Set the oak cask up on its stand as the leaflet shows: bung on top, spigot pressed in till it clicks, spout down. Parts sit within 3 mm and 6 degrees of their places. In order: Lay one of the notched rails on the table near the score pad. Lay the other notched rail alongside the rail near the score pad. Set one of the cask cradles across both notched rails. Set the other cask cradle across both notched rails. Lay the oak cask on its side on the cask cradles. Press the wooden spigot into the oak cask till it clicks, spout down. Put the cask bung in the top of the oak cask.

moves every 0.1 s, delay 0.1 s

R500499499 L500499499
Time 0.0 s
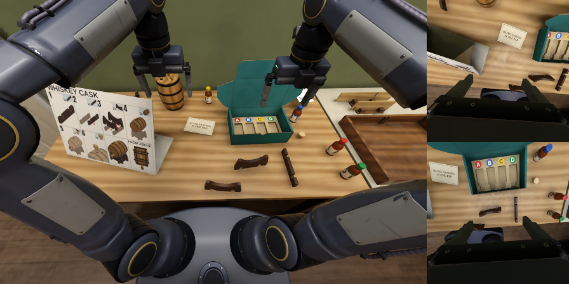C556 R553581337500600500600500503110e580535264 L470579344500600500600500503110e436535275

R500498499 L500498499
R500494499e500494501 L500493499e500494500
R499487499e500487500 L500487499e500487500
R500481499e500481500 L500482499e500481500
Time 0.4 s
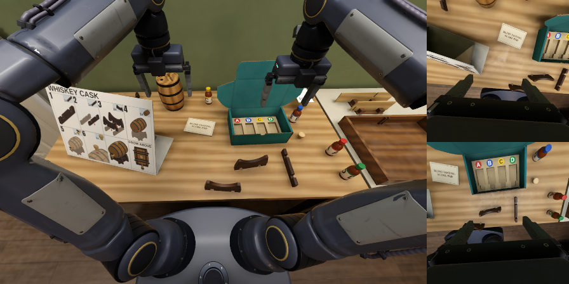C556 R553581337500600500600500503110e580536264 L470578344500600500600500503110e436536275

R500476499e500479501 L500477499e500479500
R500472499e500478501 L500472499e501478501
R499474499e499479501 L500473499e501479501
R499478499e500479500 L499478499e500479500
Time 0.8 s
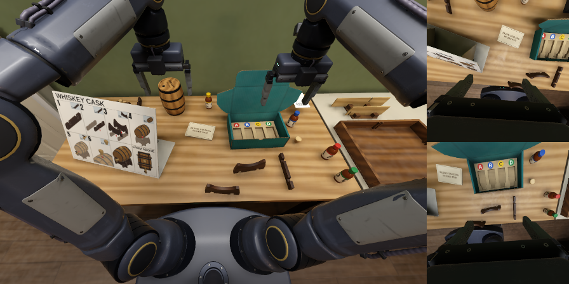C556 R553579337500600500600500503110e580536264 L470577344500600500600500503110e437536275

R500480499e500479500 L499480498e499479500
R500479499e500479500 L499479498e500479500
R500477498e500479500 L500477499e500479500
R500478498e500479500 L500478499e500479501
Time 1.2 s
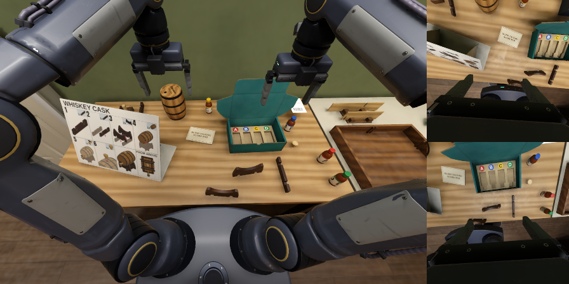C556 R553579337500600500600500503110e580536265 L470577344500600500600500503110e437536275

R500479499e500479500 L500479499e500479501
R499479499e500479501 L500479499e500479500
R500478499e500479501 L500478499e501479500
R500479499e500480501 L499479499e500480500
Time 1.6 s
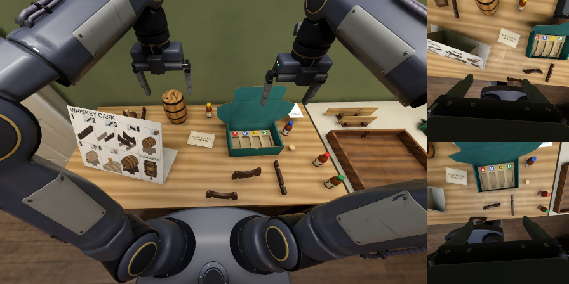C556 R553580337500600500600500503110e580536264 L470577344500600500600500503110e437536275

R500479499e500479500 L500479499e500479500
R499480499e500479500 L500480499e500479500
R499479499e500478500 L500480499e500478500
R500483498e500478499 L499484498e499478499
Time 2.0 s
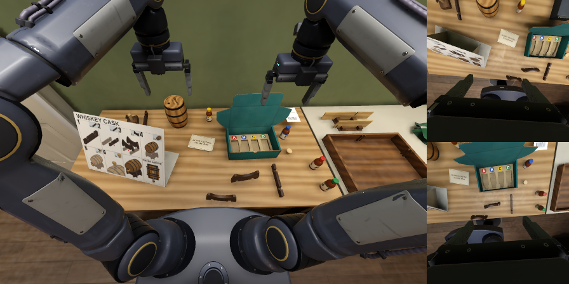C556 R553580337500600500600500503110e580536264 L470577344500600500600500503110e437536275

R500490498e500485499 L499489498e499485499
hold
hold
R500498499
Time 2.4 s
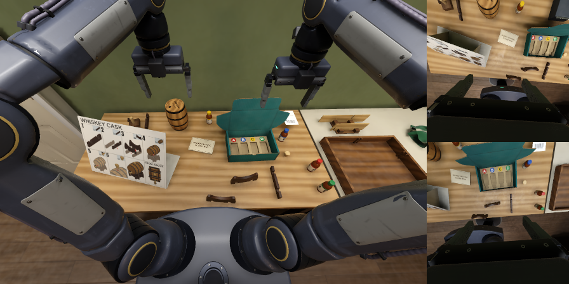C556 R553582337500600500600500503110e580535264 L470579344500600500600500503110e436535275

hold
hold
L500499499 B500501499
B500506496
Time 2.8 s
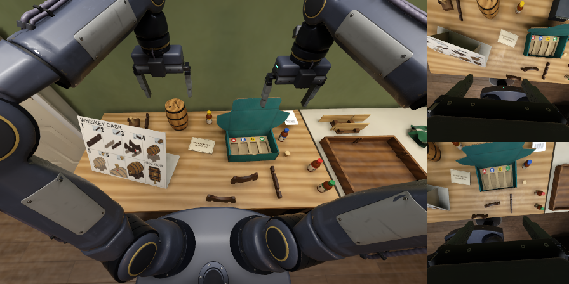C556 R553581337500600500600500503110e580535264 L470579344500600500600500503110e436535275

B499514490
B498525482
B498535475
B498543468
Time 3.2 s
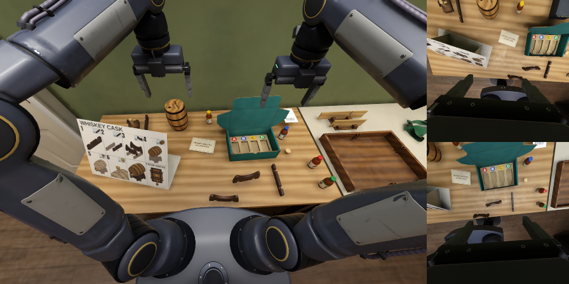C556 R553581337500600500600500503110e581535265 L469579344500600500600500503110e437535274

B498549463
B498556459
B497562455
B497566451
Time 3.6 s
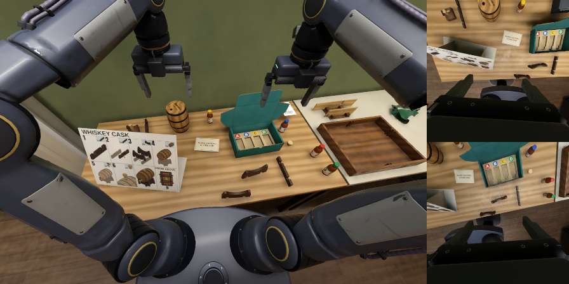C556 R553581337500600500600500503110e582535266 L470579344500600500600500503110e438535274

B498568450
B498569450
B498568450
B498567451
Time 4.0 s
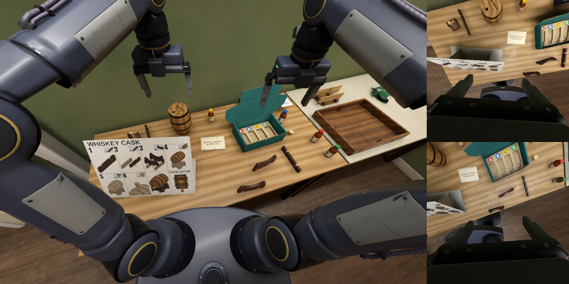C556 R553581337500600500600500503110e583535266 L470579344500600500600500503110e439535274

B498563454
B497559457
B497552461
B498544467
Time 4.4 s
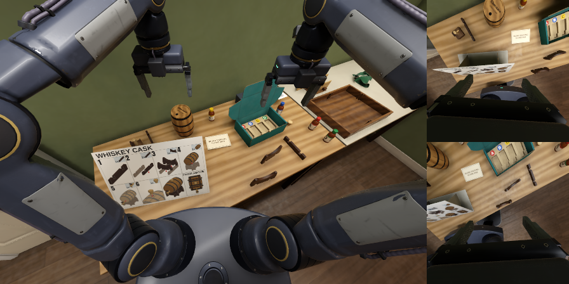C556 R553581337500600500600500503110e583535266 L470579344500600500600500503110e439535274

B498535474
B498527480
B499517488
hold
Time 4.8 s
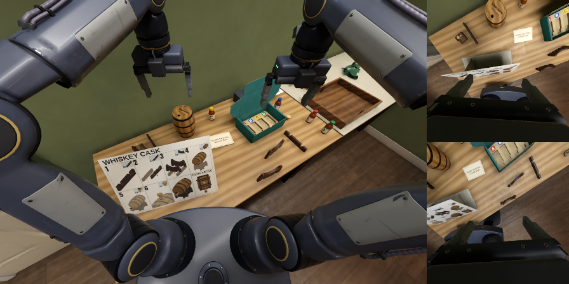C556 R554581337500600500600500503110e582535265 L470579344500600500600500503110e438535275

hold
hold
hold
hold
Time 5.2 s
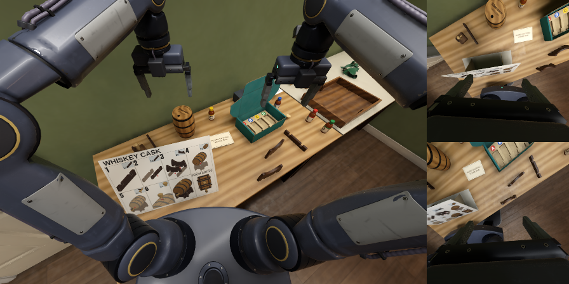C556 R553581337500600500600500503110e580535264 L470579344500600500600500503110e436535275

R504506502500499500460
R511515506500499500460
R519524511500498500460
R524530515500497500460
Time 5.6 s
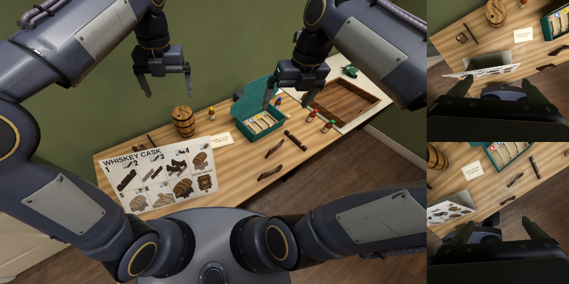C556 R557585339500600500600500504100e580535264 L470579344500600500600500503110e436535275

R529535518500495500460
R532538520501494500465
R532539520501494500500
R532538520501494500500
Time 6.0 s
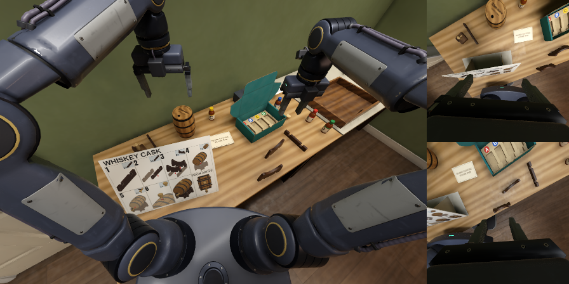C556 R569601347500600500599500512044e581536269 L470579344500600500600500503110e436535275

R532539521500493499500
R532539521500493499500
R532539521501493500500
R532538520501492500500
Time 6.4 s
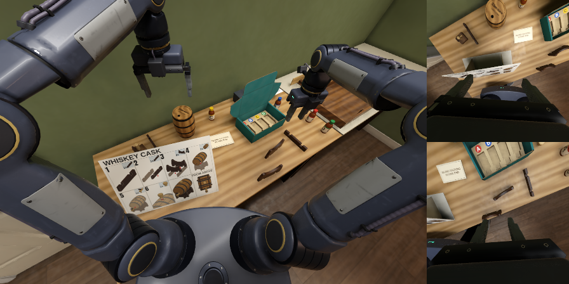C556 R583618357500600499598500522044e583540279 L470579344500600500600500503110e436535274

R531538519501492500500
R530539519501493500500
R530540520501493499500
R530540520501492499500
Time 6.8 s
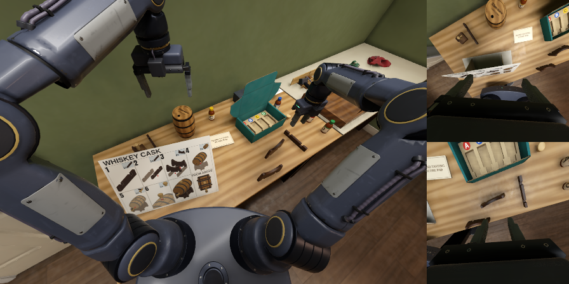C556 R596636365500600500594501533044e588547291 L470579344500600500600500503110e436535274

R529540519501492500500
R528540519500493500500
R527541518500493499500
R527543518501494499500
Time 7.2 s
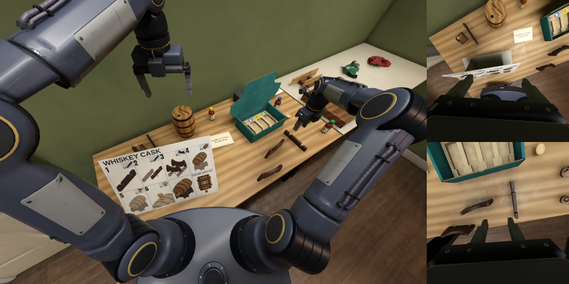C556 R609653374500600499590501543044e593559303 L470579344500600500600500503110e436535274

R526545517501494500500
R522544515501495500500
R517540511501496499500
R512534508501497499500
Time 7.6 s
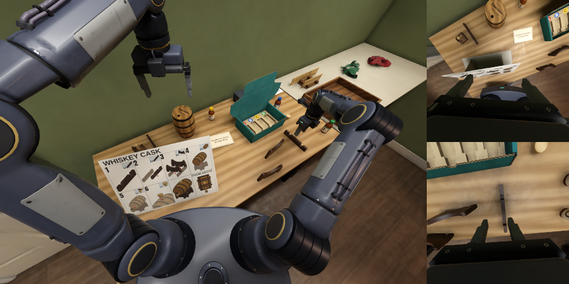C556 R620673381500600500586501551044e599576313 L470579344500600500600500503110e436535274

R506523504
R502513501
R500505500500499500500
R499502500500499500500
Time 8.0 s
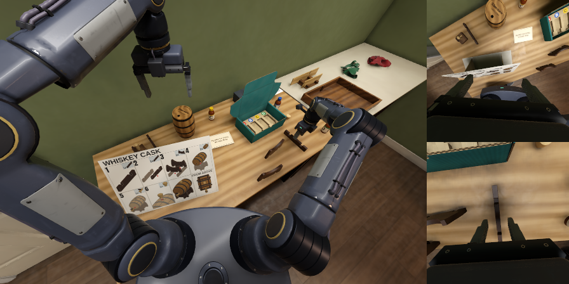C556 R622683383500600500585500553044e600586317 L470579344500600500600500503110e436535274

hold
hold
hold
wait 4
R499497498
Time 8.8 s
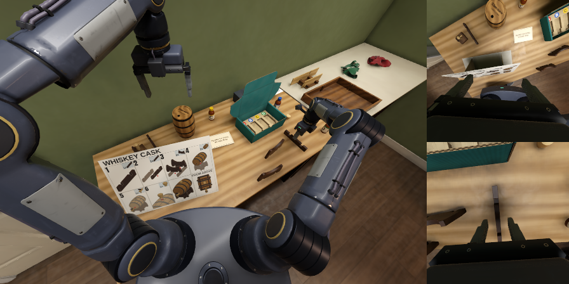C556 R622683383500600500585500553044e601587317 L470579344500600500600500503110e436535274

hold
R499498498
hold
R499499499
R499500499
R499505499
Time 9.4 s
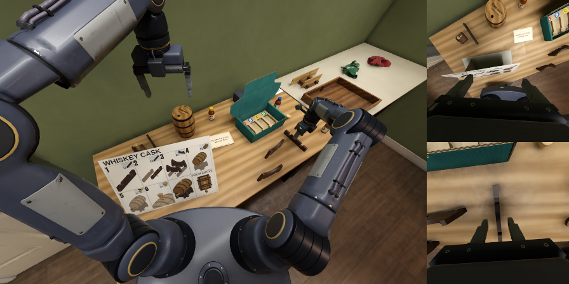C556 R622682383500600500585500553044e601586317 L470579344500600500600500503110e436535274

R499511499
R500517499
R500519499
R500517498500501500500
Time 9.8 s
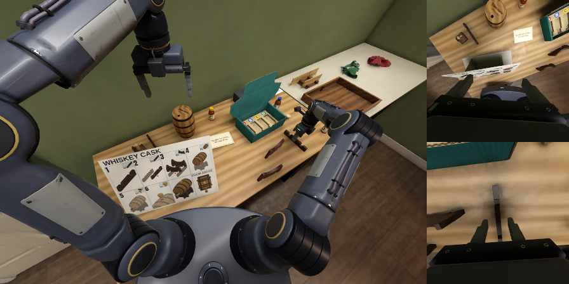C556 R622687383500600500585500553044e601589318 L470579344500600500600500503110e436535274

R499511498
R499505499
hold
hold
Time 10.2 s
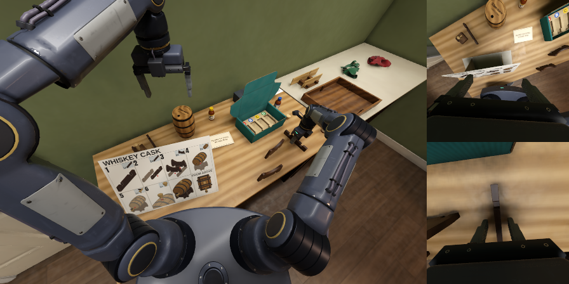C556 R622693382500600500585500552044e601593319 L470579344500600500600500503110e436535274

R499499499501500500460
R499499499501500500460
R499498499500500500460
hold
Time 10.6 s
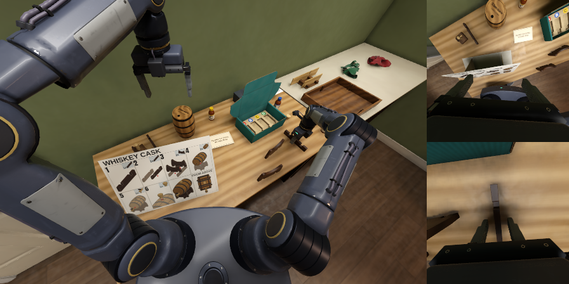C556 R622693382500600500585500552036e601592319 L470579344500600500600500503110e436535274

R499499499500500499472
hold
R500499499500500500500
hold
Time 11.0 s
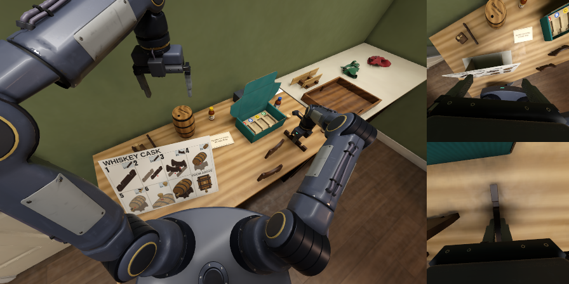C556 R622693383500600500585499552011e601592319 L470579344500600500600500503110e436535274

hold
R499499499
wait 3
R499490499
R498479499500501500500
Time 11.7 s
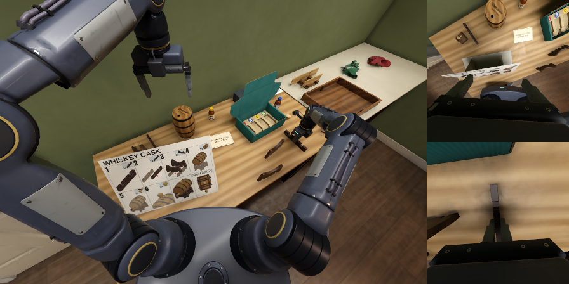C556 R622693382500600500585500552011e601592319 L470579344500600500600500503110e436535274

R495467498500503500500
R491459496500505500500
R484453494500507500500
R476453492500509500500
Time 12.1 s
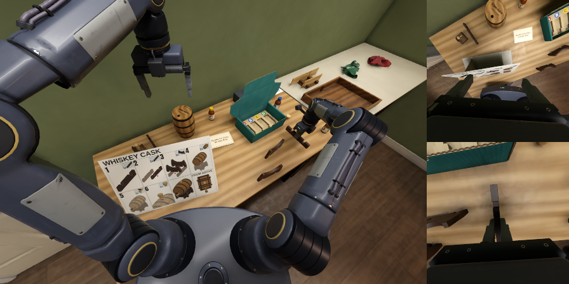C556 R620680382500600500587500549011e600583316 L470579344500600500600500503110e436535274

R468457490499511500500e487464485
R462464487499511500500
R457470486500512500500
R453474485500513500500
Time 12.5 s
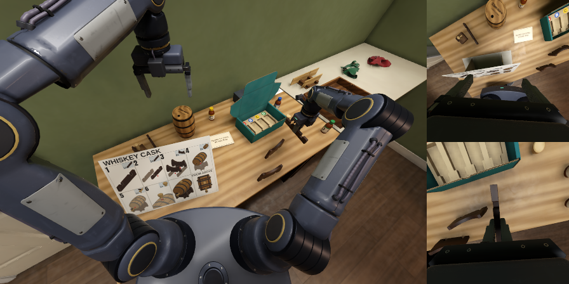C556 R608663378500600500594499535011e594567310 L470579344500600500600500503110e436535274

R450481483499513500500
R449487483500513501500
R448493483500514501500
R448497483500514500500
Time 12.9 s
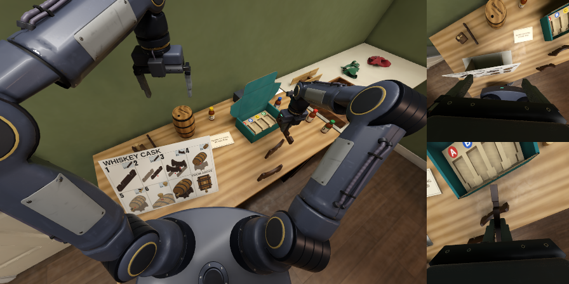C556 R588655371500600500599500516011e586555304 L470579344500600500600500503110e436535274

R448503483500514500500
R450508484500513500500
R450515484500513501500
R453520485500513500500
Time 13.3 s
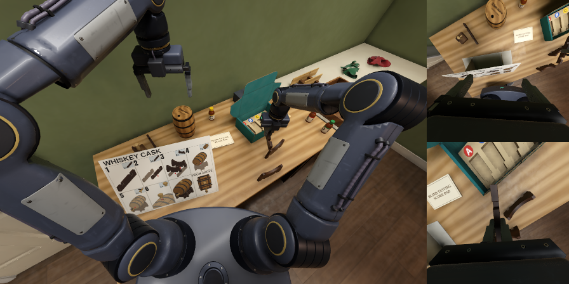C556 R565656365501600501600499496011e576550303 L470579344500600500600500503110e436535274

R457526486500512500500
R461532487500511500500
R467539488500510501500
R473543490500510501500
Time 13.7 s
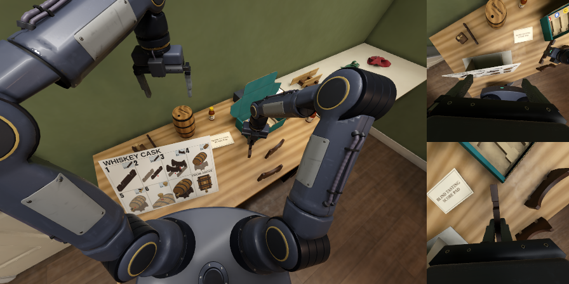C556 R547667359501600500598499478011e566551308 L470579344500600500600500503110e436535274

R484540494500508500500
R491535496500505500500
R496523498501503500500
R499512499
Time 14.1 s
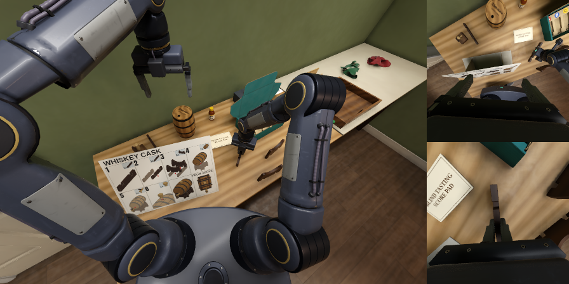C556 R539685356500600499594499467011e556560318 L470579344500600500600500503110e436535274

R500505499
R501503499
hold
hold
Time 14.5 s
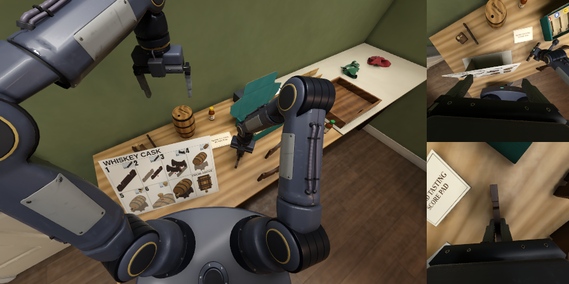C556 R538689356501600500594500465011e555562320 L470579344500600500600500503110e436535274

hold
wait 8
R501501500500501501500
R501503500
R501505500
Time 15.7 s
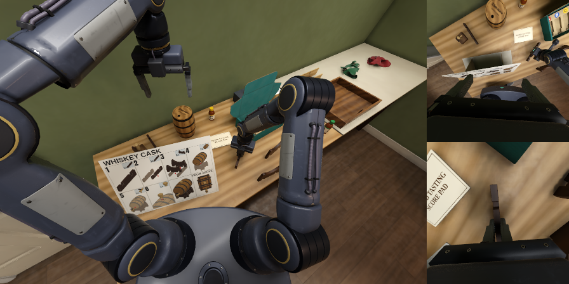C556 R539689356500600500594500465011e555563320 L470579344500600500600500503110e436535274

R500505500
R500505500
R500504499
R500504499500500500523
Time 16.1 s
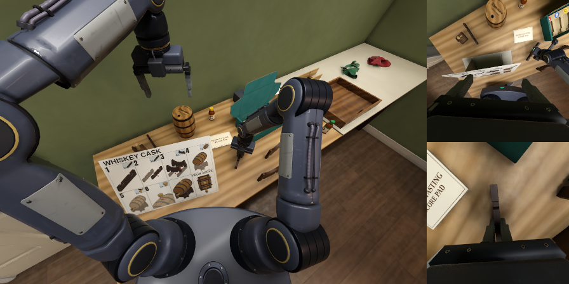C556 R539692356500600500594500465011e555564322 L470579344500600500600500503110e436535274

R500503499
hold
R500499499
hold
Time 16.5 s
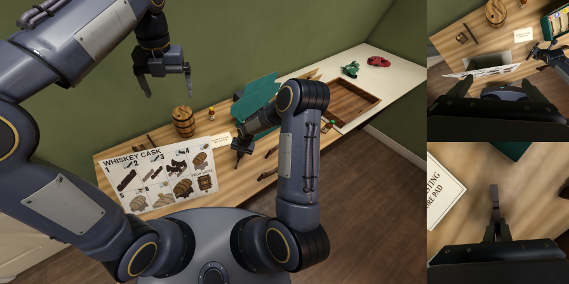C556 R539693356500600500594500465012e555565323 L470579344500600500600500503110e436535274

hold
hold
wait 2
R500491499 L496507501500499500460
R501482499 L490517504500498500460
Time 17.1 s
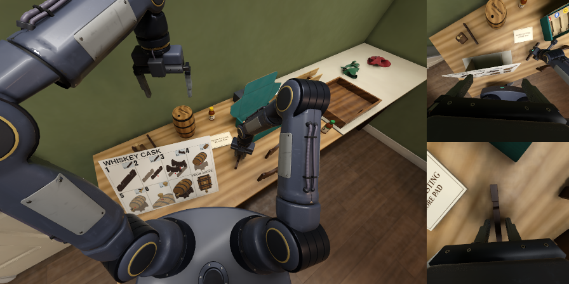C556 R539693356500600500594500465034e555565322 L470579344500600500600500503110e436535274

R503473498 L483528508500497500460
R508468497 L479535511500496500500
R520466493 L475541513500494500500
R532470489 L473542514501492500460
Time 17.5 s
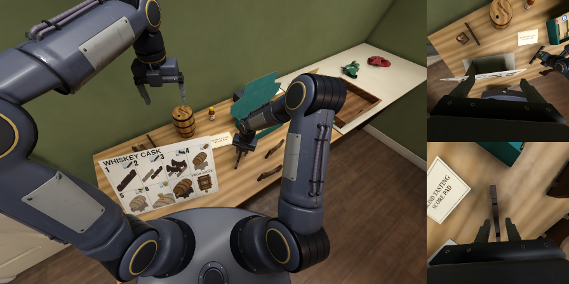C556 R541682356500600500594500465034e558558316 L463590347500600499600500507095e435535275

R542474486 L471545515501491500464
R545479485 L472545515501491500500
R547483485 L472545515500491500500
R548486485 L472545515500490500500
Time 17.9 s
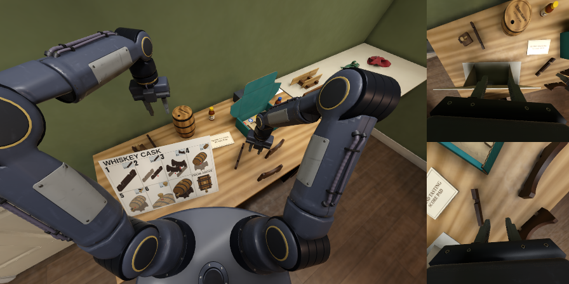C556 R556671351499600500594501465034e570550306 L452609354500600500598500520044e433537279

R548488485 L472544515501490500500
R548488484 L472545514501490500500
R547488484 L473545514501490500500
R547488485 L473546514500490501500
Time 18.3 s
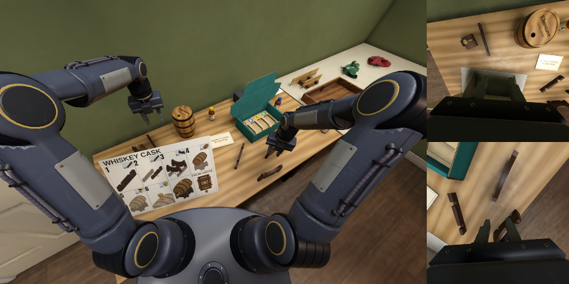C556 R577666345499600500594501465034e580546295 L440629361501600500594500534044e431542288

R541489487 L474545514500490501500
R535490488 L475546514501490500500
R525492491 L475546513501491500500
R516494494 L476547512501491500500
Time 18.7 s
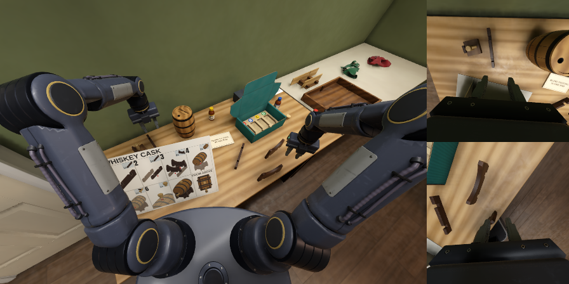C556 R595661339499600500594501465034e586544287 L428649367500600499588500548044e429550300

R507497497 L478547511501492500500
L480548510500493500500
R500499499 L485543508500495500500
L489537505501496500500
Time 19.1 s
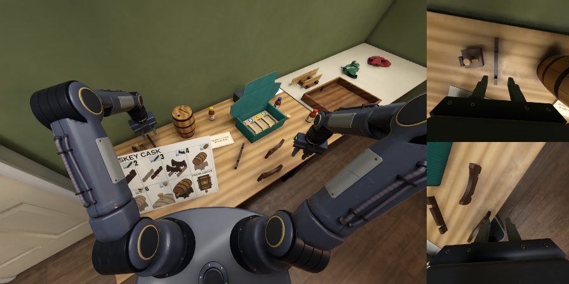C556 R599660338500600500594500465034e587544285 L419670372500600499582500558044e426562312

L494524502501497500500
L498514500
L500507500
L500503500
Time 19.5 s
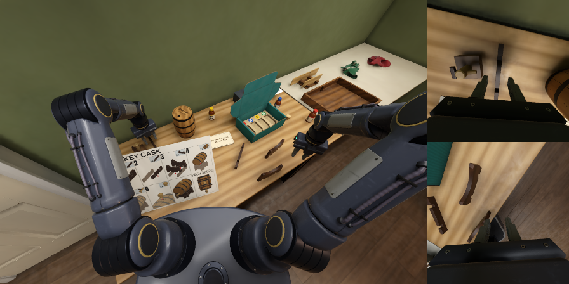C556 R599660338500600500594500465034e587544285 L416682374500600499579500561044e425570317

hold
hold
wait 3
L500499498
L500498498
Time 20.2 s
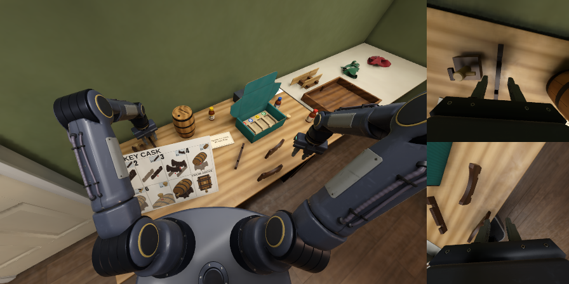C556 R599660338500600500594500465034e587544285 L416683374500600500579500561044e425571318

hold
hold
hold
L500506499
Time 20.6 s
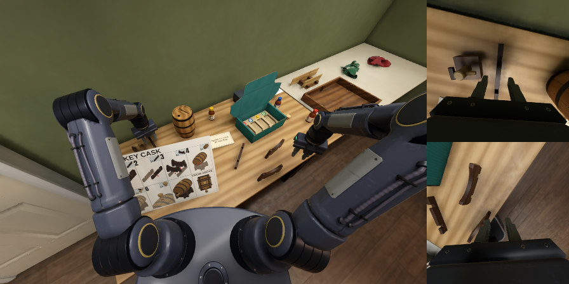C556 R599660338500600500594500465034e587544285 L416683374500600500579500561044e425570317

L500513499
L501518498
L501520499501499501500
L500517499
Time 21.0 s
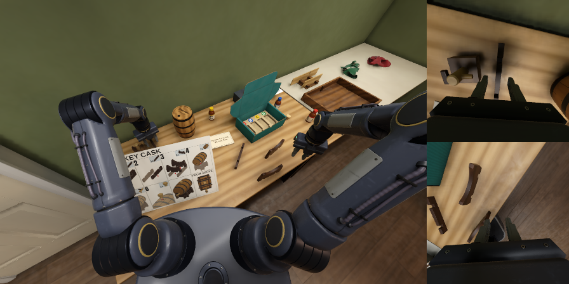C556 R599660338500600500594500465034e587544285 L416689374500600500579500561044e424573319

L500512499
L499505499
hold
hold
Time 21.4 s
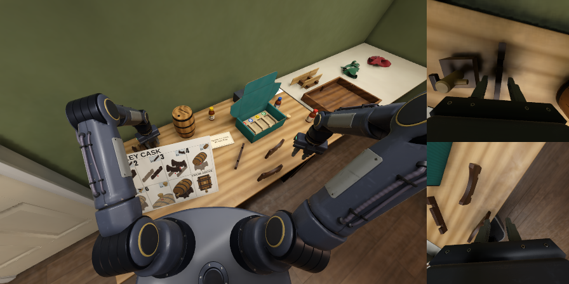C556 R599660338500600500594500465034e587544285 L416693374499600500578500562044e425577321

L500499499500500500460
L500499499500500500460
L500499499500500500460
hold
L500500499500500500471
hold
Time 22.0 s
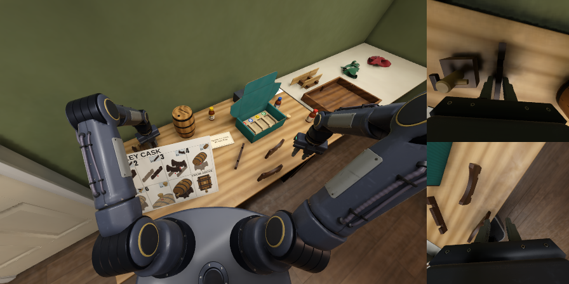C556 R599660338500600500594500465034e587544285 L416693374499600500578500562014e425577321

hold
hold
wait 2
L500489499500501500500
L500477499
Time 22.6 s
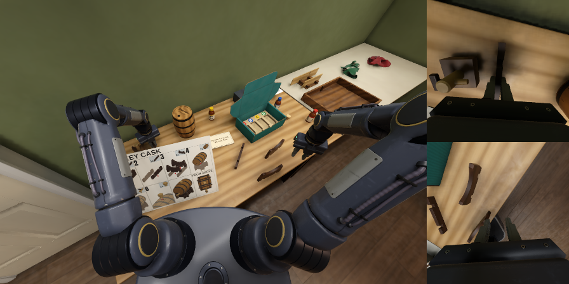C556 R599660338500600500594500465034e587544285 L416693374499600500579500562011e425577321

L501464499500502500500
L503456498500503500500
L506448498500504500500
L508445498500504499500
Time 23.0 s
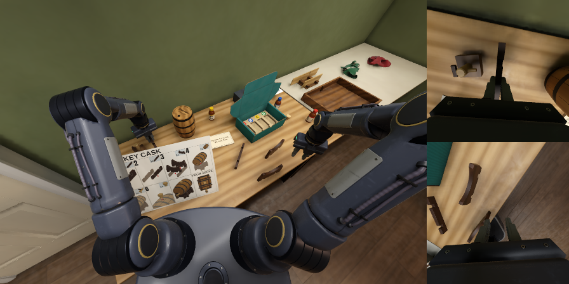C556 R599660338500600500594500465034e587544285 L417677373499600500581500559011e426568316

L512444497500505499500
L515446496499506500500
L519446496499506500500
L522448495500506500500
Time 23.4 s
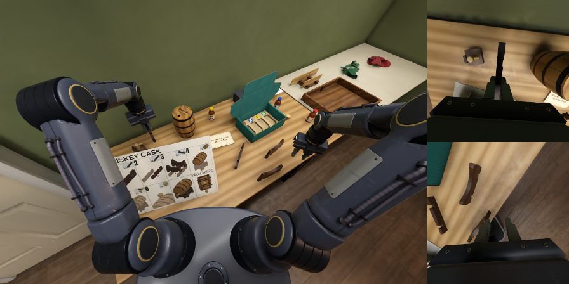C556 R599660338500600500594500465034e587544285 L422653373500600500585500552011e428555306

L526451494500506500500
L530452493500507500500
L534455493500507500500
L538458492500508500500
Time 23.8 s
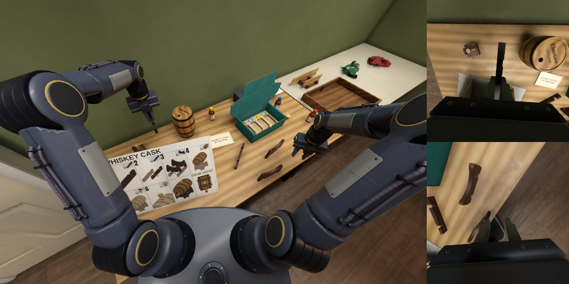C556 R599660338500600500594500465034e587544285 L434632370500600501590500544011e432547297

L541462492499508500500
L544465491499508500500
L547470490500508500500
L549474490500508500500
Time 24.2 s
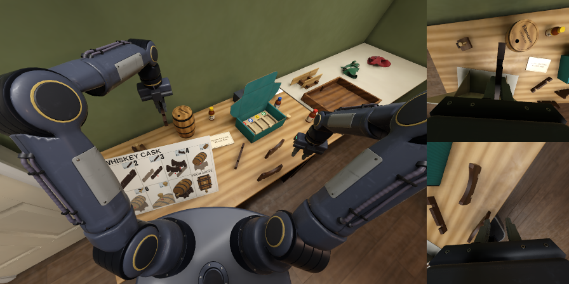C556 R599660338500600500594500465034e587544285 L452617367499600500594501533011e437542292

L550479490500508499500
L553483489500508499500
L555488489500509500500
L556493488500509500500
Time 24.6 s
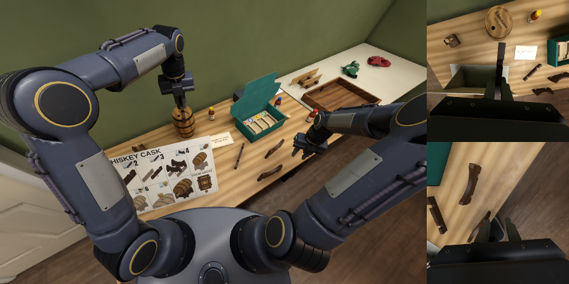C556 R599660338500600500594500465034e587544285 L474608363500600500598500521011e444540291

L555498489500509499500
L555502489500508499500
L553507489500508500500
L554512488500509500500
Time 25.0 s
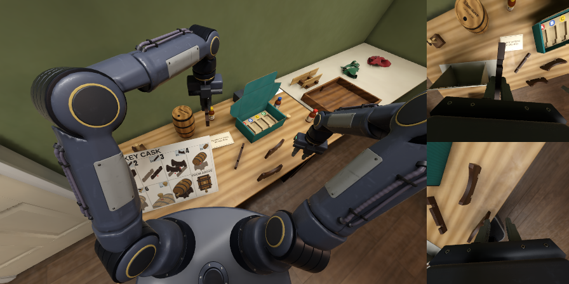C556 R599660338500600500594500465034e587544285 L499608359500600500600500509011e454542293

L551517489500508499500
L550522489500508499500
L547526490501508499500
L546530490501508500500
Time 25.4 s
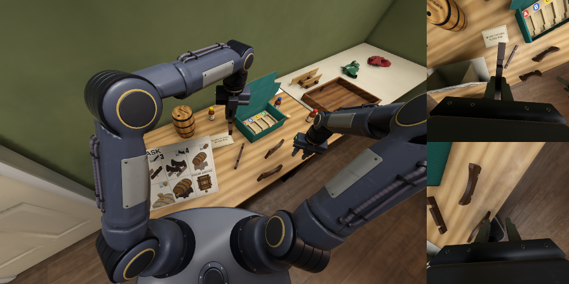C556 R599660338500600500594500465034e587544285 L521616355500600500600500496011e466546298

L542535491500508500500
L538538492500508499500
L534541493500507499500
L531544493501507499500
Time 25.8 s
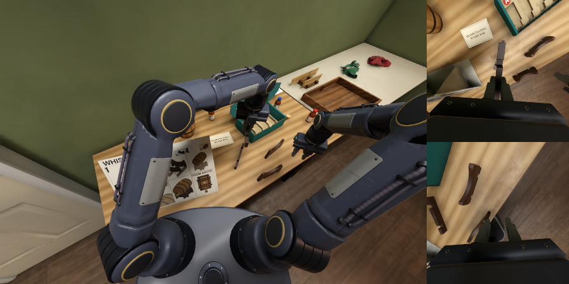C556 R599660338500600500594500465034e587544285 L539632352500600500599500484011e479553302

L528548493501507499500
L525550494501507499500e522529513
L520551496500506500500e520531513
L515553497500505500500
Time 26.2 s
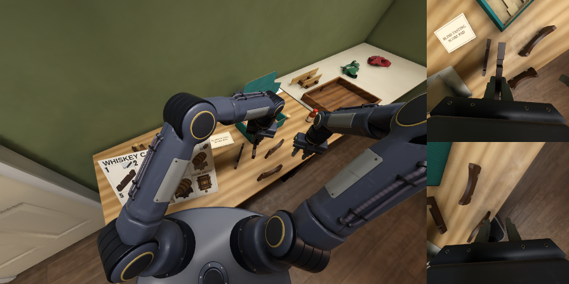C556 R599660338500600500594500465034e587544285 L551653350500600500597500474011e490564307

L512553497500505499500
L509552497501505499500
L505549498501504499500
L503545498500504500500
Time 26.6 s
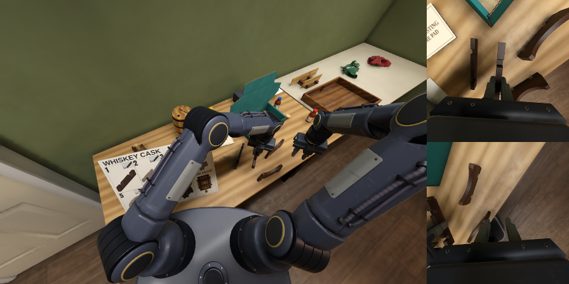C556 R599660338500600500594500465034e587544285 L556676349500600500595500467011e498577311

L501530499
L500516499
L499506499
L499502499
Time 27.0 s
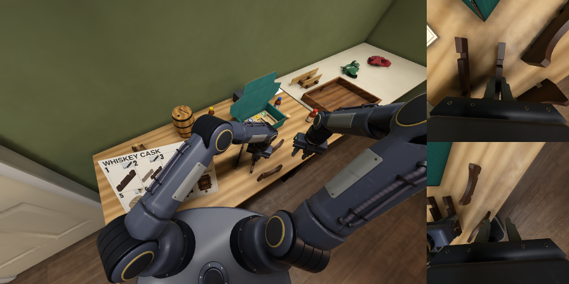C556 R599660338500600500594500465034e587544285 L557688349500600500594500465011e501586313

hold
hold
L499499499
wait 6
L498499499
hold
hold
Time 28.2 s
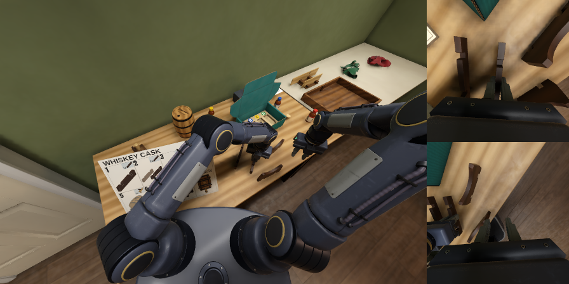C556 R599660338500600500594500465034e587544285 L557689349500600500594500465011e501587313

hold
L499500500501501500500
L499502501
L499504501
L499504501
L500504500
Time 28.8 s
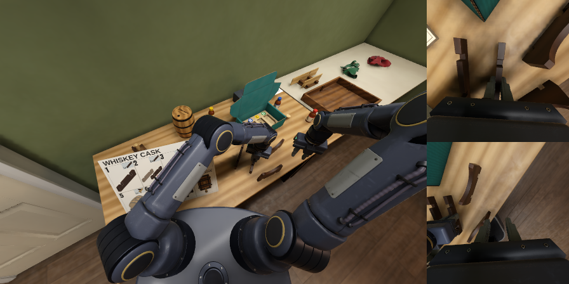C556 R599660338500600500594500465034e587544285 L557690349500600501593500464011e502588313

L499505499
L499505499
L499504499
L499502499500500500523
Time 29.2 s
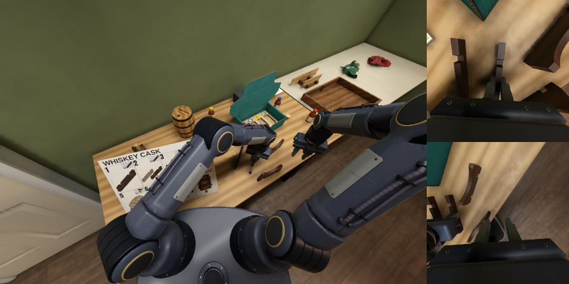C556 R599660338500600500594500465034e587544285 L557692349500600501593500464011e502589313

hold
hold
hold
hold
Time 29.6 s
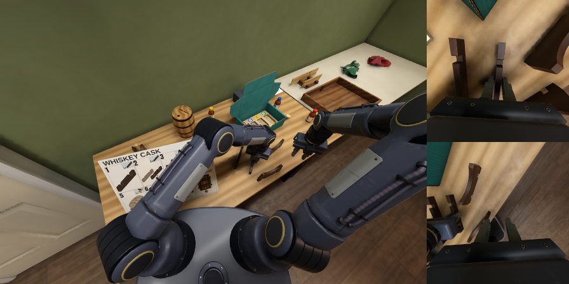C556 R599660338500600500594500465034e587544285 L557693349500600501593500464025e502590313

hold
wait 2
R496502506500502500510 L499491499
R492504514500506500500 L499482499
R488506522500510500500 L496472497
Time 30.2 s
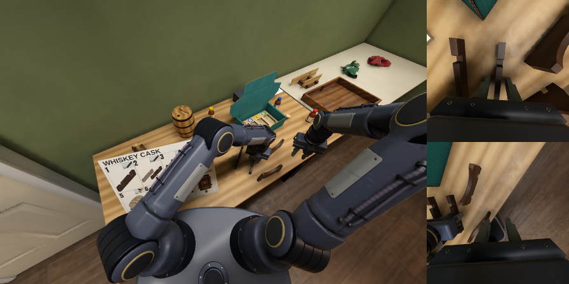C556 R599660339500600500593500464034e587544286 L557692349500600501593500464034e502589313

R487507528500514500500 L492467492
R487507528500516499500 L483466483
R487507527501517499500 L474468475
R486507526501517500500 L467474470
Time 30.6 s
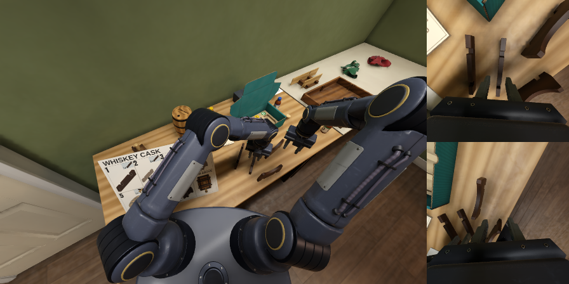C556 R594664350500600499584500446044e584549296 L553679346500600501593500464034e497577311

R487510527500517500500 L465478467
R489514525500515500500 L463481465
R490515520501511500500 L462484465
R494512511501507500500 L462485465
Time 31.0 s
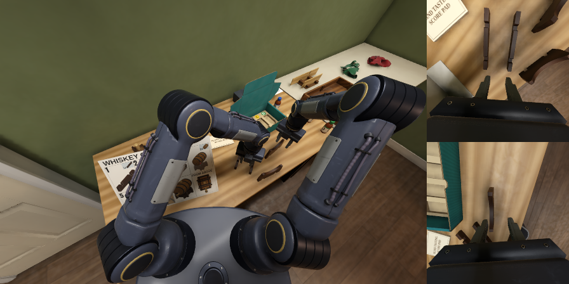C556 R589669361500600499569500428044e580555307 L539669333500600501593500464034e487559304

R497508504501504499500 L463485465
R499504500 L467486469
R499501499500500500500 L472488474
L480490481
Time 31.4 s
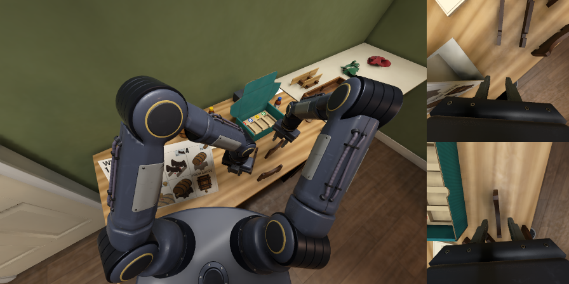C556 R587673365500600500564500423044e578558311 L524663318500600501593500464034e476547295

L486493487
L493496493
hold
hold
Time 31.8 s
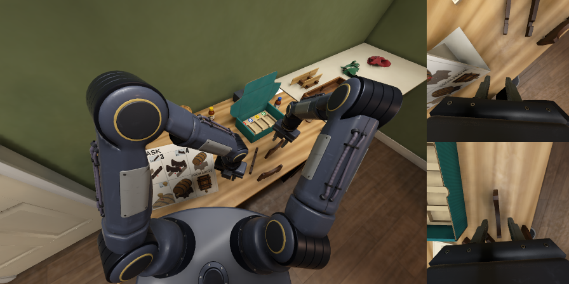C556 R587673365500600500564500423044e578558311 L518660313500600501593500464034e471543291

hold
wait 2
R498499499
hold
hold
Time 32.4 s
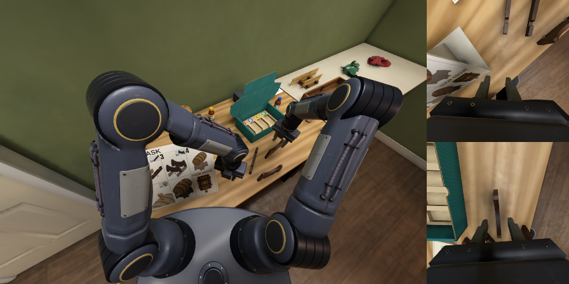C556 R587673365500600500564500423044e578558311 L518660313500600501593500464034e471543291

hold
R499505499
R499513499
R499520500500501500500
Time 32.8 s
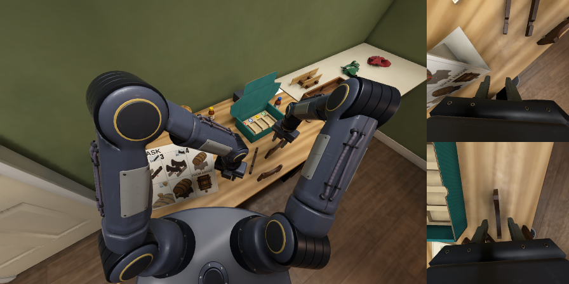C556 R587675365500600500564500423044e578558311 L518660313500600501593500464034e471543291

R499523500
R499525499
R499523499
R499518499
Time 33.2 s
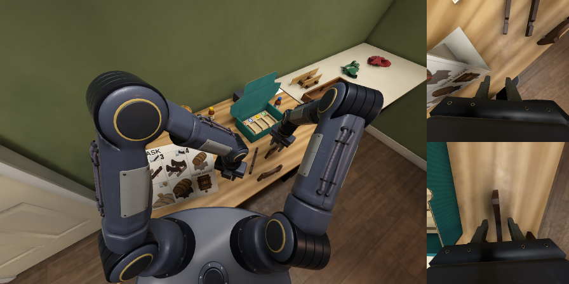C556 R587685365500600499563500422044e579564316 L518660313500600501593500464034e471543291

R499512500501500500500
R499506499
hold
hold
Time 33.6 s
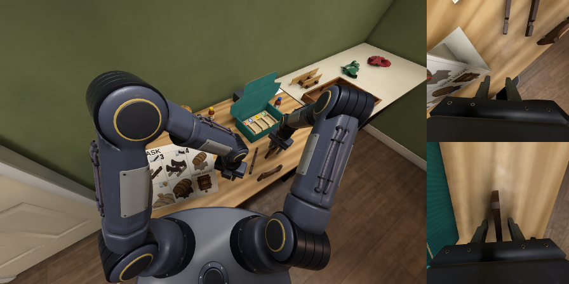C556 R587690365500600500563500423044e579568319 L518660313500600501593500464034e471543291

R500499499500500500460
R500499499500500500460
R499499499500500500460
R499499499500500500465
hold
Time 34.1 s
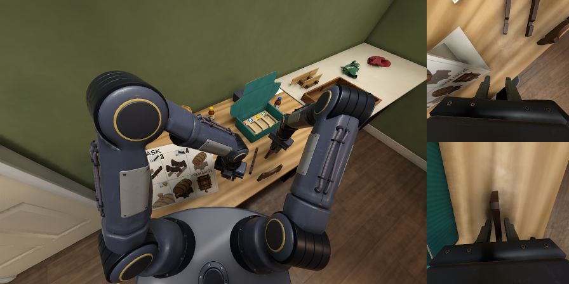C556 R587690365500600500563500423021e579568319 L518660313500600501593500464034e471543291

hold
hold
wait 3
R499489499500501500500
R498479499500504500500
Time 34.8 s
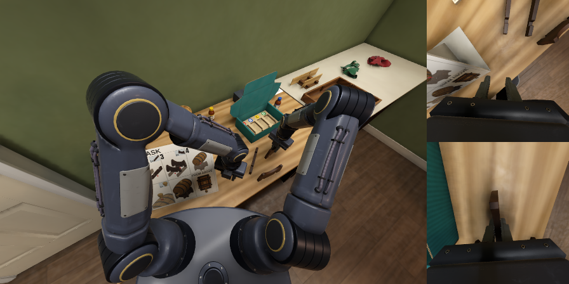C556 R587690365500600500563500422012e579568319 L518660313500600501593500464034e471543291

R491467499500511500500
R483460498500518500500e485475485
R472460499500526499500e478474485
R464467498500530499500e472479488
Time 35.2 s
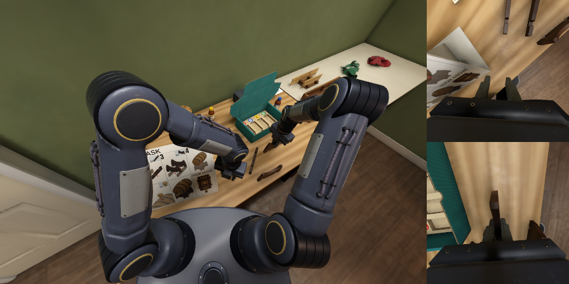C556 R582675365500600501546501411012e576560314 L518660313500600501593500464034e471543291

R458477498500531500500e468484493
R454486497500533501500
R455500497500532500500
R456512497500530500500
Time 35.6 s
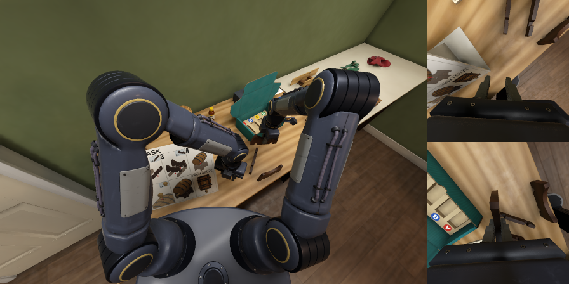C556 R565668364500600500500500400012e563552310 L518660313500600501593500464034e471543291

R466521498500524500500
R479526499500518500500
R489523499500512500500
R496514499501506500500
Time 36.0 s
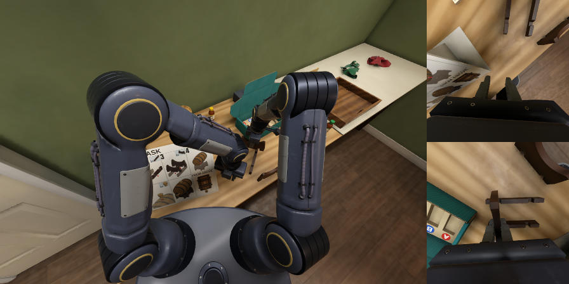C556 R552677364500600500468500405012e550556315 L518660313500600501593500464034e471543291

R499506499
R500502499500501500500
hold
hold
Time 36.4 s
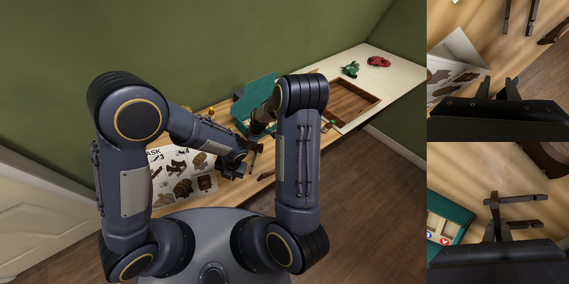C556 R552680364500600500464500407012e548558317 L518660313500600501593500464034e471543291

hold
R499499499
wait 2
R500500499
R500502498
R499504498500500501500
R499505499
R499505499
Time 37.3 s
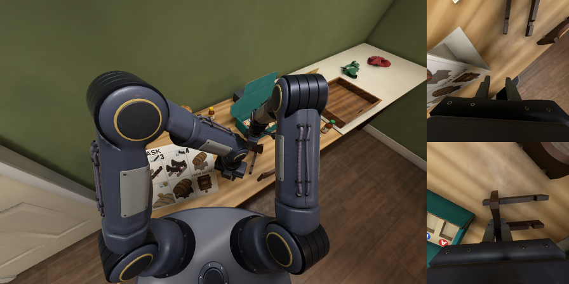C556 R552681363500600500464500407012e549559317 L518660313500600501593500464034e471543291

R499505499
R500505499
R500505499
R500504499
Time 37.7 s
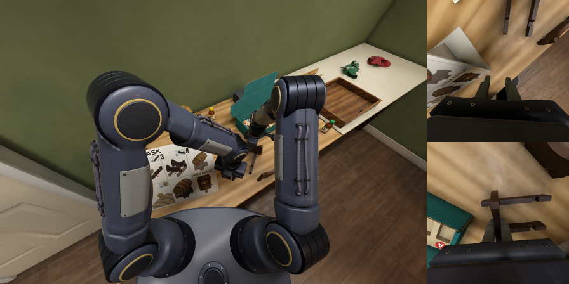C556 R552684363499600500464500407012e549561319 L518660313500600501593500464034e471543291

R499504499
R499505499
R500505499
R500504500
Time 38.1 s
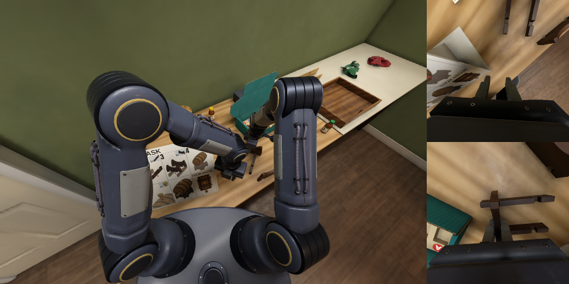C556 R552686363499600500464500407012e549562320 L518660313500600501593500464034e471543291

R499504500
R499505499
R499505499
R500504499500499500522
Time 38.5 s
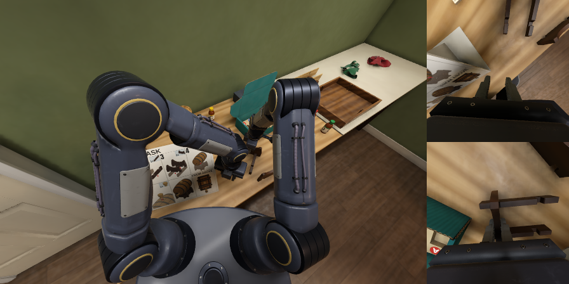C556 R552689363499600500464500407012e549564321 L518660313500600501593500464034e471543291

R500502499
hold
hold
hold
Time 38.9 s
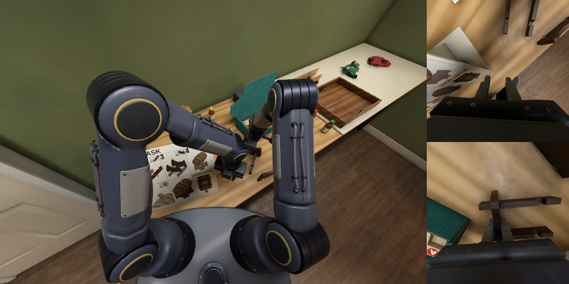C556 R552690363500600500465500406022e549565322 L518660313500600501593500464034e471543291

hold
hold
hold
R499490499 L507501501500502500510
R499479499 L517502504500504500500
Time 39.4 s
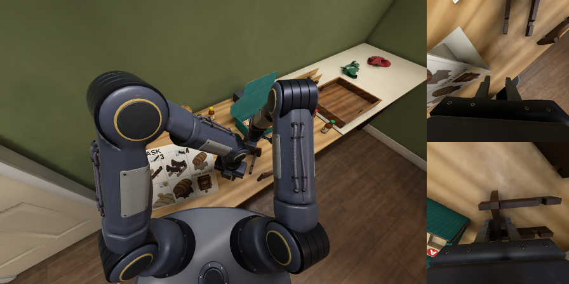C556 R552690363499600500465500406034e549565322 L518660313500600501593500464034e471543291

R500468499 L530502508500508500500e515513513
R501460499 L539502510500512499500
R508454499 L542501511500515499500
R516453499 L542500511500517500500
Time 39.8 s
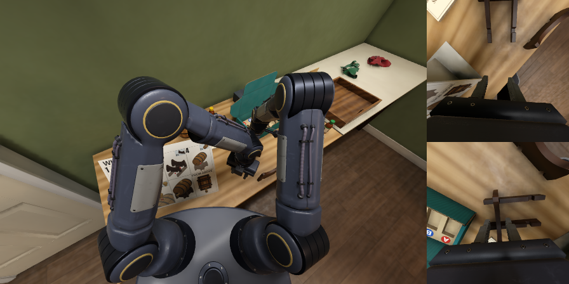C556 R552675363499600500465500406034e549557315 L532661317500600500587500451044e478548296

R529456499 L543501511500518500500
R539465500 L540502511500518500500
R547474500 L540502511501518499500
R551482500 L541503511501518499500
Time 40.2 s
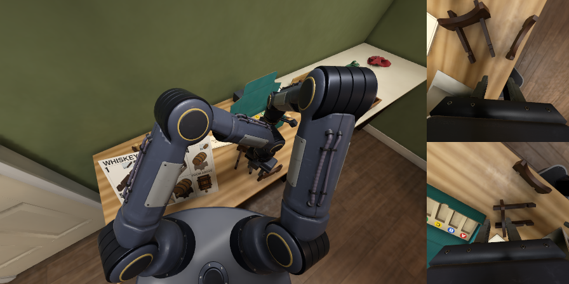C556 R566658364499600500465500406034e556548306 L550662322500600500571500430044e488557301

R552490500 L541506511500518500500
R553495500 L541511511500517500500
R553500500 L535516510500514499500
R553504500 L527519507500511499500
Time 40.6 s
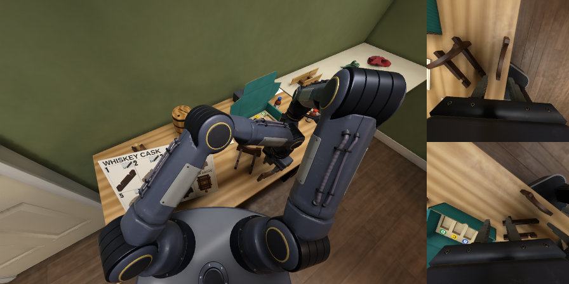C556 R589655364499600500465500406034e566548305 L568666327500600500551500414044e500570304

R547507500 L514516504501506499500
R540508500 L505511501501503499500
R528508500 L500505500
R517506499 L499502499
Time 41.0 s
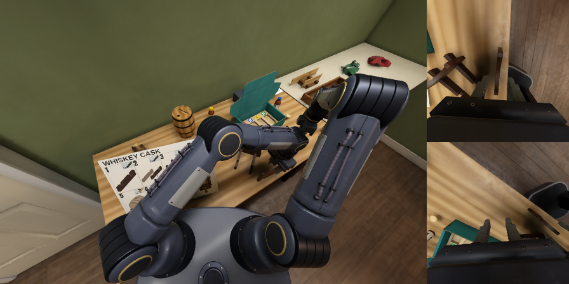C556 R608658364499600500465499406034e575554308 L573672329500600500543500410044e506580305

R508503499 L499500499500500500500
hold
hold
hold
L499506499
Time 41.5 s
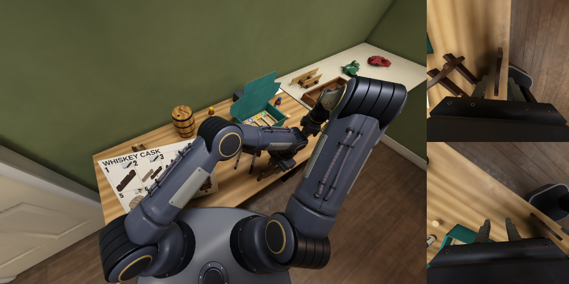C556 R611660365499600500465500406034e578556309 L573673329500600500543500410044e506580305

L499513499
L499520499
L500524499
L500526499
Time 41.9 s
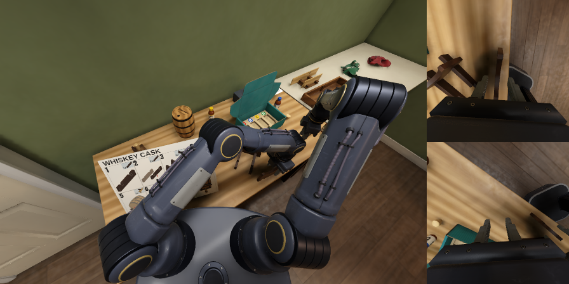C556 R611660365499600500465500406034e578556309 L573678329500600500543500410044e507583306

L499524499501501500500
L499518499
L500513499
L499506499500500500500
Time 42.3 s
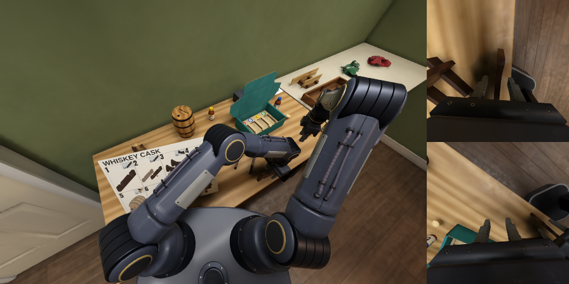C556 R611660365499600500465500406034e578556309 L573688329500600500543500410044e510589306

hold
L499499499
L499499499500500500460
L500499499500500500460
L499499499500500500460
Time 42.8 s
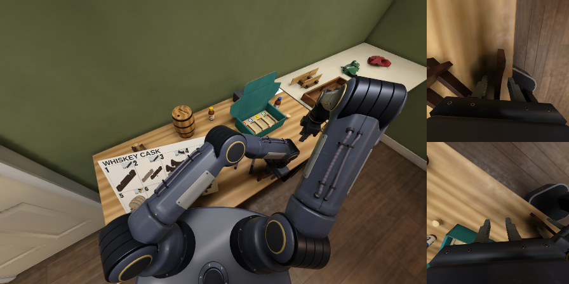C556 R611660365499600500465500406034e578556309 L573690329500600500543500410044e510590306

L499499499500500500460
L499499499
hold
hold
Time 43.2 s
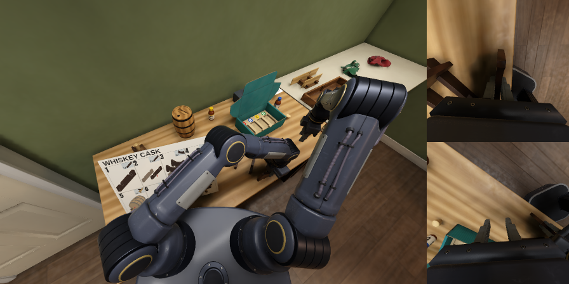C556 R611660365499600500465500406034e578556309 L574690329500600500543500410012e510591306

hold
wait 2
L499490499500501500500
L498480500500502500500
L494469502500507500500
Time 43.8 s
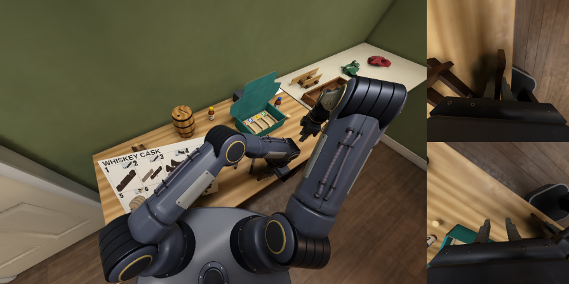C556 R611660365499600500465500406034e578556309 L573687329500600500542500409012e510590306

L488463504500513500500
L482465506500517500500
L477471508500518500500
L474478510500518500500
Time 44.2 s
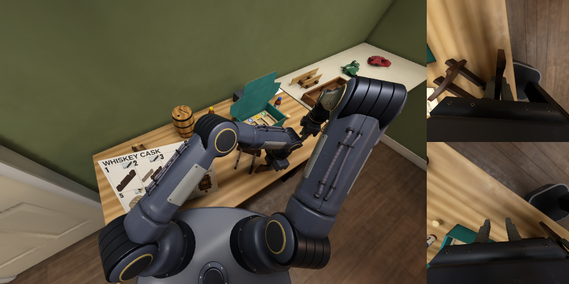C556 R611660365499600500465500406034e578556309 L568674331500600500523500403012e503580308

L472483512500518500500
L471490512500518500500e473492514
L469495512500518500500
L469503512500518500500
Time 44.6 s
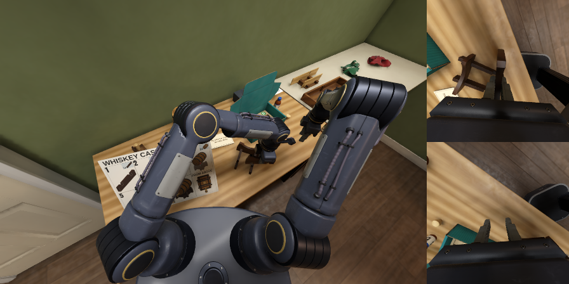C556 R611660365499600500465500406034e578556309 L556668337501600500496500400012e492573312

L470511512500518500500
L476521509500516501500
L482526507500514501500
L490522503500509500500
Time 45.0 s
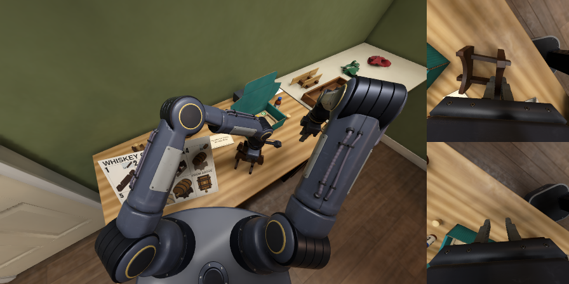C556 R611660365499600500465500406034e578556309 L545674341500600500471500404012e483573317

L496513500500505499500
L498506499
L499502499
hold
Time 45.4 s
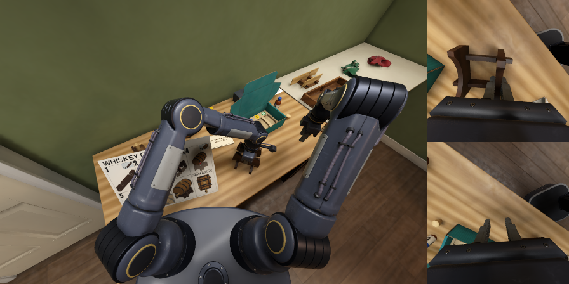C556 R611660365499600500465500406034e578556309 L544680342500600500465500407012e482577320

hold
L499499499
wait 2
L499500499
L499503500
L499505500500501501500
L499505499
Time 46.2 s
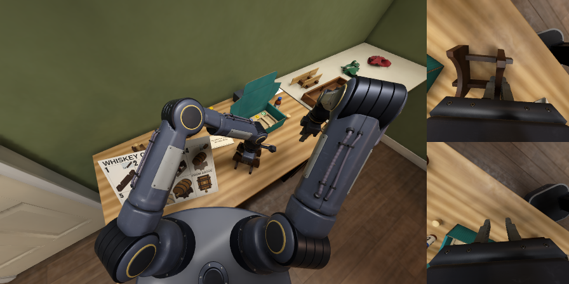C556 R611660365499600500465500406034e578556309 L544680342500600500465500406012e482578320

L500504499
L499505499
L499505499
L499505499
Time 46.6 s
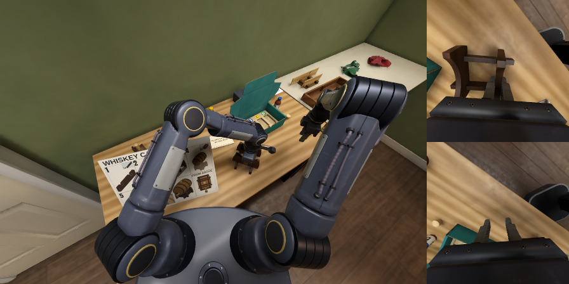C556 R611660365499600500465500406034e578556309 L544683342499600500464500407012e483579320

L499504499
L499504499
L499505499
L500505499
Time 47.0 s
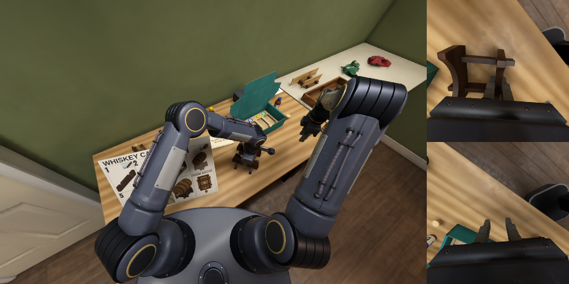C556 R611660365499600500465500406034e578556309 L544685342499600500464500407012e484581321

L499505499
L499505499
L499505499
L499504500
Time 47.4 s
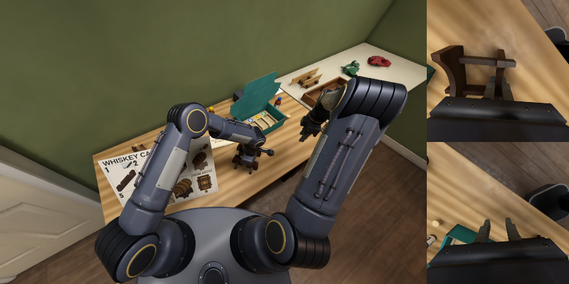C556 R611660365499600500465500406034e578556309 L544688342499600500464499407012e485582321

L499504500501500499522
hold
L499500498500500500500
hold
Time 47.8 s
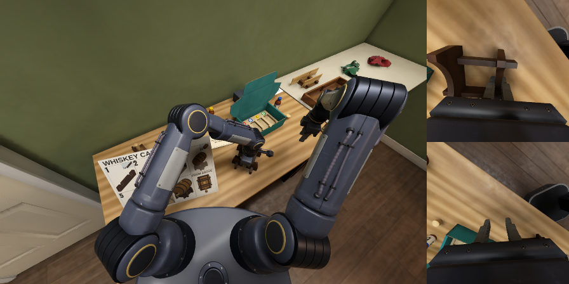C556 R611660365499600500465500406034e578556309 L544690342500600501464501407012e485583321

hold
hold
hold
hold
L499490500
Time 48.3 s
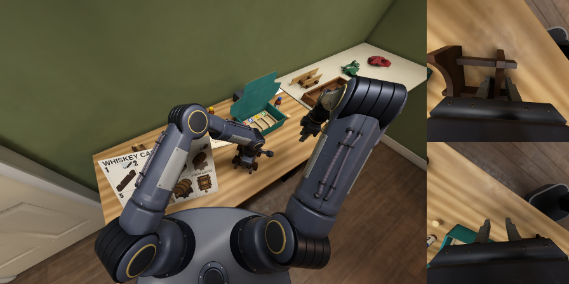C556 R611660365499600500465500406034e578556309 L544690342500600500464500407034e485583321

L499479500500500500540
L499466499500499500540
L498458500500498500540
L492451504500494500540
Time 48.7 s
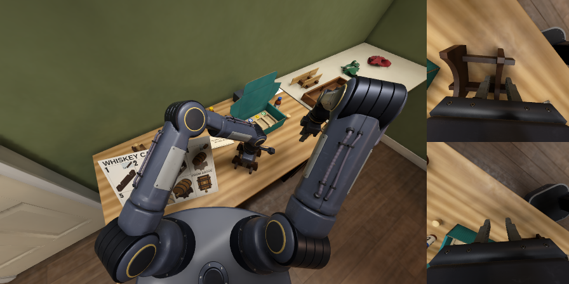C556 R611660364499600500465500406034e578556309 L543682342500600500464500407034e483578320

L483451509500490500540
L475453515500487500540
L470458519500485500540
L465462522500483500529
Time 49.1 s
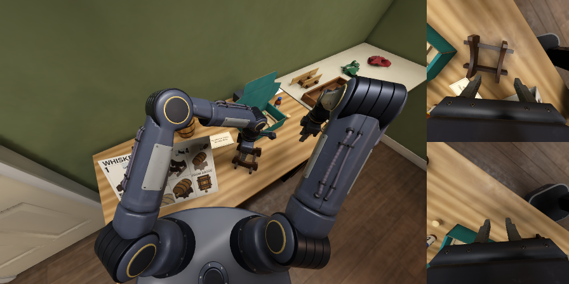C556 R611660365499600500465500406034e578556309 L537662346500600500477500403081e474567316

L462466523500482500500
L461470524500482500500
L460473525500481500500
L461476525500481500500e477495499
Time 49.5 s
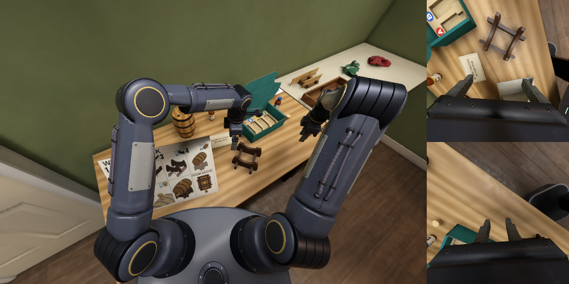C556 R612660365499600500465500406034e578556309 L522647356500600500503500400110e463559313

L461479525500481500500
L460481525500481500500
L459483525500481500500
L459485526500481500500
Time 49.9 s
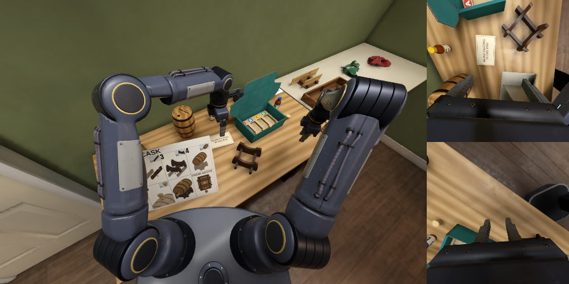C556 R612660365499600500465500406034e578556309 L505638367500600500531500405110e454557312

L458487527500481500500
L457490527500482501500
L455492527500482501500
L453496529500482500500
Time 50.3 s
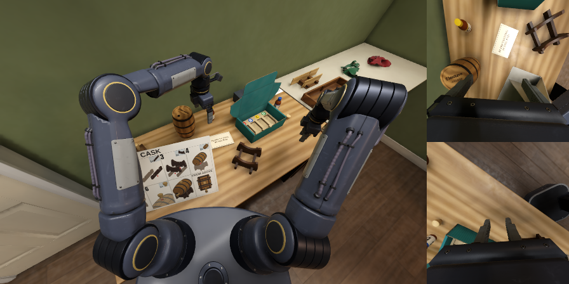C556 R612660364499600500465500406034e578556309 L488633379500600500556500417110e448558313

L453501529500482500500
L455510528500484500500
L459518526501486500500
L467526520501488500500
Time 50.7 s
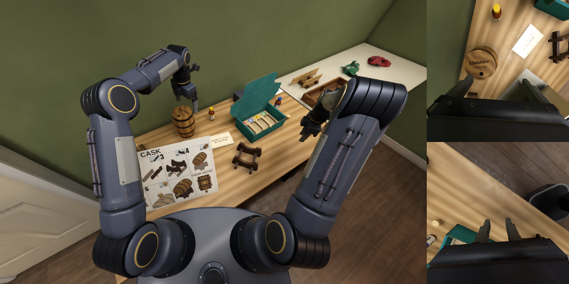C556 R612660364499600500465500406034e579556309 L468633392500600499576499434110e444564318

L478529513501491500500
L490523506500494500500
L496515501
L499507500501499501500
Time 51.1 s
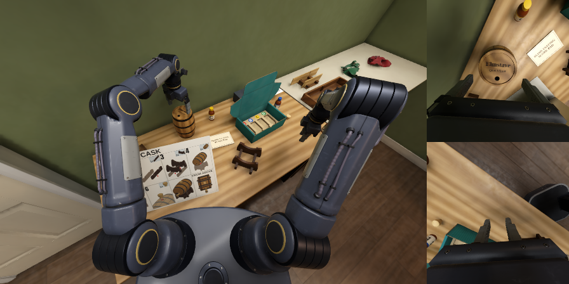C556 R612660364499600500465500406034e579556309 L458644398501600499584499446110e441572323

L499503499
hold
hold
hold
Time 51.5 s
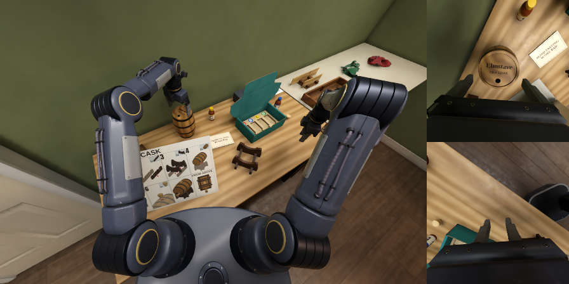C556 R612660364499600500465500406034e579556309 L458647399500600500585500447110e441572323

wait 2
L500505498500500499500
L500510498
L499515498
L499517498
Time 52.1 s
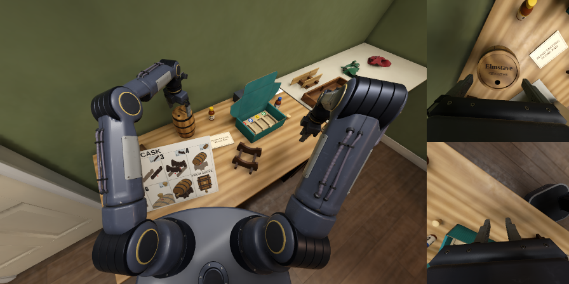C556 R612660364499600500465500406034e579556309 L458650398500600500585500447110e441573323

L500515498
L500510498
L499504498
hold
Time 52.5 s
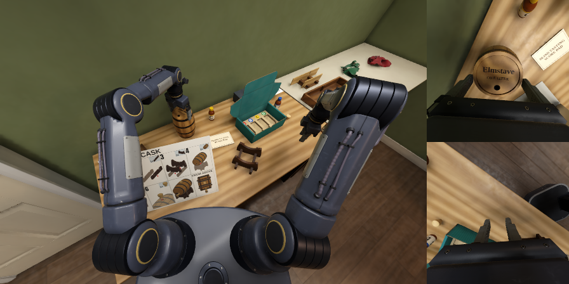C556 R612660364499600500465500406034e579556309 L458655398500600500585500447110e441575324

hold
L500499499500499500460
L500499499500500500460
L500499499500500500460
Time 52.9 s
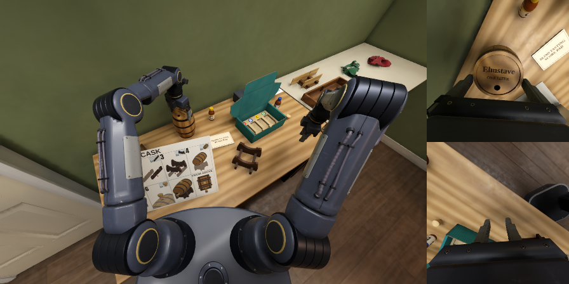C556 R612660364499600500465500406034e579556309 L458655398500600500585500447110e441575324

hold
L500499498500500500490
L500499498500500500490
L499499498500500500490
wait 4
L502499495500504500500
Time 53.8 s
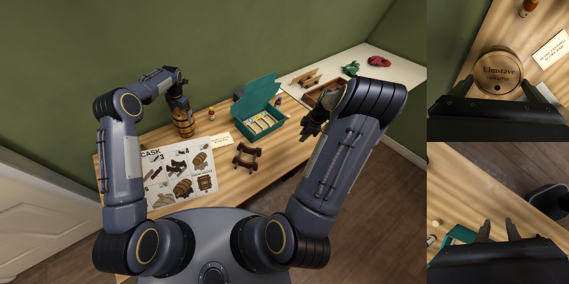C556 R612660364499600500465500406034e579556309 L458655398500600500585500447107e441575324

R498499499501500500540 L504499490500508500500
R490499500501500500540 L507500484499513500500
R481499501500499500540 L509500481499517500500
R468499502500498500540 L510500478499521499500
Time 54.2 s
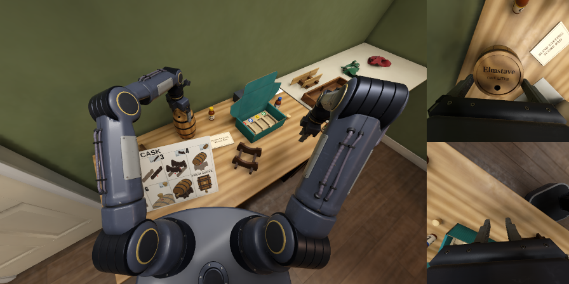C556 R610660364499600501465500406034e578556309 L460655395500600500579500438107e440572322

R459499503500497500540 L512500475500524499500
R451498504500495500540 L513499474500524500500
R448498504500494500540 L512499475499523500500
R446498505500494500536 L511500479499520500500e493496495
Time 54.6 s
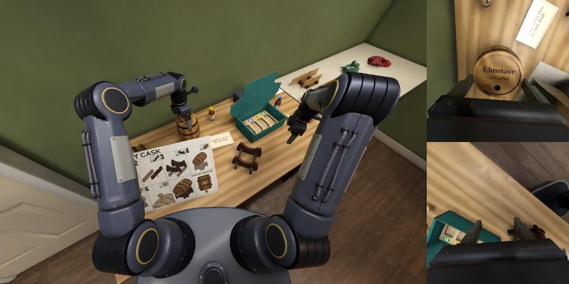C556 R594660366499600500469500405074e571553308 L465655386500600501554501416107e438566318

R445498505500494500500 L509499483500516500500e494497496
R446498505500493500500 L507499487499512499500e497498498
R446497505500493500500 L505500491499508499500
R448497504500493500500e479500503 L502499496500503500500
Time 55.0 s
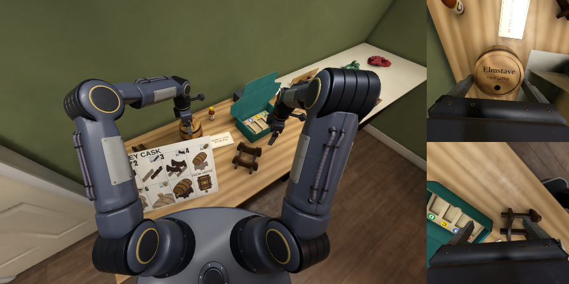C556 R571659369500600500479500402110e560551308 L469655378500600500531500405107e436563316

R447498504500492500500e479502503 L500499496500501499500
R446498505500492500500 L494499496501500495500
R445499505500492500500 L486498496503500491500
R446499504501492500500 L478498494504500486500
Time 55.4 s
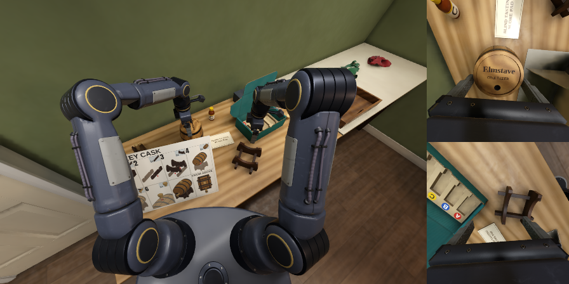C556 R548659371500600500490500401110e550551309 L469655377503600501528500404107e433562314

R446500504500492500500 L473499492504499484500
R446500504500492500500 L471500491503499488500
R447500505500492500500 L471502492502499494500
R447501505500492501500 L472504492
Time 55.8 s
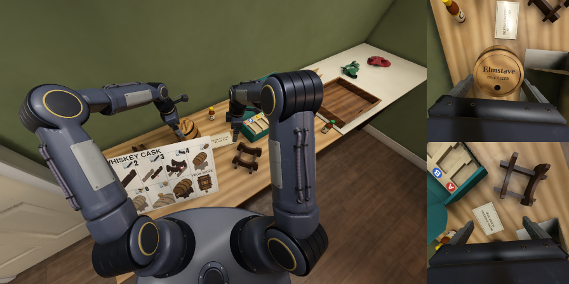C556 R525659373501600500502500400110e539554311 L460654375524597507527500404107e418561307

R448502505501492501500 L473506492500499499500
R448503504501493500500 L474507492
R447503503500493500500 L473509491
R447505503500493500500 L474511492500500500500
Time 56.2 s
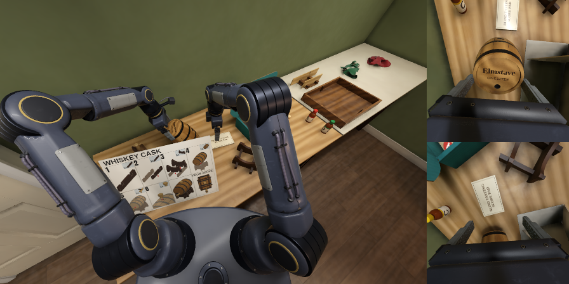C556 R502660375500600500513500401110e527560313 L449656371527596507528500404107e411561302

R448507504500494500500 L477512493
R449511503500494500500 L478513493
R452513502501495501500 L479515493
R460516500501496501500 L480517493501499499500
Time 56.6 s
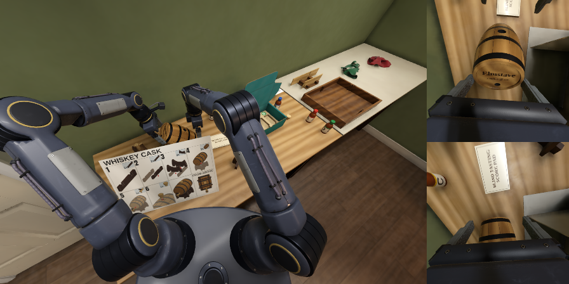C556 R480663377501600500523499403110e515571315 L438660368527596507528499404107e407563299

R471516499500497501500 L482518494
R482513499 L484519494501500496500
R491509499 L485519495502500493500
R497505499501499500500 L486521495504500488500
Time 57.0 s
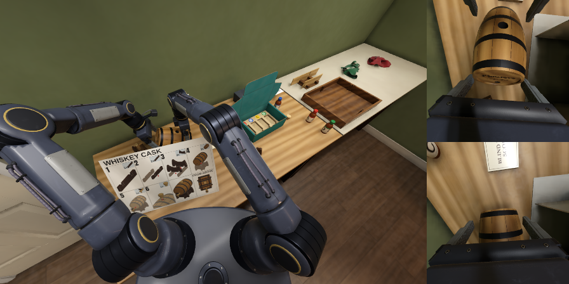C556 R466670377500600500527500404110e507582317 L430668366530595508528500404107e401567298

L486522495505500484500
L488521495505499483500
R501499499 L490517496505499483500
L493511498504500486500
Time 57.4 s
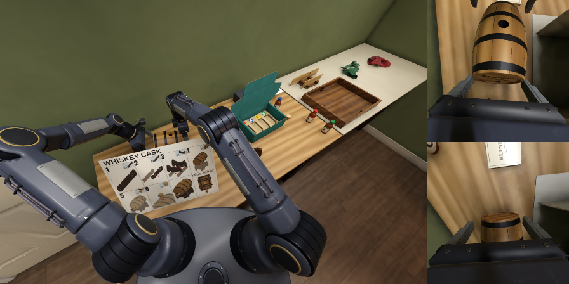C556 R465671377501600500528500404110e506583317 L424678364550586514528499404106e388580293

L495507498503500490500
L498503499502499496500
hold
hold
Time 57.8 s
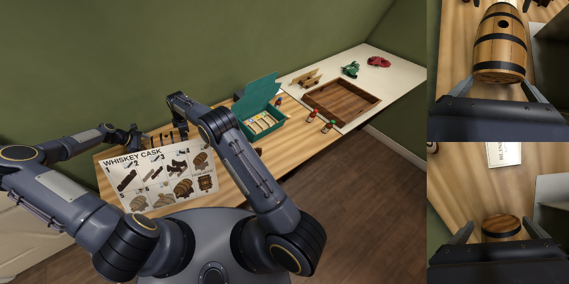C556 R465671377501600500528500404110e506583317 L422682363562576517527499404106e382591290

hold
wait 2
R503499499
hold
hold
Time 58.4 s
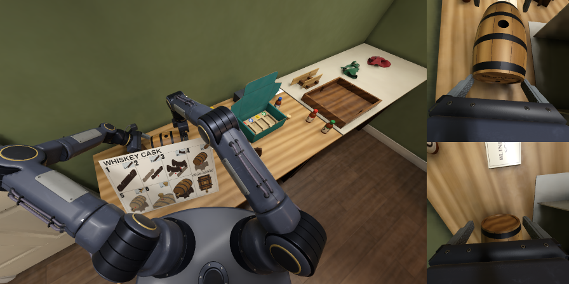C556 R465671377501600500528500404110e506583317 L422682363562577517527499404106e382591290

hold
R499506497
R497512496
R496515495499500500500
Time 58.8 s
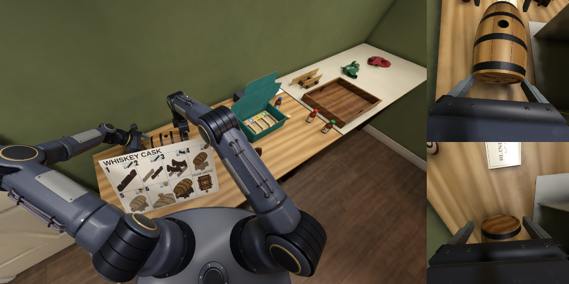C556 R465672377501600500528500404110e506584317 L422682363562577517527499404106e382591290

R496515495
R497514496
R498511497500500500500
R499505498
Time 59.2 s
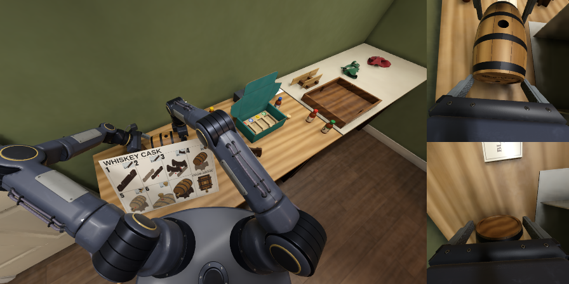C556 R463679375501600499528499404110e504588317 L422682363562577517527499404106e382591290

hold
hold
R502499499500500500460
R501499499500500500460
R501499499500500500460
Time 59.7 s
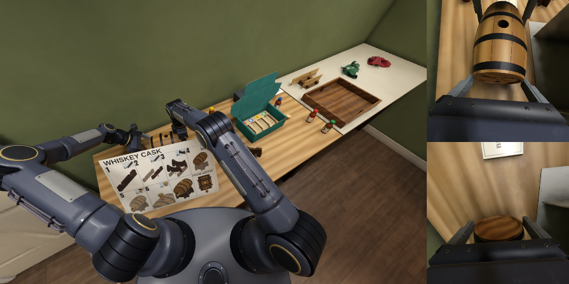C556 R463681375501600499528499404110e504589317 L422682363562577517527499404106e382591290

hold
R501499498500500500490
R501499498500500500490
R502499499500500500490
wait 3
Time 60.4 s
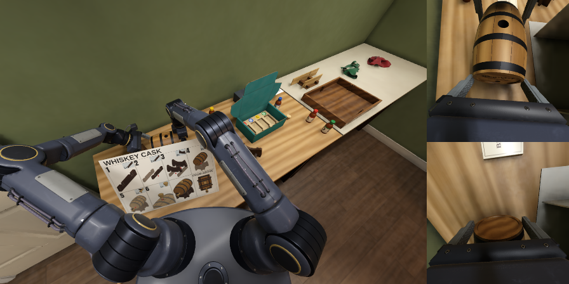C556 R462681375501600499528499404106e504589317 L422682363562577517527499404106e382591290

hold
R502491499 L501490499
R503481500 L502480499501499500500
R507470502500499500500 L507469500501498500500
R512464504500497500500 L512464500501496500500
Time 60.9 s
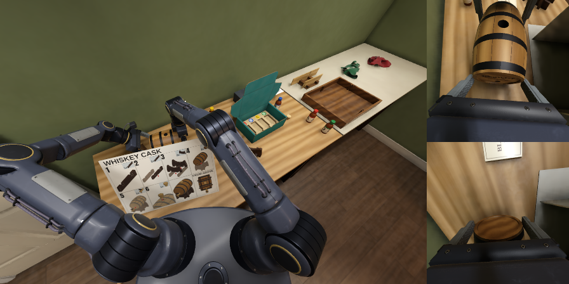C556 R463676375501600499529499404106e505587317 L422677363562577518528500404106e382588289

R515460506500496500500 L516459501501496500500
R517456506499496500500 L518456501500495500500
R518456507499495500500 L519455500500494500500
R518457507500495500500 L520457499501494500500
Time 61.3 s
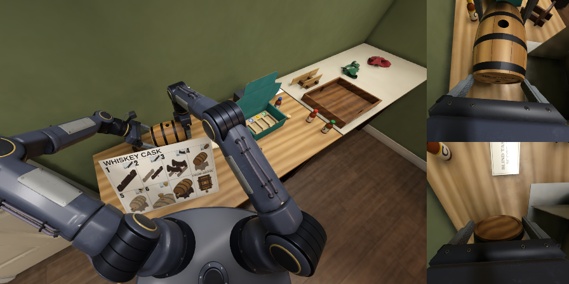C556 R469659378501600499534499406106e510578316 L429661364560577521534499406106e386575285

R520457507500494500500 L522456499501494500500
R521459506499494499500 L523458498501494499500
R522459507500494500500 L525458498501493500500
R523460506500493500500 L526459497501493500500
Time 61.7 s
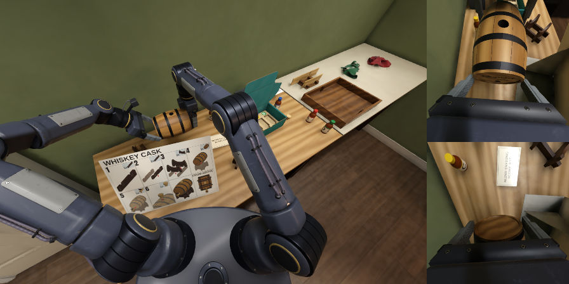C556 R477642382500600499543499410106e516571315 L438643364558577527543500410106e393562280

R524461505500493500500 L528460496501493500500
R525463505499493499500 L529461496500492500500
R527464505499493499500 L531463495500492500500
R529466504500492500500 L534464494501492500500
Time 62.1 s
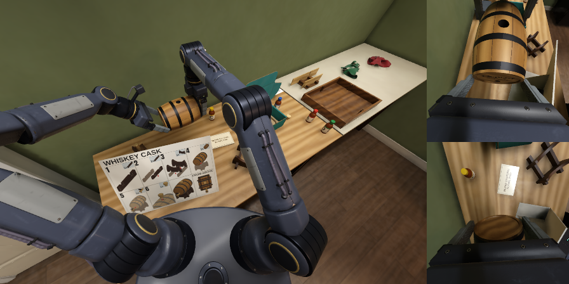C556 R486626385500600499553499415106e522566315 L450627362554577533553499415106e402551274

R531467503500492500500 L537465493501492500500
R533469502500492499500 L539467492501492500500
R534474501500492499500 L540472492501492500500
R536476500500492499500 L542476491501492500500
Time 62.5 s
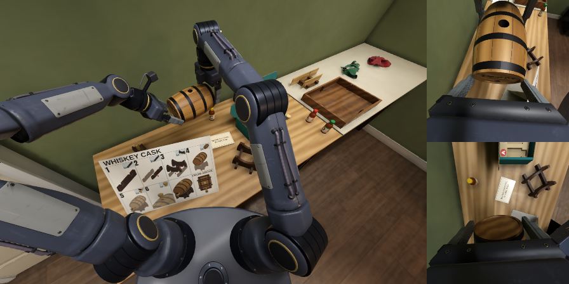C556 R499613387500600500563500422106e529562315 L466614360549577540564500423106e412542267

R539481499500492500500 L546480490501492500500
R540487497499492500500 L547485488501492500500
R540494495499492499500 L549492487501492500500
R540500494500492499500 L549499486501492500500
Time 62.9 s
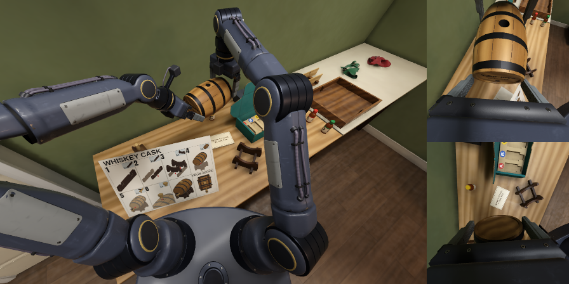C556 R515606387499600499572500431106e538556313 L485607356544577547573500432106e419538265

R539507492500492499500 L548506485501493501500
R537513491500492499500 L546512485501493501500
R534519490499492499500 L544519484501493500500
R531523490499492499500 L541524484501493500500
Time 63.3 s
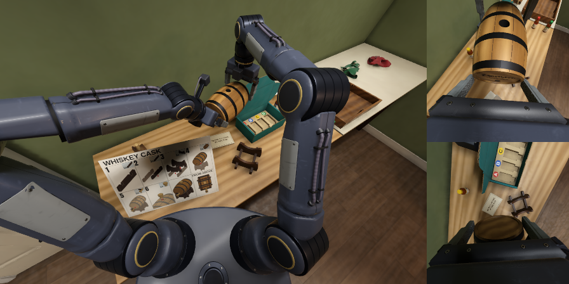C556 R531610384500600500580501440106e548550308 L505611350537577552581500441106e427536271

R528527489499492499500 L538527484500493501500e536500523
R525530488499492500500 L535530484500493501500e540501523
R522532488499493500500 L532533485501494501500e543502520
R519533488499493499500 L528535486501495500500
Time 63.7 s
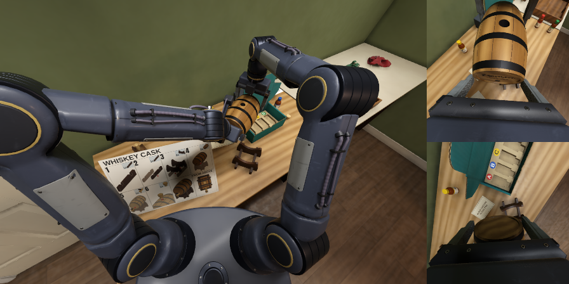C556 R543623381499600500586501449106e556547305 L521624344531577555587500450106e442536280

R516535488499493499500 L526536486501495500500
R515536488499493500500 L524536486501495501500
R514538488498493500500 L523538487501495501500
R512537489499494499500 L520537488501495500500
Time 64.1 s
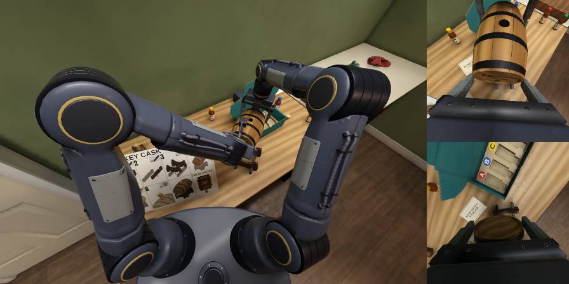C556 R550639377499600501590501457106e560548305 L532641338526577558591501458106e462539287

R508533490499495499500 L515533490501496500500
R506528490499496499500 L512528492
R504523492 L509523493500498501500
R503518493498497499500 L506517495
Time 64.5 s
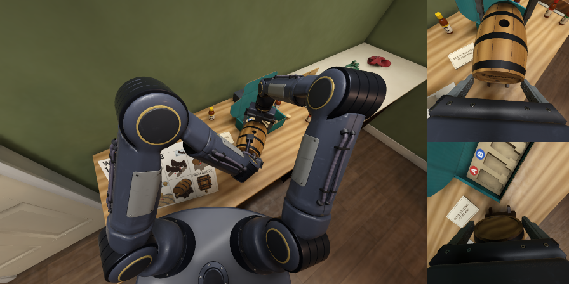C556 R555654374499600501593501463106e563550308 L539655334523577560593500464106e479545291

R500508495 L503508498
hold
R497498497
hold
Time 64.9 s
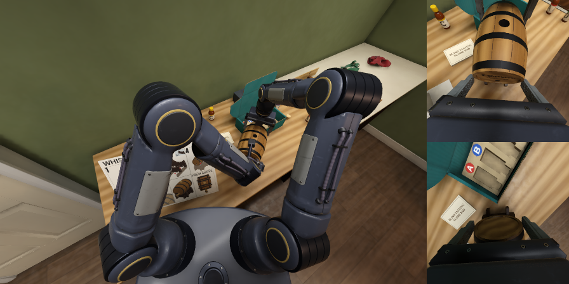C556 R556657373500600500593501464106e563552309 L540659333522577559594500465106e483549293

hold
R497505498500499499500 L498506502502500501500
R496511499 L498513502502500500500
R496514499 L498515502502500500500
R496514499500499499500 L498515502502500500500
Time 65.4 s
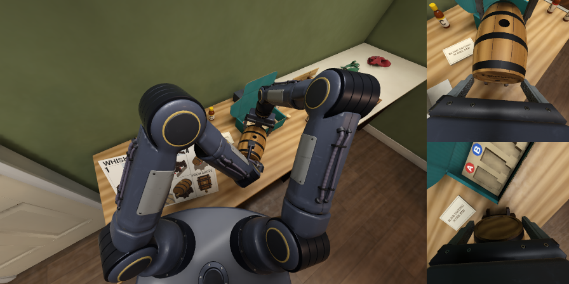C556 R556660373500600501593501464106e563553311 L540662333522577560594500465106e486550294

R497512498 L498513502
R497511497499499499500 L498511501
R497508498 L498507501
R497506498 L498505502
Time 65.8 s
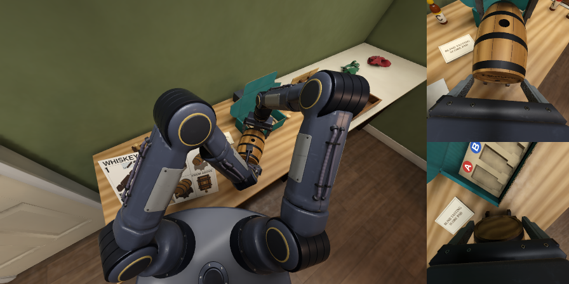C556 R555666373500600502593500464106e562555313 L540668333522576561594500465106e490555297

R497504498 L499503502
R497503497 L499503501
hold
R497500497 L498500501500500500510
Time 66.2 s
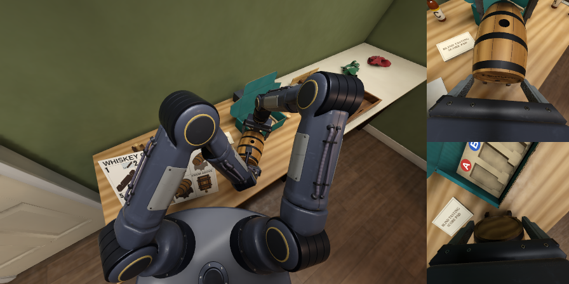C556 R555669373500600502594500465106e562556314 L540671333522576561594500466106e491557298

hold
hold
hold
hold
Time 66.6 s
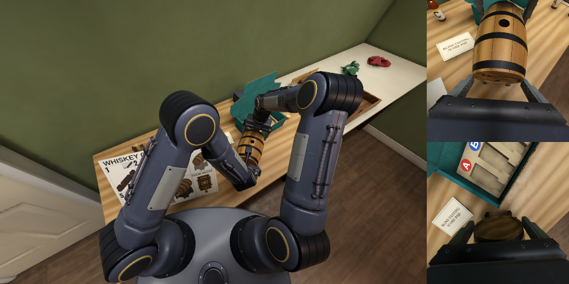C556 R555669373501600502594500465106e562557315 L540671334522576561594500466110e491557299

hold
hold
hold
R499498499
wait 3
R499499499500500500510
hold
R499497500 L498496498
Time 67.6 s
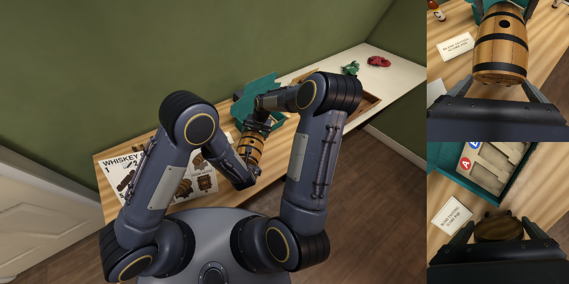C556 R555669373501600501594500465106e561557315 L540671334522576561594500466110e491557299

R500491502 L497488495
R501483505 L497477490500500500460
R502475508 L498466486500501501460
R503468509 L497456485499501501460
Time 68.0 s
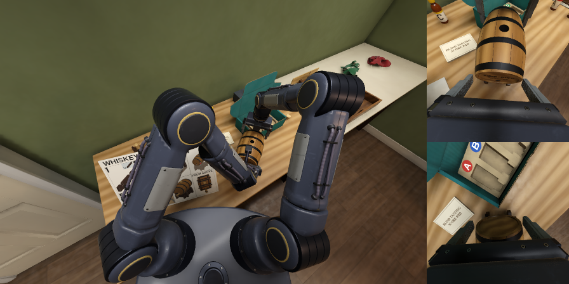C556 R556665374501600501594500465110e562556314 L539666332522576561594500466110e488553296

R502460507 L493450487498502501460
R501458504 L486449492498502501460
R500462501 L476451498497503502500
R499470500 L468456503497503502500
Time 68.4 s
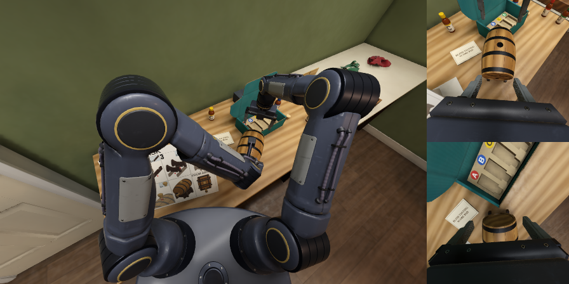C556 R557650378501600501594500465110e563551309 L537646327523577559593501463070e473541287

R499479500 L462462508496503502500
R500487499 L458469512496503503500
R500494499 L454474515496503503500
L451479516496504503500
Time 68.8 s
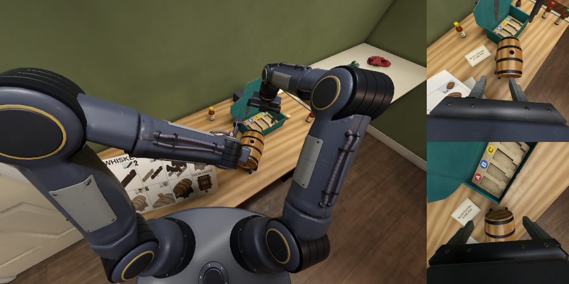C556 R557640378501600501594500465110e563549306 L522630331523581554591502459050e449535279

L450483518496504503500
L449487519496504503500
L449490519496504503500
L449493519496504503500
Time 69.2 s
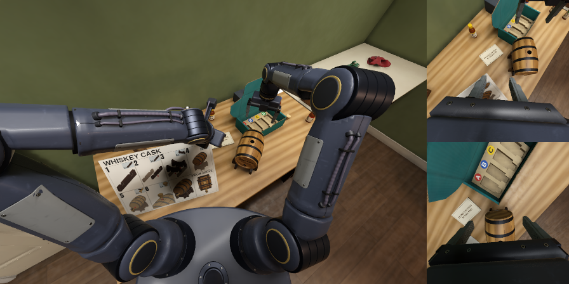C556 R557640378501600501594500465110e564549306 L500622338523585547589502454050e431535270

L449496520496505504500
L449499520496505504500
L450501519496504503500
L449504519496504503500
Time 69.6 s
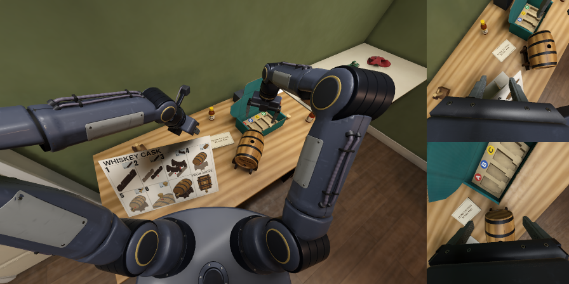C556 R557640378501600501594500465110e564549306 L479621347522589540585503448050e424536265

L449507518496505504500
L449509518495505504500
L449511518495504503500
L449515518496504503500
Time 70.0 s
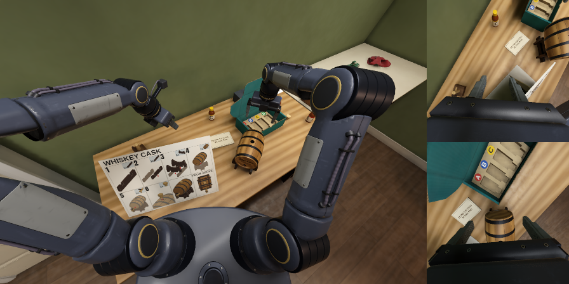C556 R557640378501600501594500465110e564549306 L457623355520592533581503442050e421538268

L451517516497504503500
L451520515496504504500
L453523514496504504500
L455527513497504503500
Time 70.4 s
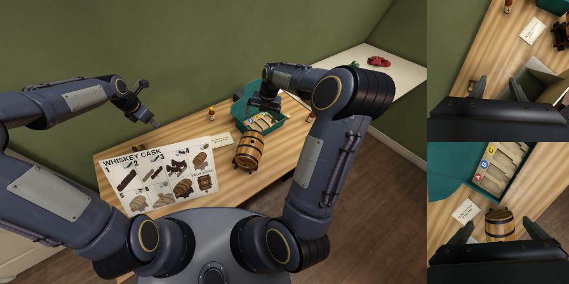C556 R557640378501600501594500465110e564549306 L435631362518595525578502437050e416542277

L454531511497503503500
L458533508497503503500
L462537505497503503500
L466541502497503502500
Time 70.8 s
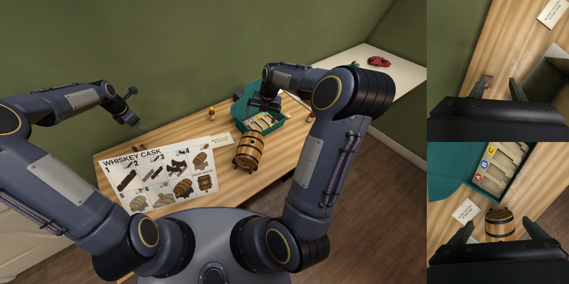C556 R557640378501600501594500465110e564549306 L416644367515597519574502433050e410551286

L469545499497503502500
L475544497498502502500
L482541494499501502500
L488533493499501502500
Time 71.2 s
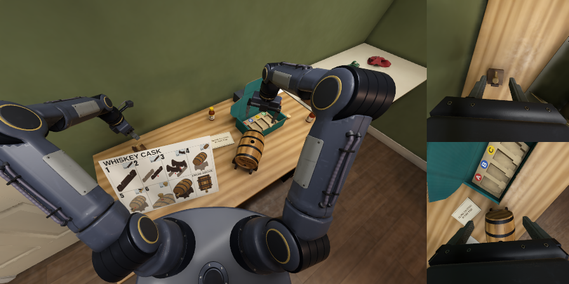C556 R557640378501600501594500465110e564549306 L403663368514598514571500430050e403562295

L494521494
L498511497
L500505498
hold
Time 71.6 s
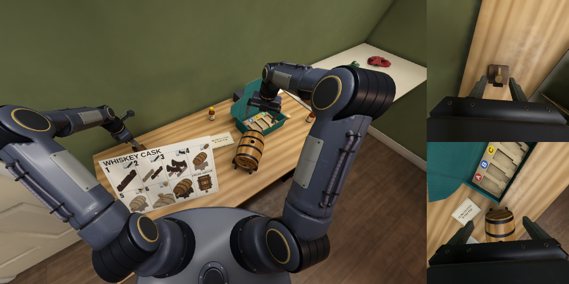C556 R557640378501600501594499465110e564549306 L399673366512598513570500429050e401567297

L500499499
L500499499
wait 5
L502499499
hold
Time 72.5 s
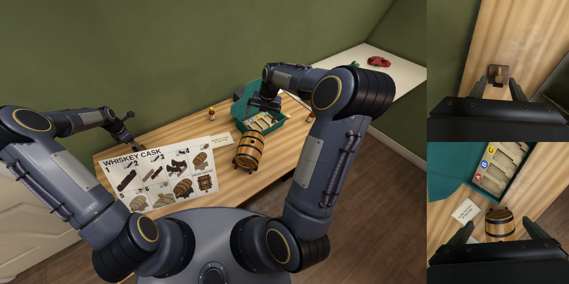C556 R557640378501600501594499465110e564549306 L399674366512598513570501429050e401567298

hold
hold
L501504499500501500500
L502510499
L502515498
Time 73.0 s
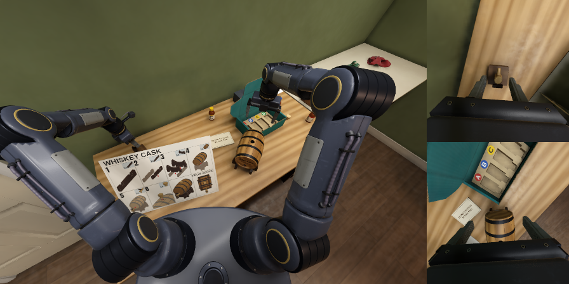C556 R557640378501600501594500465110e564549306 L399676366512598513570501428050e401567298

L502517498
L501515498499500500500
L501510499
L501504499
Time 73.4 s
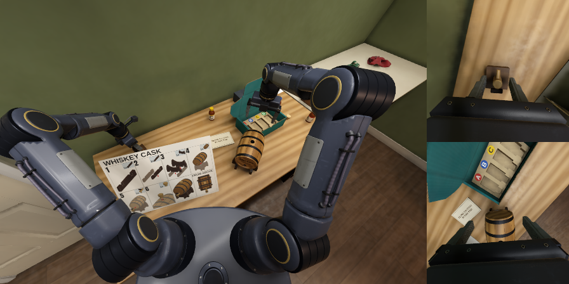C556 R557640378501600501594499465110e564549306 L400682365512599512570500428050e400571301

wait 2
L501499499500500500460
L501499499500500500460
L501499499500500500460
hold
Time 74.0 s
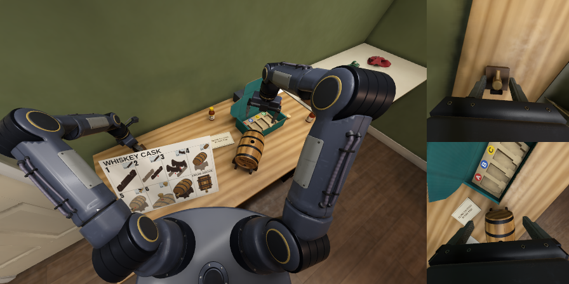C556 R557640378501600501594499465110e564549306 L400683365512599512570500428050e400572301

L500499499501500500464
hold
L500499499500500500500
hold
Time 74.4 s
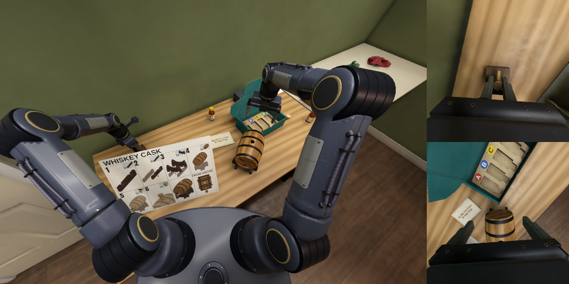C556 R557640378501600501594499465110e564549306 L400683365512598512570500428019e399572301

hold
L501499499
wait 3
L501489499
L501477499499499499500
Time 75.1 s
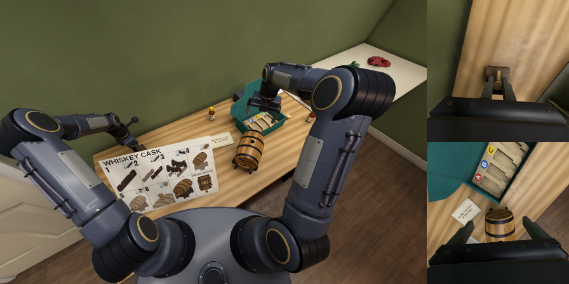C556 R557640378501600501594499465110e564549306 L400683365512599512570500428019e400572301

L501464498496495496500
L502455496492490493500
L503448492488484489500
L504447489485480486500
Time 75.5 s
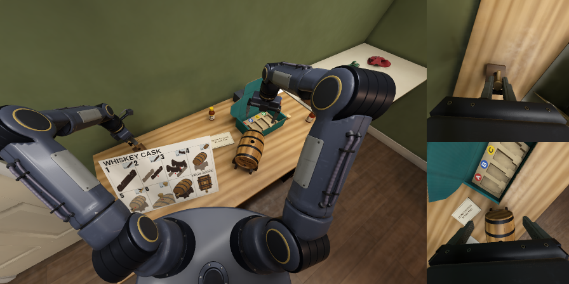C556 R557640378501600501594499465110e564549306 L400669365517598507575492434019e401566297

L505447485483477485500
L505452482482476484500
L505456480482476484500
L505459478481476483500
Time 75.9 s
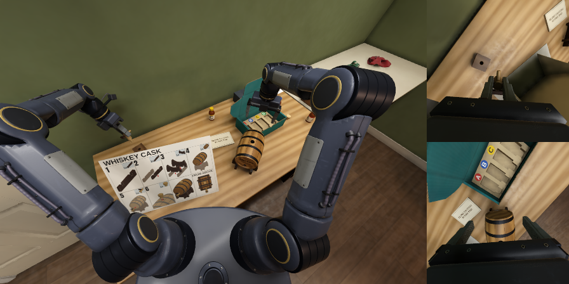C556 R557640378501600501594500465110e564549306 L402648359537593494586463466019e402562294

L505463476481476483500
L505466474482476484500
L504469472482476484500
L504472471482477484500
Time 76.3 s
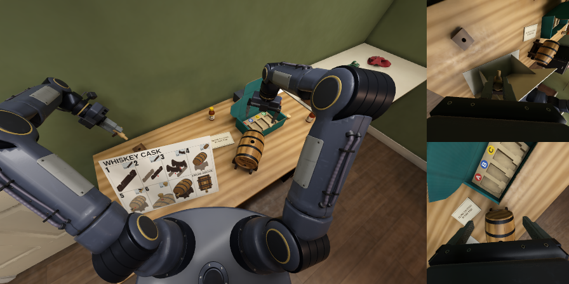C556 R557640378501600501594499465110e564549306 L404632349561578489579439510019e400560289

L504475469482477483500
L505479468482477484500
L504482466482476484500
L503486466482477484500
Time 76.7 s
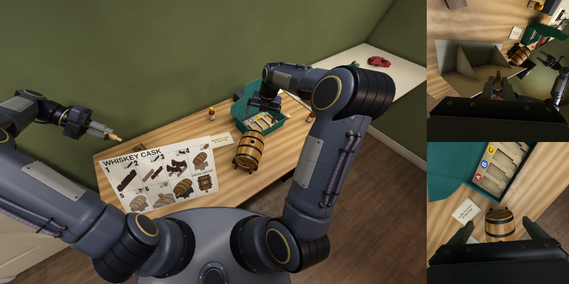C556 R557640378501600501594499465110e564549306 L406621337581559496552432551019e399556280

L503489465482476484500
L503493465482476484500
L502498464483477485500
L501502463483477485500
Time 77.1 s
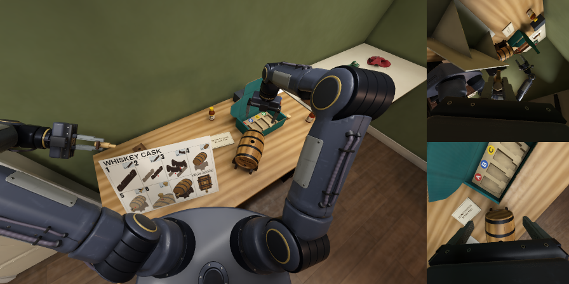C556 R557640378501600501594499465110e564549306 L407617323591539514513441580019e401550270

L501507463482477484500
L501512462482477484500
L500519462483477485500
L499525461483477485500e490506488
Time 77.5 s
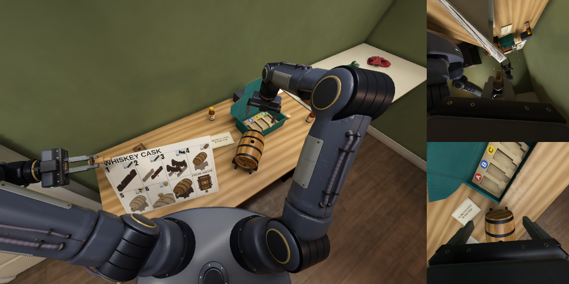C556 R557640378501600501594499465110e564549306 L407620307589524538471466589019e402547263

L499529465485481487500
L500530470487485489500
L501525479491489492500
L501516487495494496500
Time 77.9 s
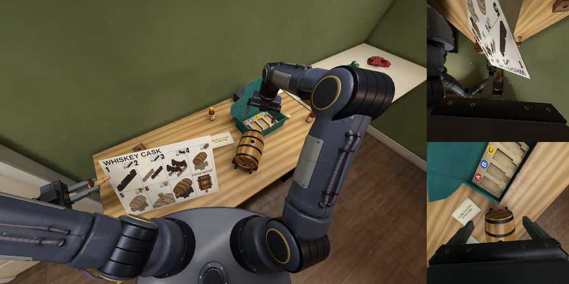C556 R557640378501600501594500465110e564549306 L406632293579518559441494581019e396552259

L500508494497497499500
hold
L501500499
hold
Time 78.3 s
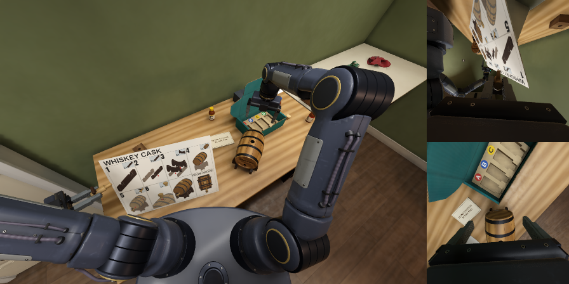C556 R557640378501600501594499465110e564549306 L406636290576518563436501577019e393554259

hold
B500496502
B500488507
B500479512
B500471516
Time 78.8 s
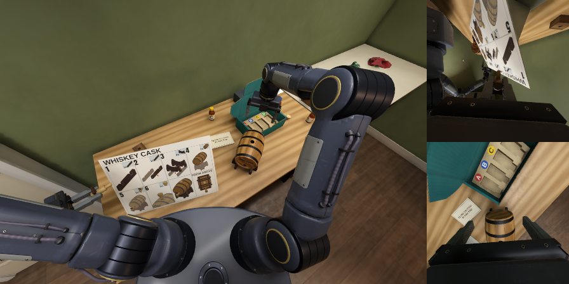C556 R558640378501600501594499465110e565549306 L407636290576518563436501577019e394554259

B500464521
B500456526
B500449529
B501443532
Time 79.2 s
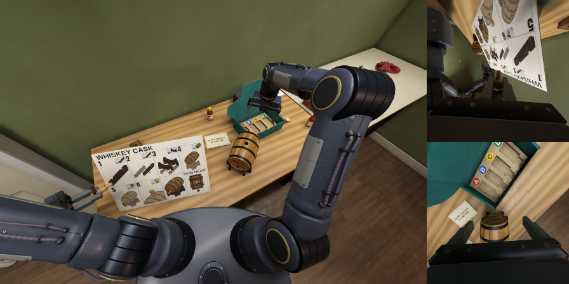C556 R558640378501600501594499465110e565549306 L407636290576518563436501577019e394554259

B501439535
B501435538
B502431539
B502430540
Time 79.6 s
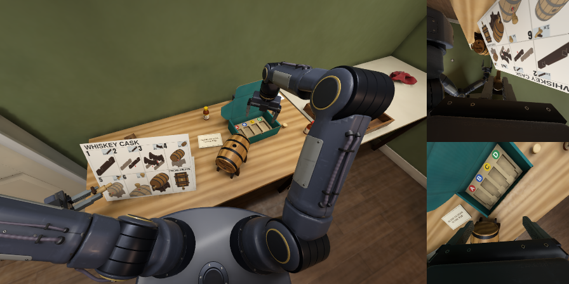C556 R557640378501600501594499465110e564549306 L406636290576518563436501577019e394554259

B502430541
B501429541
B501431540
B501431540
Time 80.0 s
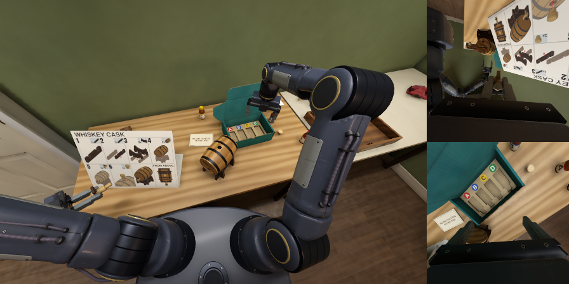C556 R557640378501600501594499465110e563549306 L406636290576518563436500577019e393554259

B502434537
B501439535
B501445532
B500451529
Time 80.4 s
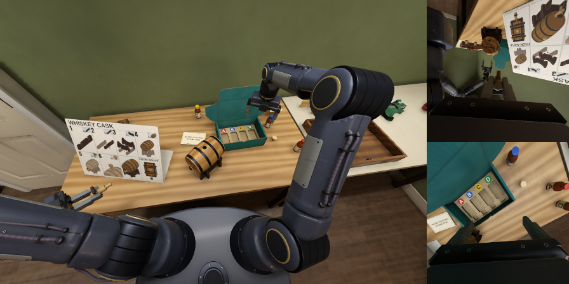C556 R557640378501600501594500465110e563549306 L406636290576518563436500577019e393554259

B500458524
B500464520
B500472516
B500480512
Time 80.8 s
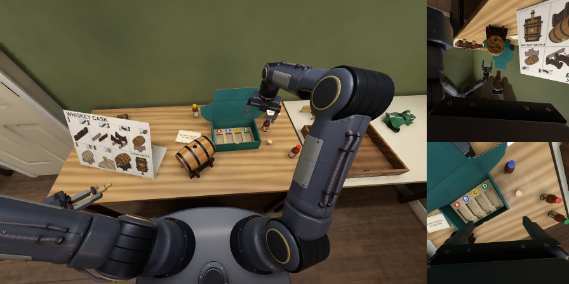C556 R557640378501600501594500465110e563549306 L406636290576518563436500577019e393554259

B500489506
hold
hold
hold
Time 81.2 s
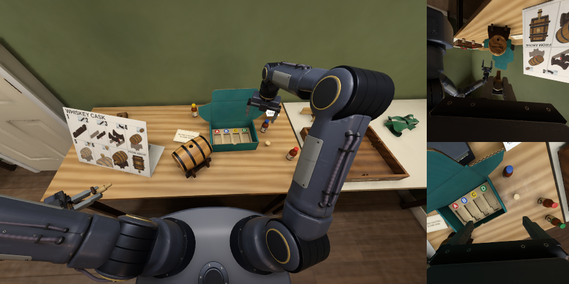C556 R557640378501600501594500465110e563549306 L406636290576518563436500577019e393554259

hold
hold
R493502497500501500500 L507504503
R483504495500503500500 L513511508
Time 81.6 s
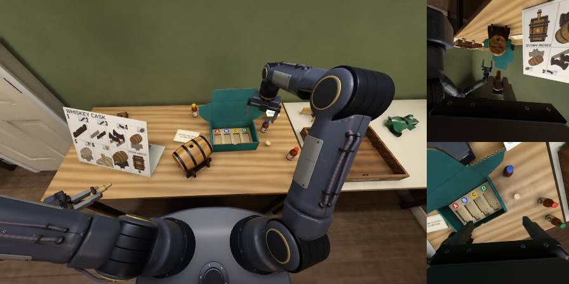C556 R557640378501600501594499465110e564549306 L406636290576518563436500577019e393554259

R471505492500505500500 L520519514
R463506490500507500500 L525525518
R455507489500509501500 L531530520
R452507489500512501500 L533533521
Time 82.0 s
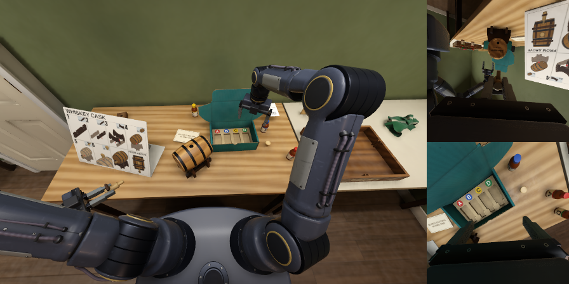C556 R546642375501600501591499459110e559548306 L414644295576517563436500577019e390558262

R450507488500513501500 L534534523500499501500
R450508487499514501500 L533534523
R451510487499514501500 L535533523
R451511488500513500500 L535531524
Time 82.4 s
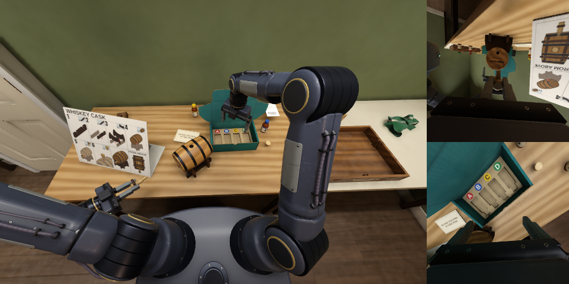C556 R525646370500600500582500442110e548548306 L428659306575517563436500576019e383570269

R453514487500512500500 L536528525
R458517487500511501500 L535525525
R467520488500509501500 L532518523
R476519490500506501500 L526511519
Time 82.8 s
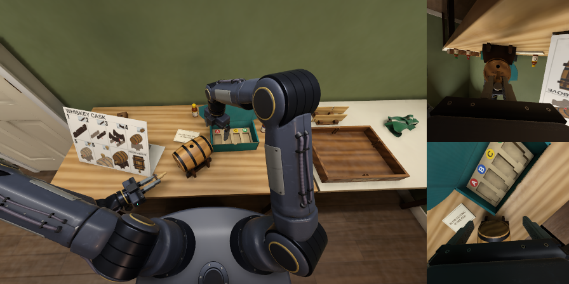C556 R504652365500600500570499428110e534551307 L443671317575518563436500577019e378586279

R487514493500503501500 L518505513500499500500
R494509495 L511501508500499500500
R498504497 L506499503
R500502498500500500500 L503499501
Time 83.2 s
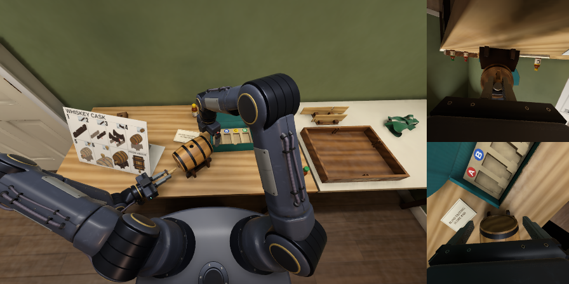C556 R497659362500600499565500424110e529554307 L451675323575518564435500576019e378592284

hold
hold
R501499499
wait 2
R499505497
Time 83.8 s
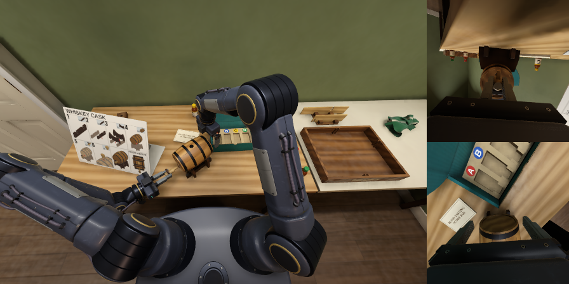C556 R497659362500600499565500424110e528554308 L452675324575518564435500576019e379592285

R497511496500501500500
R496515495
R496515495501501500500
R497513495
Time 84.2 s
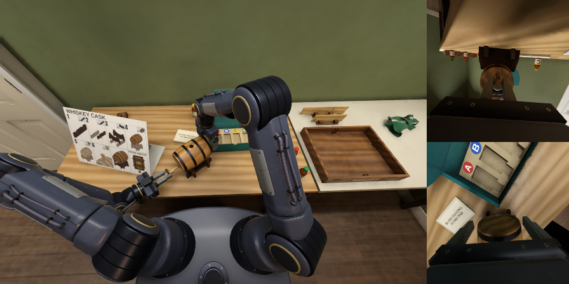C556 R495664361500600499564499424110e527556308 L452675324575518564435500576019e379592285

R498511495
R499506497500500500500
hold
hold
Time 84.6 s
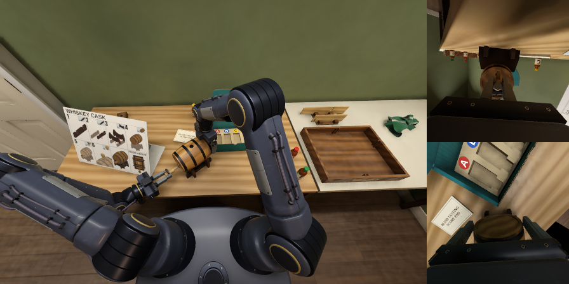C556 R494668359500600500564500423110e524557309 L452675324575518564435500576019e379592285

R501499499500500500460
R501499499500500500460
R501499499500500500460
hold
R501499500500500500460
R501499500500500500490
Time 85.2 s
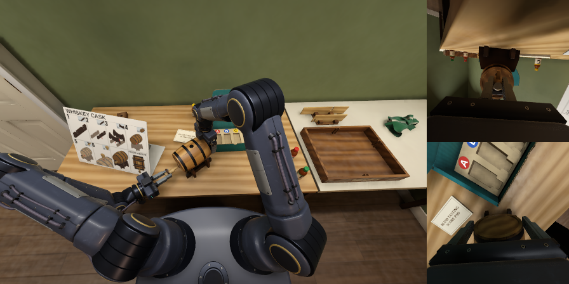C556 R494668359500600500564499423107e524558309 L452675324575518564435500576019e379592285

R501499499500500500490
R501499499501500500490
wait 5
L502500500
L504501502
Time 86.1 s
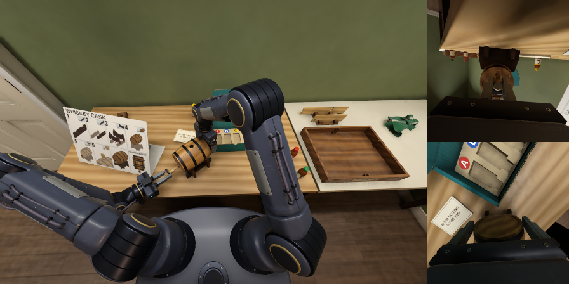C556 R494668359501600500564500423107e524557309 L452675324575518564435500576019e379592285

L505501503501501499500
L504501503
L504501503
L505501503
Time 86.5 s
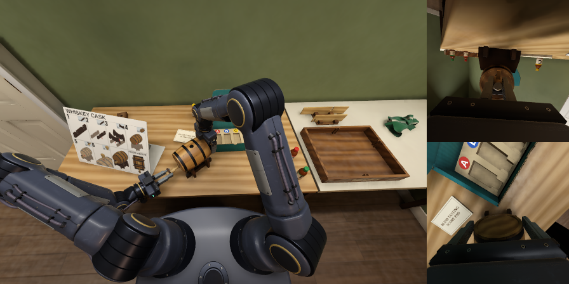C556 R494668359501600500564500423107e524557309 L453675325576517563436500577019e379594286

L505501503
L506500503
L506499503
L506499503
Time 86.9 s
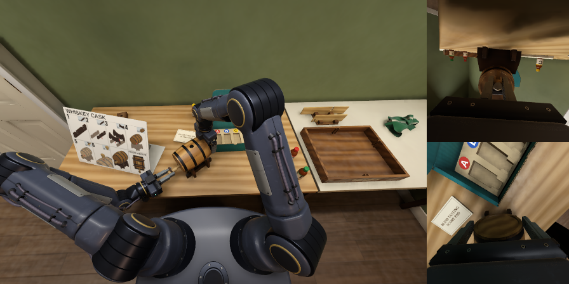C556 R494668360501600500564500423107e524557309 L455676327575517563436500576019e379595287

L507499503
R500500499500500500500 L500499498
hold
hold
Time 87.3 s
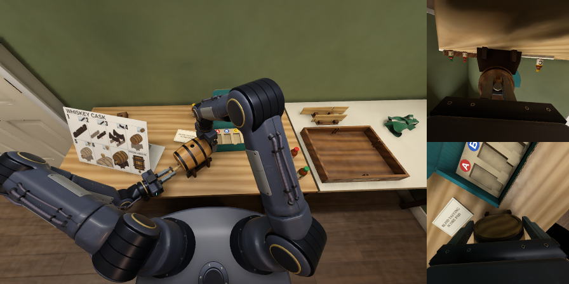C556 R494668360501600501564500423107e524557309 L455676327575517564435500576019e379595288

R501499499
hold
L501499499
hold
L499499497
L497499496
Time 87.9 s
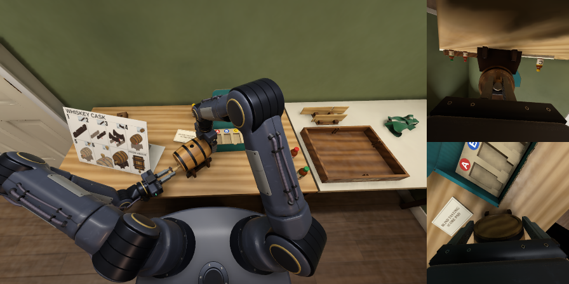C556 R494668360501600501564500423107e524557309 L455676327575517563436500577019e379595288

L497499497
L499499498
hold
hold
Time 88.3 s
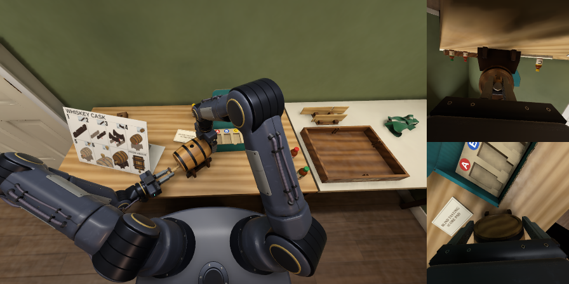C556 R494668360501600501564500423107e524557309 L454676326575517564436500576019e379594287

hold
L502500499501501500500
L504500501501501499500
L505499502
L505499502
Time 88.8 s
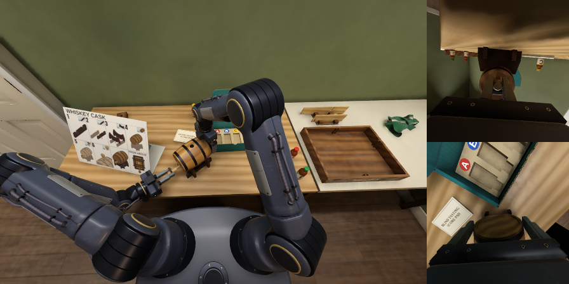C556 R494668360501600501564500423107e524557309 L455676326576515563436500577019e379595287

L505499502
L505499503
L505499502
L505500502
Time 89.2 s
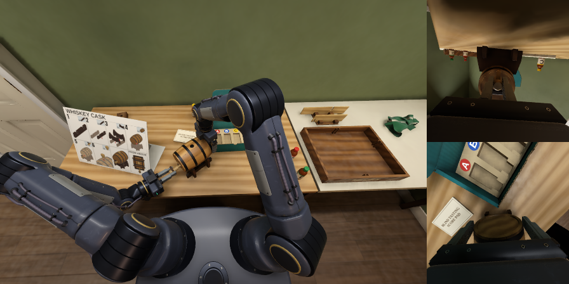C556 R494668360501600501564500423107e524557309 L456676328576515563436500577019e379596288

L504500501
hold
hold
hold
L502499500
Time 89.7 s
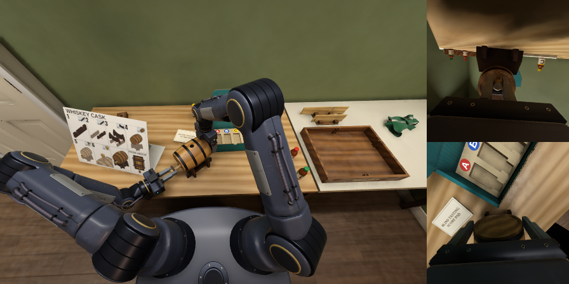C556 R494668360502600501564500423107e524557309 L457676328576515563436500577019e379597289

L504499502
L506499503
R501499499 L506500503
L506500503500500501500
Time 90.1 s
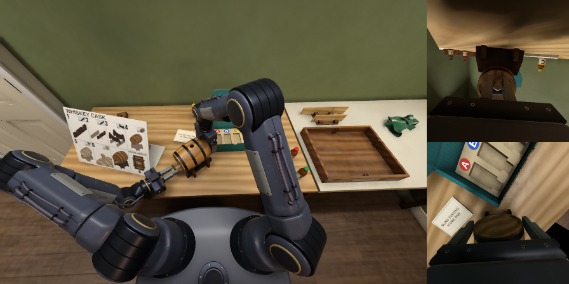C556 R494668360501600501564500423107e524557309 L458676330576515563436500577019e380597290

R499499498 L505500503
R497500496 L506499503
R495500494 L507499504
R494500493 L508499505
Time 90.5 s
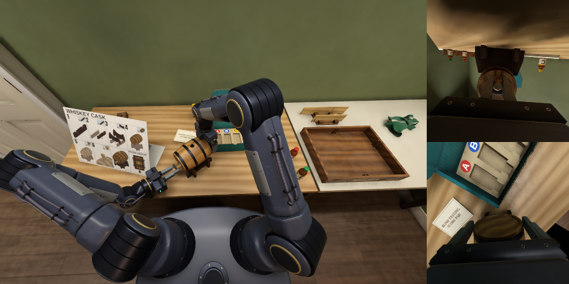C556 R495668360502600502564500423107e523557309 L459676330576516563436500577019e380597291

L508499505
L508499504500500500500
hold
hold
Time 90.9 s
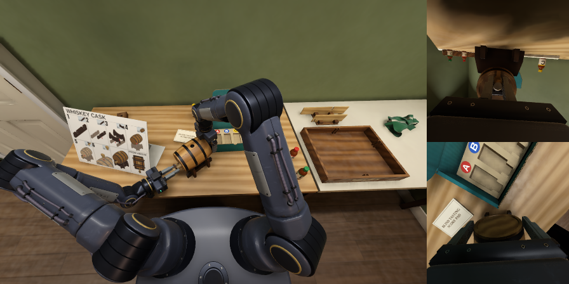C556 R495668360503600502564500423107e523557308 L459676331576516564436500577019e380597291

R494501494 L506498503
R496501495 L504498501
R497501496 L503499500
R498501497 L501499499
R500501498 L500499497
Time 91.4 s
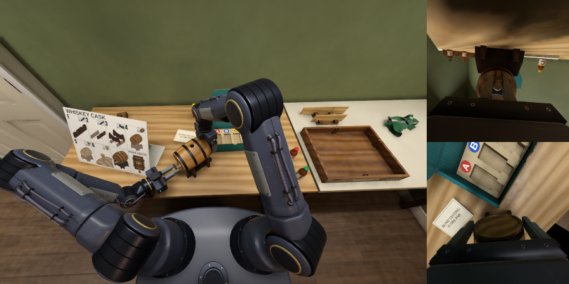C556 R494668360503600502564500423107e523557308 L459676331575517563436500577019e380597290

R501500499 L499499497
R502500500 L499499497
hold
hold
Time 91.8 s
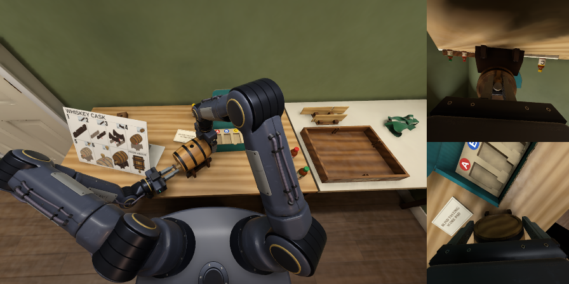C556 R494668360501600500564500423107e524557309 L459676330576517563436500577019e380596290

hold
R502499500 L500500498
R502499500500500500510 L501500499500500500521
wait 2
R501499499
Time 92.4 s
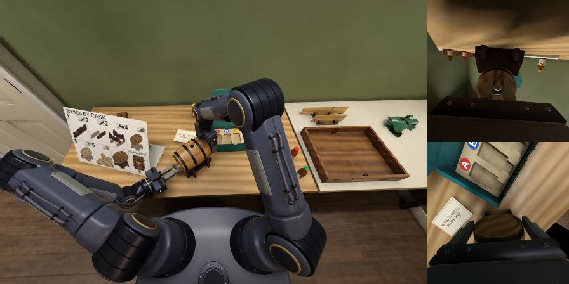C556 R494668360501600500564500423107e524558309 L459676330575517564436500576019e380596290

hold
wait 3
R501500499500500500460 L501499499500500500460
R501500499500500500460
R501499499501500500460
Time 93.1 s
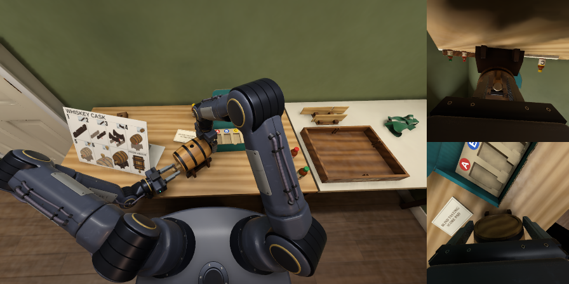C556 R494668360501600500564499423110e524558309 L459676330576517563436500577040e380596290

R501499499501500500490
R501499499500500500490
R501499499500500500490
hold
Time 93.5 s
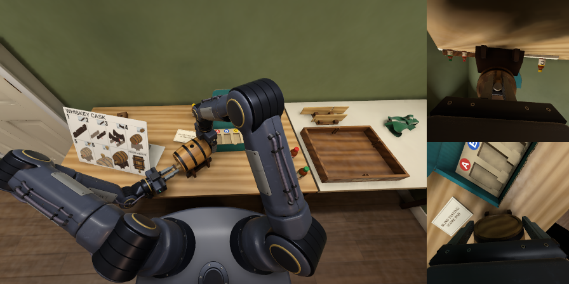C556 R494668360501600500564499423107e524557309 L459676330576517563436501577019e380596290

hold
R501498499 L501499499
R501497499 L501497499
R501496499 L501496499
R500495498 L500496498
R499496497 L499497498
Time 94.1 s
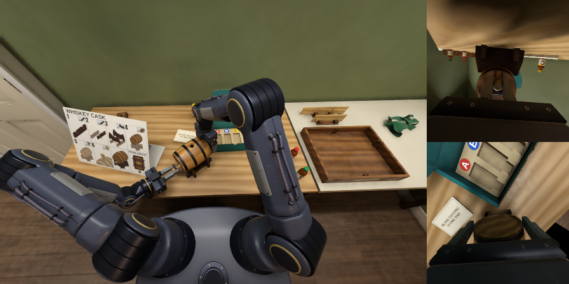C556 R494668360501600501564500423107e524557309 L459676330576517563436501577019e380596290

R498498497 L498499497
R499500498 L499501498
R501502499 L500502499
R501501499 L501501499
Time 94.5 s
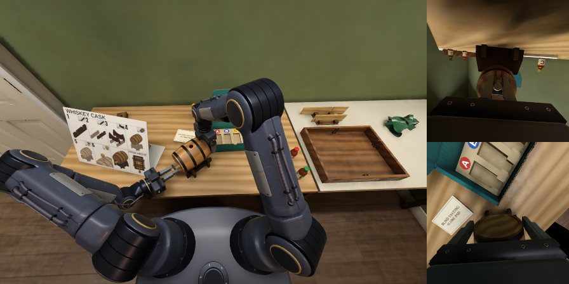C556 R493668359502600501564500423107e523557308 L458676329576517563436501577019e380595289

L501500499
R501499499500500500510 L501500499500500500521
hold
hold
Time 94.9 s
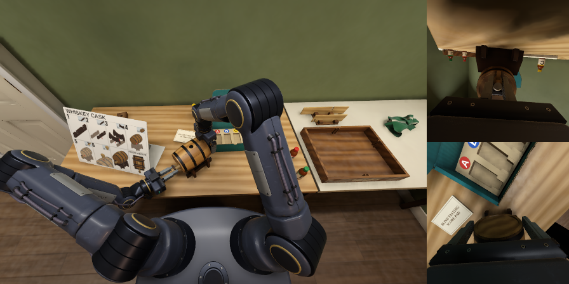C556 R493668359501600501564500423108e523557308 L458676329576517563436501577019e380596290

hold
hold
hold
hold
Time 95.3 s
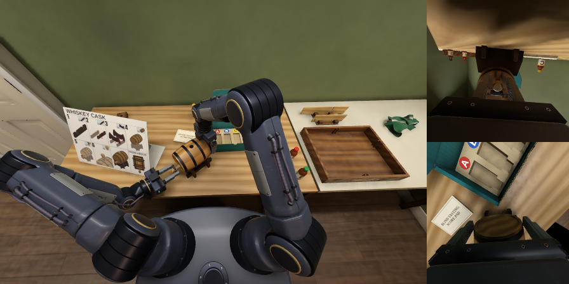C556 R493668359501600501564500423110e523557308 L458676329576517563436501577040e380596290

hold
R504491501 L494499493
R508482504500500500460 L486498486
R513476505500499500460 L479497481
R519475503500498500460 L477496482
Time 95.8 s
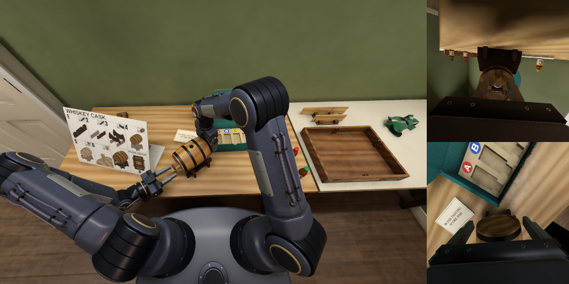C556 R495663360501600501564500423110e525556308 L454676326575517563436501576040e379595287

R531475503500495501500 L477492491498500503500
R541476503500492501460 L477486502495500507500
R550480504500490500463 L471479508489500514500
R553485503500488500500 L464476506484501519500
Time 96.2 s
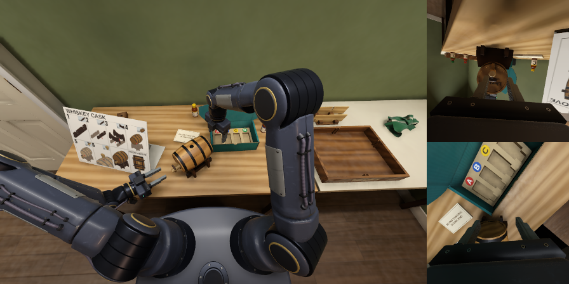C556 R509653363500600501571501430072e536549305 L443672323574526562436500576040e380584283

R556490504500486500500 L462475494482500522500
R556495504499485500500 L463478481481500524500
R555499505499485499500 L467485468480500524500
R556503506500484500500 L469492462480500524500
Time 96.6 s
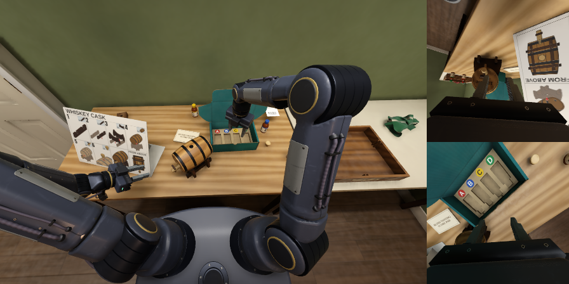C556 R533650365500600500584500446056e551546303 L426662319559564550436500577040e400552274

R556507506500483500500 L467497469482500522500
R555510506500484500500 L465499482485500519500
R552514508500484500500 L462499499486500516500
R552518508500484500500 L462498510487500515500
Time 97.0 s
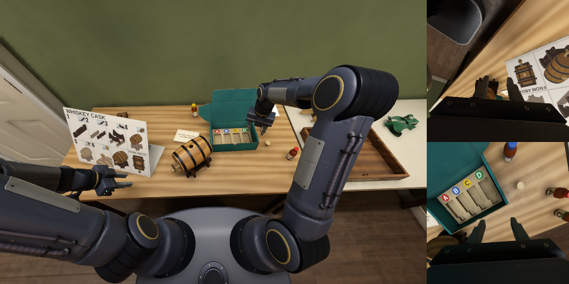C556 R556653368500600500595500468056e563548305 L412660309535588531435500576040e414540263

R549522508500485500500 L471498513491500511500
R547527508500486500500 L482498510495500506500
R540534508501487500500 L491499504497500503500
R531540509501488500500
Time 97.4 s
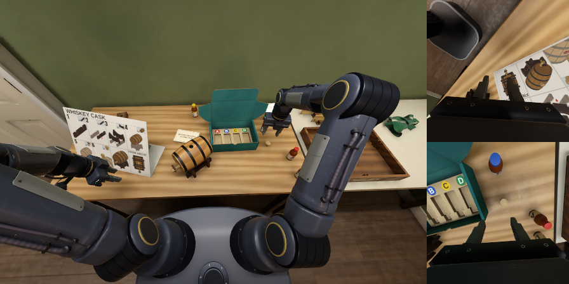C556 R577664372499600499599501489056e574555310 L401660314523595520435500576040e416540266

R516540508501490500500 L500499499
R503536507500493500500
R496525504500496499500
R495513502
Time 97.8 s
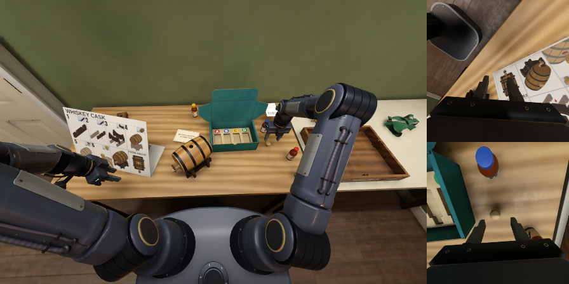C556 R582681375499600499600501503056e579567318 L400659314522596519435500576040e416540267

R496506500501499500500
R498503500
hold
hold
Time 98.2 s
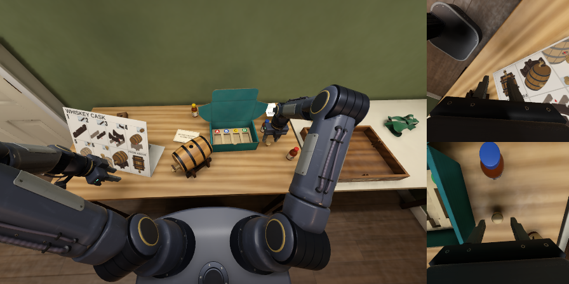C556 R581684376500600500600500504056e579569320 L400659314522596519435500576040e416540267

hold
hold
hold
R500499499 L500500499
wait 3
R500507499
R499515499
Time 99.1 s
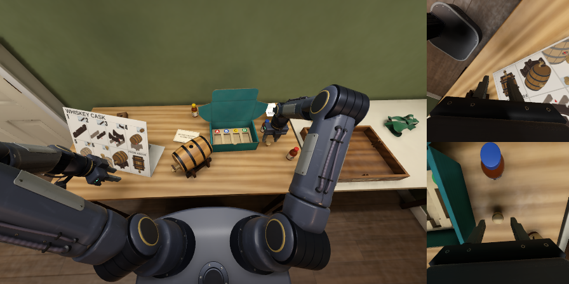C556 R581683376500600500600500504056e579569320 L400660314522596519435500576040e416540267

R500518499500500499500
R500514499
R500508499
R500502499500500500500
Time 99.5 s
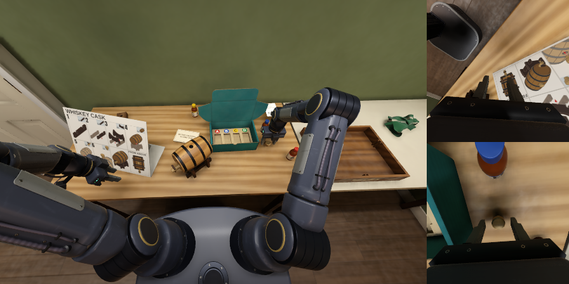C556 R581690376500600500600500504056e578573323 L400660314522596519435500576040e416540267

hold
R500499499500500500460
R501499499500500500460
R501499499500500500460
hold
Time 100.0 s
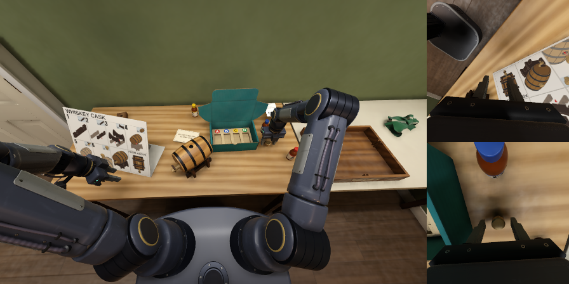C556 R581691376500600500600500504052e578574323 L400660314522596519435500576040e416540267

R500499499500500500460
R500499499500500500469
hold
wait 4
R500490500
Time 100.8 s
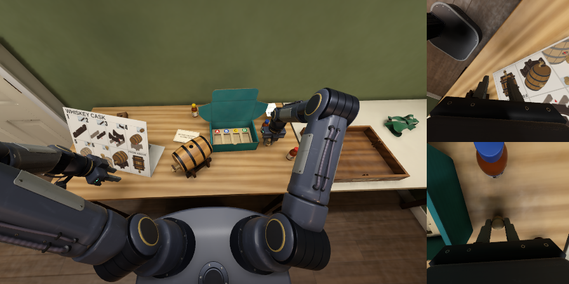C556 R581691376500600499600500504028e578574323 L400660314522596519435500576040e416540267

R499480499500501500500
R496467498500503500500
R493459497500504500500
R486454495500506500500
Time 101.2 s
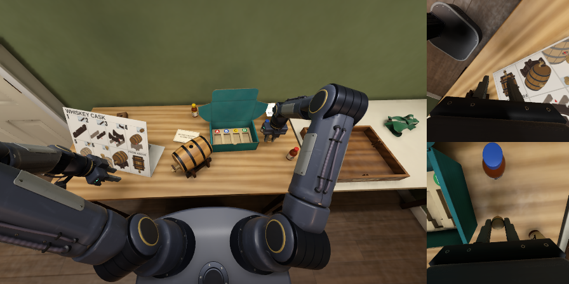C556 R580680376500600500600500501028e577568320 L400660314522596519435500576040e416540267

R479453493500507500500
R473454491500508500500
R470456490500509501500
R466460489499510501500
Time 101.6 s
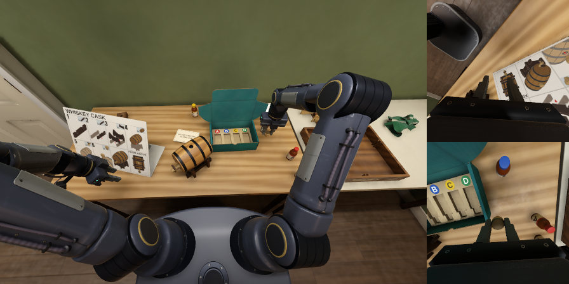C556 R570661373501600500600500490028e572556311 L400660314522596519435500576040e416540267

R463463488499510500500
R461464488500510500500
R460467487500511500500
R457469487500511500500
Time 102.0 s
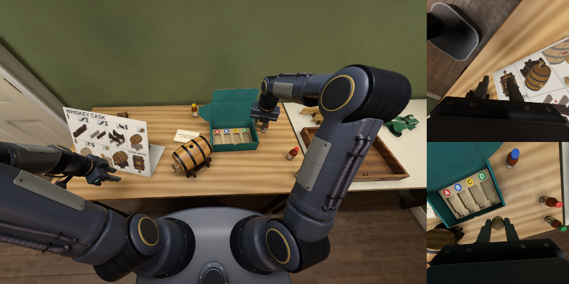C556 R554645368500600500597500475028e566547303 L400660314522596519435500576040e416540267

R456472486500511500500
R455474486500512501500
R454476486499512501500
R454479486499511500500
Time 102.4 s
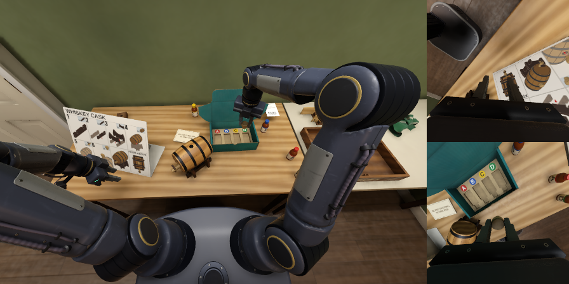C556 R534633362500600500591500459028e558541296 L400660314522596519435500576040e416540267

R453482485500511500500
R450484484500512501500
R450487484500511501500
R450492485500511500500
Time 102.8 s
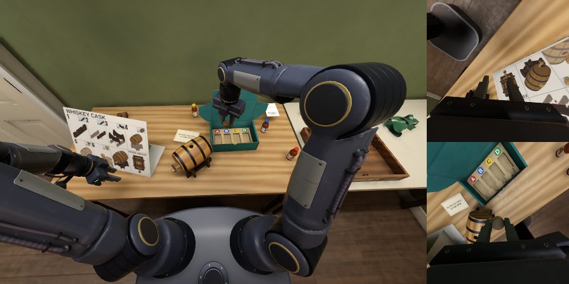C556 R514626356500600499583500444028e550539292 L400660314523596519435500576040e416540267

R449496485500510500500
R449504484500510500500
R452511485501509501500
R457522486501508501500
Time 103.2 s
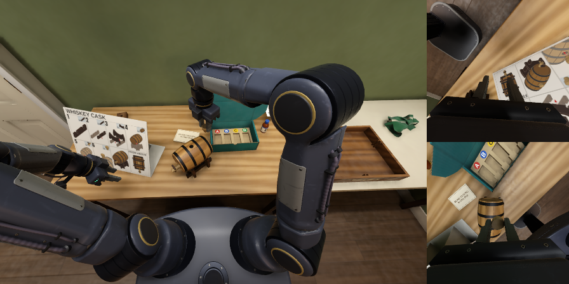C556 R492626350500600500573499432028e538540292 L400660314523596519435500576040e416540267

R465531488500507501500
R476535492500506501500
R488532496500504501500
R496524497500503500500
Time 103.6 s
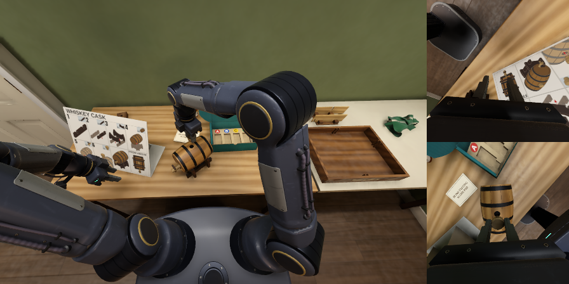C556 R478639346500600500566500425028e527545294 L401660314523596519435500576040e416540267

R499513498
R500505499
R501502499
hold
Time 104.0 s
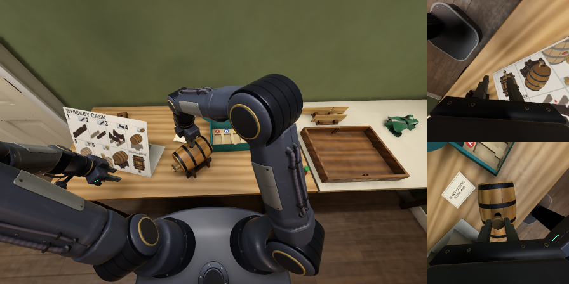C556 R477645346500600500565500424028e523547295 L401660314523596519435500576040e416540267

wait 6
R502500499
hold
R502499499
hold
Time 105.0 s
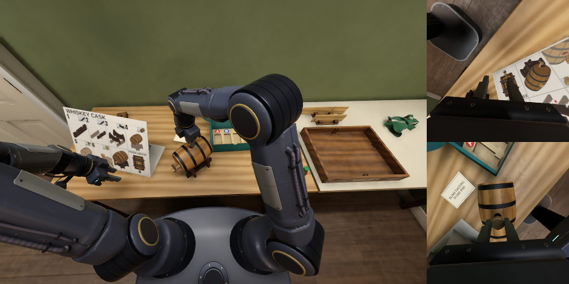C556 R478645346500600500565500424028e523547295 L401660314523596519435500576040e416540267

hold
R501500499
R501502500
R502504500
R502505500
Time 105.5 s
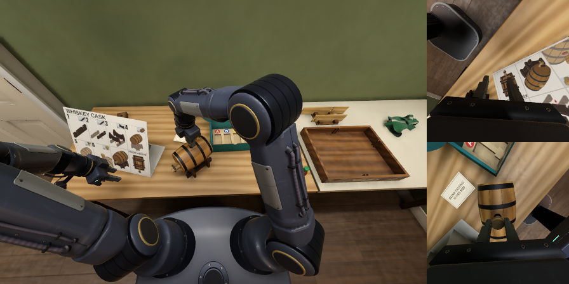C556 R478646346500600500565500424028e523547296 L401660314523596519435500576040e416540267

R502505499
R502505499
R501505499
R501505499
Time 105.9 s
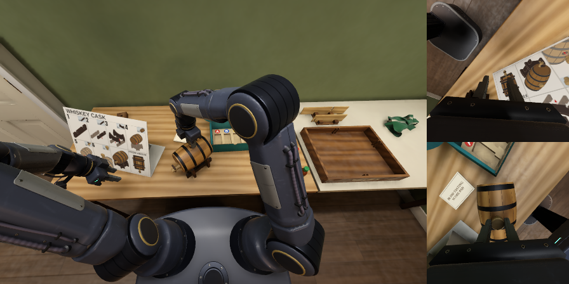C556 R478648346500600500565500424028e523548296 L401660314523596519435500576040e416540267

R501505499
R501505500499500500500
R501504500498500499500
R502504499497500497500
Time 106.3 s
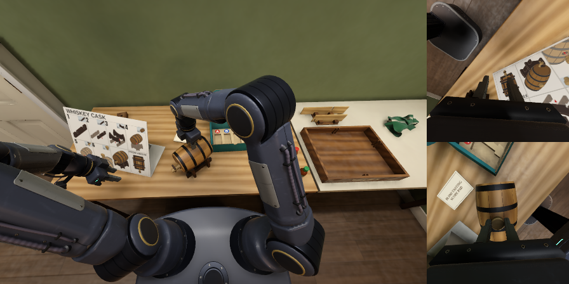C556 R478650346500600498565499424028e522549298 L401660314523596519435500576040e416540267

R502504499497500496512
R501503499497500497500
hold
hold
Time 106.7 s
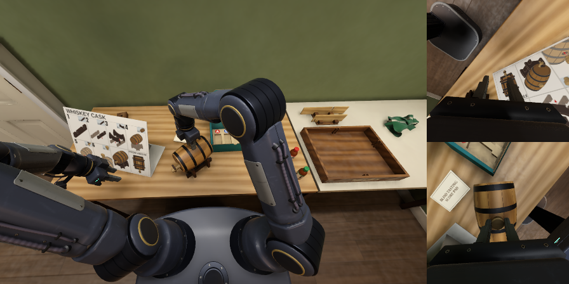C556 R478652346504600494565493424028e520552300 L401660314523596519435500576040e416540267

hold
hold
R501499499
hold
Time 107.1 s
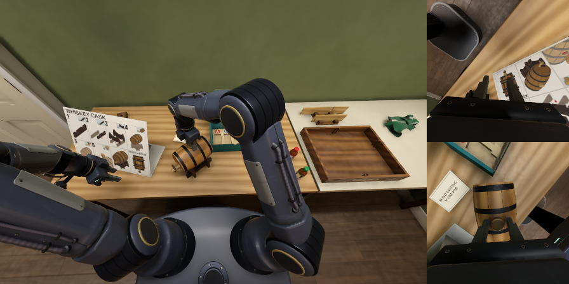C556 R478652346504600494565492424040e520552300 L401660314523596519435500576040e416540267

hold
hold
R501491499
R501482499
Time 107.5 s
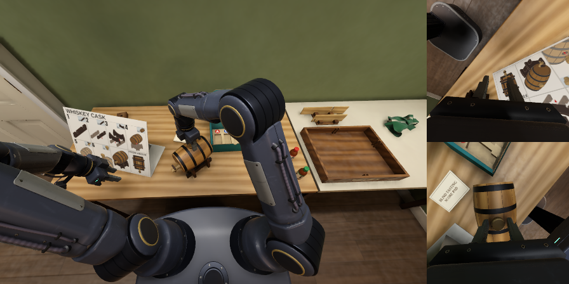C556 R478652346505600494565492424040e520552300 L401660314523596519435500576040e416540267

R501472499
R501465499
R501458499
R501457499
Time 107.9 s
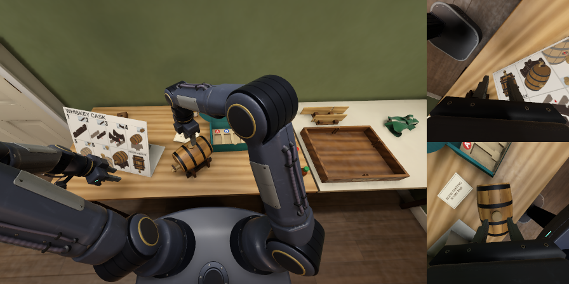C556 R478639346504600494565493424040e523548297 L401660314523596519435500576040e416540267

R501461499
R502472498
hold
R501500499
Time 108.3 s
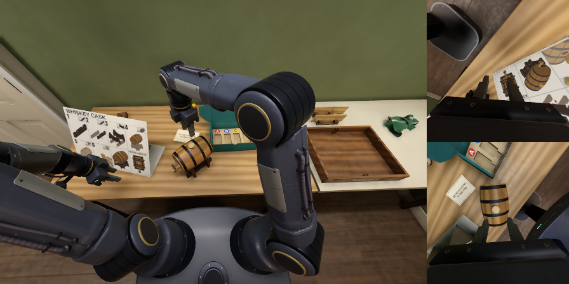C556 R478624346504600494565493424040e526545293 L401660314523596519435500576040e416540267

hold
hold
hold
hold
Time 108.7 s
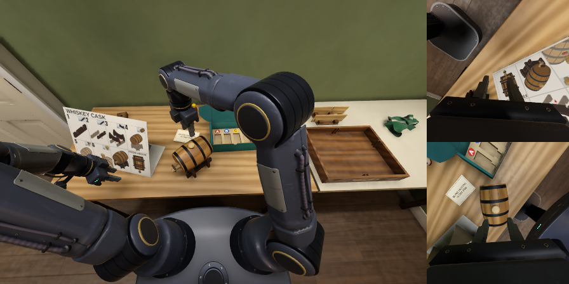C556 R478625346504600494565492424040e526545293 L401660314523596519435500576040e416540267

hold
hold
hold
hold
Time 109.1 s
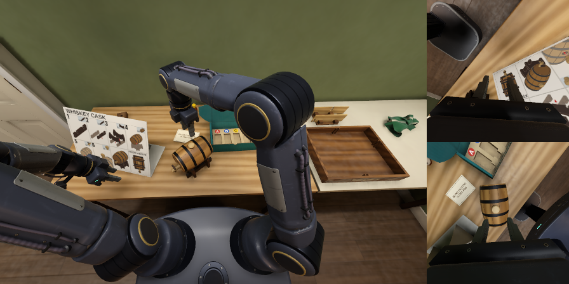C556 R478625346504600494565492424040e526545293 L401660314523596519435500576040e416540267

hold
hold
hold
hold
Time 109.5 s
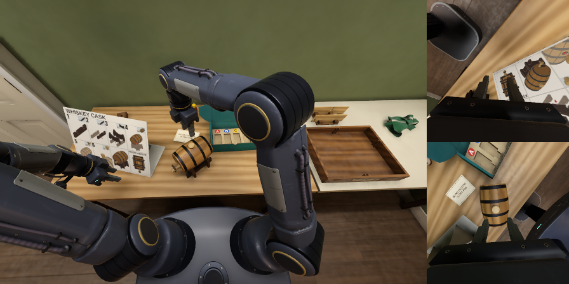C556 R478625346504600494565492424040e526545293 L401660314523596519435500576040e416540267

done
